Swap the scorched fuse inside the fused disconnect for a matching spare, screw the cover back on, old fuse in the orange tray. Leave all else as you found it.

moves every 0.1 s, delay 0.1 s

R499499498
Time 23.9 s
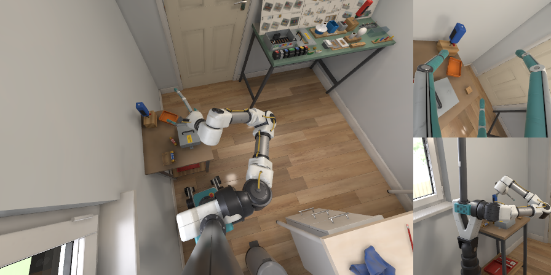C569 R464663356445543572567471569175t500404700i583548700m417548700e576670337

R499497498
R499493498e506495497
R499488498e508488495
R500482497501500500500e509481493
R500477497e510476492
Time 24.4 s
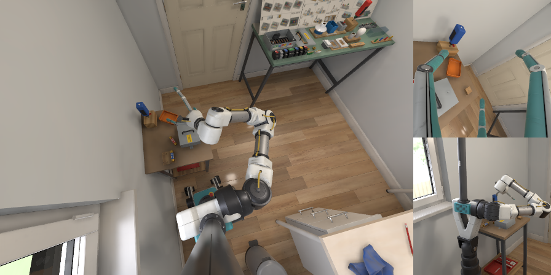C569 R464663356445543571567472569175t500404700i583548700m417548700e576669337

R500473498e510472492
R499469499e508469492
R499467498e508468492
R499468498e508469492
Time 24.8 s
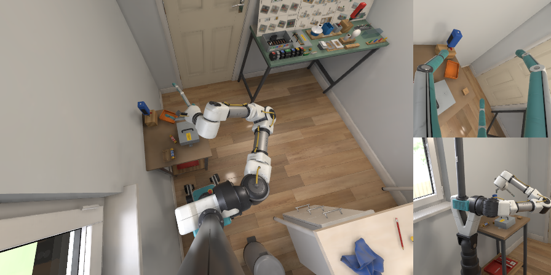C569 R461661363445542572567471568175t500404700i583548700m417548700e575668343

R499471499e508471492
R499473499e508473492
R499472499e508472493
R499473499e508473493
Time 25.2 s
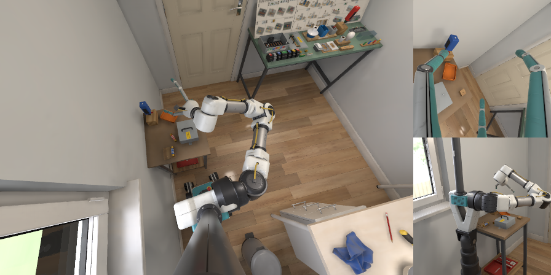C569 R459661370445543572567471569175t500404700i583548700m417548700e574667347

R499472499e507473494
R499474499e507475494
R499474499e507474494
R499473498e507473494
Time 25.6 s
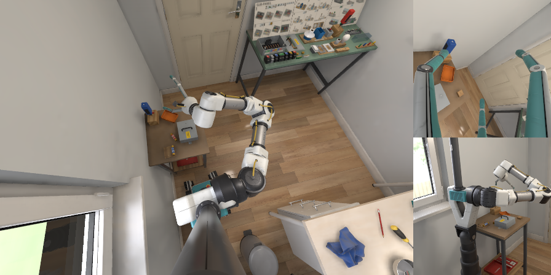C569 R457661374445542572567471569175t500404700i583548700m417548700e573666350

R499472498e507472495
R499472498e506473496
R499475499e506476496
R499474499e505476496
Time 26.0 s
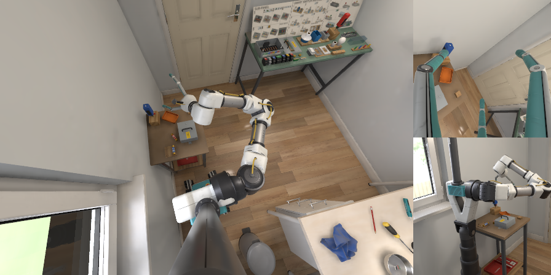C569 R456661377445542572567471569175t500404700i583548700m417548700e573666352

R499473499e505474496
R499471498e505472497
R499475498e505475497
R499477498e505478497
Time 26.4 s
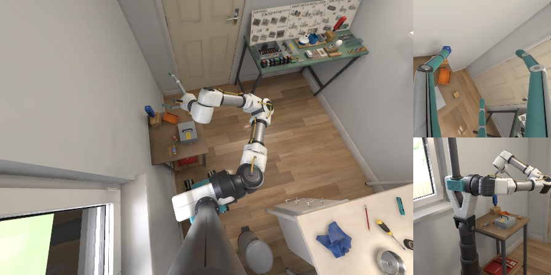C569 R456661379445542572567471569175t500404700i583548700m417548700e573666353

R499477499e505478497
R499475499e505476497
R499473498e505475498
R499475498e505477498
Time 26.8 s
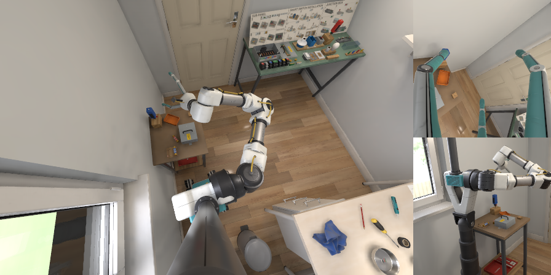C569 R455661380445542572567471568175t500404700i583548700m417548700e573665353

R499477498e505479498
R499478499e505480498
R499479499e504480497
R499478498e505478497
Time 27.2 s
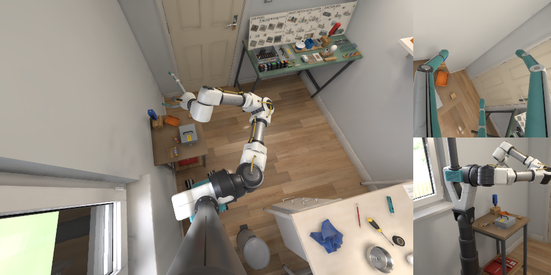C569 R455661381445542572567471569175t500404700i583548700m417548700e573665353

R499479498e506477496
R499481498e506480497
R499487498e505485497
R499493498
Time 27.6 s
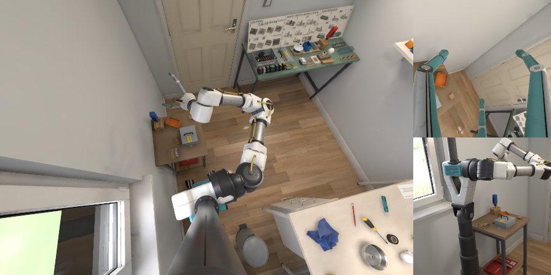C569 R455663381445542572567471568175t500404700i583548700m417548700e573665353

hold
hold
hold
B500499501
B500496505
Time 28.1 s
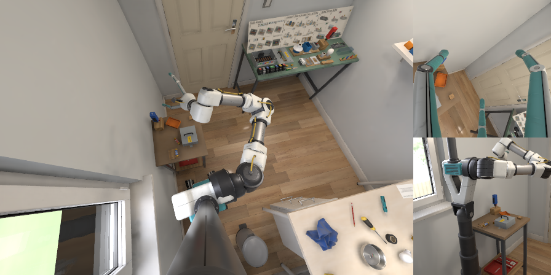C569 R455663381445542572567471569175t500404700i583548700m417548700e573665353

B499491512
B498485520
R502499499499500500500 B498480527
B498475534
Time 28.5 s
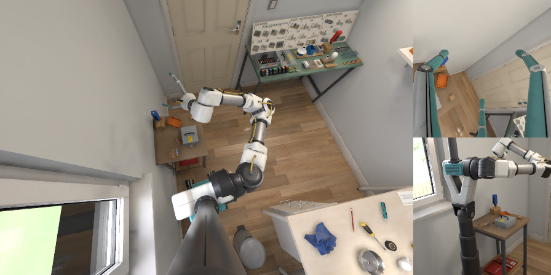C569 R456663381445543572567471569175t500404700i583548700m417548700e576665354

B498470540
B497465547
B497461553
B497457559
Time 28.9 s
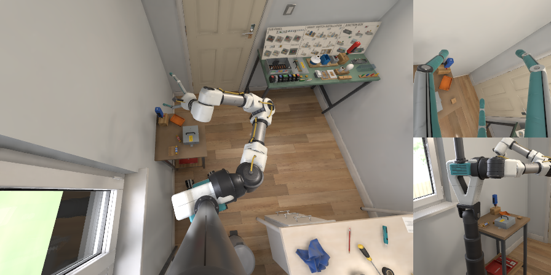C569 R456663382445543571567472569175t500404700i583548700m417548700e576665354

B497453564
B497449569
B498446573
B498443577
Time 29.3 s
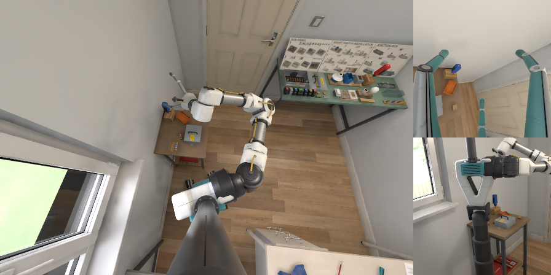C569 R456663382445543571567472569175t500404700i583548700m417548700e576665351

B497441581
B497438584
B498437586
B498435587
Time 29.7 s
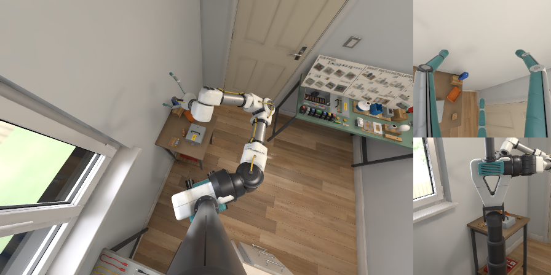C569 R456663382445543571567472569175t500404700i583548700m417548700e576665351

B497435589
B497434590
B498434590
B498434589
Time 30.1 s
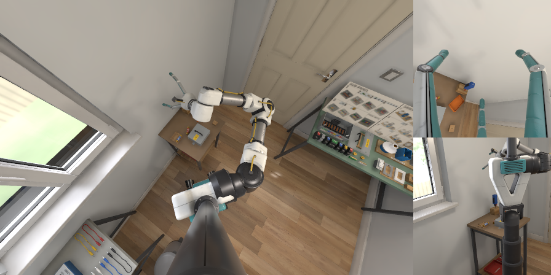C569 R456663381445543571567472569175t500404700i583548700m417548700e575665350

B498435588
B497436586
B497438583
B497440581
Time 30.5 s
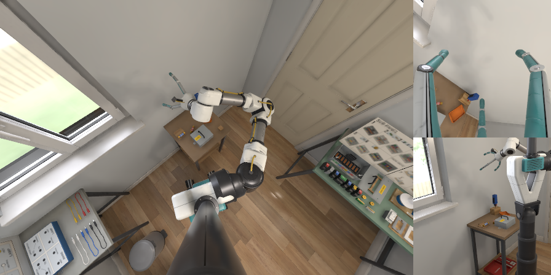C569 R455663381445543571567472569175t500404700i583548700m417548700e574665350

B498443578
B498446574
B498449569
B497453564
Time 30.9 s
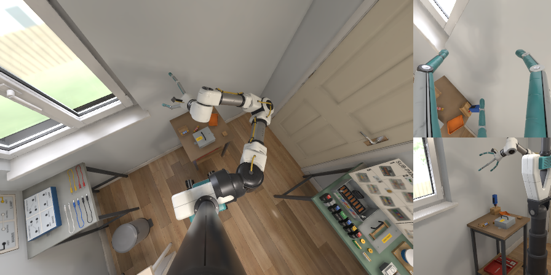C569 R455663381445543571567472569175t500404700i583548700m417548700e572665353

B497457559
B497461553
B498465547
B498470541
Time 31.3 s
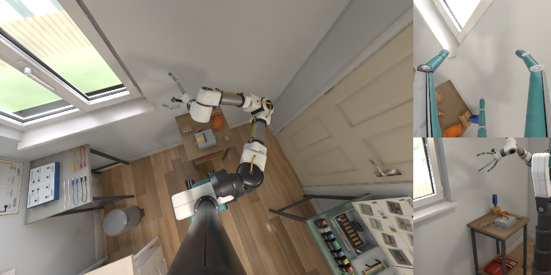C569 R454663381445543571567472569175t500404700i583548700m417548700e572664352

B498475534
B498480527
B498485520
B499491513
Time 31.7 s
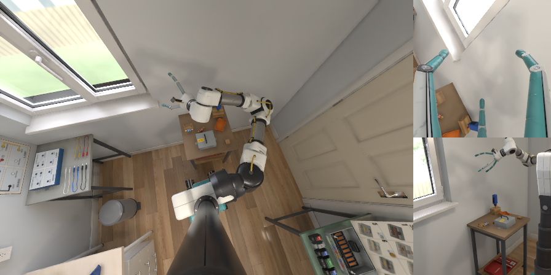C569 R454663380445543571567472569175t500404700i583548700m417548700e571664352

hold
hold
hold
hold
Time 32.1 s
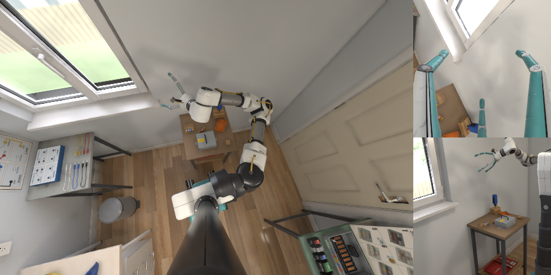C569 R454663380445543571567472569175t500404700i583548700m417548700e571664353

hold
hold
Re508497497
Re511487497
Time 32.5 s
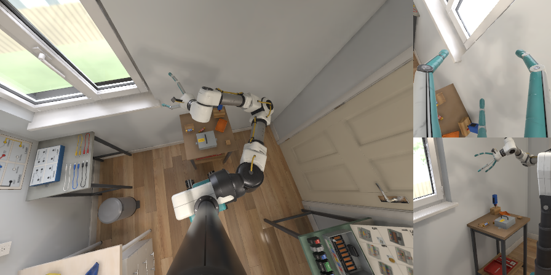C569 R455663381445543571567472569175t500404700i583548700m417548700e573664353

Re515478497
R499498498e515470496
Re515470496
R499500498499500500500t500504500i497498500m503498500e513473495
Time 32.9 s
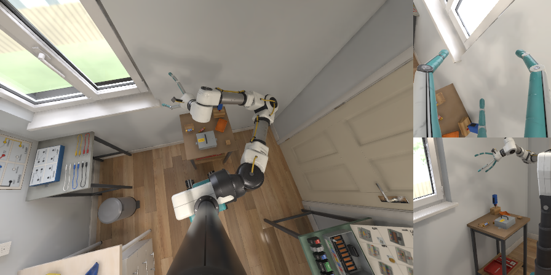C569 R455663381445543572567471569175t500404700i583548700m417548700e576658353

R499505498497500501500t500509500i492495500m508495500e512485496
R499512498494499502500t500512500i490494500m510494500
R500523498488499504500t500511500i490495500m510495500
R501536497481498507500t500511500i490495500m510495500
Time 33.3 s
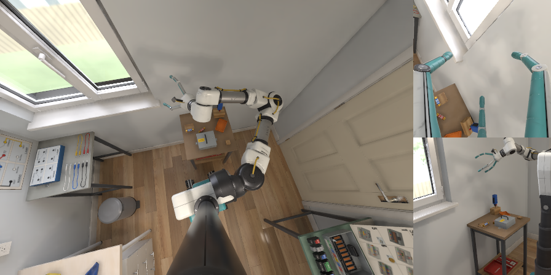C569 R455666381444545570567475570156t500416700i573542700m427542700e578652352

R503549494473499512500t500511500i490495500m509495500
R505558490465500516500t500511500i491494500m509494500
R508561484457503521500t500511500i491494500m509494500
R511556480451505525500t500511500i491494500m509494500
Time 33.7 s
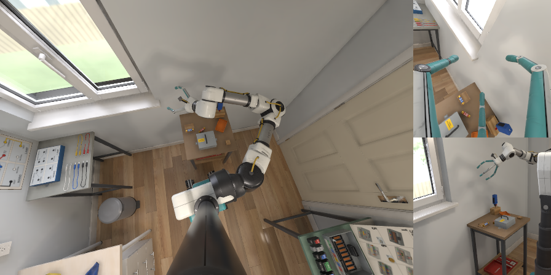C569 R455683378437557553568508573127t500431700i561535700m439535700e585661349

R513545478449509528500t500511500i490495500m510495500
R515530480449512530500t500511500i490495500m510495500
R515514483451515531500t500511500i490494500m510495500e544518460
R517500490452518531500t500511500i490494500m510494500
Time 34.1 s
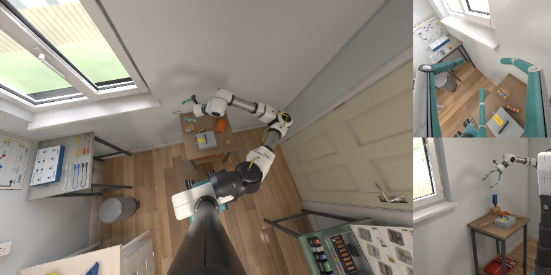C569 R459698369422557526562565544097t500446700i548528700m452528700e599674338

R518488497453520531500t500512500i490494500m510494500
R521479505454522531500t500501500i498499500m502499500
R523472514455524531500t500515498i482489497m518490497
R526468521456526531500t500504500i497498500m503498500
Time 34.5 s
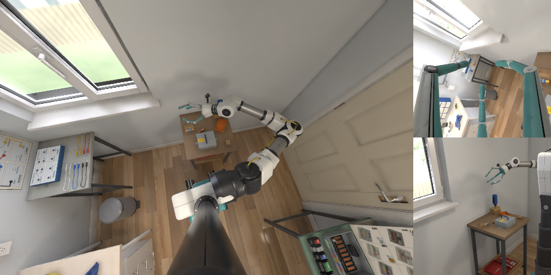C569 R464693369410539519537592487076t500456700i538522700m461523700e611676326

R529465528457528531500t500505499i494497499m506496499
R532464533457529531500t500496501i505503501m495502501
R536465537458530531500
R538468540458530531500
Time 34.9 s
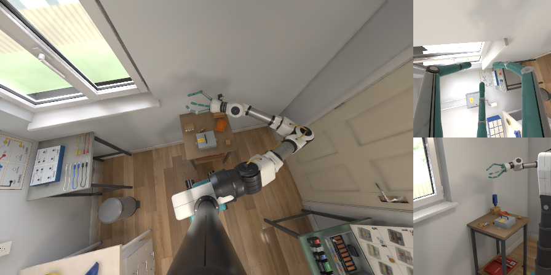C569 R473682378408522532499581442060t500463699i531518699m469518699e619672316

R540473541458530531500m499501500
R541477541459531531500
R543486540458531530500
R544496539457532529500
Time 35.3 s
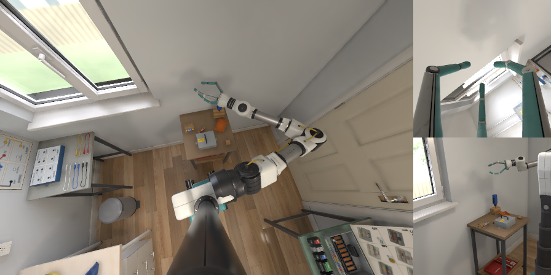C569 R490672396419511557448530420066t500461700i534519699m466520699e625663309

R544508535456532528500
R543518530456532527500
R539529524455531526500
R535539518455531524500
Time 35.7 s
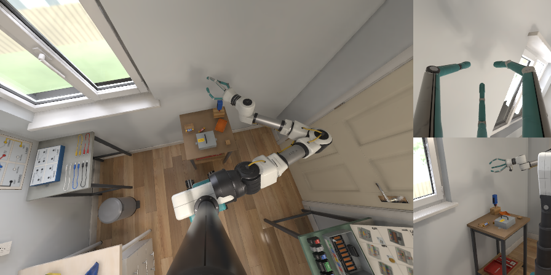C569 R507676409438522575422472444066t500461700i534519699m466520699e627659306

R528550514453531522500
R522559510452531520500
R514568509450530517500
R509573510450531513500
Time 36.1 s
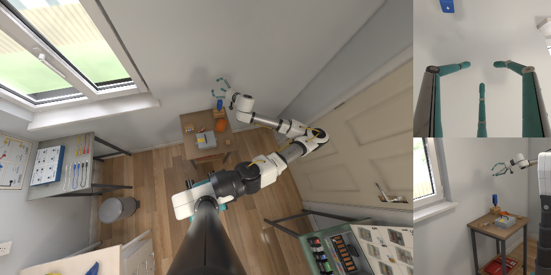C569 R518695415456550574424435499066t500461700i534519699m466520699e625661309

R504576513449531508500e464523548
R501576518450533504500e452523557
R501573524451534499500
R503565528454535494500
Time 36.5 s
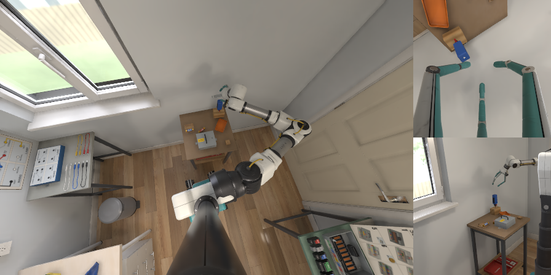C569 R521720418470579553440441554066t500461700i534519699m466520699e615668323

R505553528460533491500
R507539524468530490500
R509526518476525490500
R509516513483520491500
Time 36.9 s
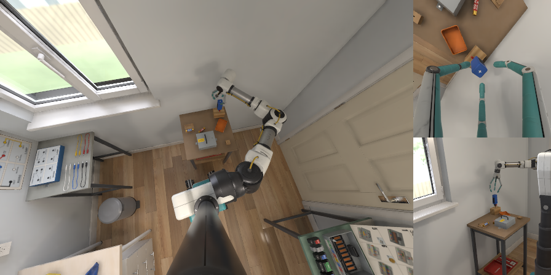C569 R525742425491599513469485594066t500461700i534519699m466520699e592674342

R507509508490514494500
R504505504494509496500
R503501501
hold
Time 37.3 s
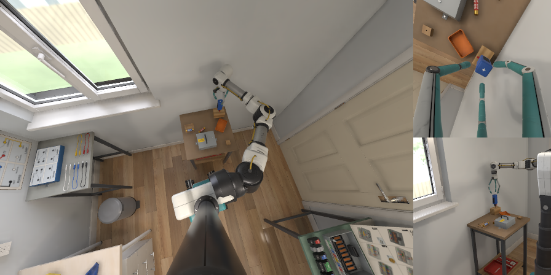C569 R529746428499600500484500599066t500461700i534519699m466520699e579675348

hold
hold
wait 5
R498498498
R498497497
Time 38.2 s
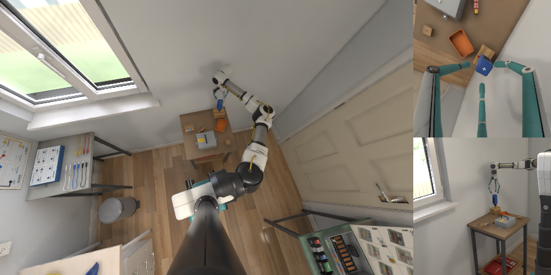C569 R529746428499600500485500599066t500461700i534519699m466520699e578674349

hold
hold
hold
R499499498
R499505499500500499500
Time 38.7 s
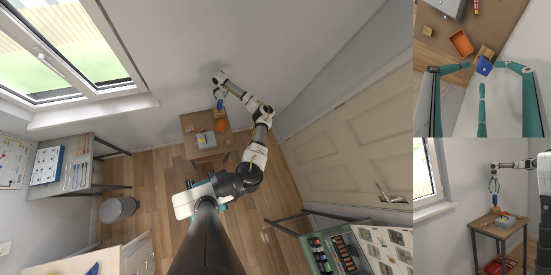C569 R528746428499600500485500599066t500461700i534519699m466520699e578674349

R499513499
R499528499
R499542499
R499553499e490520498
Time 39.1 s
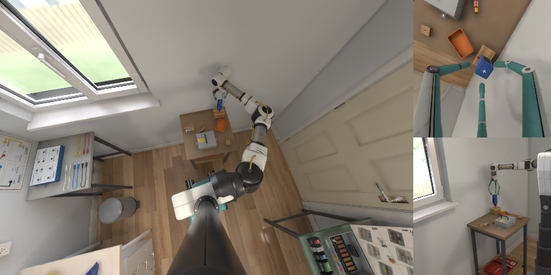C569 R528751428500600500485500599066t500461700i534519699m466520699e577676349

R500558499e488521498
R499559499
R499556498
R500545498
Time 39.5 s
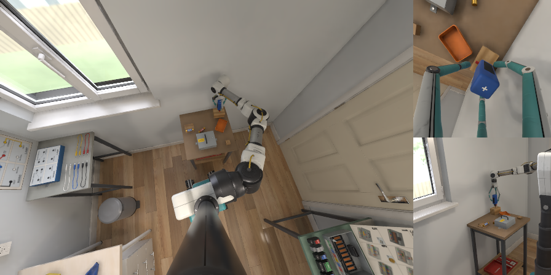C569 R528771428500600499485501599066t500461700i534519699m466520699e573683348

R500530498
R500514498
R499505498
hold
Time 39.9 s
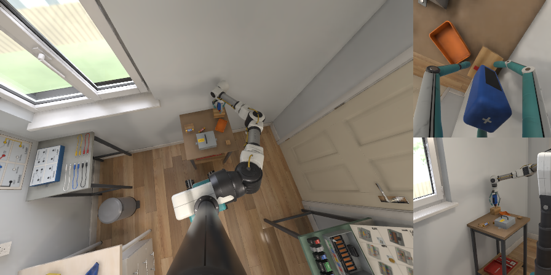C569 R529782428500600499485501599066t500461700i534519699m466520699e570688348

Rt500503500i498499500m502499500
Rt500509500i493496500m507496500
Rt500513500i490494500m510494500
Rt500512500i490494500m510494500
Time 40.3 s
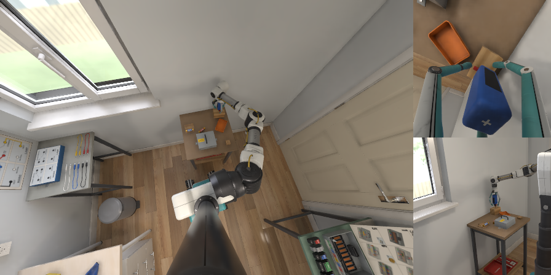C569 R528782428500600500485500599054t500468700i529517700m470517699e570689348

Rt500501500i496498500m504498500
Ri496498500m504498500
Rt500506498i496498499m504498499
Rt500514497i489493497m511494497
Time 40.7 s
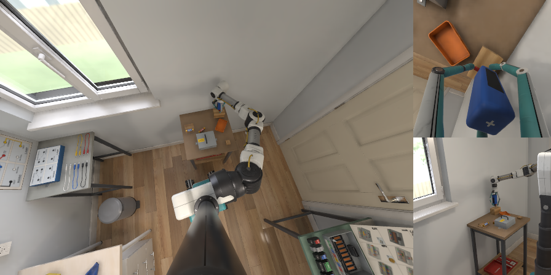C569 R528782428500600500485500599040t500472700i521512699m478513699e570689348

Rt500519495i482490494m517490494
Rt500517495i481489493m519489493
Rt500508497i485493495m515493495
Rt500504499i490496497m510496497
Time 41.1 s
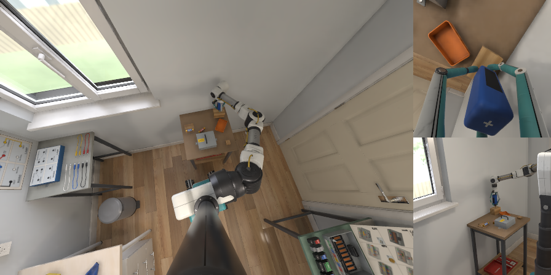C569 R528782428500600500485500599029t500482697i520510699m480510698e570689347

Rt500501500i493498498m506498498
Rt500499501i496500499m504499499
Rt500499500i497500499m503500499
Rt500499500i498501499m502501499
Rm501501500
Rt500503499i493497498m506497498
Rt500508498i487493496m513493496
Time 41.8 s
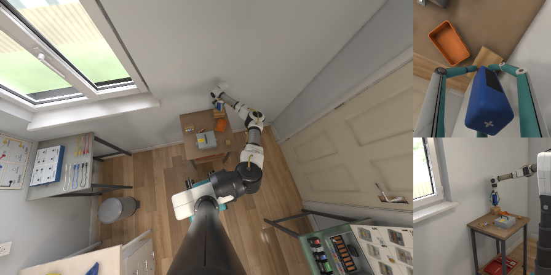C569 R528782428500600500485500599032t500480698i520511699m479512699e570689347

Rt500511497i482490494m518490494
R499497498i483492494m517492494
Rt500507498i487494496m513494496
Rt500503499i491497497m510496497
Rt500501500i494498499m507498499
Rt500501500i495499499m505499499
Rt500501500
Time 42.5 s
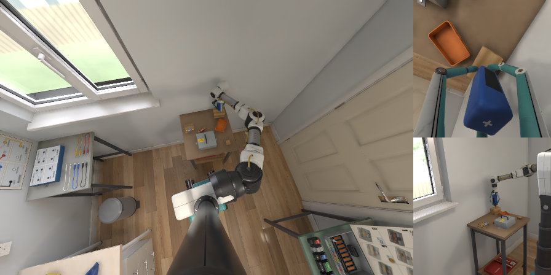C569 R528782428500600500485500599030t500481698i520510699m479511699e570689347

Rt500501500i497499499m503499499
Rt500501500i500499500m500499500
Rt500499500i501500500m499500500
Rt500498500i501501500m499501500
Rt500497500i502501500m498501500
Rt500497500i502502500m498501500
Rt500490500i507505500m493505500
Rt500485501i510507500m490507500
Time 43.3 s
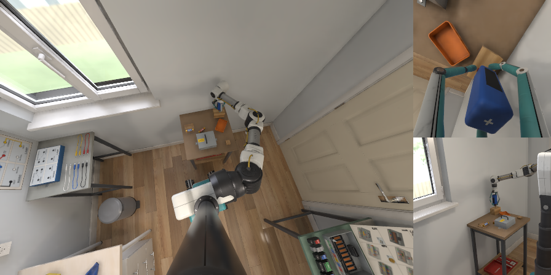C569 R528781428500600500485500599037t500478698i523512699m477512699e570689348

hold
Ri505503500
Rt500498500
hold
hold
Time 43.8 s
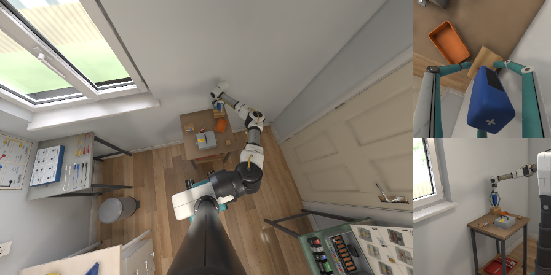C569 R528782428500600500485500599062t500463699i533518699m467519699e570689348

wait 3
R499498499501498499500
R499498500501495499500
R499496502501493500500
R500493502500493500500
R500489502
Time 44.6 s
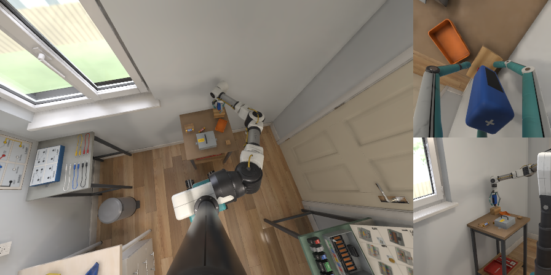C569 R528782428501600500482500598063t500462699i533519699m467519699e570689348

R500486500
R500485499
R500487498
R499490498
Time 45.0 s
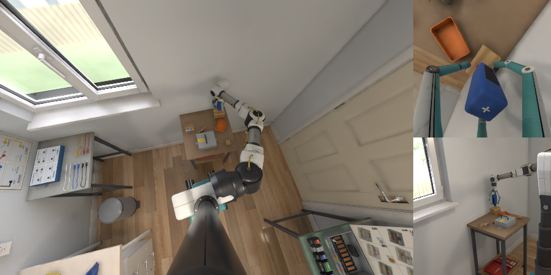C569 R529778429501600500477500597063t500462699i533519699m467519699e570687348

hold
hold
hold
Rt500504500i496498500m504498500
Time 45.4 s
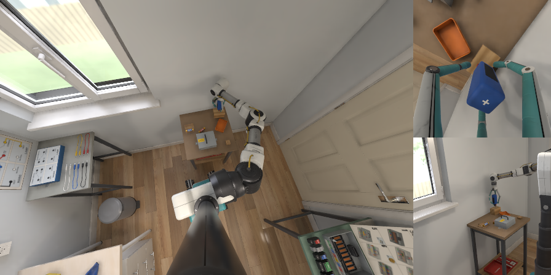C569 R528776429501600500477500597063t500462699i533519699m467519699e571686348

hold
Rt500504500i496498500
Rt500504500i496498500m504498500
Rt500504500i496498500
Rt500504500i496498500m504498500
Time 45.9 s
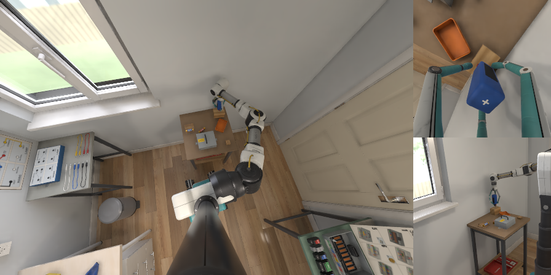C569 R528776429501600500477500597053t500467699i528516699m471517699e570686348

Rt500504500i496498500m504498500
Rt500504500i500501500m499501500
Rt500504500i501501500m499501500
Rt500504500
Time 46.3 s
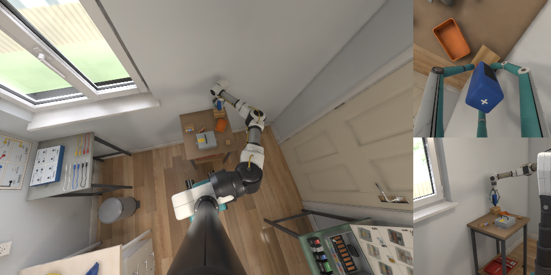C569 R528776429501600500477500597046t500473699i526515699m473515699e570686348

Rt500504500
Rt500504500
Rt500499500
Rt500507498i490494498m510494498
Rt500515495i479488494m521488494
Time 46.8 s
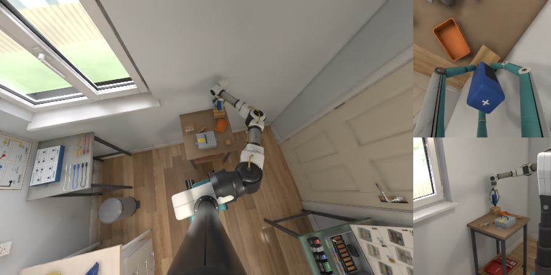C569 R528776429501600500477500597044t500477699i527515699m473516699e570686348

Rt500522492i472484490m528484490
Rt500521493
Rt500519494m526486491
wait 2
R500486499i473486490
R500473499
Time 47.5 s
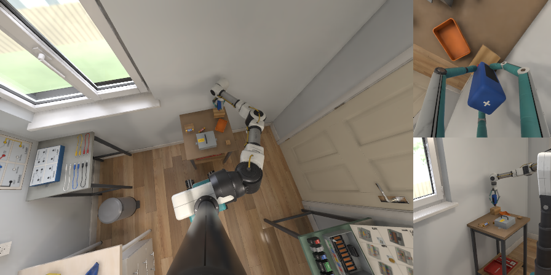C569 R528776429501600500477500597038t500480698i524513699m475514699e571686348

R499453499e511479502
R498439494
R495443480
R492458464500500500500
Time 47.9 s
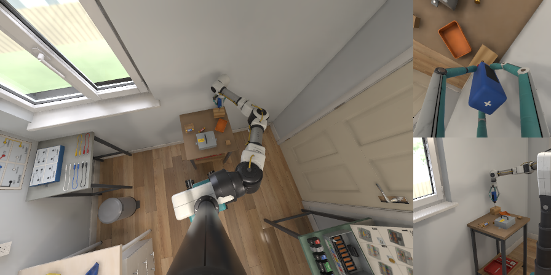C569 R528765429501600501477499597038t500481698i524514699m475514699e574681348

R487478446
R485489436m527486491
R483495430500500500500
R482497428e531501481
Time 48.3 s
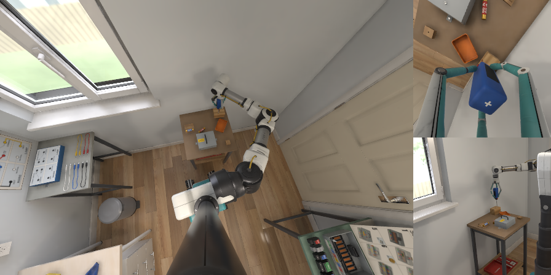C569 R526755418501600501477499597038t500481698i524514699m475514699e585679344

R482497428e528500482
R482498428500500501500e524499484
R482498428
R482498427
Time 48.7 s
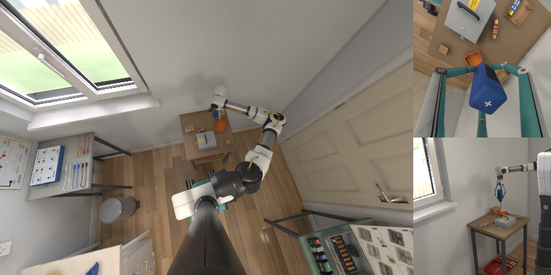C569 R519754392501600502477498597038t500481698i524514699m475514699e595679339

R482497428500500500500
R483498431
R487503447
R492508466
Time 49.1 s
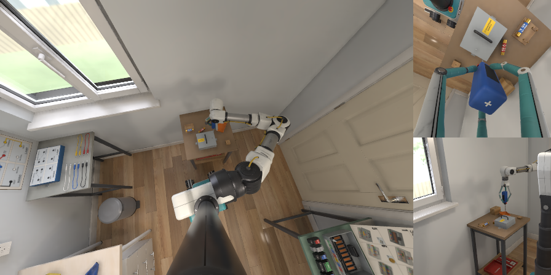C569 R513754369500600503477497597038t500481698i524514699m475514699e599681335

R496508484t500517495i472486490m527487491
hold
R499500497
hold
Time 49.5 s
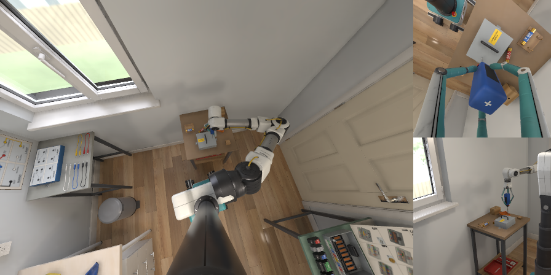C569 R512757360500600503477497597038t500481698i524514699m475514699e599683334

R499498498
R499498499
hold
hold
R499499499
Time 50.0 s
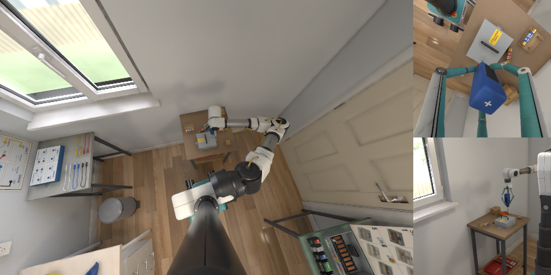C569 R512757360500600503477498597038t500481698i524514699m475514699e599683334

hold
hold
R499498499
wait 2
Ri471487489m528487490
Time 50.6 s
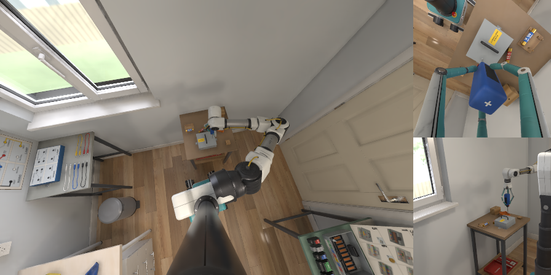C569 R511757361500600502477498597038t500481698i524514699m475514699e599683334

R499499498501500500500
R500501498
R500503497
R500503498501500501500
R500503498
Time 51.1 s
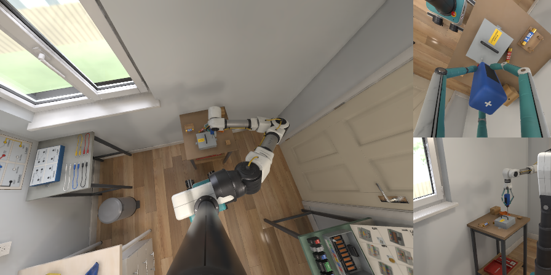C569 R512758360500600503477497597038t500481698i524514699m475514699e599683334

R500502498
R499501497501500500500
R499500498
hold
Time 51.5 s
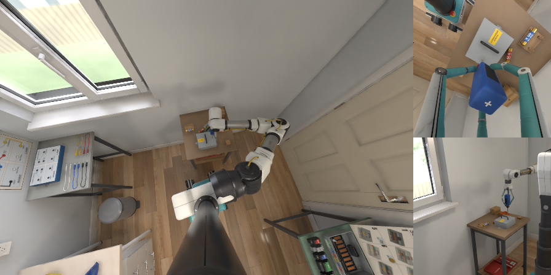C569 R512759360499600504477496597038t500481698i524514699m475514699e600684333

hold
hold
R499499498
R499501498
R499503497
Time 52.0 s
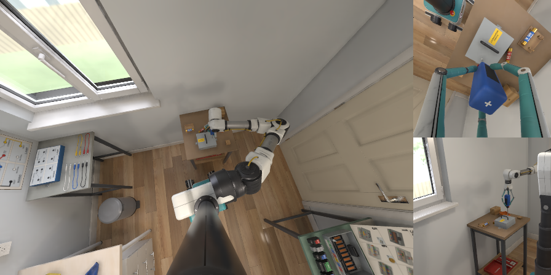C569 R512760360499600504477496597038t500481698i524514699m475514699e600684333

R500503498
R500502498
R500501498
R499500498
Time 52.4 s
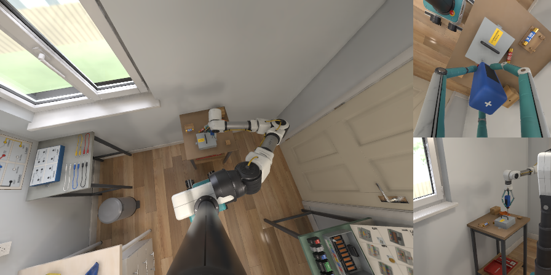C569 R512761360499600504477496597038t500481698i524514699m475514699e600685333

hold
Rt500516496i470487489m529487490
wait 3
R499500499
R499503499
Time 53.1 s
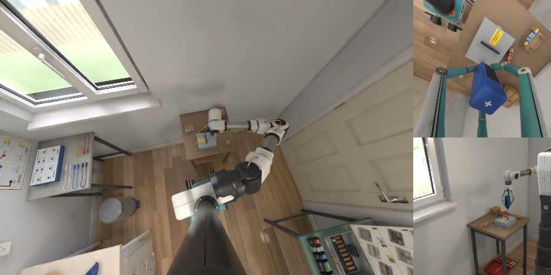C569 R512762360500600504477496597038t500481698i524514699m475514699e600685333

R499504499
R500504499
R500504498
hold
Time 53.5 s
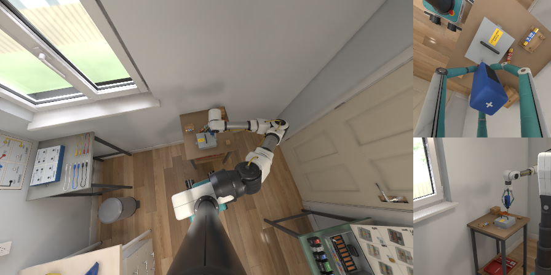C569 R511762361499600505477495597038t500481698i524515699m475514699e600685333

hold
Rt500515495m530488490
hold
R500503498
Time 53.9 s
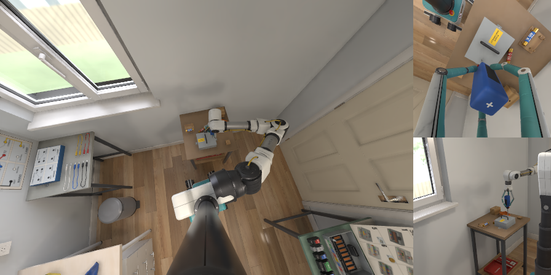C569 R512762361499600505477495597038t500482698i524515699m475515699e600685334

hold
hold
hold
hold
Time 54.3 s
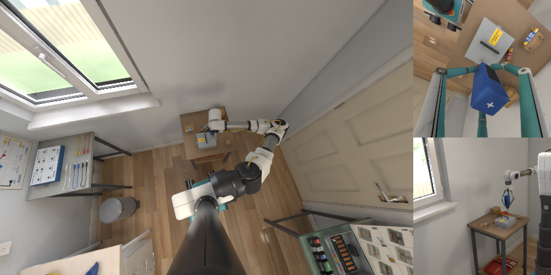C569 R512762361499600505477495597038t500482698i524515699m475515699e600685334

hold
hold
hold
hold
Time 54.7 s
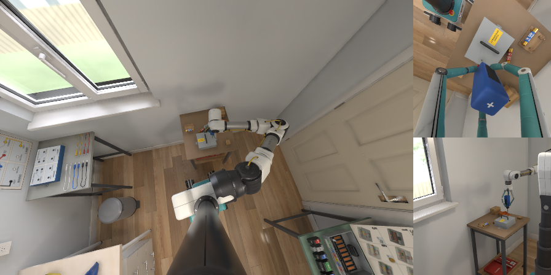C569 R512762361499600505477495597038t500482698i524515699m475515699e600685334

hold
R500503498t500513496
hold
hold
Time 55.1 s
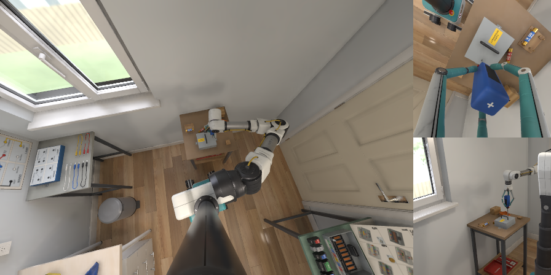C569 R512761361499600505477495597038t500482698i524515699m475515699e600685334

R500504498
hold
hold
R500504498t500513497m530488490
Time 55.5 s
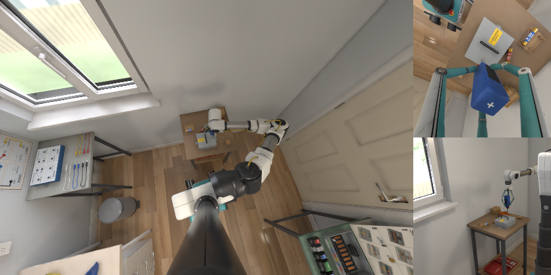C569 R512761361499600505477495597038t500482698i524515699m475515699e600685334

R500503498
hold
hold
hold
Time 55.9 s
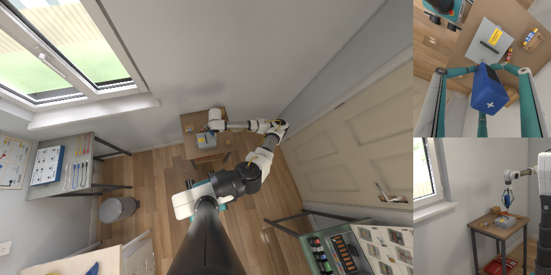C569 R512761361499600505477495597038t500481698i524515699m476515699e600685334

hold
hold
hold
hold
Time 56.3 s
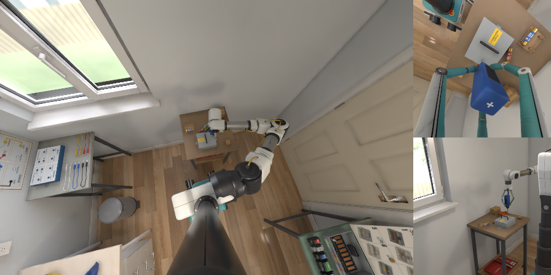C569 R512761361499600505477495597038t500481698i524515699m476515699e600685334

hold
R500503497
hold
hold
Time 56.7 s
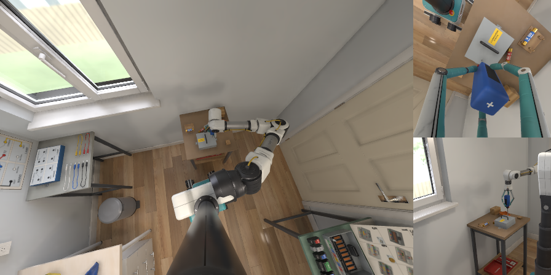C569 R512761361499600505477495597038t500481698i524515699m476515699e600685334

R500504498
hold
hold
hold
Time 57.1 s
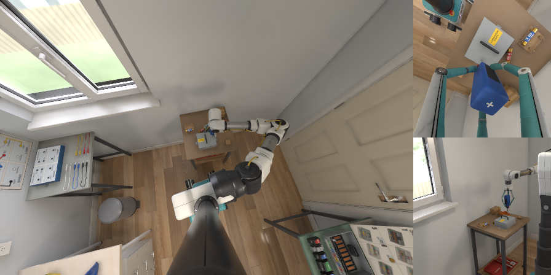C569 R512761361499600505477495597038t500481698i524515699m476515699e600685334

hold
hold
Ri469487489
hold
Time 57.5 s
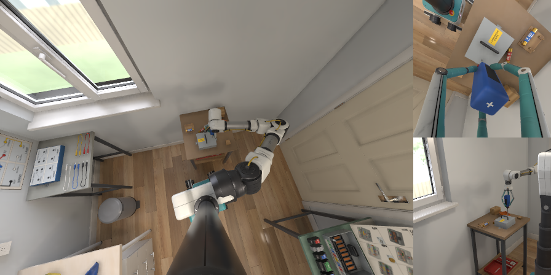C569 R512761361499600505477495597038t500481698i524515699m476515699e600685334

R500503498
R500501498
R500498498
R500495498
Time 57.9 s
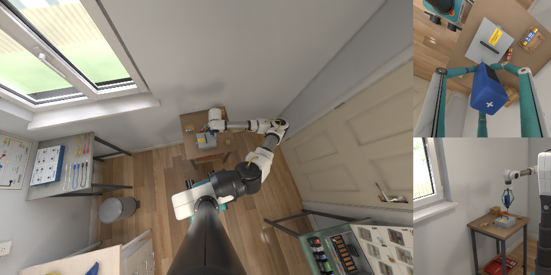C569 R512761361499600505477495597038t500481698i524515699m476515699e600685334

R500492498
R500491498
R499491499
hold
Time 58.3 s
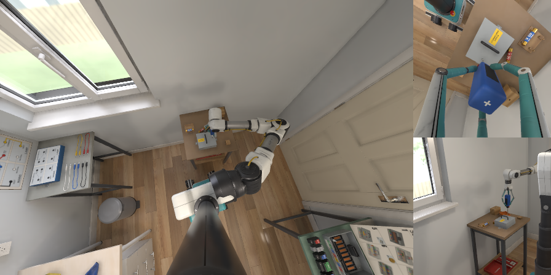C569 R512759360500600504477496597038t500481698i524515699m476515699e600684333

hold
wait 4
R499497497
Ri468488488m530488489
hold
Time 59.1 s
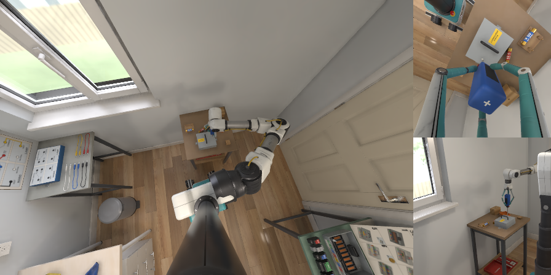C569 R512759360500600504477496597038t500481698i524515699m476515699e600684333

hold
hold
R500488502
R502480507
R506478525
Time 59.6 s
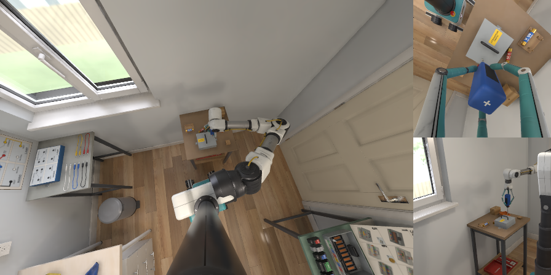C569 R512758360500600504477496597038t500481698i524515699m476515699e600684333

R510485542
R514491558
R515495564499501500500
R516496566
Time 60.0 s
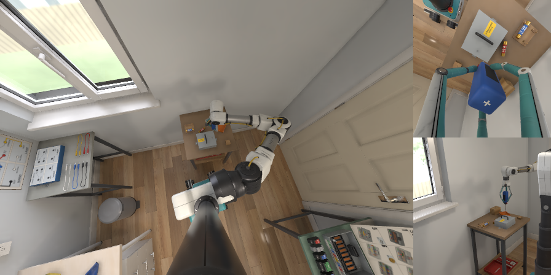C569 R515753372499600504477496597038t500481698i524515699m476515699e600681335

R515497566
R516497566e483495514
R515497566500501500500e479495516
R516496566e476495517
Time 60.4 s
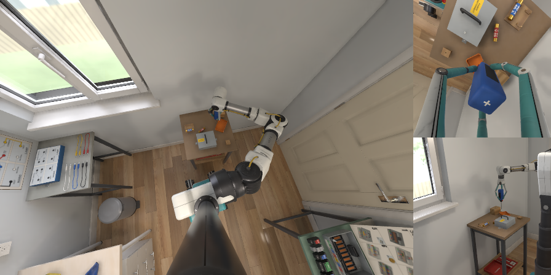C569 R519753391499600503478497598038t500481698i524515699m476515699e595680339

R515496565e470497519
R515497564501501499500e466496520
R515498560501501499500
R511503544
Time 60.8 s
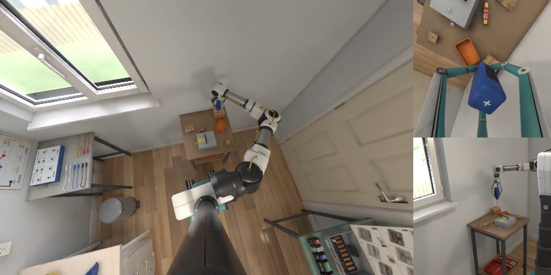C569 R525753416499600501479499598038t500481698i524515699m476515699e585678345

R506507525
R502507508
hold
hold
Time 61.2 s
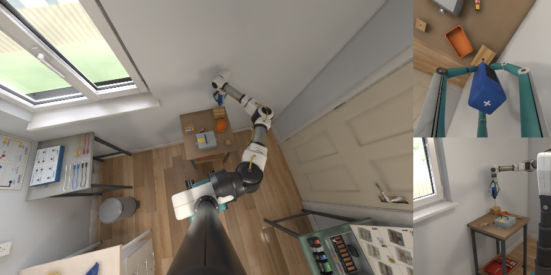C569 R529755428500600501480499598038t500481698i524515699m476515699e577678348

hold
hold
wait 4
R499499499
R499502499
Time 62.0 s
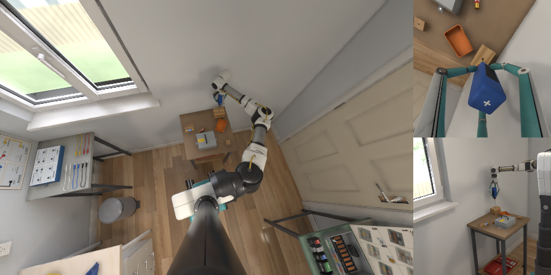C569 R529755428500600502480498598038t500481698i524515699m476515699e578678348

R499506499
R499509498
R500509498
R500508498500500500500
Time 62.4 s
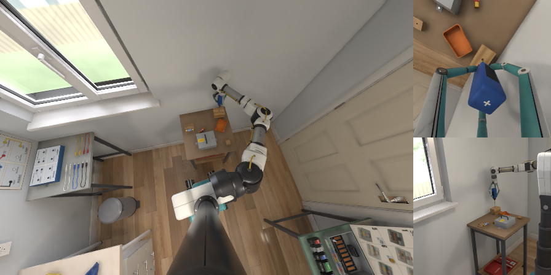C569 R528758428500600502480498598038t500481698i524515699m476515699e577679348

R500506498
R499504498
hold
hold
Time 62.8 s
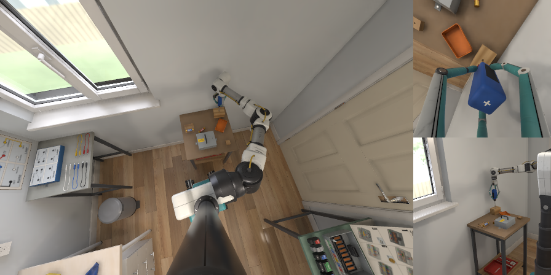C569 R528761428500600502480498598038t500481698i524515699m476515699e576681348

hold
R500504498
R500512498
R500525498
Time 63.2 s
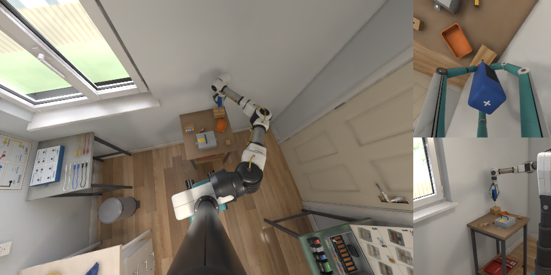C569 R528762429500600502480498598038t500481698i524515699m476515699e576681348

R500533497
R500532494
R501524490
R502512489
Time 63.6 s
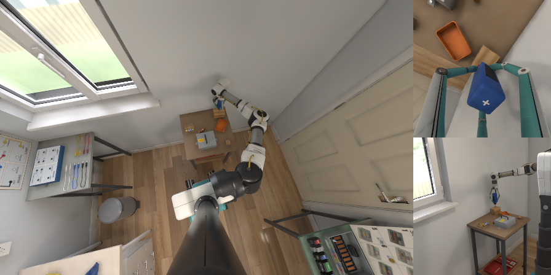C569 R529772428500600501480499598038t500481698i524515699m476515699e574685347

R502506488t500509497i476491492m523490492
R500501491t500503499i492497498m508497498
Rt500499500i501500500m499500500
Rt500499500i501500500m499500500
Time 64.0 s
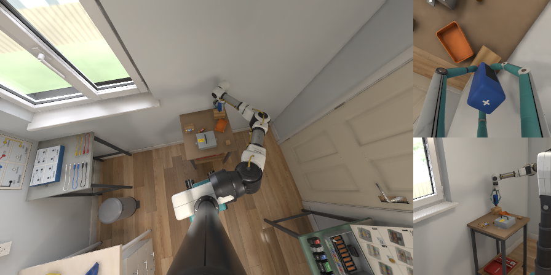C569 R529776425500600502480498598040t500481699i525516699m474516699e577687345

Rt500498500i501500500m499500500
Rt500497500i501501500m499501500
Rt500492500i505503500m496503500
Rt500484500i509505500m491505500
Rt500485500i509505500m491505500
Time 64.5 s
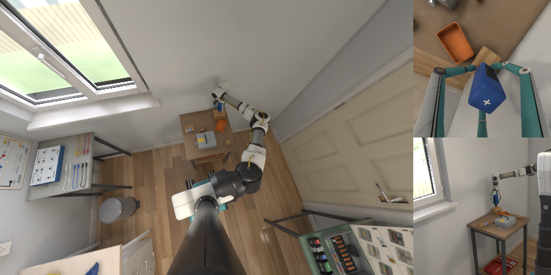C569 R529776425500600502480498598045t500477699i527517699m472517699e577687345

Rt500490501i505502501m495502501
Ri500500501m499500501
Ri499499500m502498500
Rm502499500
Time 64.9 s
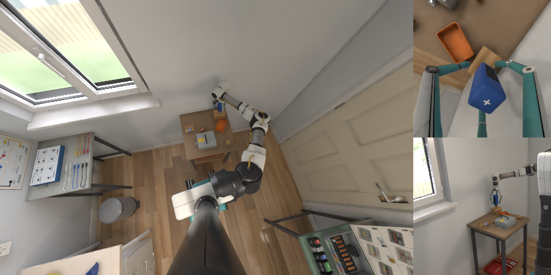C569 R529776425500600502480498598069t500460700i535521700m464521699e577687345

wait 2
R500488498
R500475498e504489503
R500455499e508480504
R500441499
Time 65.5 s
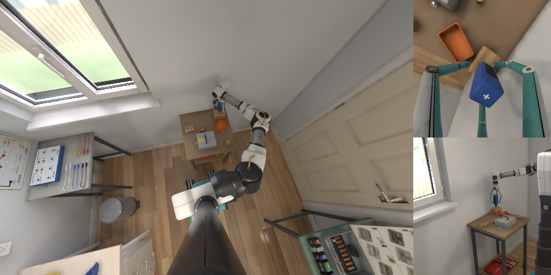C569 R529771425500600502480498598068t500460700i535521699m465520700e578686345

R499433498501500501500
R499432496503498502500t500503500i498498500m502498500
R499441491509493504500t500509500i493496500m507495500
R498454484516488506500t500512500i490494500m510494500
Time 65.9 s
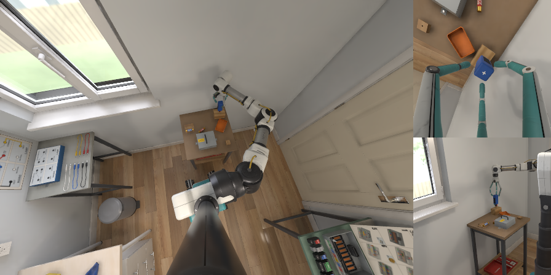C569 R529751425499600504479495598065t500462700i534519699m466519700e583678346

R495474472525481508500t500512500i490494500m511494500
R491493462531475509500t500506500i496497500m505498500
R487512451534470508500t500504500i496498500m505497500
R483524445534466507500t500503499i496498499m504498499
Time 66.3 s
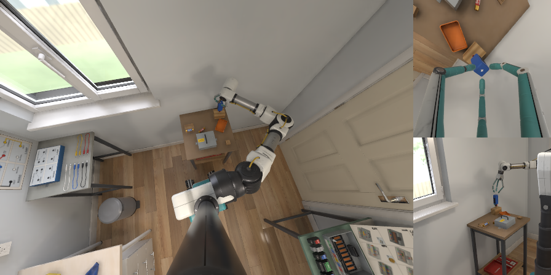C569 R527743419487594531460466585040t500475700i524513699m477513700e601676335

R479530441527463504500t500510497i487493496m513493496
R478532441519462501500t500502500i499499500m502499500
R478532443514463498500t500497501m497502501
R480534446512463497500i505503502
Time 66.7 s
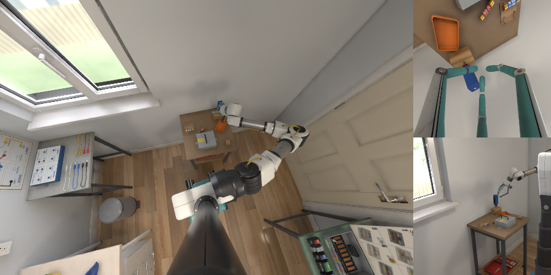C569 R519751402467581548433444549026t500480699i517510698m484509698e617676318

R480534447507463497500m497501501
R481532449501461496500
R481531452494461497500e497491508
R481530455488462497500e491493517
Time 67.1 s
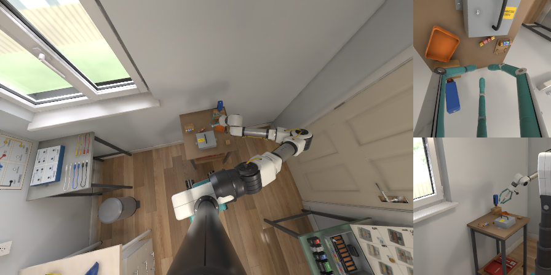C569 R512761386453579539419444516034t500477699i520512699m480512700e620675313

R480530455485465499500
R479529454483469501500
R481524459485475502500
R485517468488482502500
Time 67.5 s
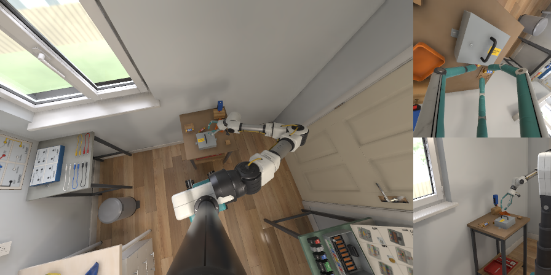C569 R505773367444583502417445488034t500477699i520512699m480511700e616675319

R491509481
R496504490
R499501496499498499500
hold
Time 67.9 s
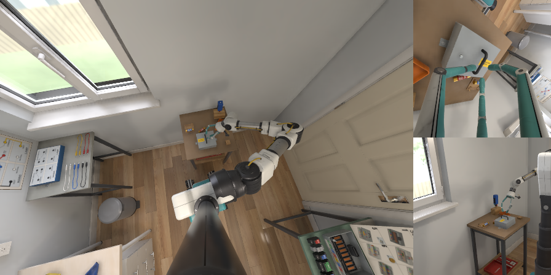C569 R502777360443582489420442483034t500477699i520512699m480511700e613677323

R499499498
hold
R498500498
R496503498
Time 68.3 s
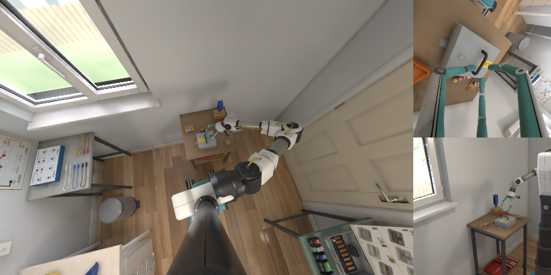C569 R502777360444582488420443483034t500477699i520512699m480511700e612677323

R493509498
R488515497
R485520496
R482523495
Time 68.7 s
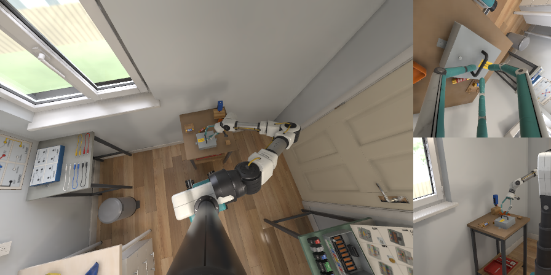C569 R501780360444582488420443483034t500477699i520512699m480511700e611679324

R484521496
R487516496
R492510497
hold
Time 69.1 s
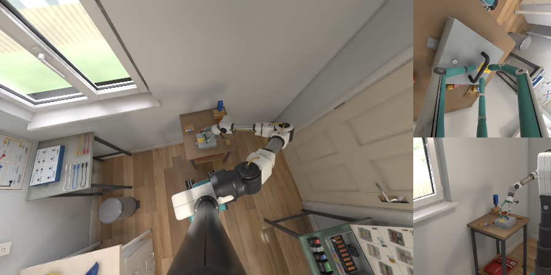C569 R495788358444582488420443483034t500477699i520512699m480511700e607685327

hold
hold
R499499498t500504500i496498500m505497500
hold
Rt500504500i496498500m505497499
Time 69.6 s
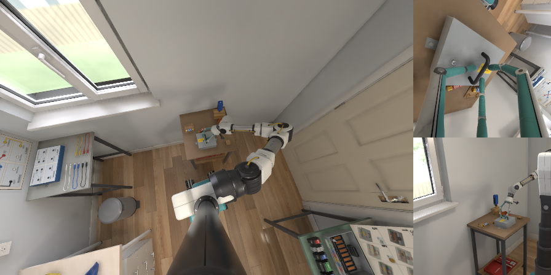C569 R495788358444582488420443483033t500477699i520512699m480511700e606686327

Rt500504500i496498500m505497499
Rt500504500i496498500m504498500
Rt500504500i496498500m503498500
Rt500504500i497498500m503498500
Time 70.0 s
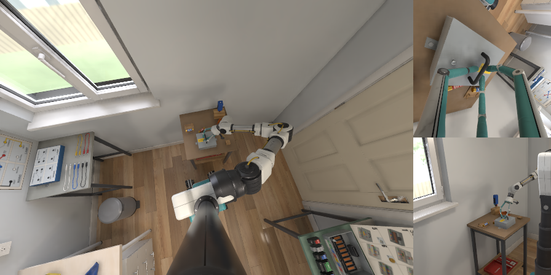C569 R495788358444582488420443483018t500484699i514508699m488507699e606686327

Rt500504500i497498500m504498500
Rt500504500i497498500m504498500
Rt500504500i497498500m504498500
Rt500504500i497498500m504498500
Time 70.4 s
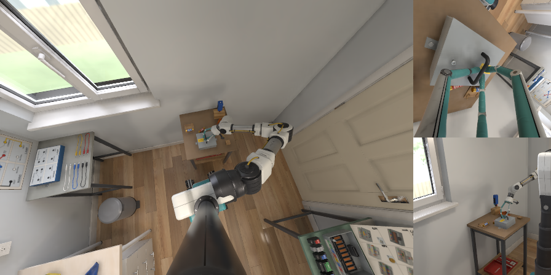C569 R495788358444582488420443483009t500489699i510506699m491505699e606686327

Rt500504500i496498500m504498500
Rt500499500i496498500m504498500
Rt500499500i496498500
Rt500502499i499499499m501499499
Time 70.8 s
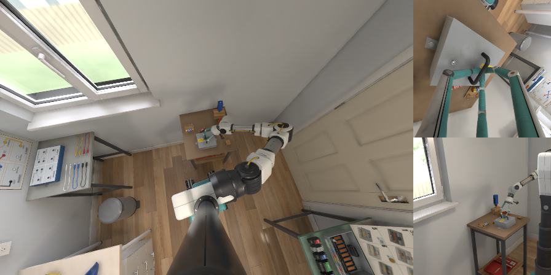C569 R495789358444582488420443483001t500491700i506503700m496502700e606686327

Rt500507498i494497497m507497497
Rt500512496i487493494m513493494
Rt500515494i483491492m518490491
hold
hold
Rt500513495m517491492
hold
hold
R499497499
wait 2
R499497499
R499495499
R499493498
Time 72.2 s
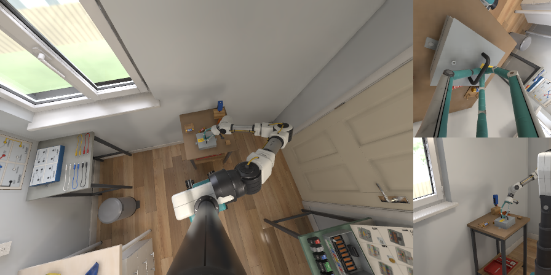C569 R495788358444582488420443483000t500494699i504502699m496502699e606686327

R499491498
R499490498
R500488499
R500483499
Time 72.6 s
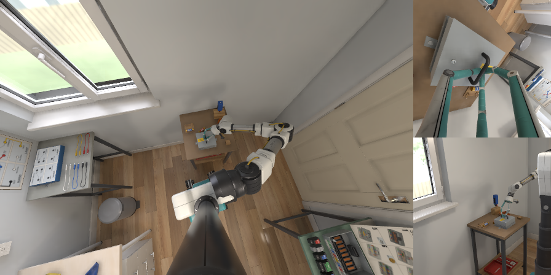C569 R494786358444582488420443483000t500494699i504502698m496502699e606685327

R500478499
R499478499
R499482498
hold
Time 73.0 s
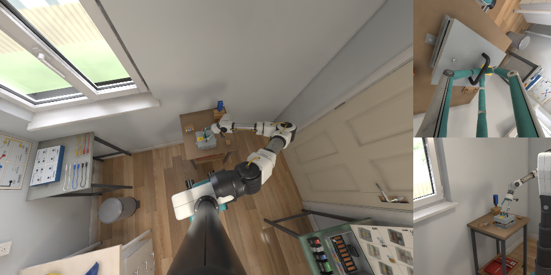C569 R494780358444582488420443483000t500494699i504502698m496502699e608683326

hold
hold
R500497499
hold
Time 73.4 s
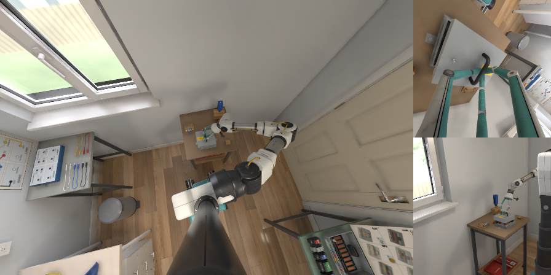C569 R495779358444582488420443483000t500494699i504502698m496502699e608682326

hold
R499486500
R498477504
R496476520500500499500e496490508
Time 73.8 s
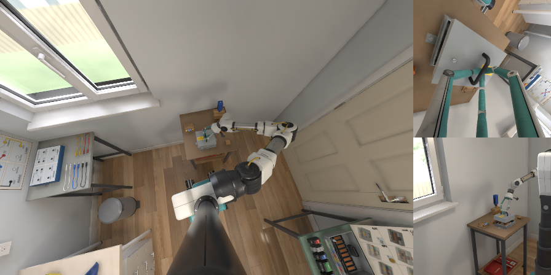C569 R495777358444582488420443483000t500494699i504502698m496502699e609681326

R493486537500500498500e484497517
R490496553500500497500e473502525
R489502561501500496500
R489504563501500495500
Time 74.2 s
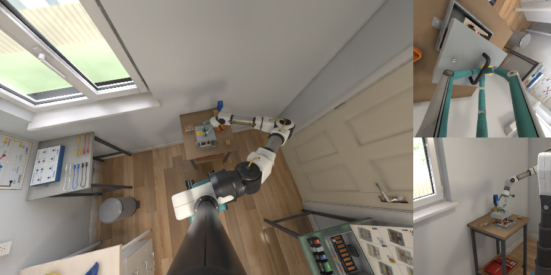C569 R493774371446583488419444483000t500494699i504502698m496502699e604680330

R489505563502500495500
R489505563502500494500
R489505563502500494500e451506527
R489506561502500494500e447504527
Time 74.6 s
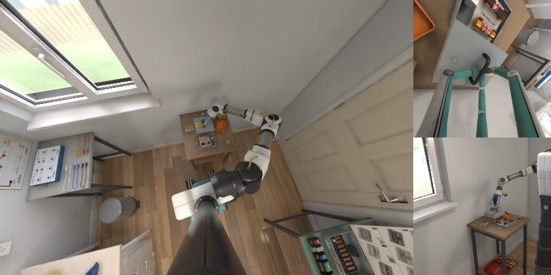C569 R490776393450586489416449482000t500494699i504502698m496502699e591683340

R490506559502500494500
R491512551502501494500
R493517540502501495500
R495526525502501496500
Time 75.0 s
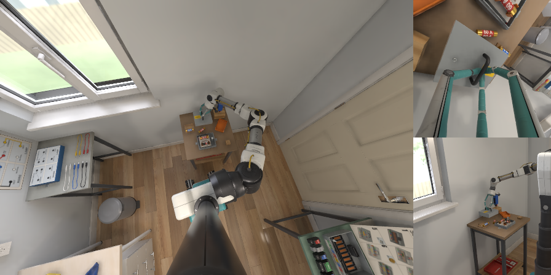C569 R487779410455589489413454481000t500494699i504502698m496502699e573685348

R497531514502500497500
R499531505
R500525500
R500516499
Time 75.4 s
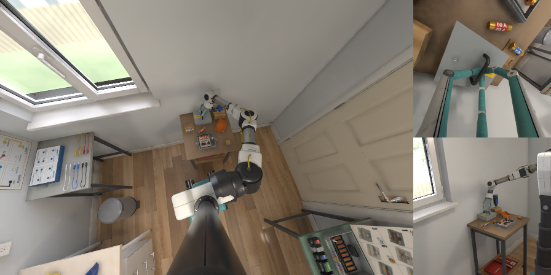C569 R486791417458590490412457481000t500494699i504502698m496502699e560690349

R500509498
R500504498501500499500
R500500498
hold
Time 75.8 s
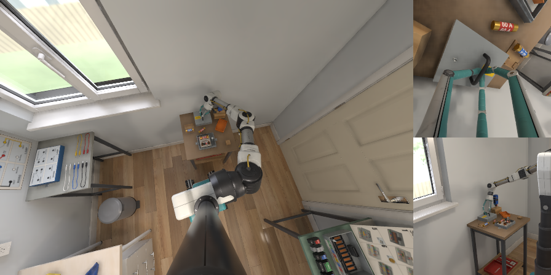C569 R486795418458591491412457481000t500494699i504502698m496502699e558692349

hold
R500499498
Rt500505497i492496496m509495495
Rt500492500i505503500m495503499
Rt500484501i515509501m485509500
Rt500484501i515509501m484509501
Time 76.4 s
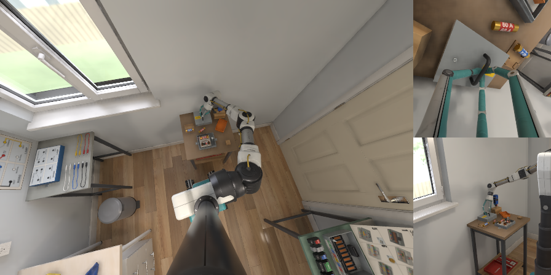C569 R487795418459591491411458481000t500493698i505502698m496502699e558693349

Rt500491501i510506501
hold
Rm499501500
R499498498
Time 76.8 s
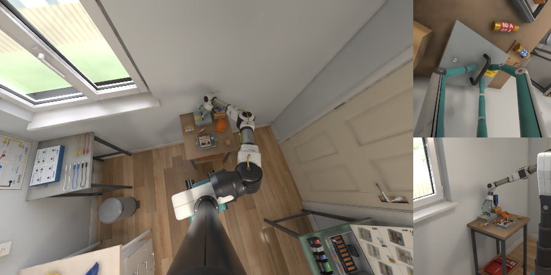C569 R487795418459591491411458481034t500477700i520511700m480512699e558693349

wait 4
R500497498
hold
R500496499
R499496499
R499496499
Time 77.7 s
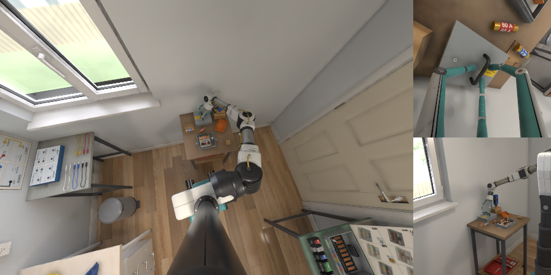C569 R487795418459591491411458481034t500477700i520511700m479512699e558692349

R499497498
hold
hold
R505487499e506492502
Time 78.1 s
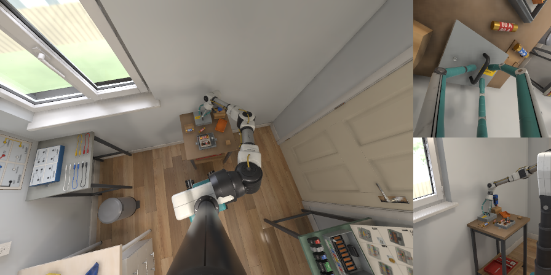C569 R487794418459591491411458481034t500477700i520511700m479512699e558692349

R510477499501500500500t500497500i503502500m498501500
R515471494505499501500t500492500i507504500m493504500
R517475484510496502500
R517484471519492502500
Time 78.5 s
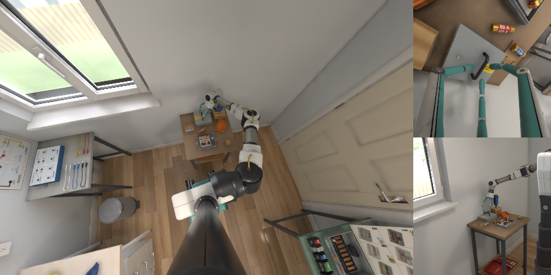C569 R489789418459591492411458480041t500473700i523513700m477513699e564689349

R515493460526488502500
R512498455532484501500e569492467
R508500453534481499500
R505500453534477496500
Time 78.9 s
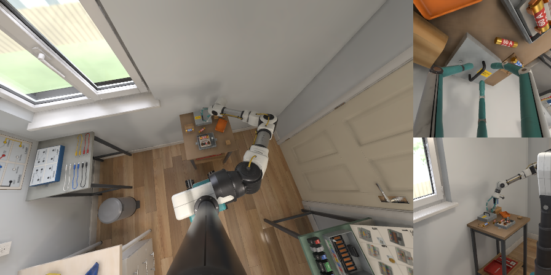C569 R495786409458590512415466460050t500469700i527515700m473516699e587686341

R503501451532473491500
R503500451529470485500
R501498451525468481500
R499498452520466477500
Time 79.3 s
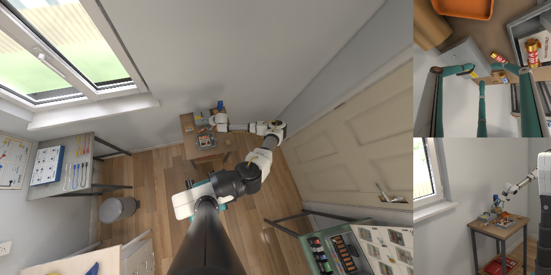C569 R497786394460585534433498426050t500469700i527515700m473516699e599688332

R497498453514465474500
R495498454507464472500
R492497456497463470500
R490496457488464470500
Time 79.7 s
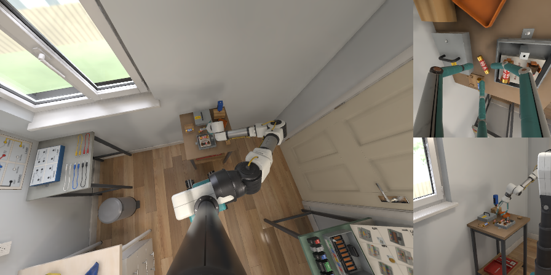C569 R497786380470589535466524409050t500469700i527515700m473516699e599687332

R489496458481468472500
R489496459479473477500
R492497466482481483500
R494497475487488489500
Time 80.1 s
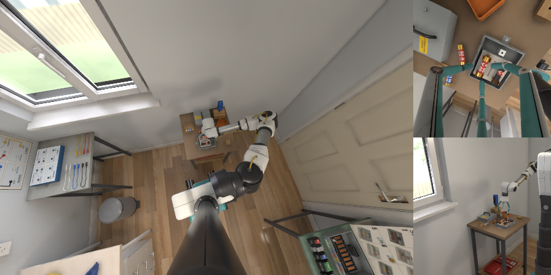C569 R495786363493599509513510401050t500469700i527515700m473516699e587681343

R497498485492494494500
hold
hold
hold
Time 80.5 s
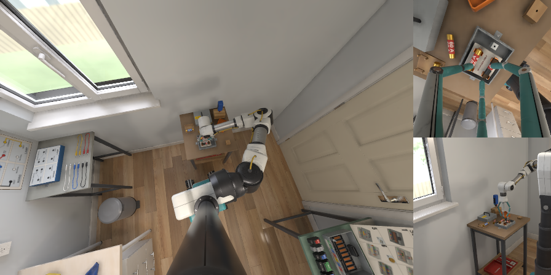C569 R495786358499600500521500402050t500469700i527515700m473516699e580679347

hold
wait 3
R499500499
hold
hold
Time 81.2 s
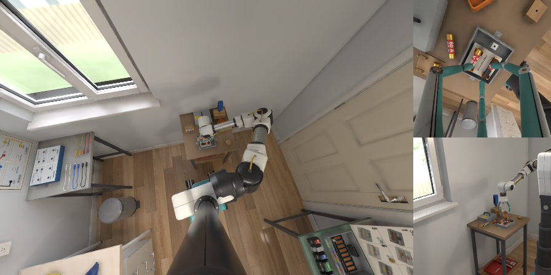C569 R495786358499600500521500402050t500469700i527515700m473516699e580679348

hold
R501502495
R502505489
R504511481501499499500
R505516476
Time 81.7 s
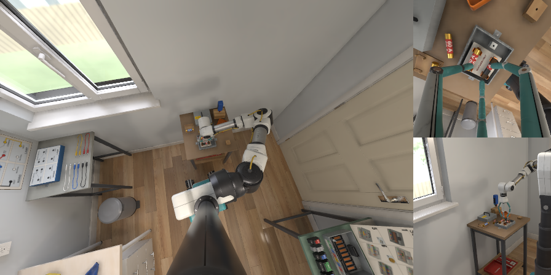C569 R495787357499600500521500402050t500469700i527515700m473516699e580680347

R504522477
R503525482
R501526489
R501523495e497509498
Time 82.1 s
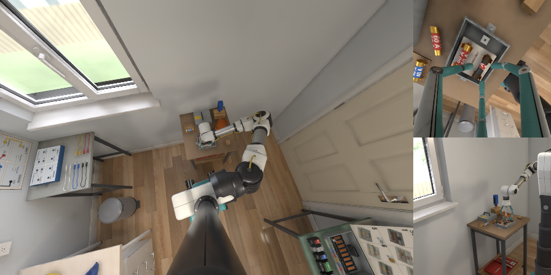C569 R497793350500600500522500402050t500469700i527515700m473516699e580684346

R500516498
R499510499
hold
hold
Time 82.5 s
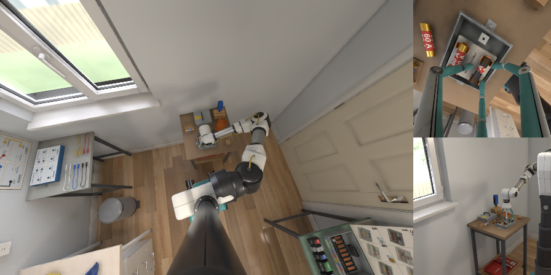C569 R497800349500600500522500402050t500469700i527515700m473516699e579687345

hold
Rt500503500i497499500m502499500
Rt500509500i493496500m507496500
Rt500512500i489494500m510494500
Rt500512500i490494500m510494500
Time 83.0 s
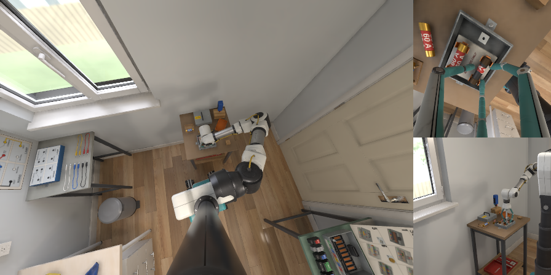C569 R497800349500600500522500402043t500473700i524514700m475514699e579687345

Rt500502500i491494500m510494500
Rt500507497i494496497m506496497
Rt500517493i483489491m516490492
Rt500528489i473483485m526484486
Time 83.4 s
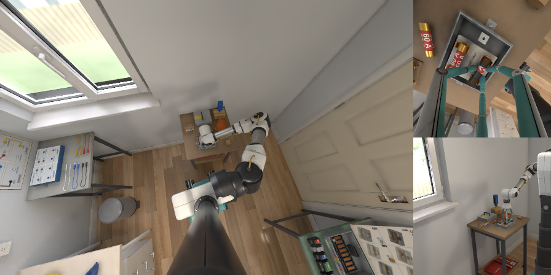C569 R497800349500600500522500402021t500479699i512509699m488509698e579687345

Rt500529488i475482486m524482487
Rt500532488i482480490m518481490
Rt500530489i483479490m517480491
Rm516480490
Ri484478490m515479490
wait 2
Rt500531488i485478489m514479490
hold
Ri486477490m513478490
R500498498
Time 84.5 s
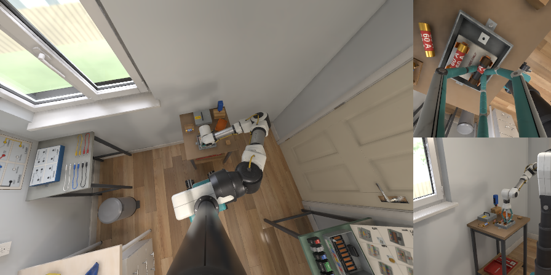C569 R497800349500600501522500402012t500480699i505507696m495507696e579688345

Ri487477490m512478491
hold
Ri488476490m511478491
Ri489476491
hold
R499496499t500532487i490476491m510478492
R499494499
R499490499t500533487i491476491m509477492
R499484499
R499480499i492476492m508478492
R500481499
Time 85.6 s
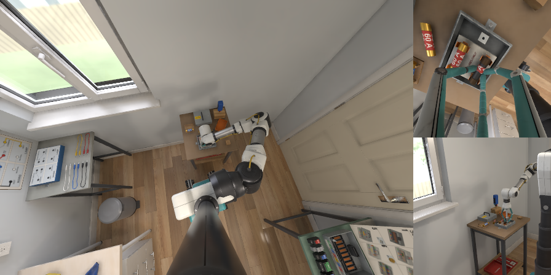C569 R497798349500600500522500402012t500479699i505506696m494506696e579687345

R500480499i493476492m507477492
R500475499
R501473501500502500500
R502475507500506500500
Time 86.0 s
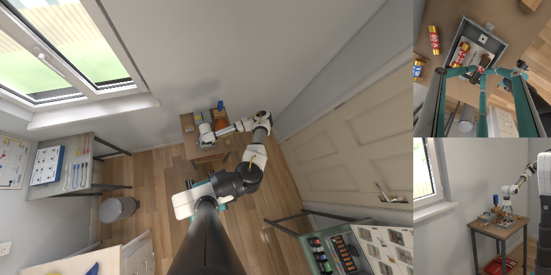C569 R497792349500600500522500402012t500479699i505506696m494506696e581683346

R505483515499511500500
R509492524500517499500
R512499531500524499500
R513504533500530500500
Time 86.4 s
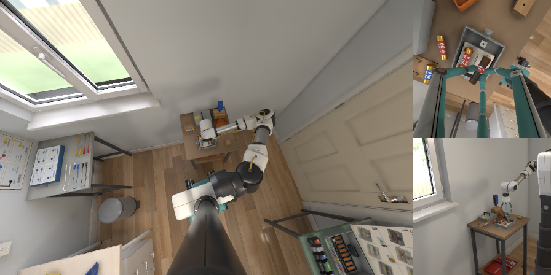C569 R499785353500600500511500401012t500479699i505506696m494506696e584680346

R513505534500536500500
R514505533500540500500
R515504533501542500500e506501496
R516504532501543500500e507501496
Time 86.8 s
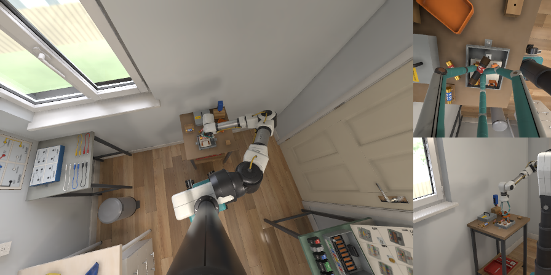C569 R503787363500600500479500402012t500479699i505506696m494506696e585681344

R518504531501543500500e507501496
R519504530501543500500t500535486i493477493m506477493e507503495
R521504529501543500500e507502495
R522504527500543500500
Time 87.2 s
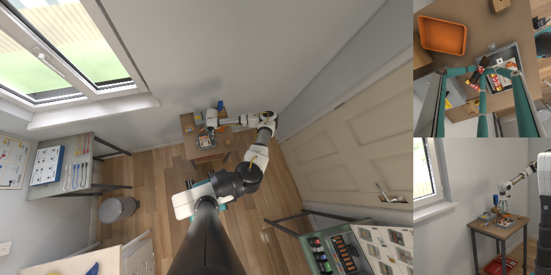C569 R508789374500600500435500424012t500479699i505506696m494506696e587681343

R524504526500543500500
R525503525500543500500
R527503525501541500500
R528503524501538500500
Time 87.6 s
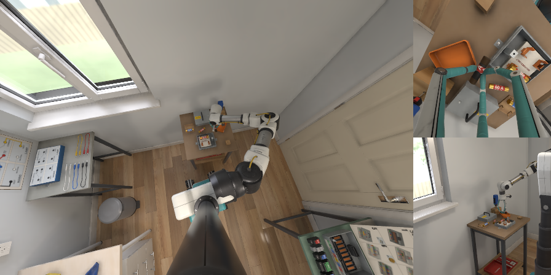C569 R516791384500600499406500465012t500479699i505506696m494506696e589682341

R528503523501533500500
R528503523501528500500
R525503520500521500500
R519502516500514500500
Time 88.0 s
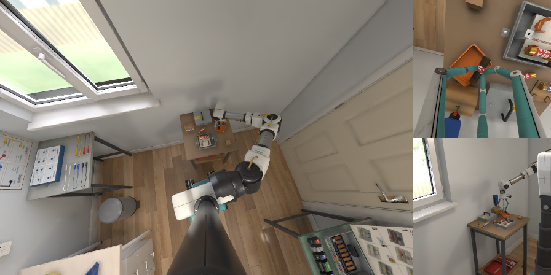C569 R526793393500600500401500511012t500479699i505506696m494506696e592683340

R512500510500508500500
hold
hold
hold
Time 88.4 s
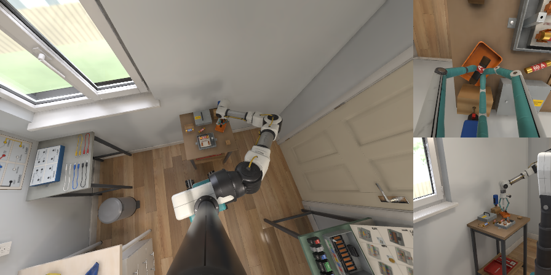C569 R532794398500600500403500524012t500479699i505506696m494506696e592683339

hold
R500503499501501500500t500530489i498481496m501482496
R501508500t500525491i501485497m498486498e496501503
R502515500t500522493i503488499m496488499e495504502
R502520501500501499500t500519494i504489499m495490499
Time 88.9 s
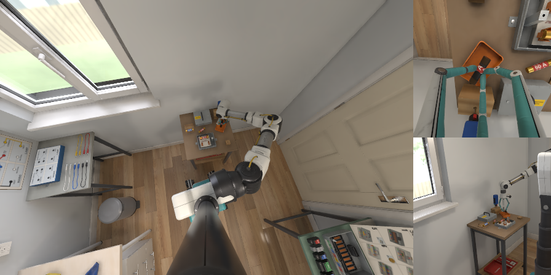C569 R532795398500600500403500525012t500479699i506506696m494506696e592684339

R502522501t500517495i505491500m495492500
R501521500t500516496i505492500m494493500
R500517499t500515496m494493501
R500513498t500514496i505493500m494494501
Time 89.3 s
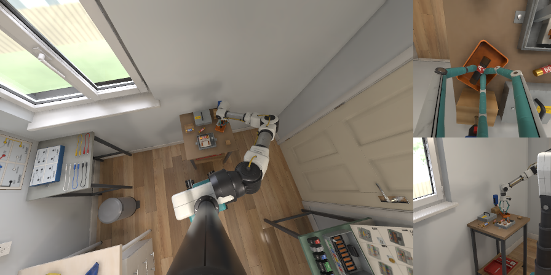C569 R533802399500600500403500526014t500479699i506507697m493507696e589686340

R499508498
R500505498i505494500
hold
Rt500513497m495494500
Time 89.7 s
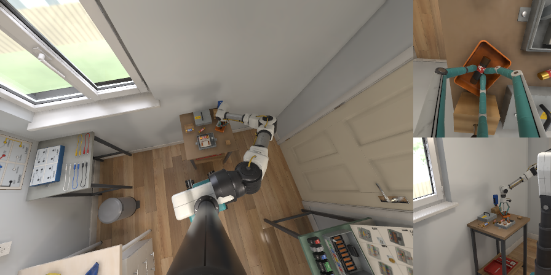C569 R533806399500600500403500526016t500479699i507507697m491507697e588688340

Ri505494501
hold
hold
Rt500506498i502497500m498497500
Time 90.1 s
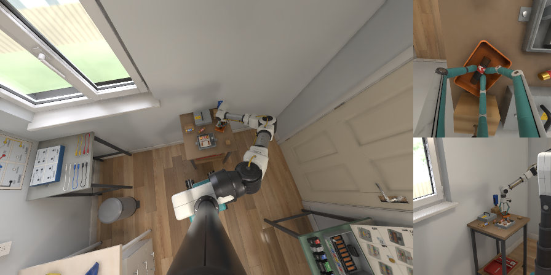C569 R533806399501600500403500526017t500480699i509508698m490508697e588688340

Rt500499500i499500499m501500500
Rt500499500i500500499m499500500
Rt500499500i501500500m498500500
Rt500498500i503501500m497501500
Rt500498500i504501500m497501500
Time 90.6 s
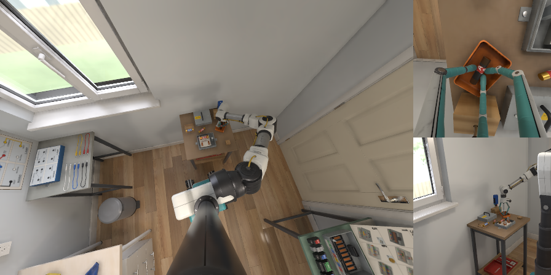C569 R533806399501600500403500526019t500477699i508509697m490509697e588688340

Rt500498500i503501500
Rt500499500i505502501m495502501
Rt500501500i506502502m494502502
Ri506501502m494501502
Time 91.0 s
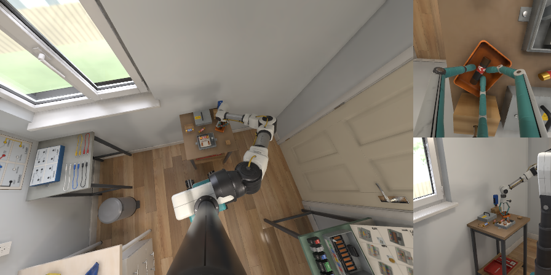C569 R533806399501600500403500526025t500475700i512510697m487510697e588689340

Ri504501501
hold
hold
R499486499i501500500
R497473498501500500500t500497500i503501500m497502500
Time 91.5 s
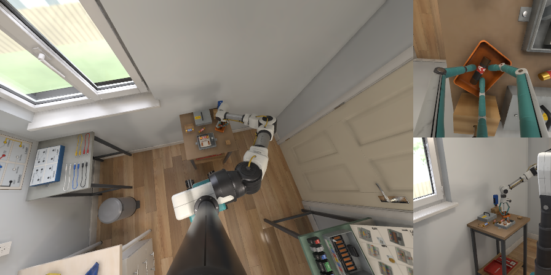C569 R533806399501600500403500526033t500476699i519512699m481511699e588689340

R485465495506503502500t500493500i507503500m493504500
R470468489511507503500
R452476483517514506500
R440483479519521508500
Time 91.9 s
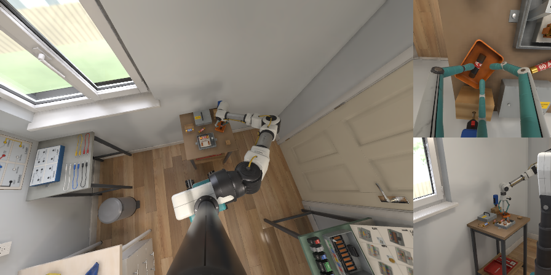C569 R529798398499600505404498528046t500470700i525514699m475515699e592685338

R432488478516525509500e489520498
R429489479510527509500e475523505
R429489482500527506500e459519515
R432490484491526504500
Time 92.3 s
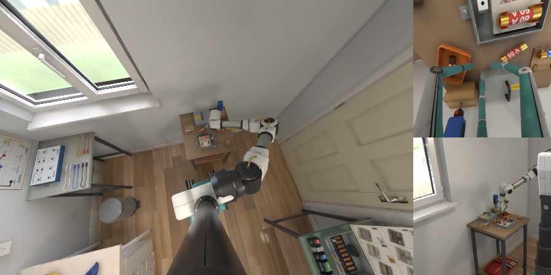C569 R508793393495597524415483550048t500469699i526515699m474515699e589691338

R444491488487521501500
R459493492487515500500
R476495495491509499500
hold
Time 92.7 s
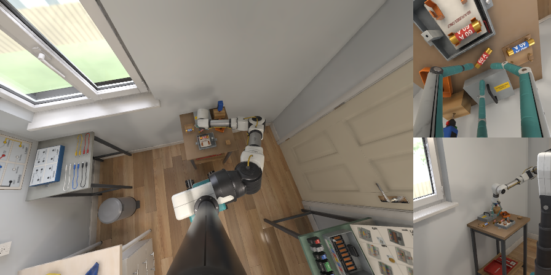C569 R489790388497599515431487572048t500469699i526515699m474515699e573696344

hold
hold
hold
R499504499499501500500
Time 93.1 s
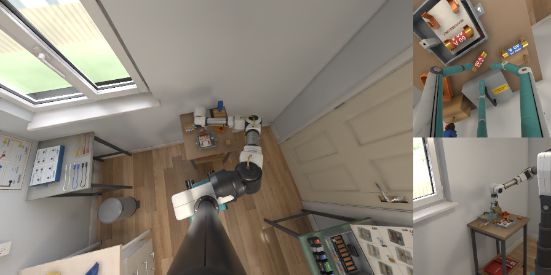C569 R487790387498599510434491575048t500469699i526515699m474515699e570696345

R499510498497503500500
R499521498496504500500
R499528498496504500500
R499532497497503500500
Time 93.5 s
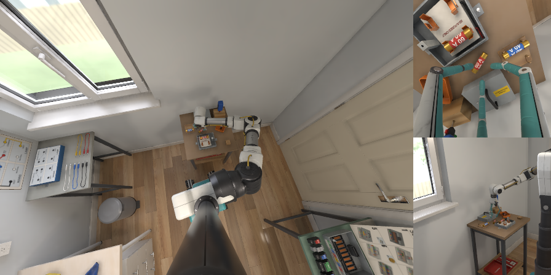C569 R487792387498600509436492576048t500469699i526515699m474515699e568697345

R499531498
R499524498
R499517499
hold
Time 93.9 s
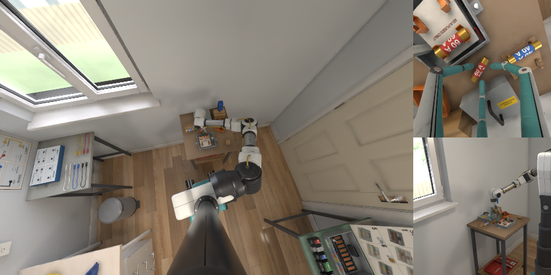C569 R486804387499600505438495579048t500469699i526515699m474515699e565702343

R499503498
hold
Rt500503500i498499500m502499500
R500499499t500508500i493496500m507496500
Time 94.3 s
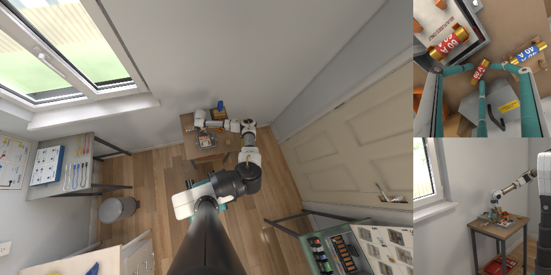C569 R486806387499600505438495578048t500469699i526515699m474515699e564703343

Rt500512500i490495500m510494500
Rt500512500i490495500m510494500
Rt500503499i496498499m504498499
Rt500512496i486491495m515491494
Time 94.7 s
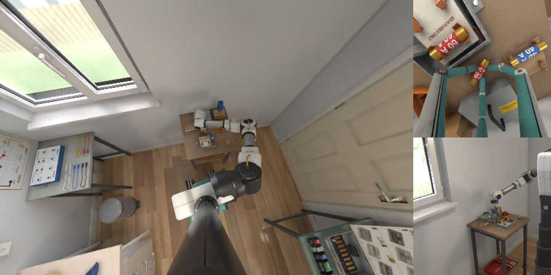C569 R486806387499600505438495578027t500480700i517511699m483511700e564703343

Rt500522491i475484488m527484487
Rt500526489i471482485m529481485
Ri479483489m520482489
Rt500527490i480480489m518480489
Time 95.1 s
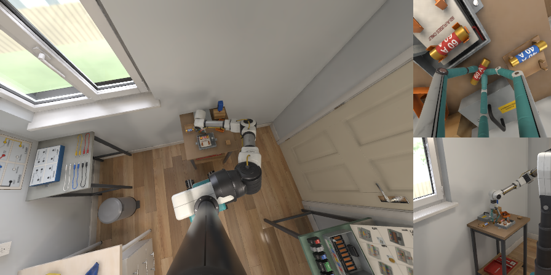C569 R486806387499600505438495578013t500482698i506509696m496509695e564703343

Rm518479489
Rt500526491i481479489m518478489
hold
hold
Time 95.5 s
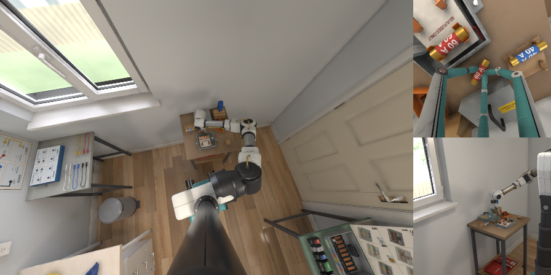C569 R486806387498600505438495578012t500483698i505509696m496509696e564703343

Ri481478488m518478488
R500493499e501494503
R500482499
R500468496503502501500i482478488m517477488
R502458490506504503500
R506459478510509505500
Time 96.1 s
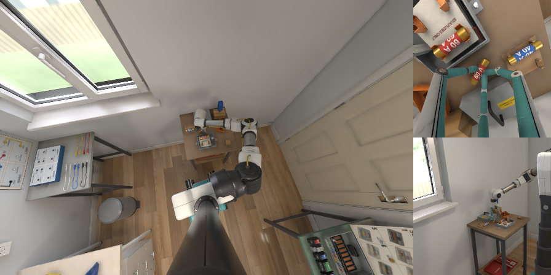C569 R486802387498600506438494579012t500482698i505508696m497509696e566701343

R511469463513513507500
R515482448512517508500i483477488m516477488
R516490440507520507500e541509474
R516494437499521504500e528508480
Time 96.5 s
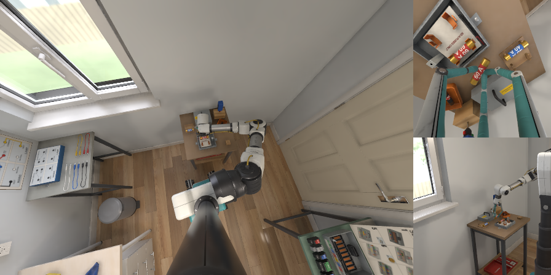C569 R489791378493598519450480584012t500482698i505508696m497508696e580700338

R515496438491520499500m515477489e515505488
R513500447486518495500
R509506463485514494500i484477489m514476489
R505509478488509495500
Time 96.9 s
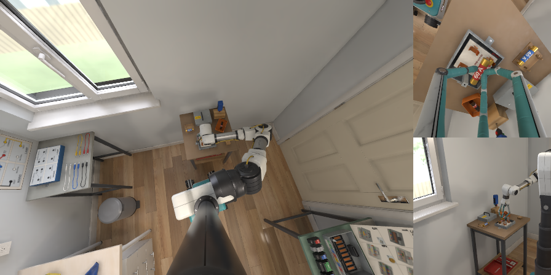C569 R494789358496599516471484594011t500482698i505508696m496508696e586702333

hold
Rt500528490i479483488m521482488
R500499499499500499500
R499499499
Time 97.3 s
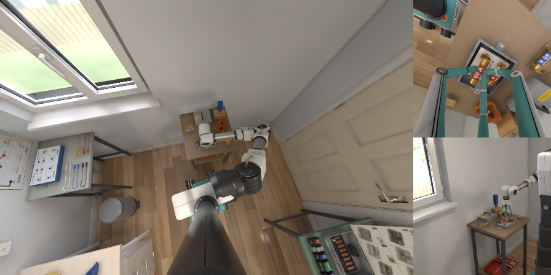C569 R496792352501600505478495597011t500482698i505508696m496508696e584704333

R499499499
hold
R499501499
R499505499500501499500
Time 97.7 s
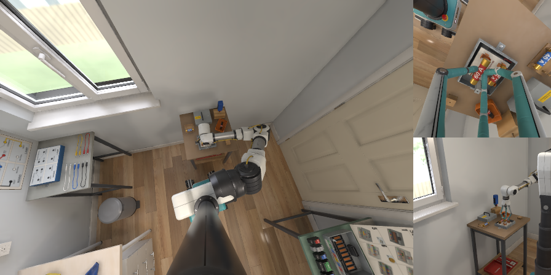C569 R496792352501600505478495597012t500483698i505509696m496509696e584704334

R498509499
R498512499501501499500
R498511499
R498509498
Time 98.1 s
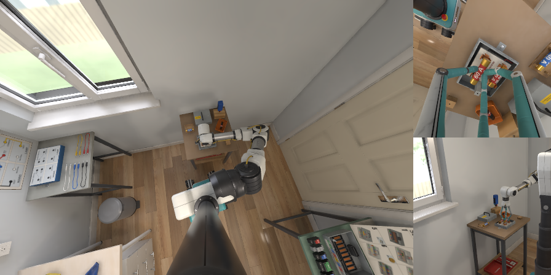C569 R496795352502600505479496598012t500483698i505509696m496509696e583705334

R497505498
R496503498
R496501499
R495501499
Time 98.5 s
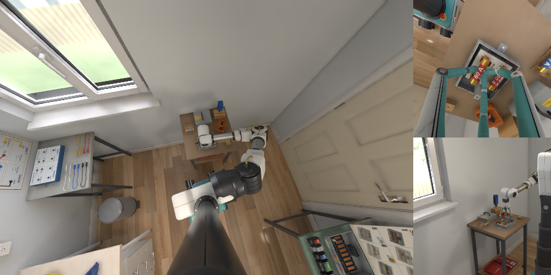C569 R495797352502600506479495598012t500482698i504508696m497509696e582707333

R496503499
R497506500
R498510500
R499513500
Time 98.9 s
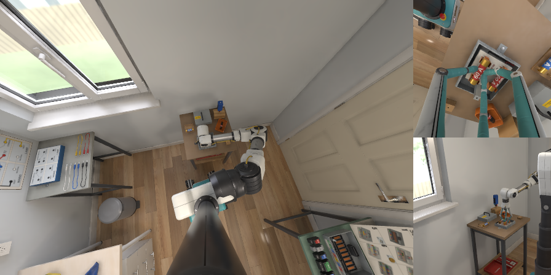C569 R495798352503600506479495598011t500482698i504508696m496508696e580707334

R500514500
R500512500
hold
hold
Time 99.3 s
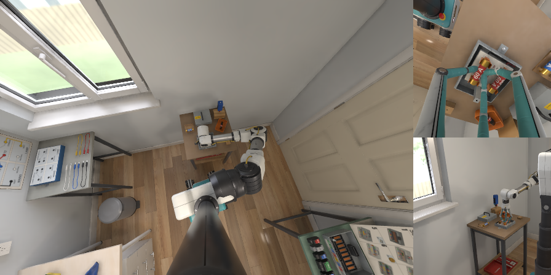C569 R495800353502600506479495598011t500482698i504508696m496508696e580708334

hold
R500507500
R500505500
R499502500
R499499500
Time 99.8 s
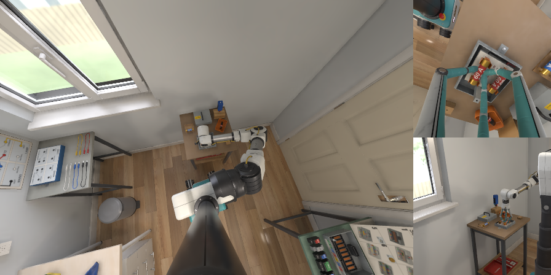C569 R495800353502600505479495598011t500482698i504508696m496508696e581708334

R499497500
R499496500
hold
hold
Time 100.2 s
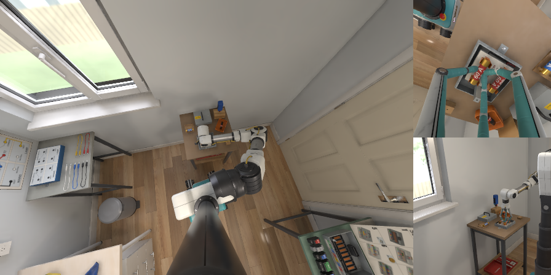C569 R495799352502600505479495598011t500482698i504509696m496509696e581708333

Rm521482488
R499497500t500519494i488487493m512487493
Rt500503499i506497500m494498500
Rt500492501i518505503m482505503
Rt500490501i519505503m481505503
Rt500491501i518506503m484506503
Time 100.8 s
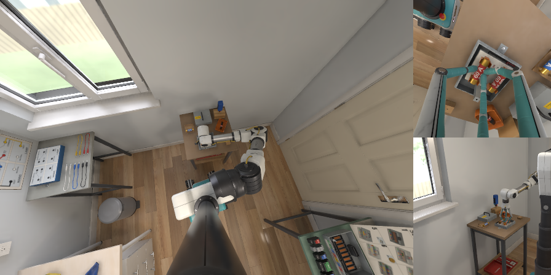C569 R495799352502600506479495598014t500481698i506508696m494508696e581708333

Rt500497501i511503502m495502501
Ri503501500
Ri498499500
Rt500501500
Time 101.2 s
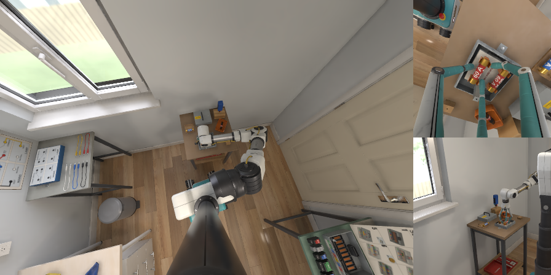C569 R495799352502600506479495598046t500471700i527515700m476514700e581708333

hold
Ri499500500
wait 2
R500486499e504492504
R500474500t500504500i497498500m503498500e506487506
R500465506503498502500t500505499i495497499m505497499e511483506
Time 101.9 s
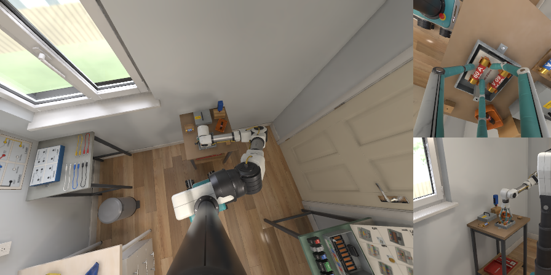C569 R495798352502600506479495598043t500472700i524514700m476514700e581707333

R500468513506494504500t500513496i484491495m516491495
R500476526513487507500t500522492i473484489m527484489
R501486536519480510500t500497501i503502501m496502501
R501493543526473511500m486508505
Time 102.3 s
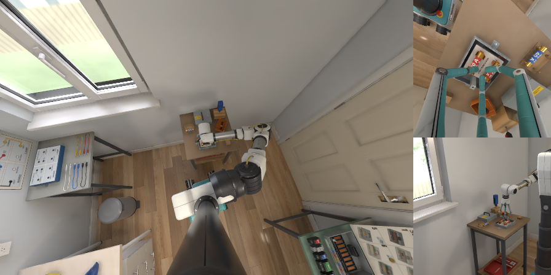C569 R495788357498599512474488596005t500489695i507504694m494504694e586702334

R503497545529467510500i514509505
R502497546527463507500
R501496548523461504500e526478492
R500496550518460500500e517474502
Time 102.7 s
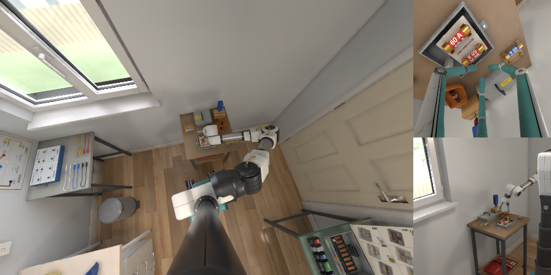C569 R494786373478591536447458574033t500477699i520512699m480511699e596698329

R500496551514460498500e508472509
R500495552510460496500e500469517
R500495552506461495500e490464525
R500494548501465494500
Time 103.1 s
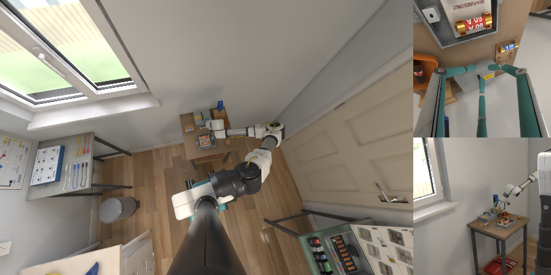C569 R493785390462585537421449534033t500477699i520512699m480511699e599690331

R499493544496469494500
R499493541493472494500e463470534
R498492542490474494500e454487531
R497493542488474495500e444503528
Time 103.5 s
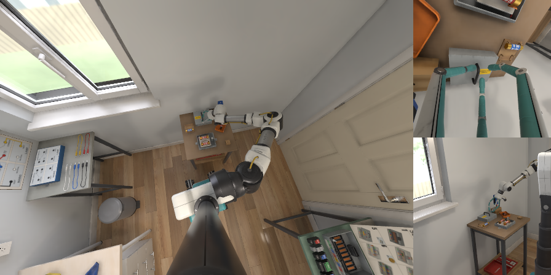C569 R493784405456588521411455503033t500477699i520512699m480511699e590677342

R494493537487477497500
R494494528488482498500
R495495516492488499500
R498496507
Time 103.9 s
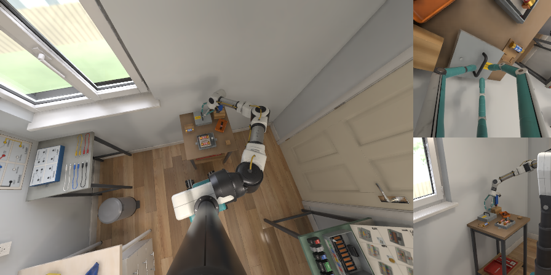C569 R492783417458591497411458485033t500477699i520512699m480511699e572679350

hold
hold
hold
hold
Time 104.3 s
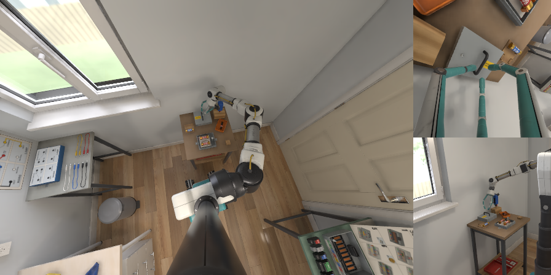C569 R492782419458591492411458481033t500477699i520512699m480511699e566679352

R497502498
R495506497
R492514496
R489519496
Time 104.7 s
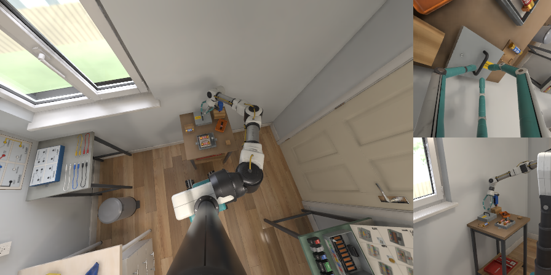C569 R492784419459591492411458481033t500477699i520512699m480511699e566680352

R487524496500500499500
R487525495
R489520496
R493514496
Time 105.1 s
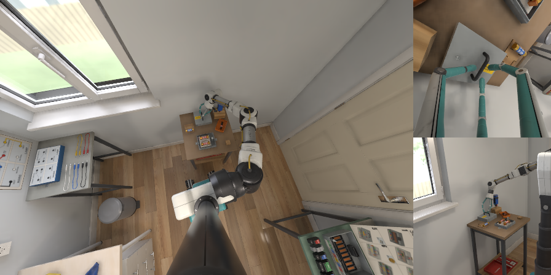C569 R488792418459591491411458482033t500477699i520512699m480511699e560685352

R496507498
R498502498
hold
R500498498500500500500t500502500i498499500m502499500
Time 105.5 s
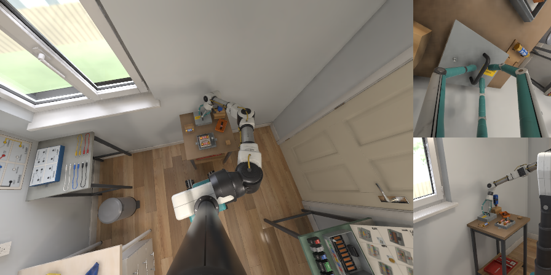C569 R486795418459591491411458481033t500477699i520512699m480511699e557687351

R500498498t500504500i496498500m503498500
Rm503498500
Rt500504500i496498500m503498500
Rt500504500i497498500m503498500
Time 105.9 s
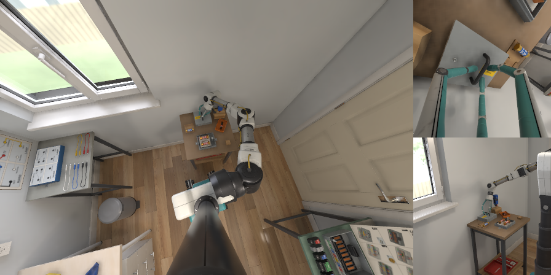C569 R486795418459591491411458481026t500481699i516510699m483510699e557687351

Rt500504500i497498500m503498500
Rt500504500i497498500m503498500
Rt500504500i497498500m503498500
Rt500504500i497498500m503498500
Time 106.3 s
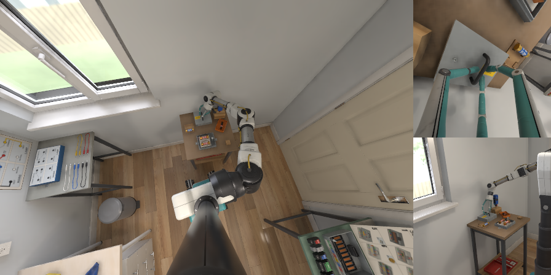C569 R486795418459591491411458482017t500486699i513508699m486507699e557687351

Rt500504500i497498500m503498500
Rt500504500i497498500m503499500
Rt500504500i497498500m503499500
Rt500504500i496498500m503498500
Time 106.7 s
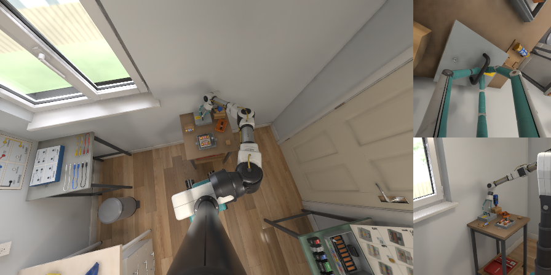C569 R486795418459591491411458482006t500492699i509505699m491505699e557687351

Rt500499500m503498500
Ri496498500m503498500
Ri496498500m503498500
Rm504498500
Rt500502499i498499499m502500499
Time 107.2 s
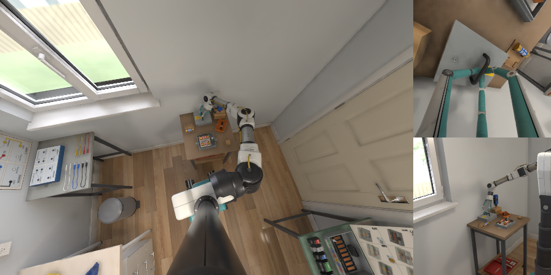C569 R486795418459591491411458482001t500491699i505502700m494502700e557687351

Rt500507498i492496497m508496497
Rt500512496i485492493m514493493
Rt500514495i482490491m518491492
Rm517491492
hold
R499491498
R499479498e507488503
R499469492e519480503
R497464478501500499500
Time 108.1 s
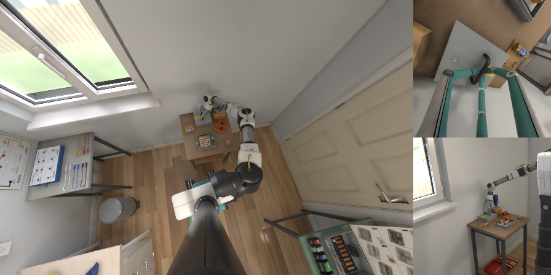C569 R487793417459591491411458482000t500494699i504502699m495502699e558686351

R497469461501500497500
R495475447501500495500
R495480440501500493500
R496483437501499491500e526481495
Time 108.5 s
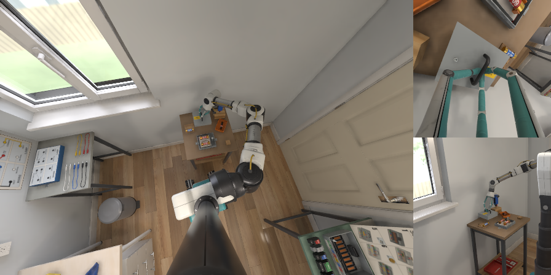C569 R486783408462592493410461481000t500494699i504502699m495501699e570678351

R498484437502499489500e520483496
R502484438502499488500e516483497
R506484438502500487500e514486497
R510483439502500487500e512488497
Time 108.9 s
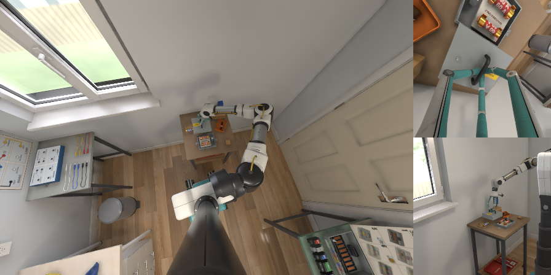C569 R486779388473596495406472480000t500494699i504502699m495502699e578672349

R512484441502500487500e510491497
R514486444503500488500e508494497
R514492450503500488500e503497499
R511499459502499488500e496500502
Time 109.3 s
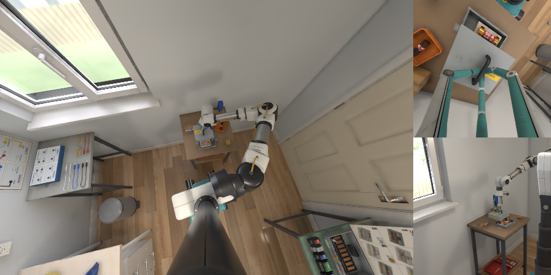C569 R491775369487599498403487479000t500494699i504502699m495502699e582668349

R507510471502499488500e487506505
R503520483501499490500e480509507
R501525491501500492500
R499522496501500494500
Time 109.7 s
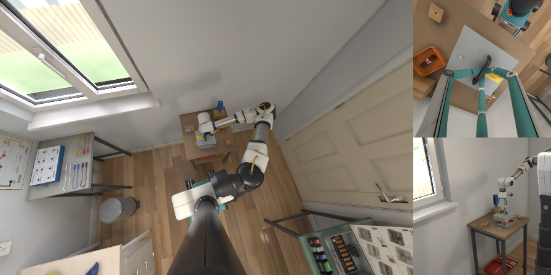C569 R494777359500600500402500478000t500494699i503502699m495502699e579670350

R499515498
hold
hold
hold
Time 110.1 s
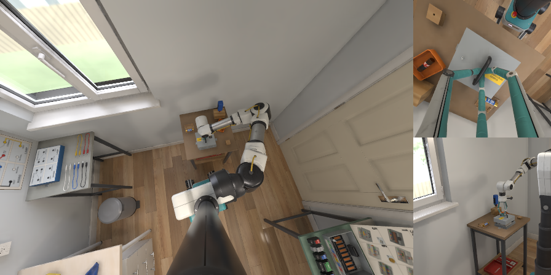C569 R495783358505600501402505478000t500494699i503502699m495502699e574673351

R500498498
hold
hold
hold
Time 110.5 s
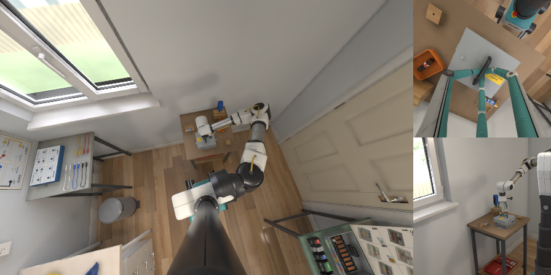C569 R495784358505600501402505478000t500494699i503502699m495502699e574673351

hold
hold
R500498499
R501500500
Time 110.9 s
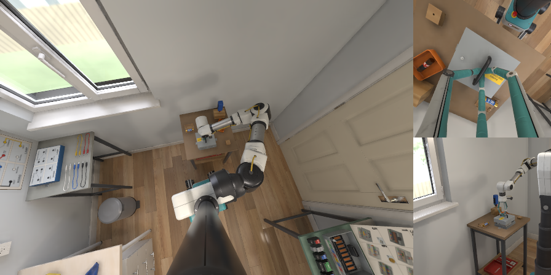C569 R495784358505600501402505478000t500494699i503502699m495502699e574673351

R503501500
R504503500
R503502499500499500500
R502501499
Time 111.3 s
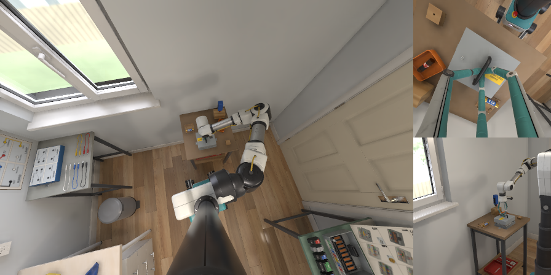C569 R496785358505600501402505478000t500494699i503502699m495502699e575673351

R501500499
hold
hold
hold
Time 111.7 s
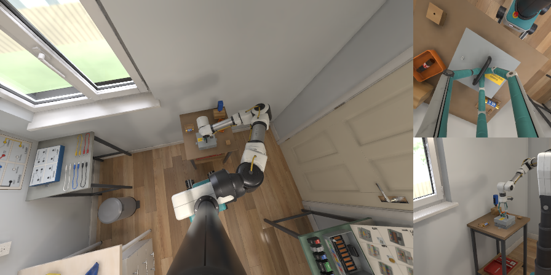C569 R497786358505600501403505478000t500494699i503502699m495502699e575673351

hold
R499498498
R499499498
R499500498
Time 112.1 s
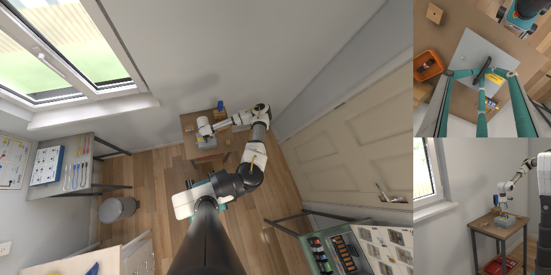C569 R497786358505600501403505478000t500494699i503502699m495502699e575673351

R499501498
R499502498
R499502498
R500502499
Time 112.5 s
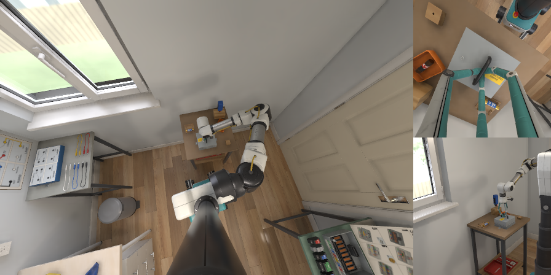C569 R497786358505600501403505478000t500494699i503502699m495502699e575674351

R500501499
R500501499
R500501499
hold
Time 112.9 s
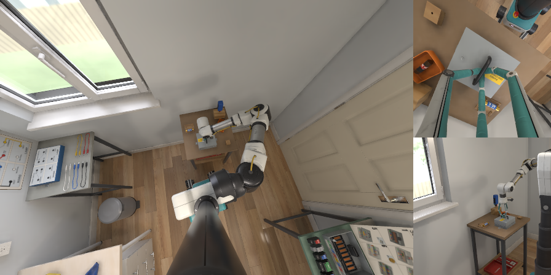C569 R497788358505600501403505478000t500494699i503502699m495502699e575675351

hold
hold
hold
hold
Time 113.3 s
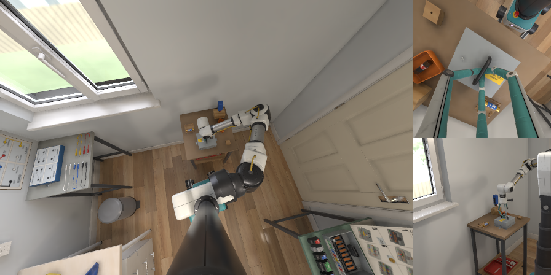C569 R497789358505600501403505478000t500494699i503502699m495502699e575675350

R499498499
R499499499
R498501499
R498502499
R499502499
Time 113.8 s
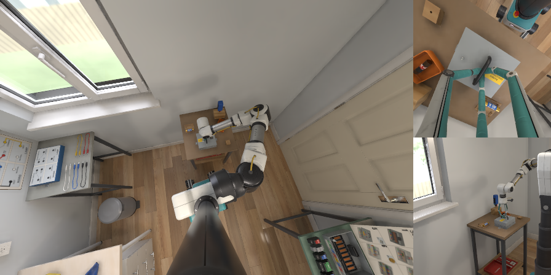C569 R497789358505600501403505478000t500494699i503502699m495502699e575675351

R499502499t500512495
Rt500505497i491495495m509496495
Rt500492500i506503499m495504499
Rt500484501i515509500m486509500
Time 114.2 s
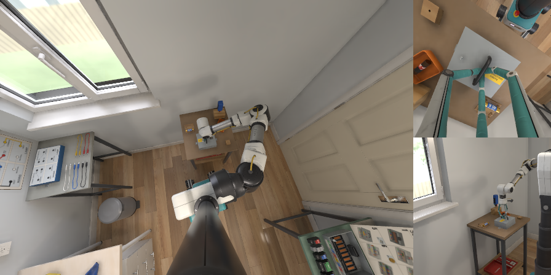C569 R496790359505600501403505478000t500493698i504502699m495502698e574676351

Rt500485502i516510502m485510502
Ri511507501
hold
hold
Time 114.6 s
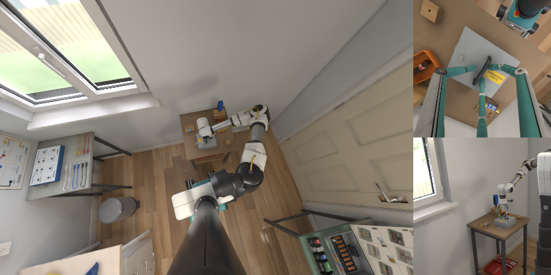C569 R496790359505600501403505478033t500477700i520512699m480512700e574676351

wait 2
R499486499
R499472501501500500500t500497500i502501500m498501500
R502460514504501501500t500492500i506504500m493504500
R507459529508503502500t500487500i511506500m489506500
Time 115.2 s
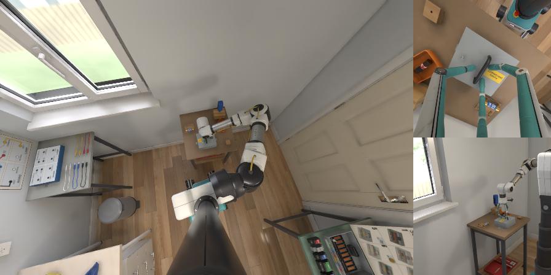C569 R497788359505600501403505478034t500477700i521512699m480512700e575674351

R512461545513506504500t500487500i511506500m489506500e525479493
R516465554518509506500i507504500e530483489
R518467558520512508500t500497500
R520468558520515509500
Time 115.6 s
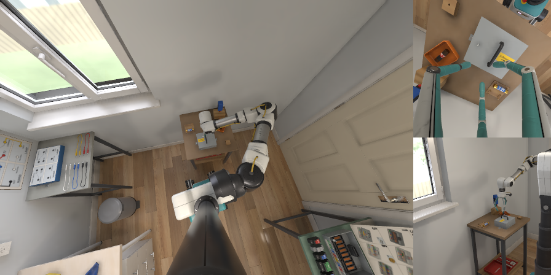C569 R499774372501599514401504484064t500461700i533519699m467519700e582668349

R523468558514517508500
R525467559508517507500
R527466559502517507500
R529465558498517506500e511482495
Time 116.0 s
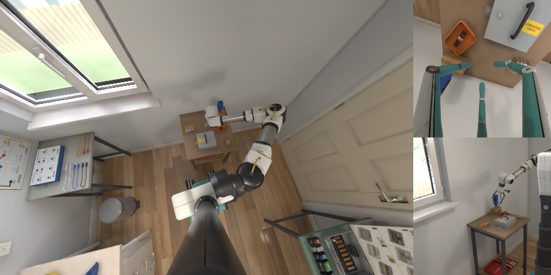C569 R506764393496595531400496502065t500461700i534519699m466519700e591665345

R532465557491517504500e500479502
R534464558485517502500e486478510
R535464558480515500500e473479517
R533465555479513499500e460483522
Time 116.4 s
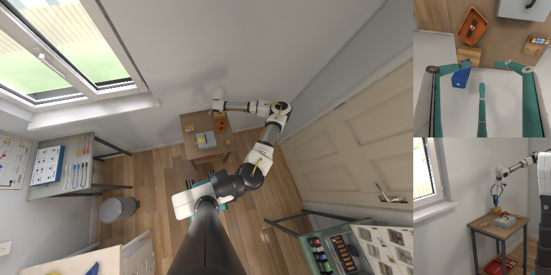C569 R517753413497597524403491522065t500461700i534519699m466519700e592659345

R527477543482509498500
R518489529487506498500
R510501514493504498500
R505501505497502499500
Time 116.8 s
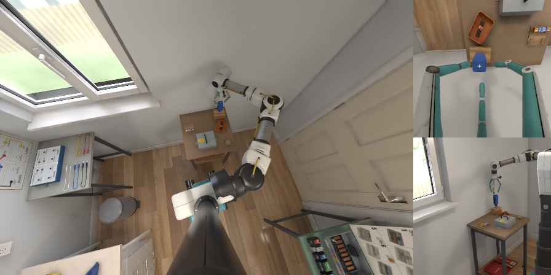C569 R527746427500600503406499535065t500461700i534519699m466519700e580655351

hold
hold
hold
R499499499
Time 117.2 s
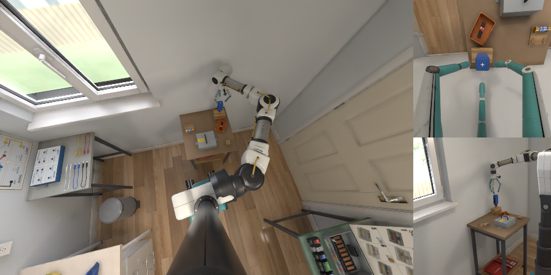C569 R529746429500600500407500536065t500461700i534519699m466519700e577656352

R499502498
R499508497501501500500
R500520495
R500534495
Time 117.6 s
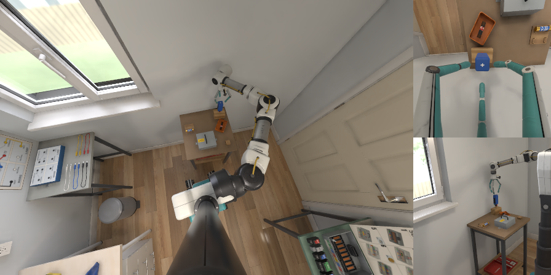C569 R529748429500600500407500537065t500461700i534519699m466519700e577656352

R500547496500501500500
R500556498e486525503
R499560499
R499560499
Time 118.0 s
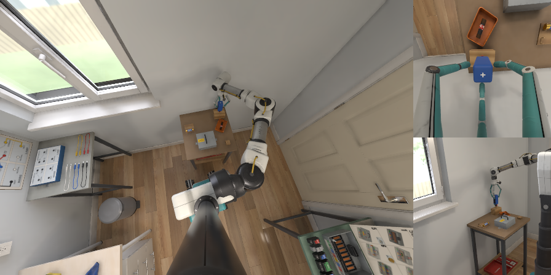C569 R529764428500600500407500538065t500461700i534519699m466519700e575662352

R499552499
R500539499
R499523499
hold
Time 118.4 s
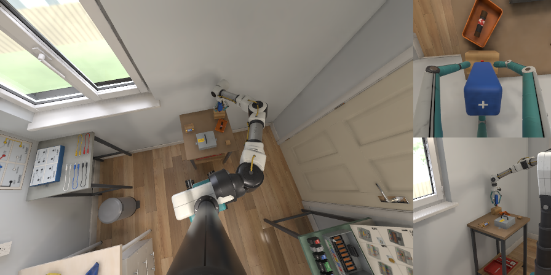C569 R529781428500600500407501538065t500461700i534519699m466519700e570671353

hold
hold
Rt500506500i495497500m505497500
Rt500512500i490495500m510494500
Rt500513500i490494500m511494500
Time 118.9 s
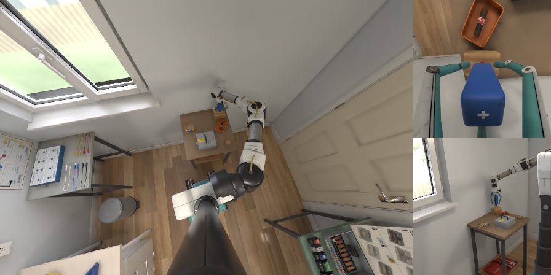C569 R529782429500600500407500538063t500462700i533519699m467519700e569673353

Rt500502500i498499500m502499500
Rt500504498i494497498m507496497
Rt500509497i488493496m514492495
Rt500516495i481489494m521488493
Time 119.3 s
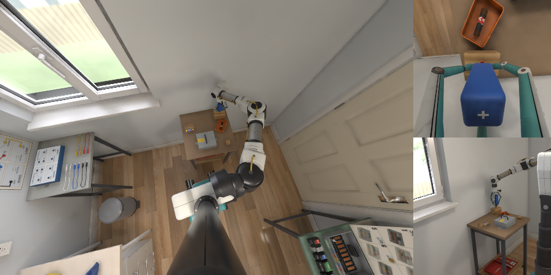C569 R529782429500600500407500538044t500472699i524514699m475515699e569673353

hold
Rt500514496i483487494m514492496
Rt500508499i490490497m507496499
hold
Rm508496498
R500498498i489490496
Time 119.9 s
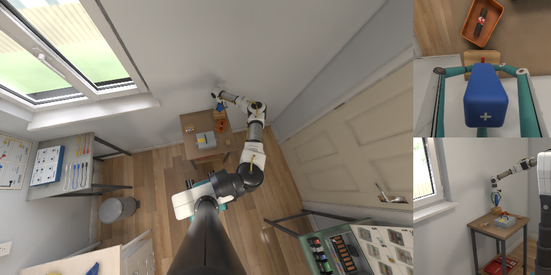C569 R529782428500600500407500538029t500478698i519513698m484509697e569673353

hold
Rt500507498i492492497m506497498
Rt500502499i497497499m502499499
Rt500499500i501500500m499500500
Rt500499500i501501500m499501500
Rt500498500i502501500m498501500
Rt500497500i502501500m498501500
Rt500494500i505502500m493504500
Rt500489501i510505501m487507501
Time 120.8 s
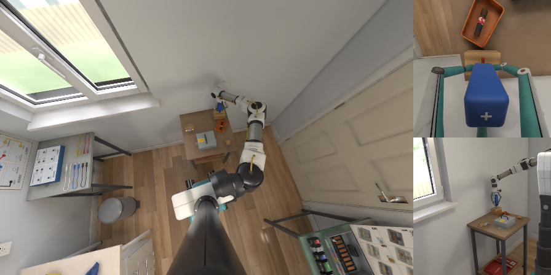C569 R529782428500600500407500538037t500474698i522515698m482511698e569673353

Rt500490501i509504501m487507502
Rt500493501i506503501
Ri503501500
Rm499501500
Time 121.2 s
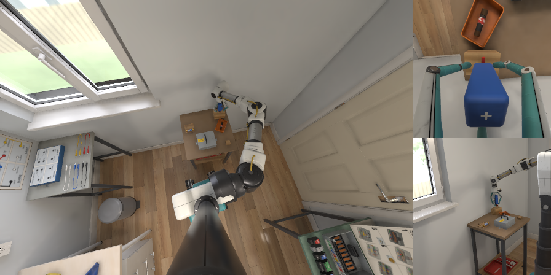C569 R529782428500600500407500538061t500463699i532519699m468518699e569673353

Rm499501500
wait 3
R499498498501499500500
R499498498501495500500
R500498497501490499500
R501498496500482499500
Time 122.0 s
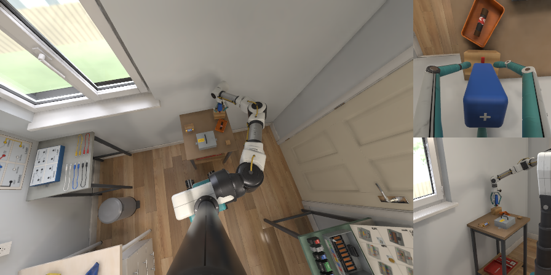C569 R529782428500600501407500536064t500462700i533519699m467519700e569673353

R501498495500476500500
R500498494500474500500e502499500
R500497494500475500500e502498500
R500494495500482500500
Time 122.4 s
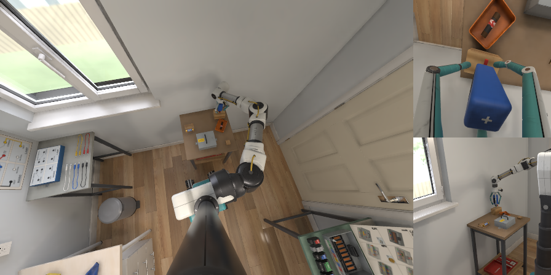C569 R529782427500600501400500510064t500462700i533519699m467519700e571673352

R500491496
R500487497500496500500
R500484498
R500485499
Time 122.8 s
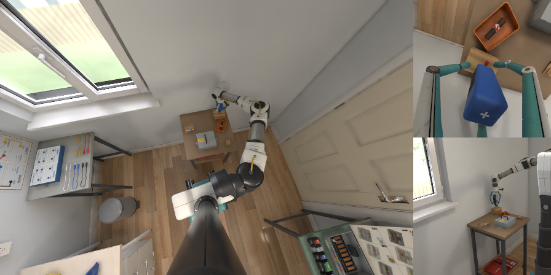C569 R529780427500600501400500497064t500462700i533519699m467519700e572671352

R499488498t500503500i498498500m502499500
R499493498t500505500i496497500m504497500
Rt500505500m504497500
Rt500505500i496498500m504498500
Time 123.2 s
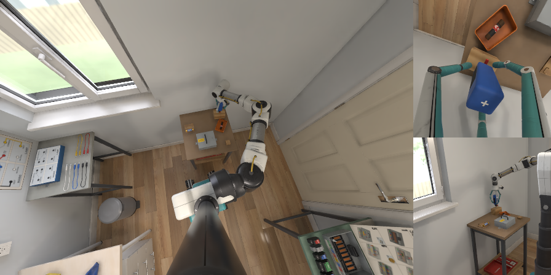C569 R529776427500600501400500497057t500466700i530517699m470517700e574669352

Rt500505500i496498500m505498500
Rt500505500i496498500m505498500
Rt500505500i496498500m504497500
Rt500505500i499500500m500500499
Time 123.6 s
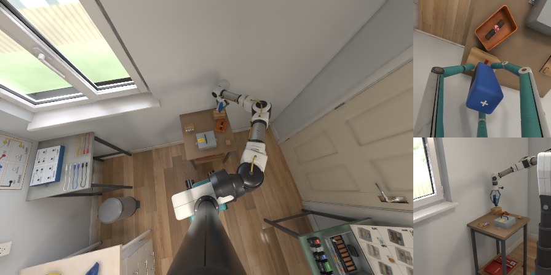C569 R529776427500600501400500497046t500472700i527515700m474515700e574669352

Rt500505500i500501500m500501500
Rt500505500m500501500
Rt500504499i493496499m506496499
Rt500511496i482489495m517490495
Rt500519493i473484490m526485491
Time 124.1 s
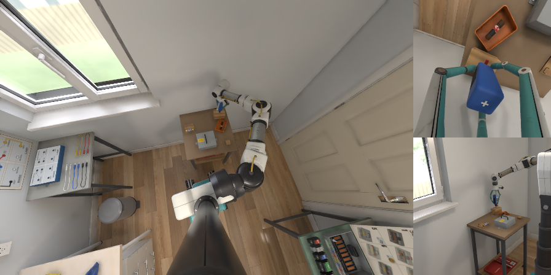C569 R529776427500600501400500497041t500478699i525514700m475514699e574669352

Rt500521492i471484489m528485489
Rt500520493m528486490
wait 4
R498497498
hold
Rm529487490
hold
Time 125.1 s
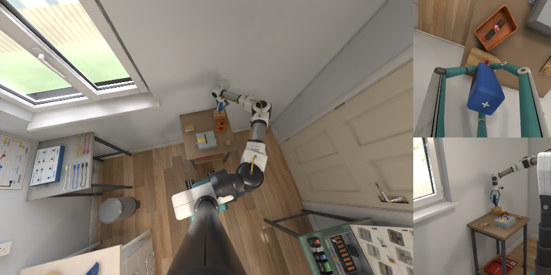C569 R529776426500600501400500497038t500479698i524514699m475514699e573669352

hold
R499486498
R499473498
R499454499e509478499
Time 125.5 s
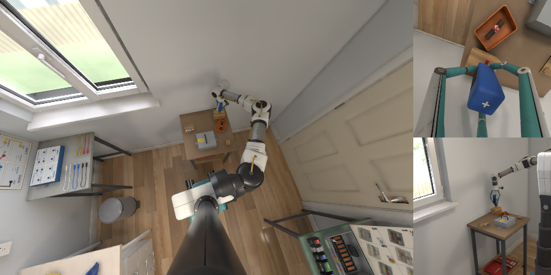C569 R529776426500600501400500497038t500480698i525513699m476514699e573669352

R499441496
R497445484
R492457469
R488475451t500518494i470486489
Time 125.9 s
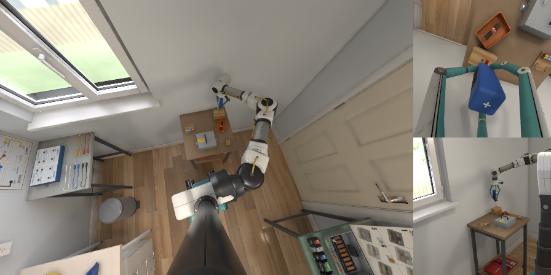C569 R529760425500600501400500497038t500480698i525514699m476515699e579661351

R485486440
R483493433499500501500e529495485
R482495431e528495484
R482496430
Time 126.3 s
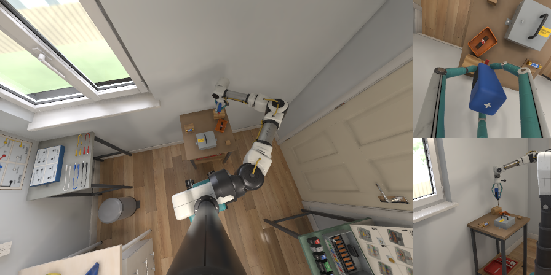C569 R525755411500600502400501497038t500480698i525514699m476514699e589658346

R482496430499500501500
R482497430
R482497430499500501500t500517495m530487490
R482497431e512502491
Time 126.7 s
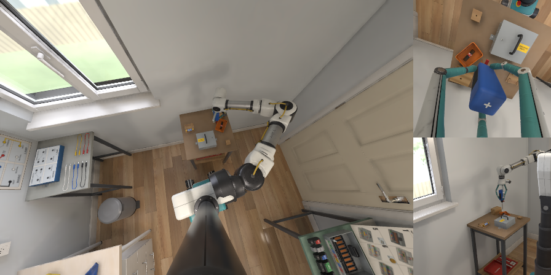C569 R518752386499600501400499497038t500480698i525514699m476514699e596656341

R482498434499500501500e509503493
R486502450e505503496
R491508468e504506497
R496508485e503504498
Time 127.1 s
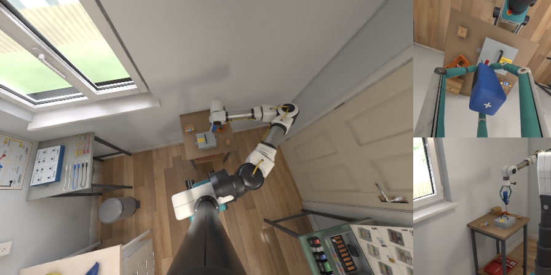C569 R513754365499600501400499497038t500480698i525514699m476515699e599658340

hold
hold
hold
hold
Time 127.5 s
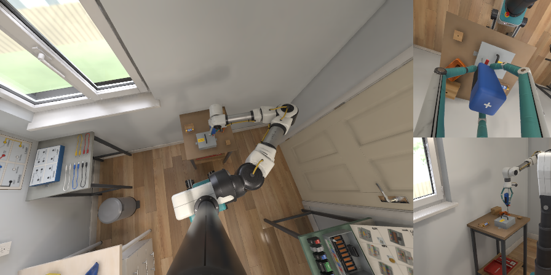C569 R512756361498600500400498497038t500480698i525514699m476515699e599659340

hold
Ri469487489m530488490
R500499499
hold
R500499499
hold
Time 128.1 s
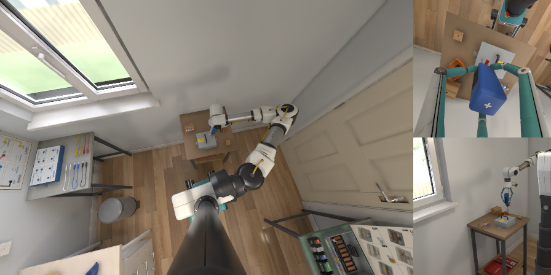C569 R512756361498600500400498497038t500480698i524515699m476515699e599659340

hold
R499499499
R499500499500500501500
R500501499
R500502498500500502500t500516495m531488489
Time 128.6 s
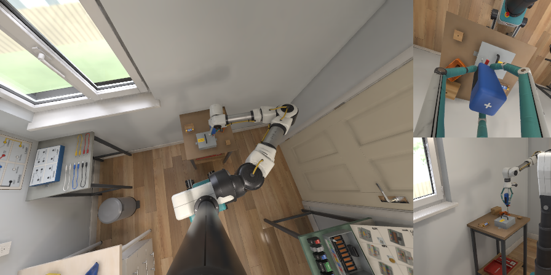C569 R512756361498600500400498497038t500480698i524515699m476515699e599659340

R500503498
R500504498500500502500
R500503498
R500502499
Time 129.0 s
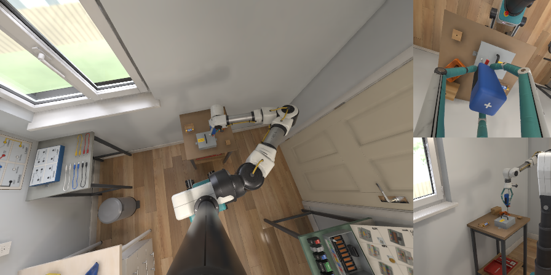C569 R512758361496600500400496497038t500480698i524515699m476515699e600660339

R499500499501500501500
hold
R499498498
hold
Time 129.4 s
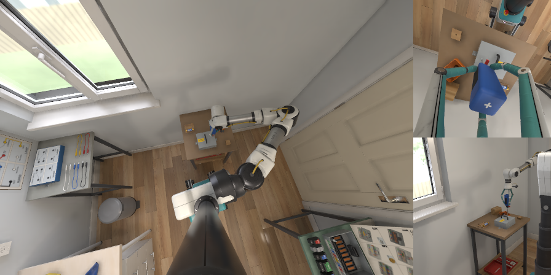C569 R512759362495600501400495497038t500480698i524514699m476515699e601660338

Rt500515496
hold
hold
R500499498
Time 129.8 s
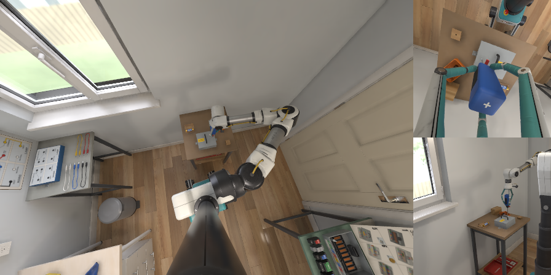C569 R512759361495600501400495497038t500480698i524514699m476515699e601660338

R501500498
R501502498
R500502498
R499502498
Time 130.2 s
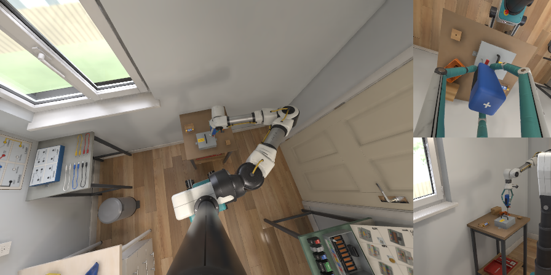C569 R513760361495600501400495497038t500480698i524514699m476515699e601661338

R499501498
hold
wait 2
R499502499
R499504499
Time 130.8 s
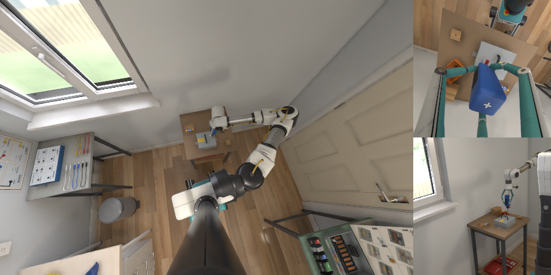C569 R513761361495600501400495497038t500480698i524514699m476515699e601661338

R499506499
Rt500514496i469488489m532489489
R500505498
R500503498
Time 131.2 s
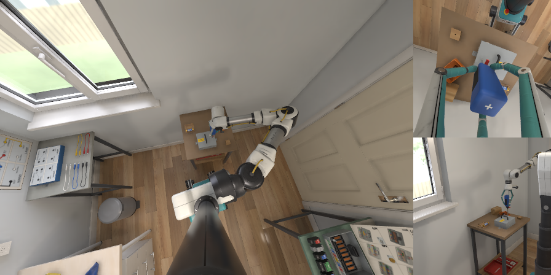C569 R513761362495600501400495497038t500481698i525515699m476516699e601661339

hold
hold
R501504498
hold
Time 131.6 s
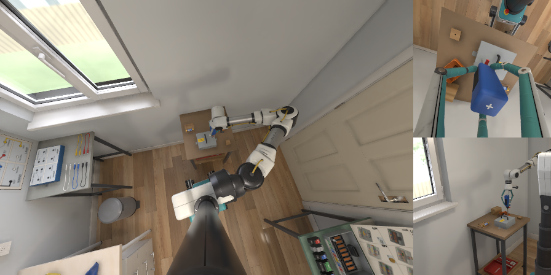C569 R513761362495600501400495497039t500481698i525515699m476516699e601661339

hold
R500503498
hold
Rt501513497i468489489m530487489
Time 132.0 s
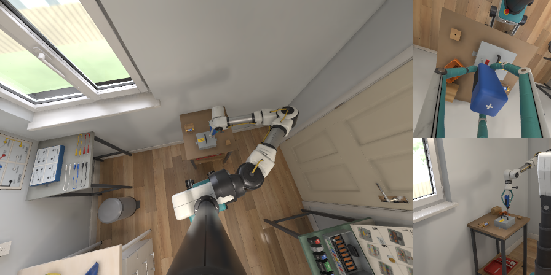C569 R513761362495600501400495497039t500481698i525515699m476516699e601662339

R500504499
hold
hold
R500503498
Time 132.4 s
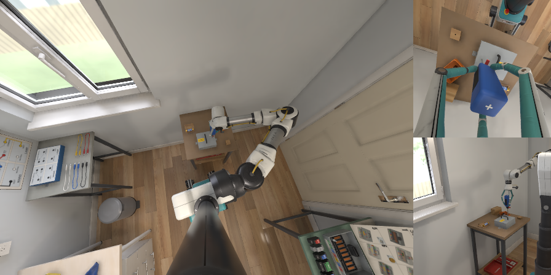C569 R513761362495600501400495497039t500481698i525515699m476516699e601662339

hold
hold
R500504498
hold
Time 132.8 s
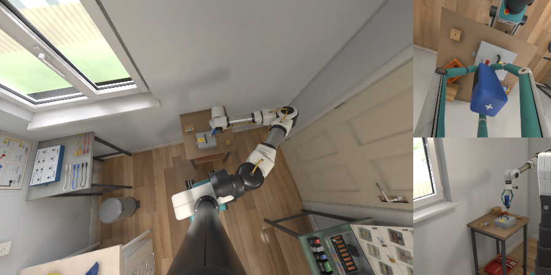C569 R513762362495600501400495497039t500481698i525515699m476516699e601662339

Rt501512497i468488489m531488489
hold
hold
hold
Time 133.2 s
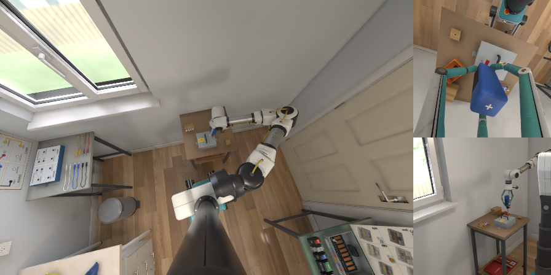C569 R513762362495600501400495497039t500481698i525515699m476516699e601662339

hold
hold
hold
hold
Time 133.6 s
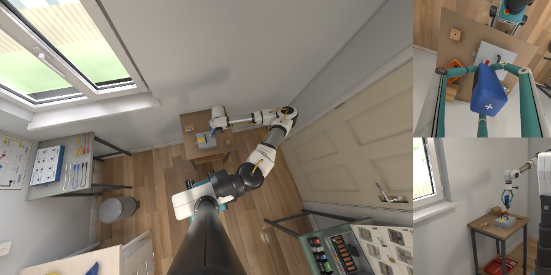C569 R513762362495600501400495497039t500481698i525515699m476516699e601662339

R500504498
hold
hold
Rt501511498i467489489
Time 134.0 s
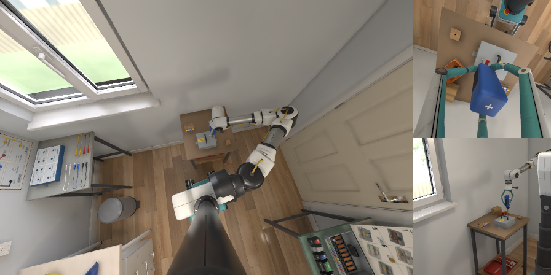C569 R513762362495600501400495497039t500481698i525515699m476516699e601662339

hold
hold
hold
hold
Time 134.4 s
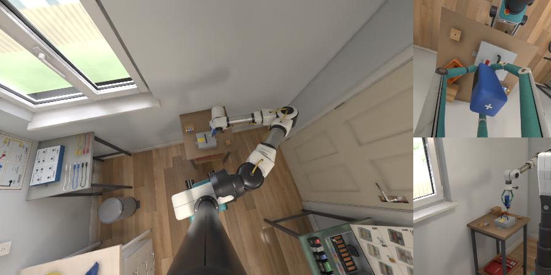C569 R513762362495600501400495497039t500481699i525516699m476516699e601662339

hold
hold
hold
R499504498t501511497i466491489m531485489
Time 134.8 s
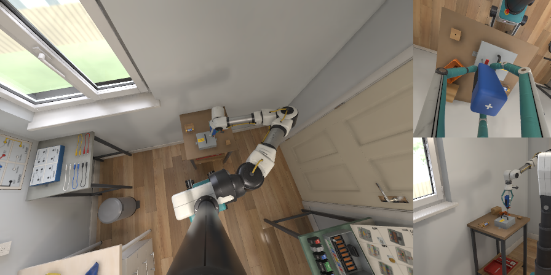C569 R513762362495600501400495497039t500481699i526514699m477517699e601662339

hold
Rt501511497i463495489m528482489
Rt501511497i461498488m526479489
Rt501511496i459501488m522475489
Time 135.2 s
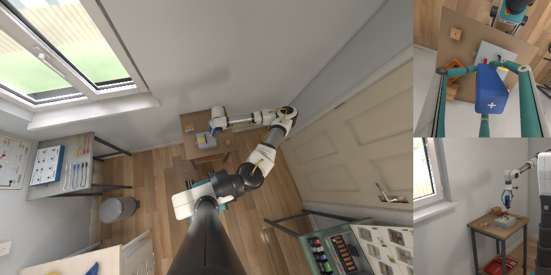C569 R513762362495600501400495496039t500481698i530509699m482522698e600662339

Rt501512497m520472490
Rt501512496i459504489m518469489
R500502496t501513496m517468489
Rt501513496m516466490
R500501497t501514496m515466490
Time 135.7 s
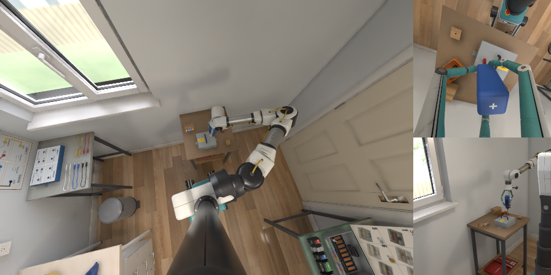C569 R513762362495600501400495495039t500481698i530507698m484524698e600662339

R500499497t501514496m516467490
R500497497500501500500t501514496
R500496497500500500500t502514496i459504490m517469490
R500495497500495500500t502514496m517468490
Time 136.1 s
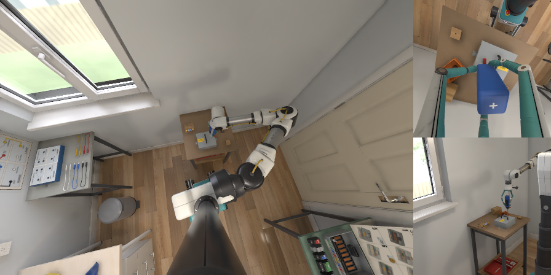C569 R513762362495600501400495495038t500482698i530507698m481520698e600662339

R500495497500488500500t502514495m517468489
R500495498500481500500t502514495
R500495498500476499500t502515495
R500495499500474499500t502515496m522474489
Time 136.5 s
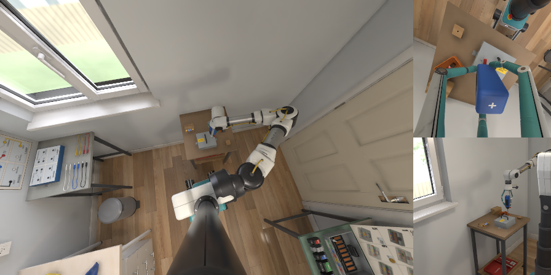C569 R513762361495600500402495481038t500481698i527511699m476514699e601661338

R500495500500473500500t502515496m525477489e499493501
R499495500500476500500t502515496m528480489
R499495500500481500500t502514495i467493489m530483489
R498495499500488500500t502513495i470490489m532487489
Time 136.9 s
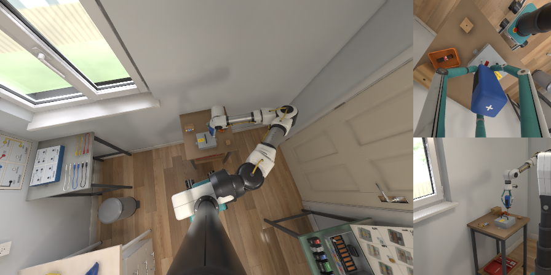C569 R513762361496600498411495454037t500482699i521517699m471508699e600660339

Rt501513495i473487489m534491489
R499495498t501513496i474485489m535493489
Rt501512496i474483489m536494489
Rt501511497i476481490m537496489
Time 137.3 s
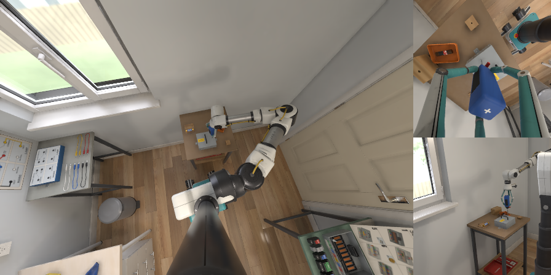C569 R513761361496600497419495442037t500483698i517520698m469506699e599660339

Rt501511496i475480489m538497488
Rm538497489
hold
Ri471486489m536494488
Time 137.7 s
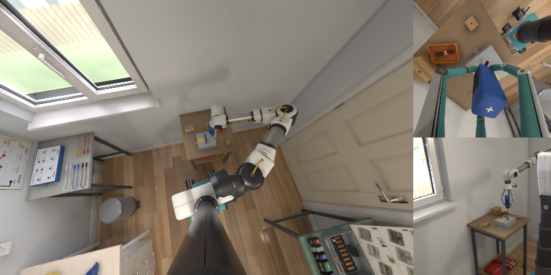C569 R513761361496600497419495442037t500482698i522514699m473510699e599660339

R499498498
hold
hold
R500488500t501511498i468488489m534492489
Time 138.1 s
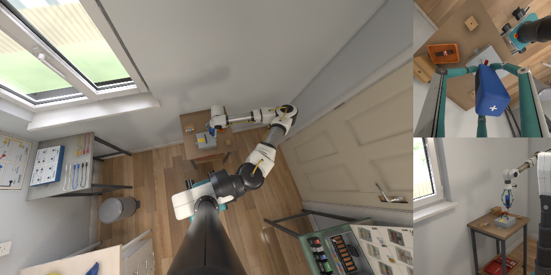C569 R513761361496600497418495442037t500482698i525513699m475513699e599660339

R502480506
R506477522501503501500
R511483539500506501500t501510497i468489489
R514489554500510501500
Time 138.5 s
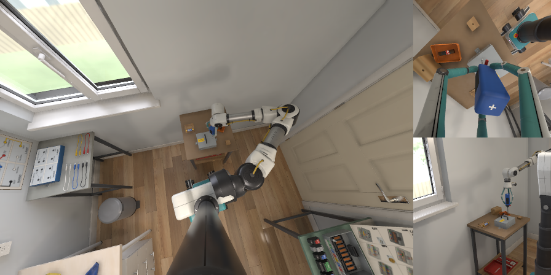C569 R513758362496600497418495442037t500483699i525513699m475514699e600658339

R516493561500514501500
R517494563501518501500t501509497i467490489e495496504
R517494562501520501500e492497506
R518494562501521502500m534492489e488497509
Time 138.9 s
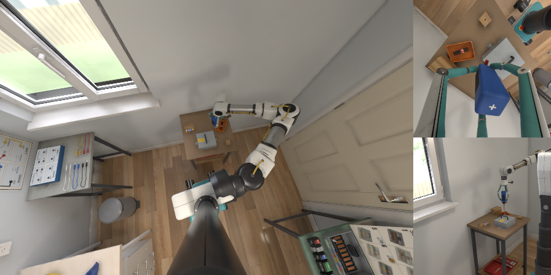C569 R519755383494600498411494455037t500483698i525514699m475514699e599657339

R517495562501521502500m534492488
R517495563501521502500t501508497i467490489
R517495562501521502500
R517495561500519502500i467491489
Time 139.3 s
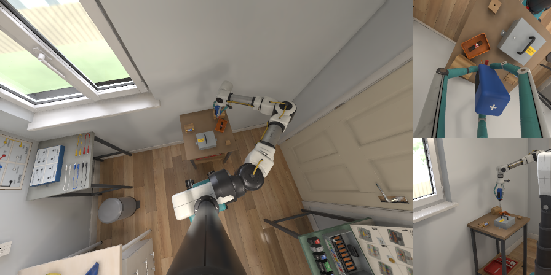C569 R524754404492600500403492478037t500483698i525514699m475514699e595656343

R516496557500517502500
R511501541501513501500
R506507522501509500500
R502506507i467492489e493503503
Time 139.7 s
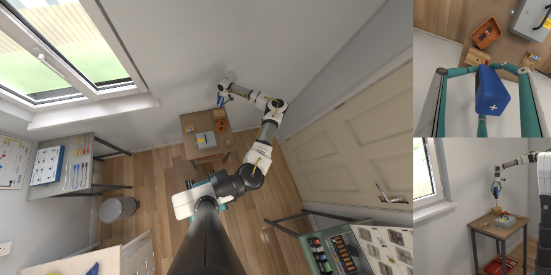C569 R530754423489599501401489498037t500483698i525514699m475514699e586658347

R501502500501502500500t501507498e496502503
Rt501507498e499499500
Rt501507498
Rt501507498i466492488
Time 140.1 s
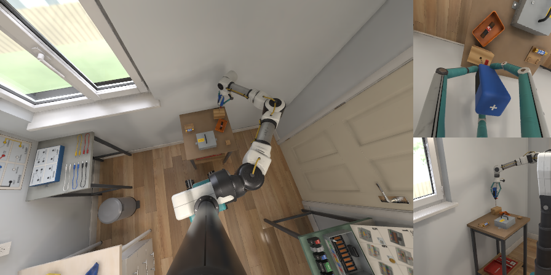C569 R530756426489599502401489502037t500483698i525514699m475514699e585658348

Rt501507498
R499498498t501507498
hold
Rt501506498
Rt501506498
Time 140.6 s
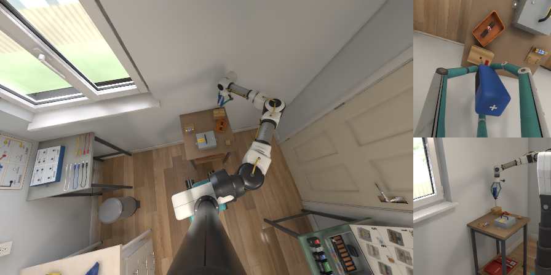C569 R530757426489599502401489502037t500483698i525515699m475514699e585659348

Ri466492488
Rt501506499m534492489
Rt501506499
hold
Rt501506498
Rt501506498
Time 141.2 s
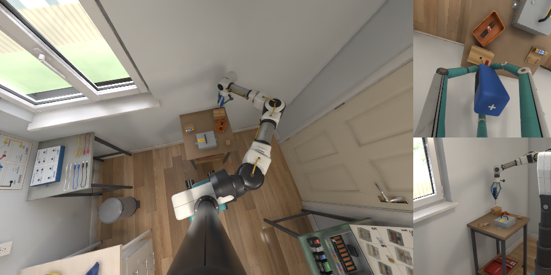C569 R530757426489599502401489502037t500482698i525515699m475514699e585659348

R499496498t501506498
Rt501506498
Rt501506498
Rt501506498
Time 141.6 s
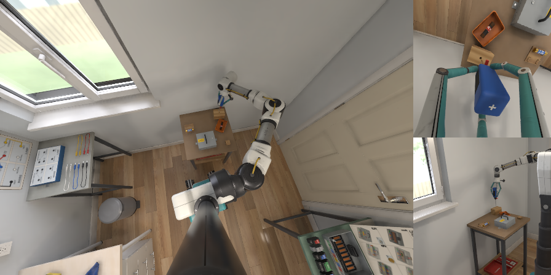C569 R530757426489599502401489502037t500483698i525515699m475514699e585659348

Rt501506498
Rt501506498
Rt501506498
R499498498t501506498
R499500499499501499500
R500504499499502499500
R500508499499503498500t501506499m534493489
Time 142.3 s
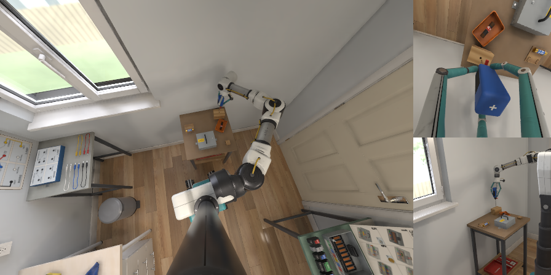C569 R530757426489599502401489502037t500483698i525515699m475514699e584659348

R500510498t501506499
R500510498t501506498
R500508498t501506498
R499505498500500500500t501506498
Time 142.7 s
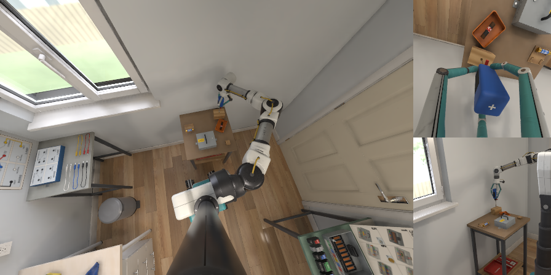C569 R531760426491600501400491505037t500483698i525515699m475514699e583661349

R499502499t501506498
Rt501506498
Rt501506498
Rt501506498
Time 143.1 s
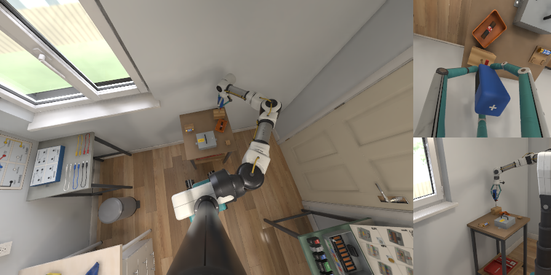C569 R531763426491600501400491505037t500483698i525515699m475514699e582662349

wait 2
R499505497t501506499
R499514497t501506499
R499528497t501506498
R499535498t501506498
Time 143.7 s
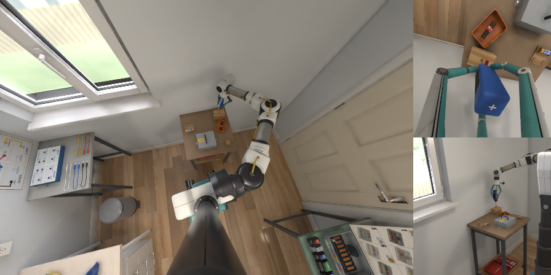C569 R531765426491600501400491505037t500483699i525515699m475514699e582663349

R499532497t501506498e488515504
R500524498t501504499i475491492m524492493e490510503
Rt500501500i491498498m509498498e494506502
R500503498t500499500i500501500m500501500
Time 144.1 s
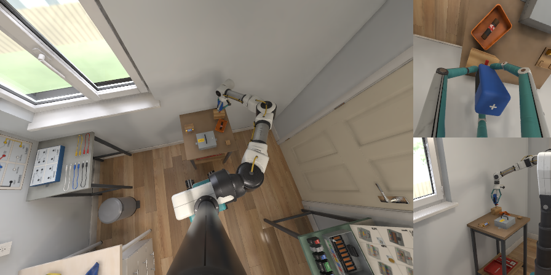C569 R530776426491600500400491505037t500482698i525515699m475514699e578667350

Ri501501500m499502500
Rt500498500i501501500m499502500
Rt500498500i501501500m499502500
Rt500493500i504503500m496503500
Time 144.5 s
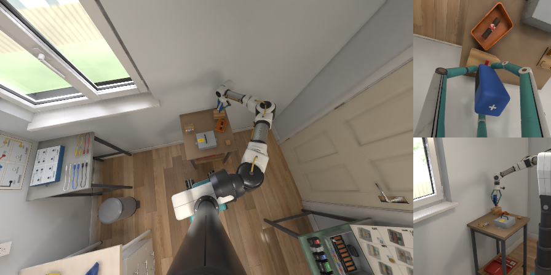C569 R531777426491600501400491505043t500480699i527516699m472515699e578668350

Rt500484501i509506500m491505500
Rt500483501i510505500m491505500
Rt500488500i505502500m495503500
Rt500495500i500499500m500501500
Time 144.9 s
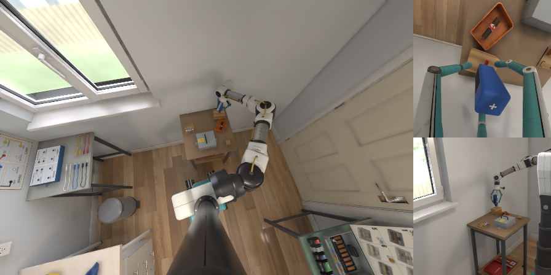C569 R531777426491600501401491505068t500463700i536521699m464521699e578668350

Ri498499500m502499500
hold
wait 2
R499488498
R499476498
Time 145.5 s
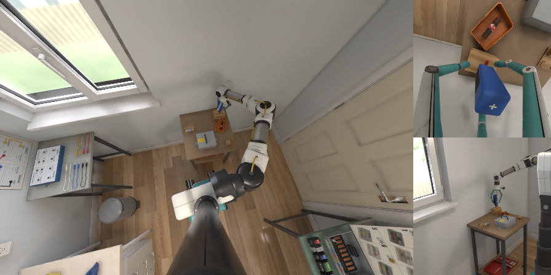C569 R531777426491600501400491505068t500460699i535520700m465520699e578668350

R499457498
R500444497
R499434497502500500500e516471495
R500434494504500499500
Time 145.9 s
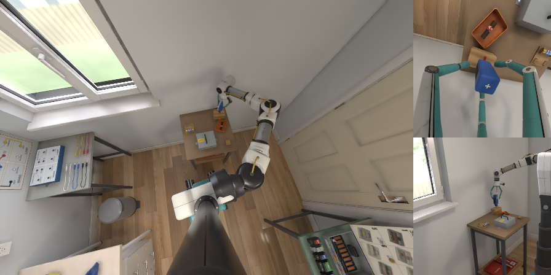C569 R531763426491600501401491505068t500460699i535520700m465520699e582663349

R501444483511501498500
R502457470519501497500
R503469454526501497500
R502477442530501497500
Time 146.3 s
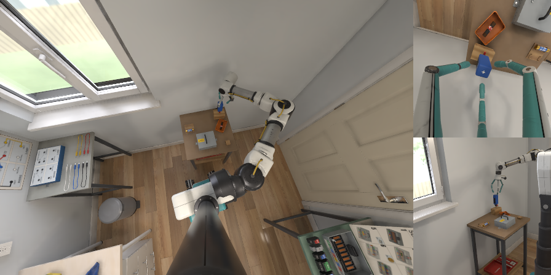C569 R532746421494599516400493505068t500460699i535520699m465520699e593655343

R500484441528501498500
R498489450524500499500
R497493467516500500500
R497496483509500500500
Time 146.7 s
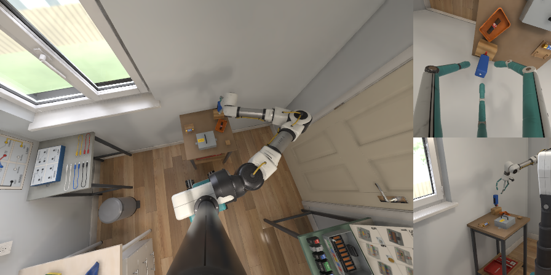C569 R532741407497589545400495504068t500460699i535520699m465520699e610657330

hold
hold
hold
hold
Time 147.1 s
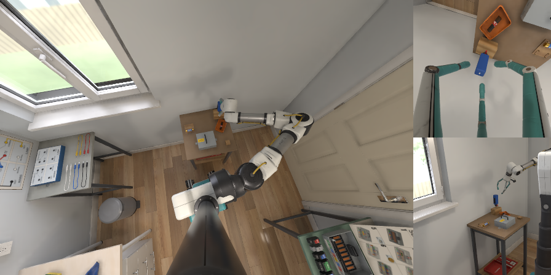C569 R532740404497587550400494504068t500460699i535520699m465520699e613658327

hold
hold
hold
hold
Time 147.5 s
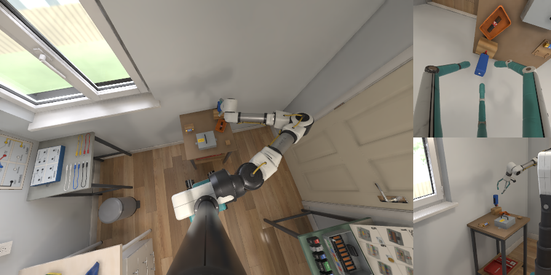C569 R532740404497587550400494504068t500460699i535520699m465520699e613658327

hold
hold
hold
hold
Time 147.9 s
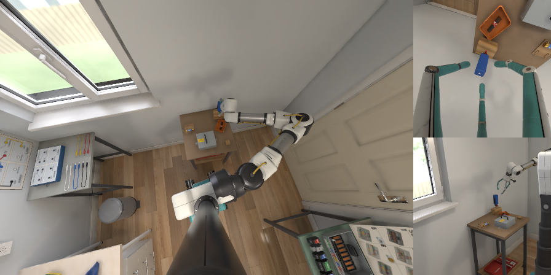C569 R532740404497587550400494504068t500460699i535520699m465520699e613658327

done
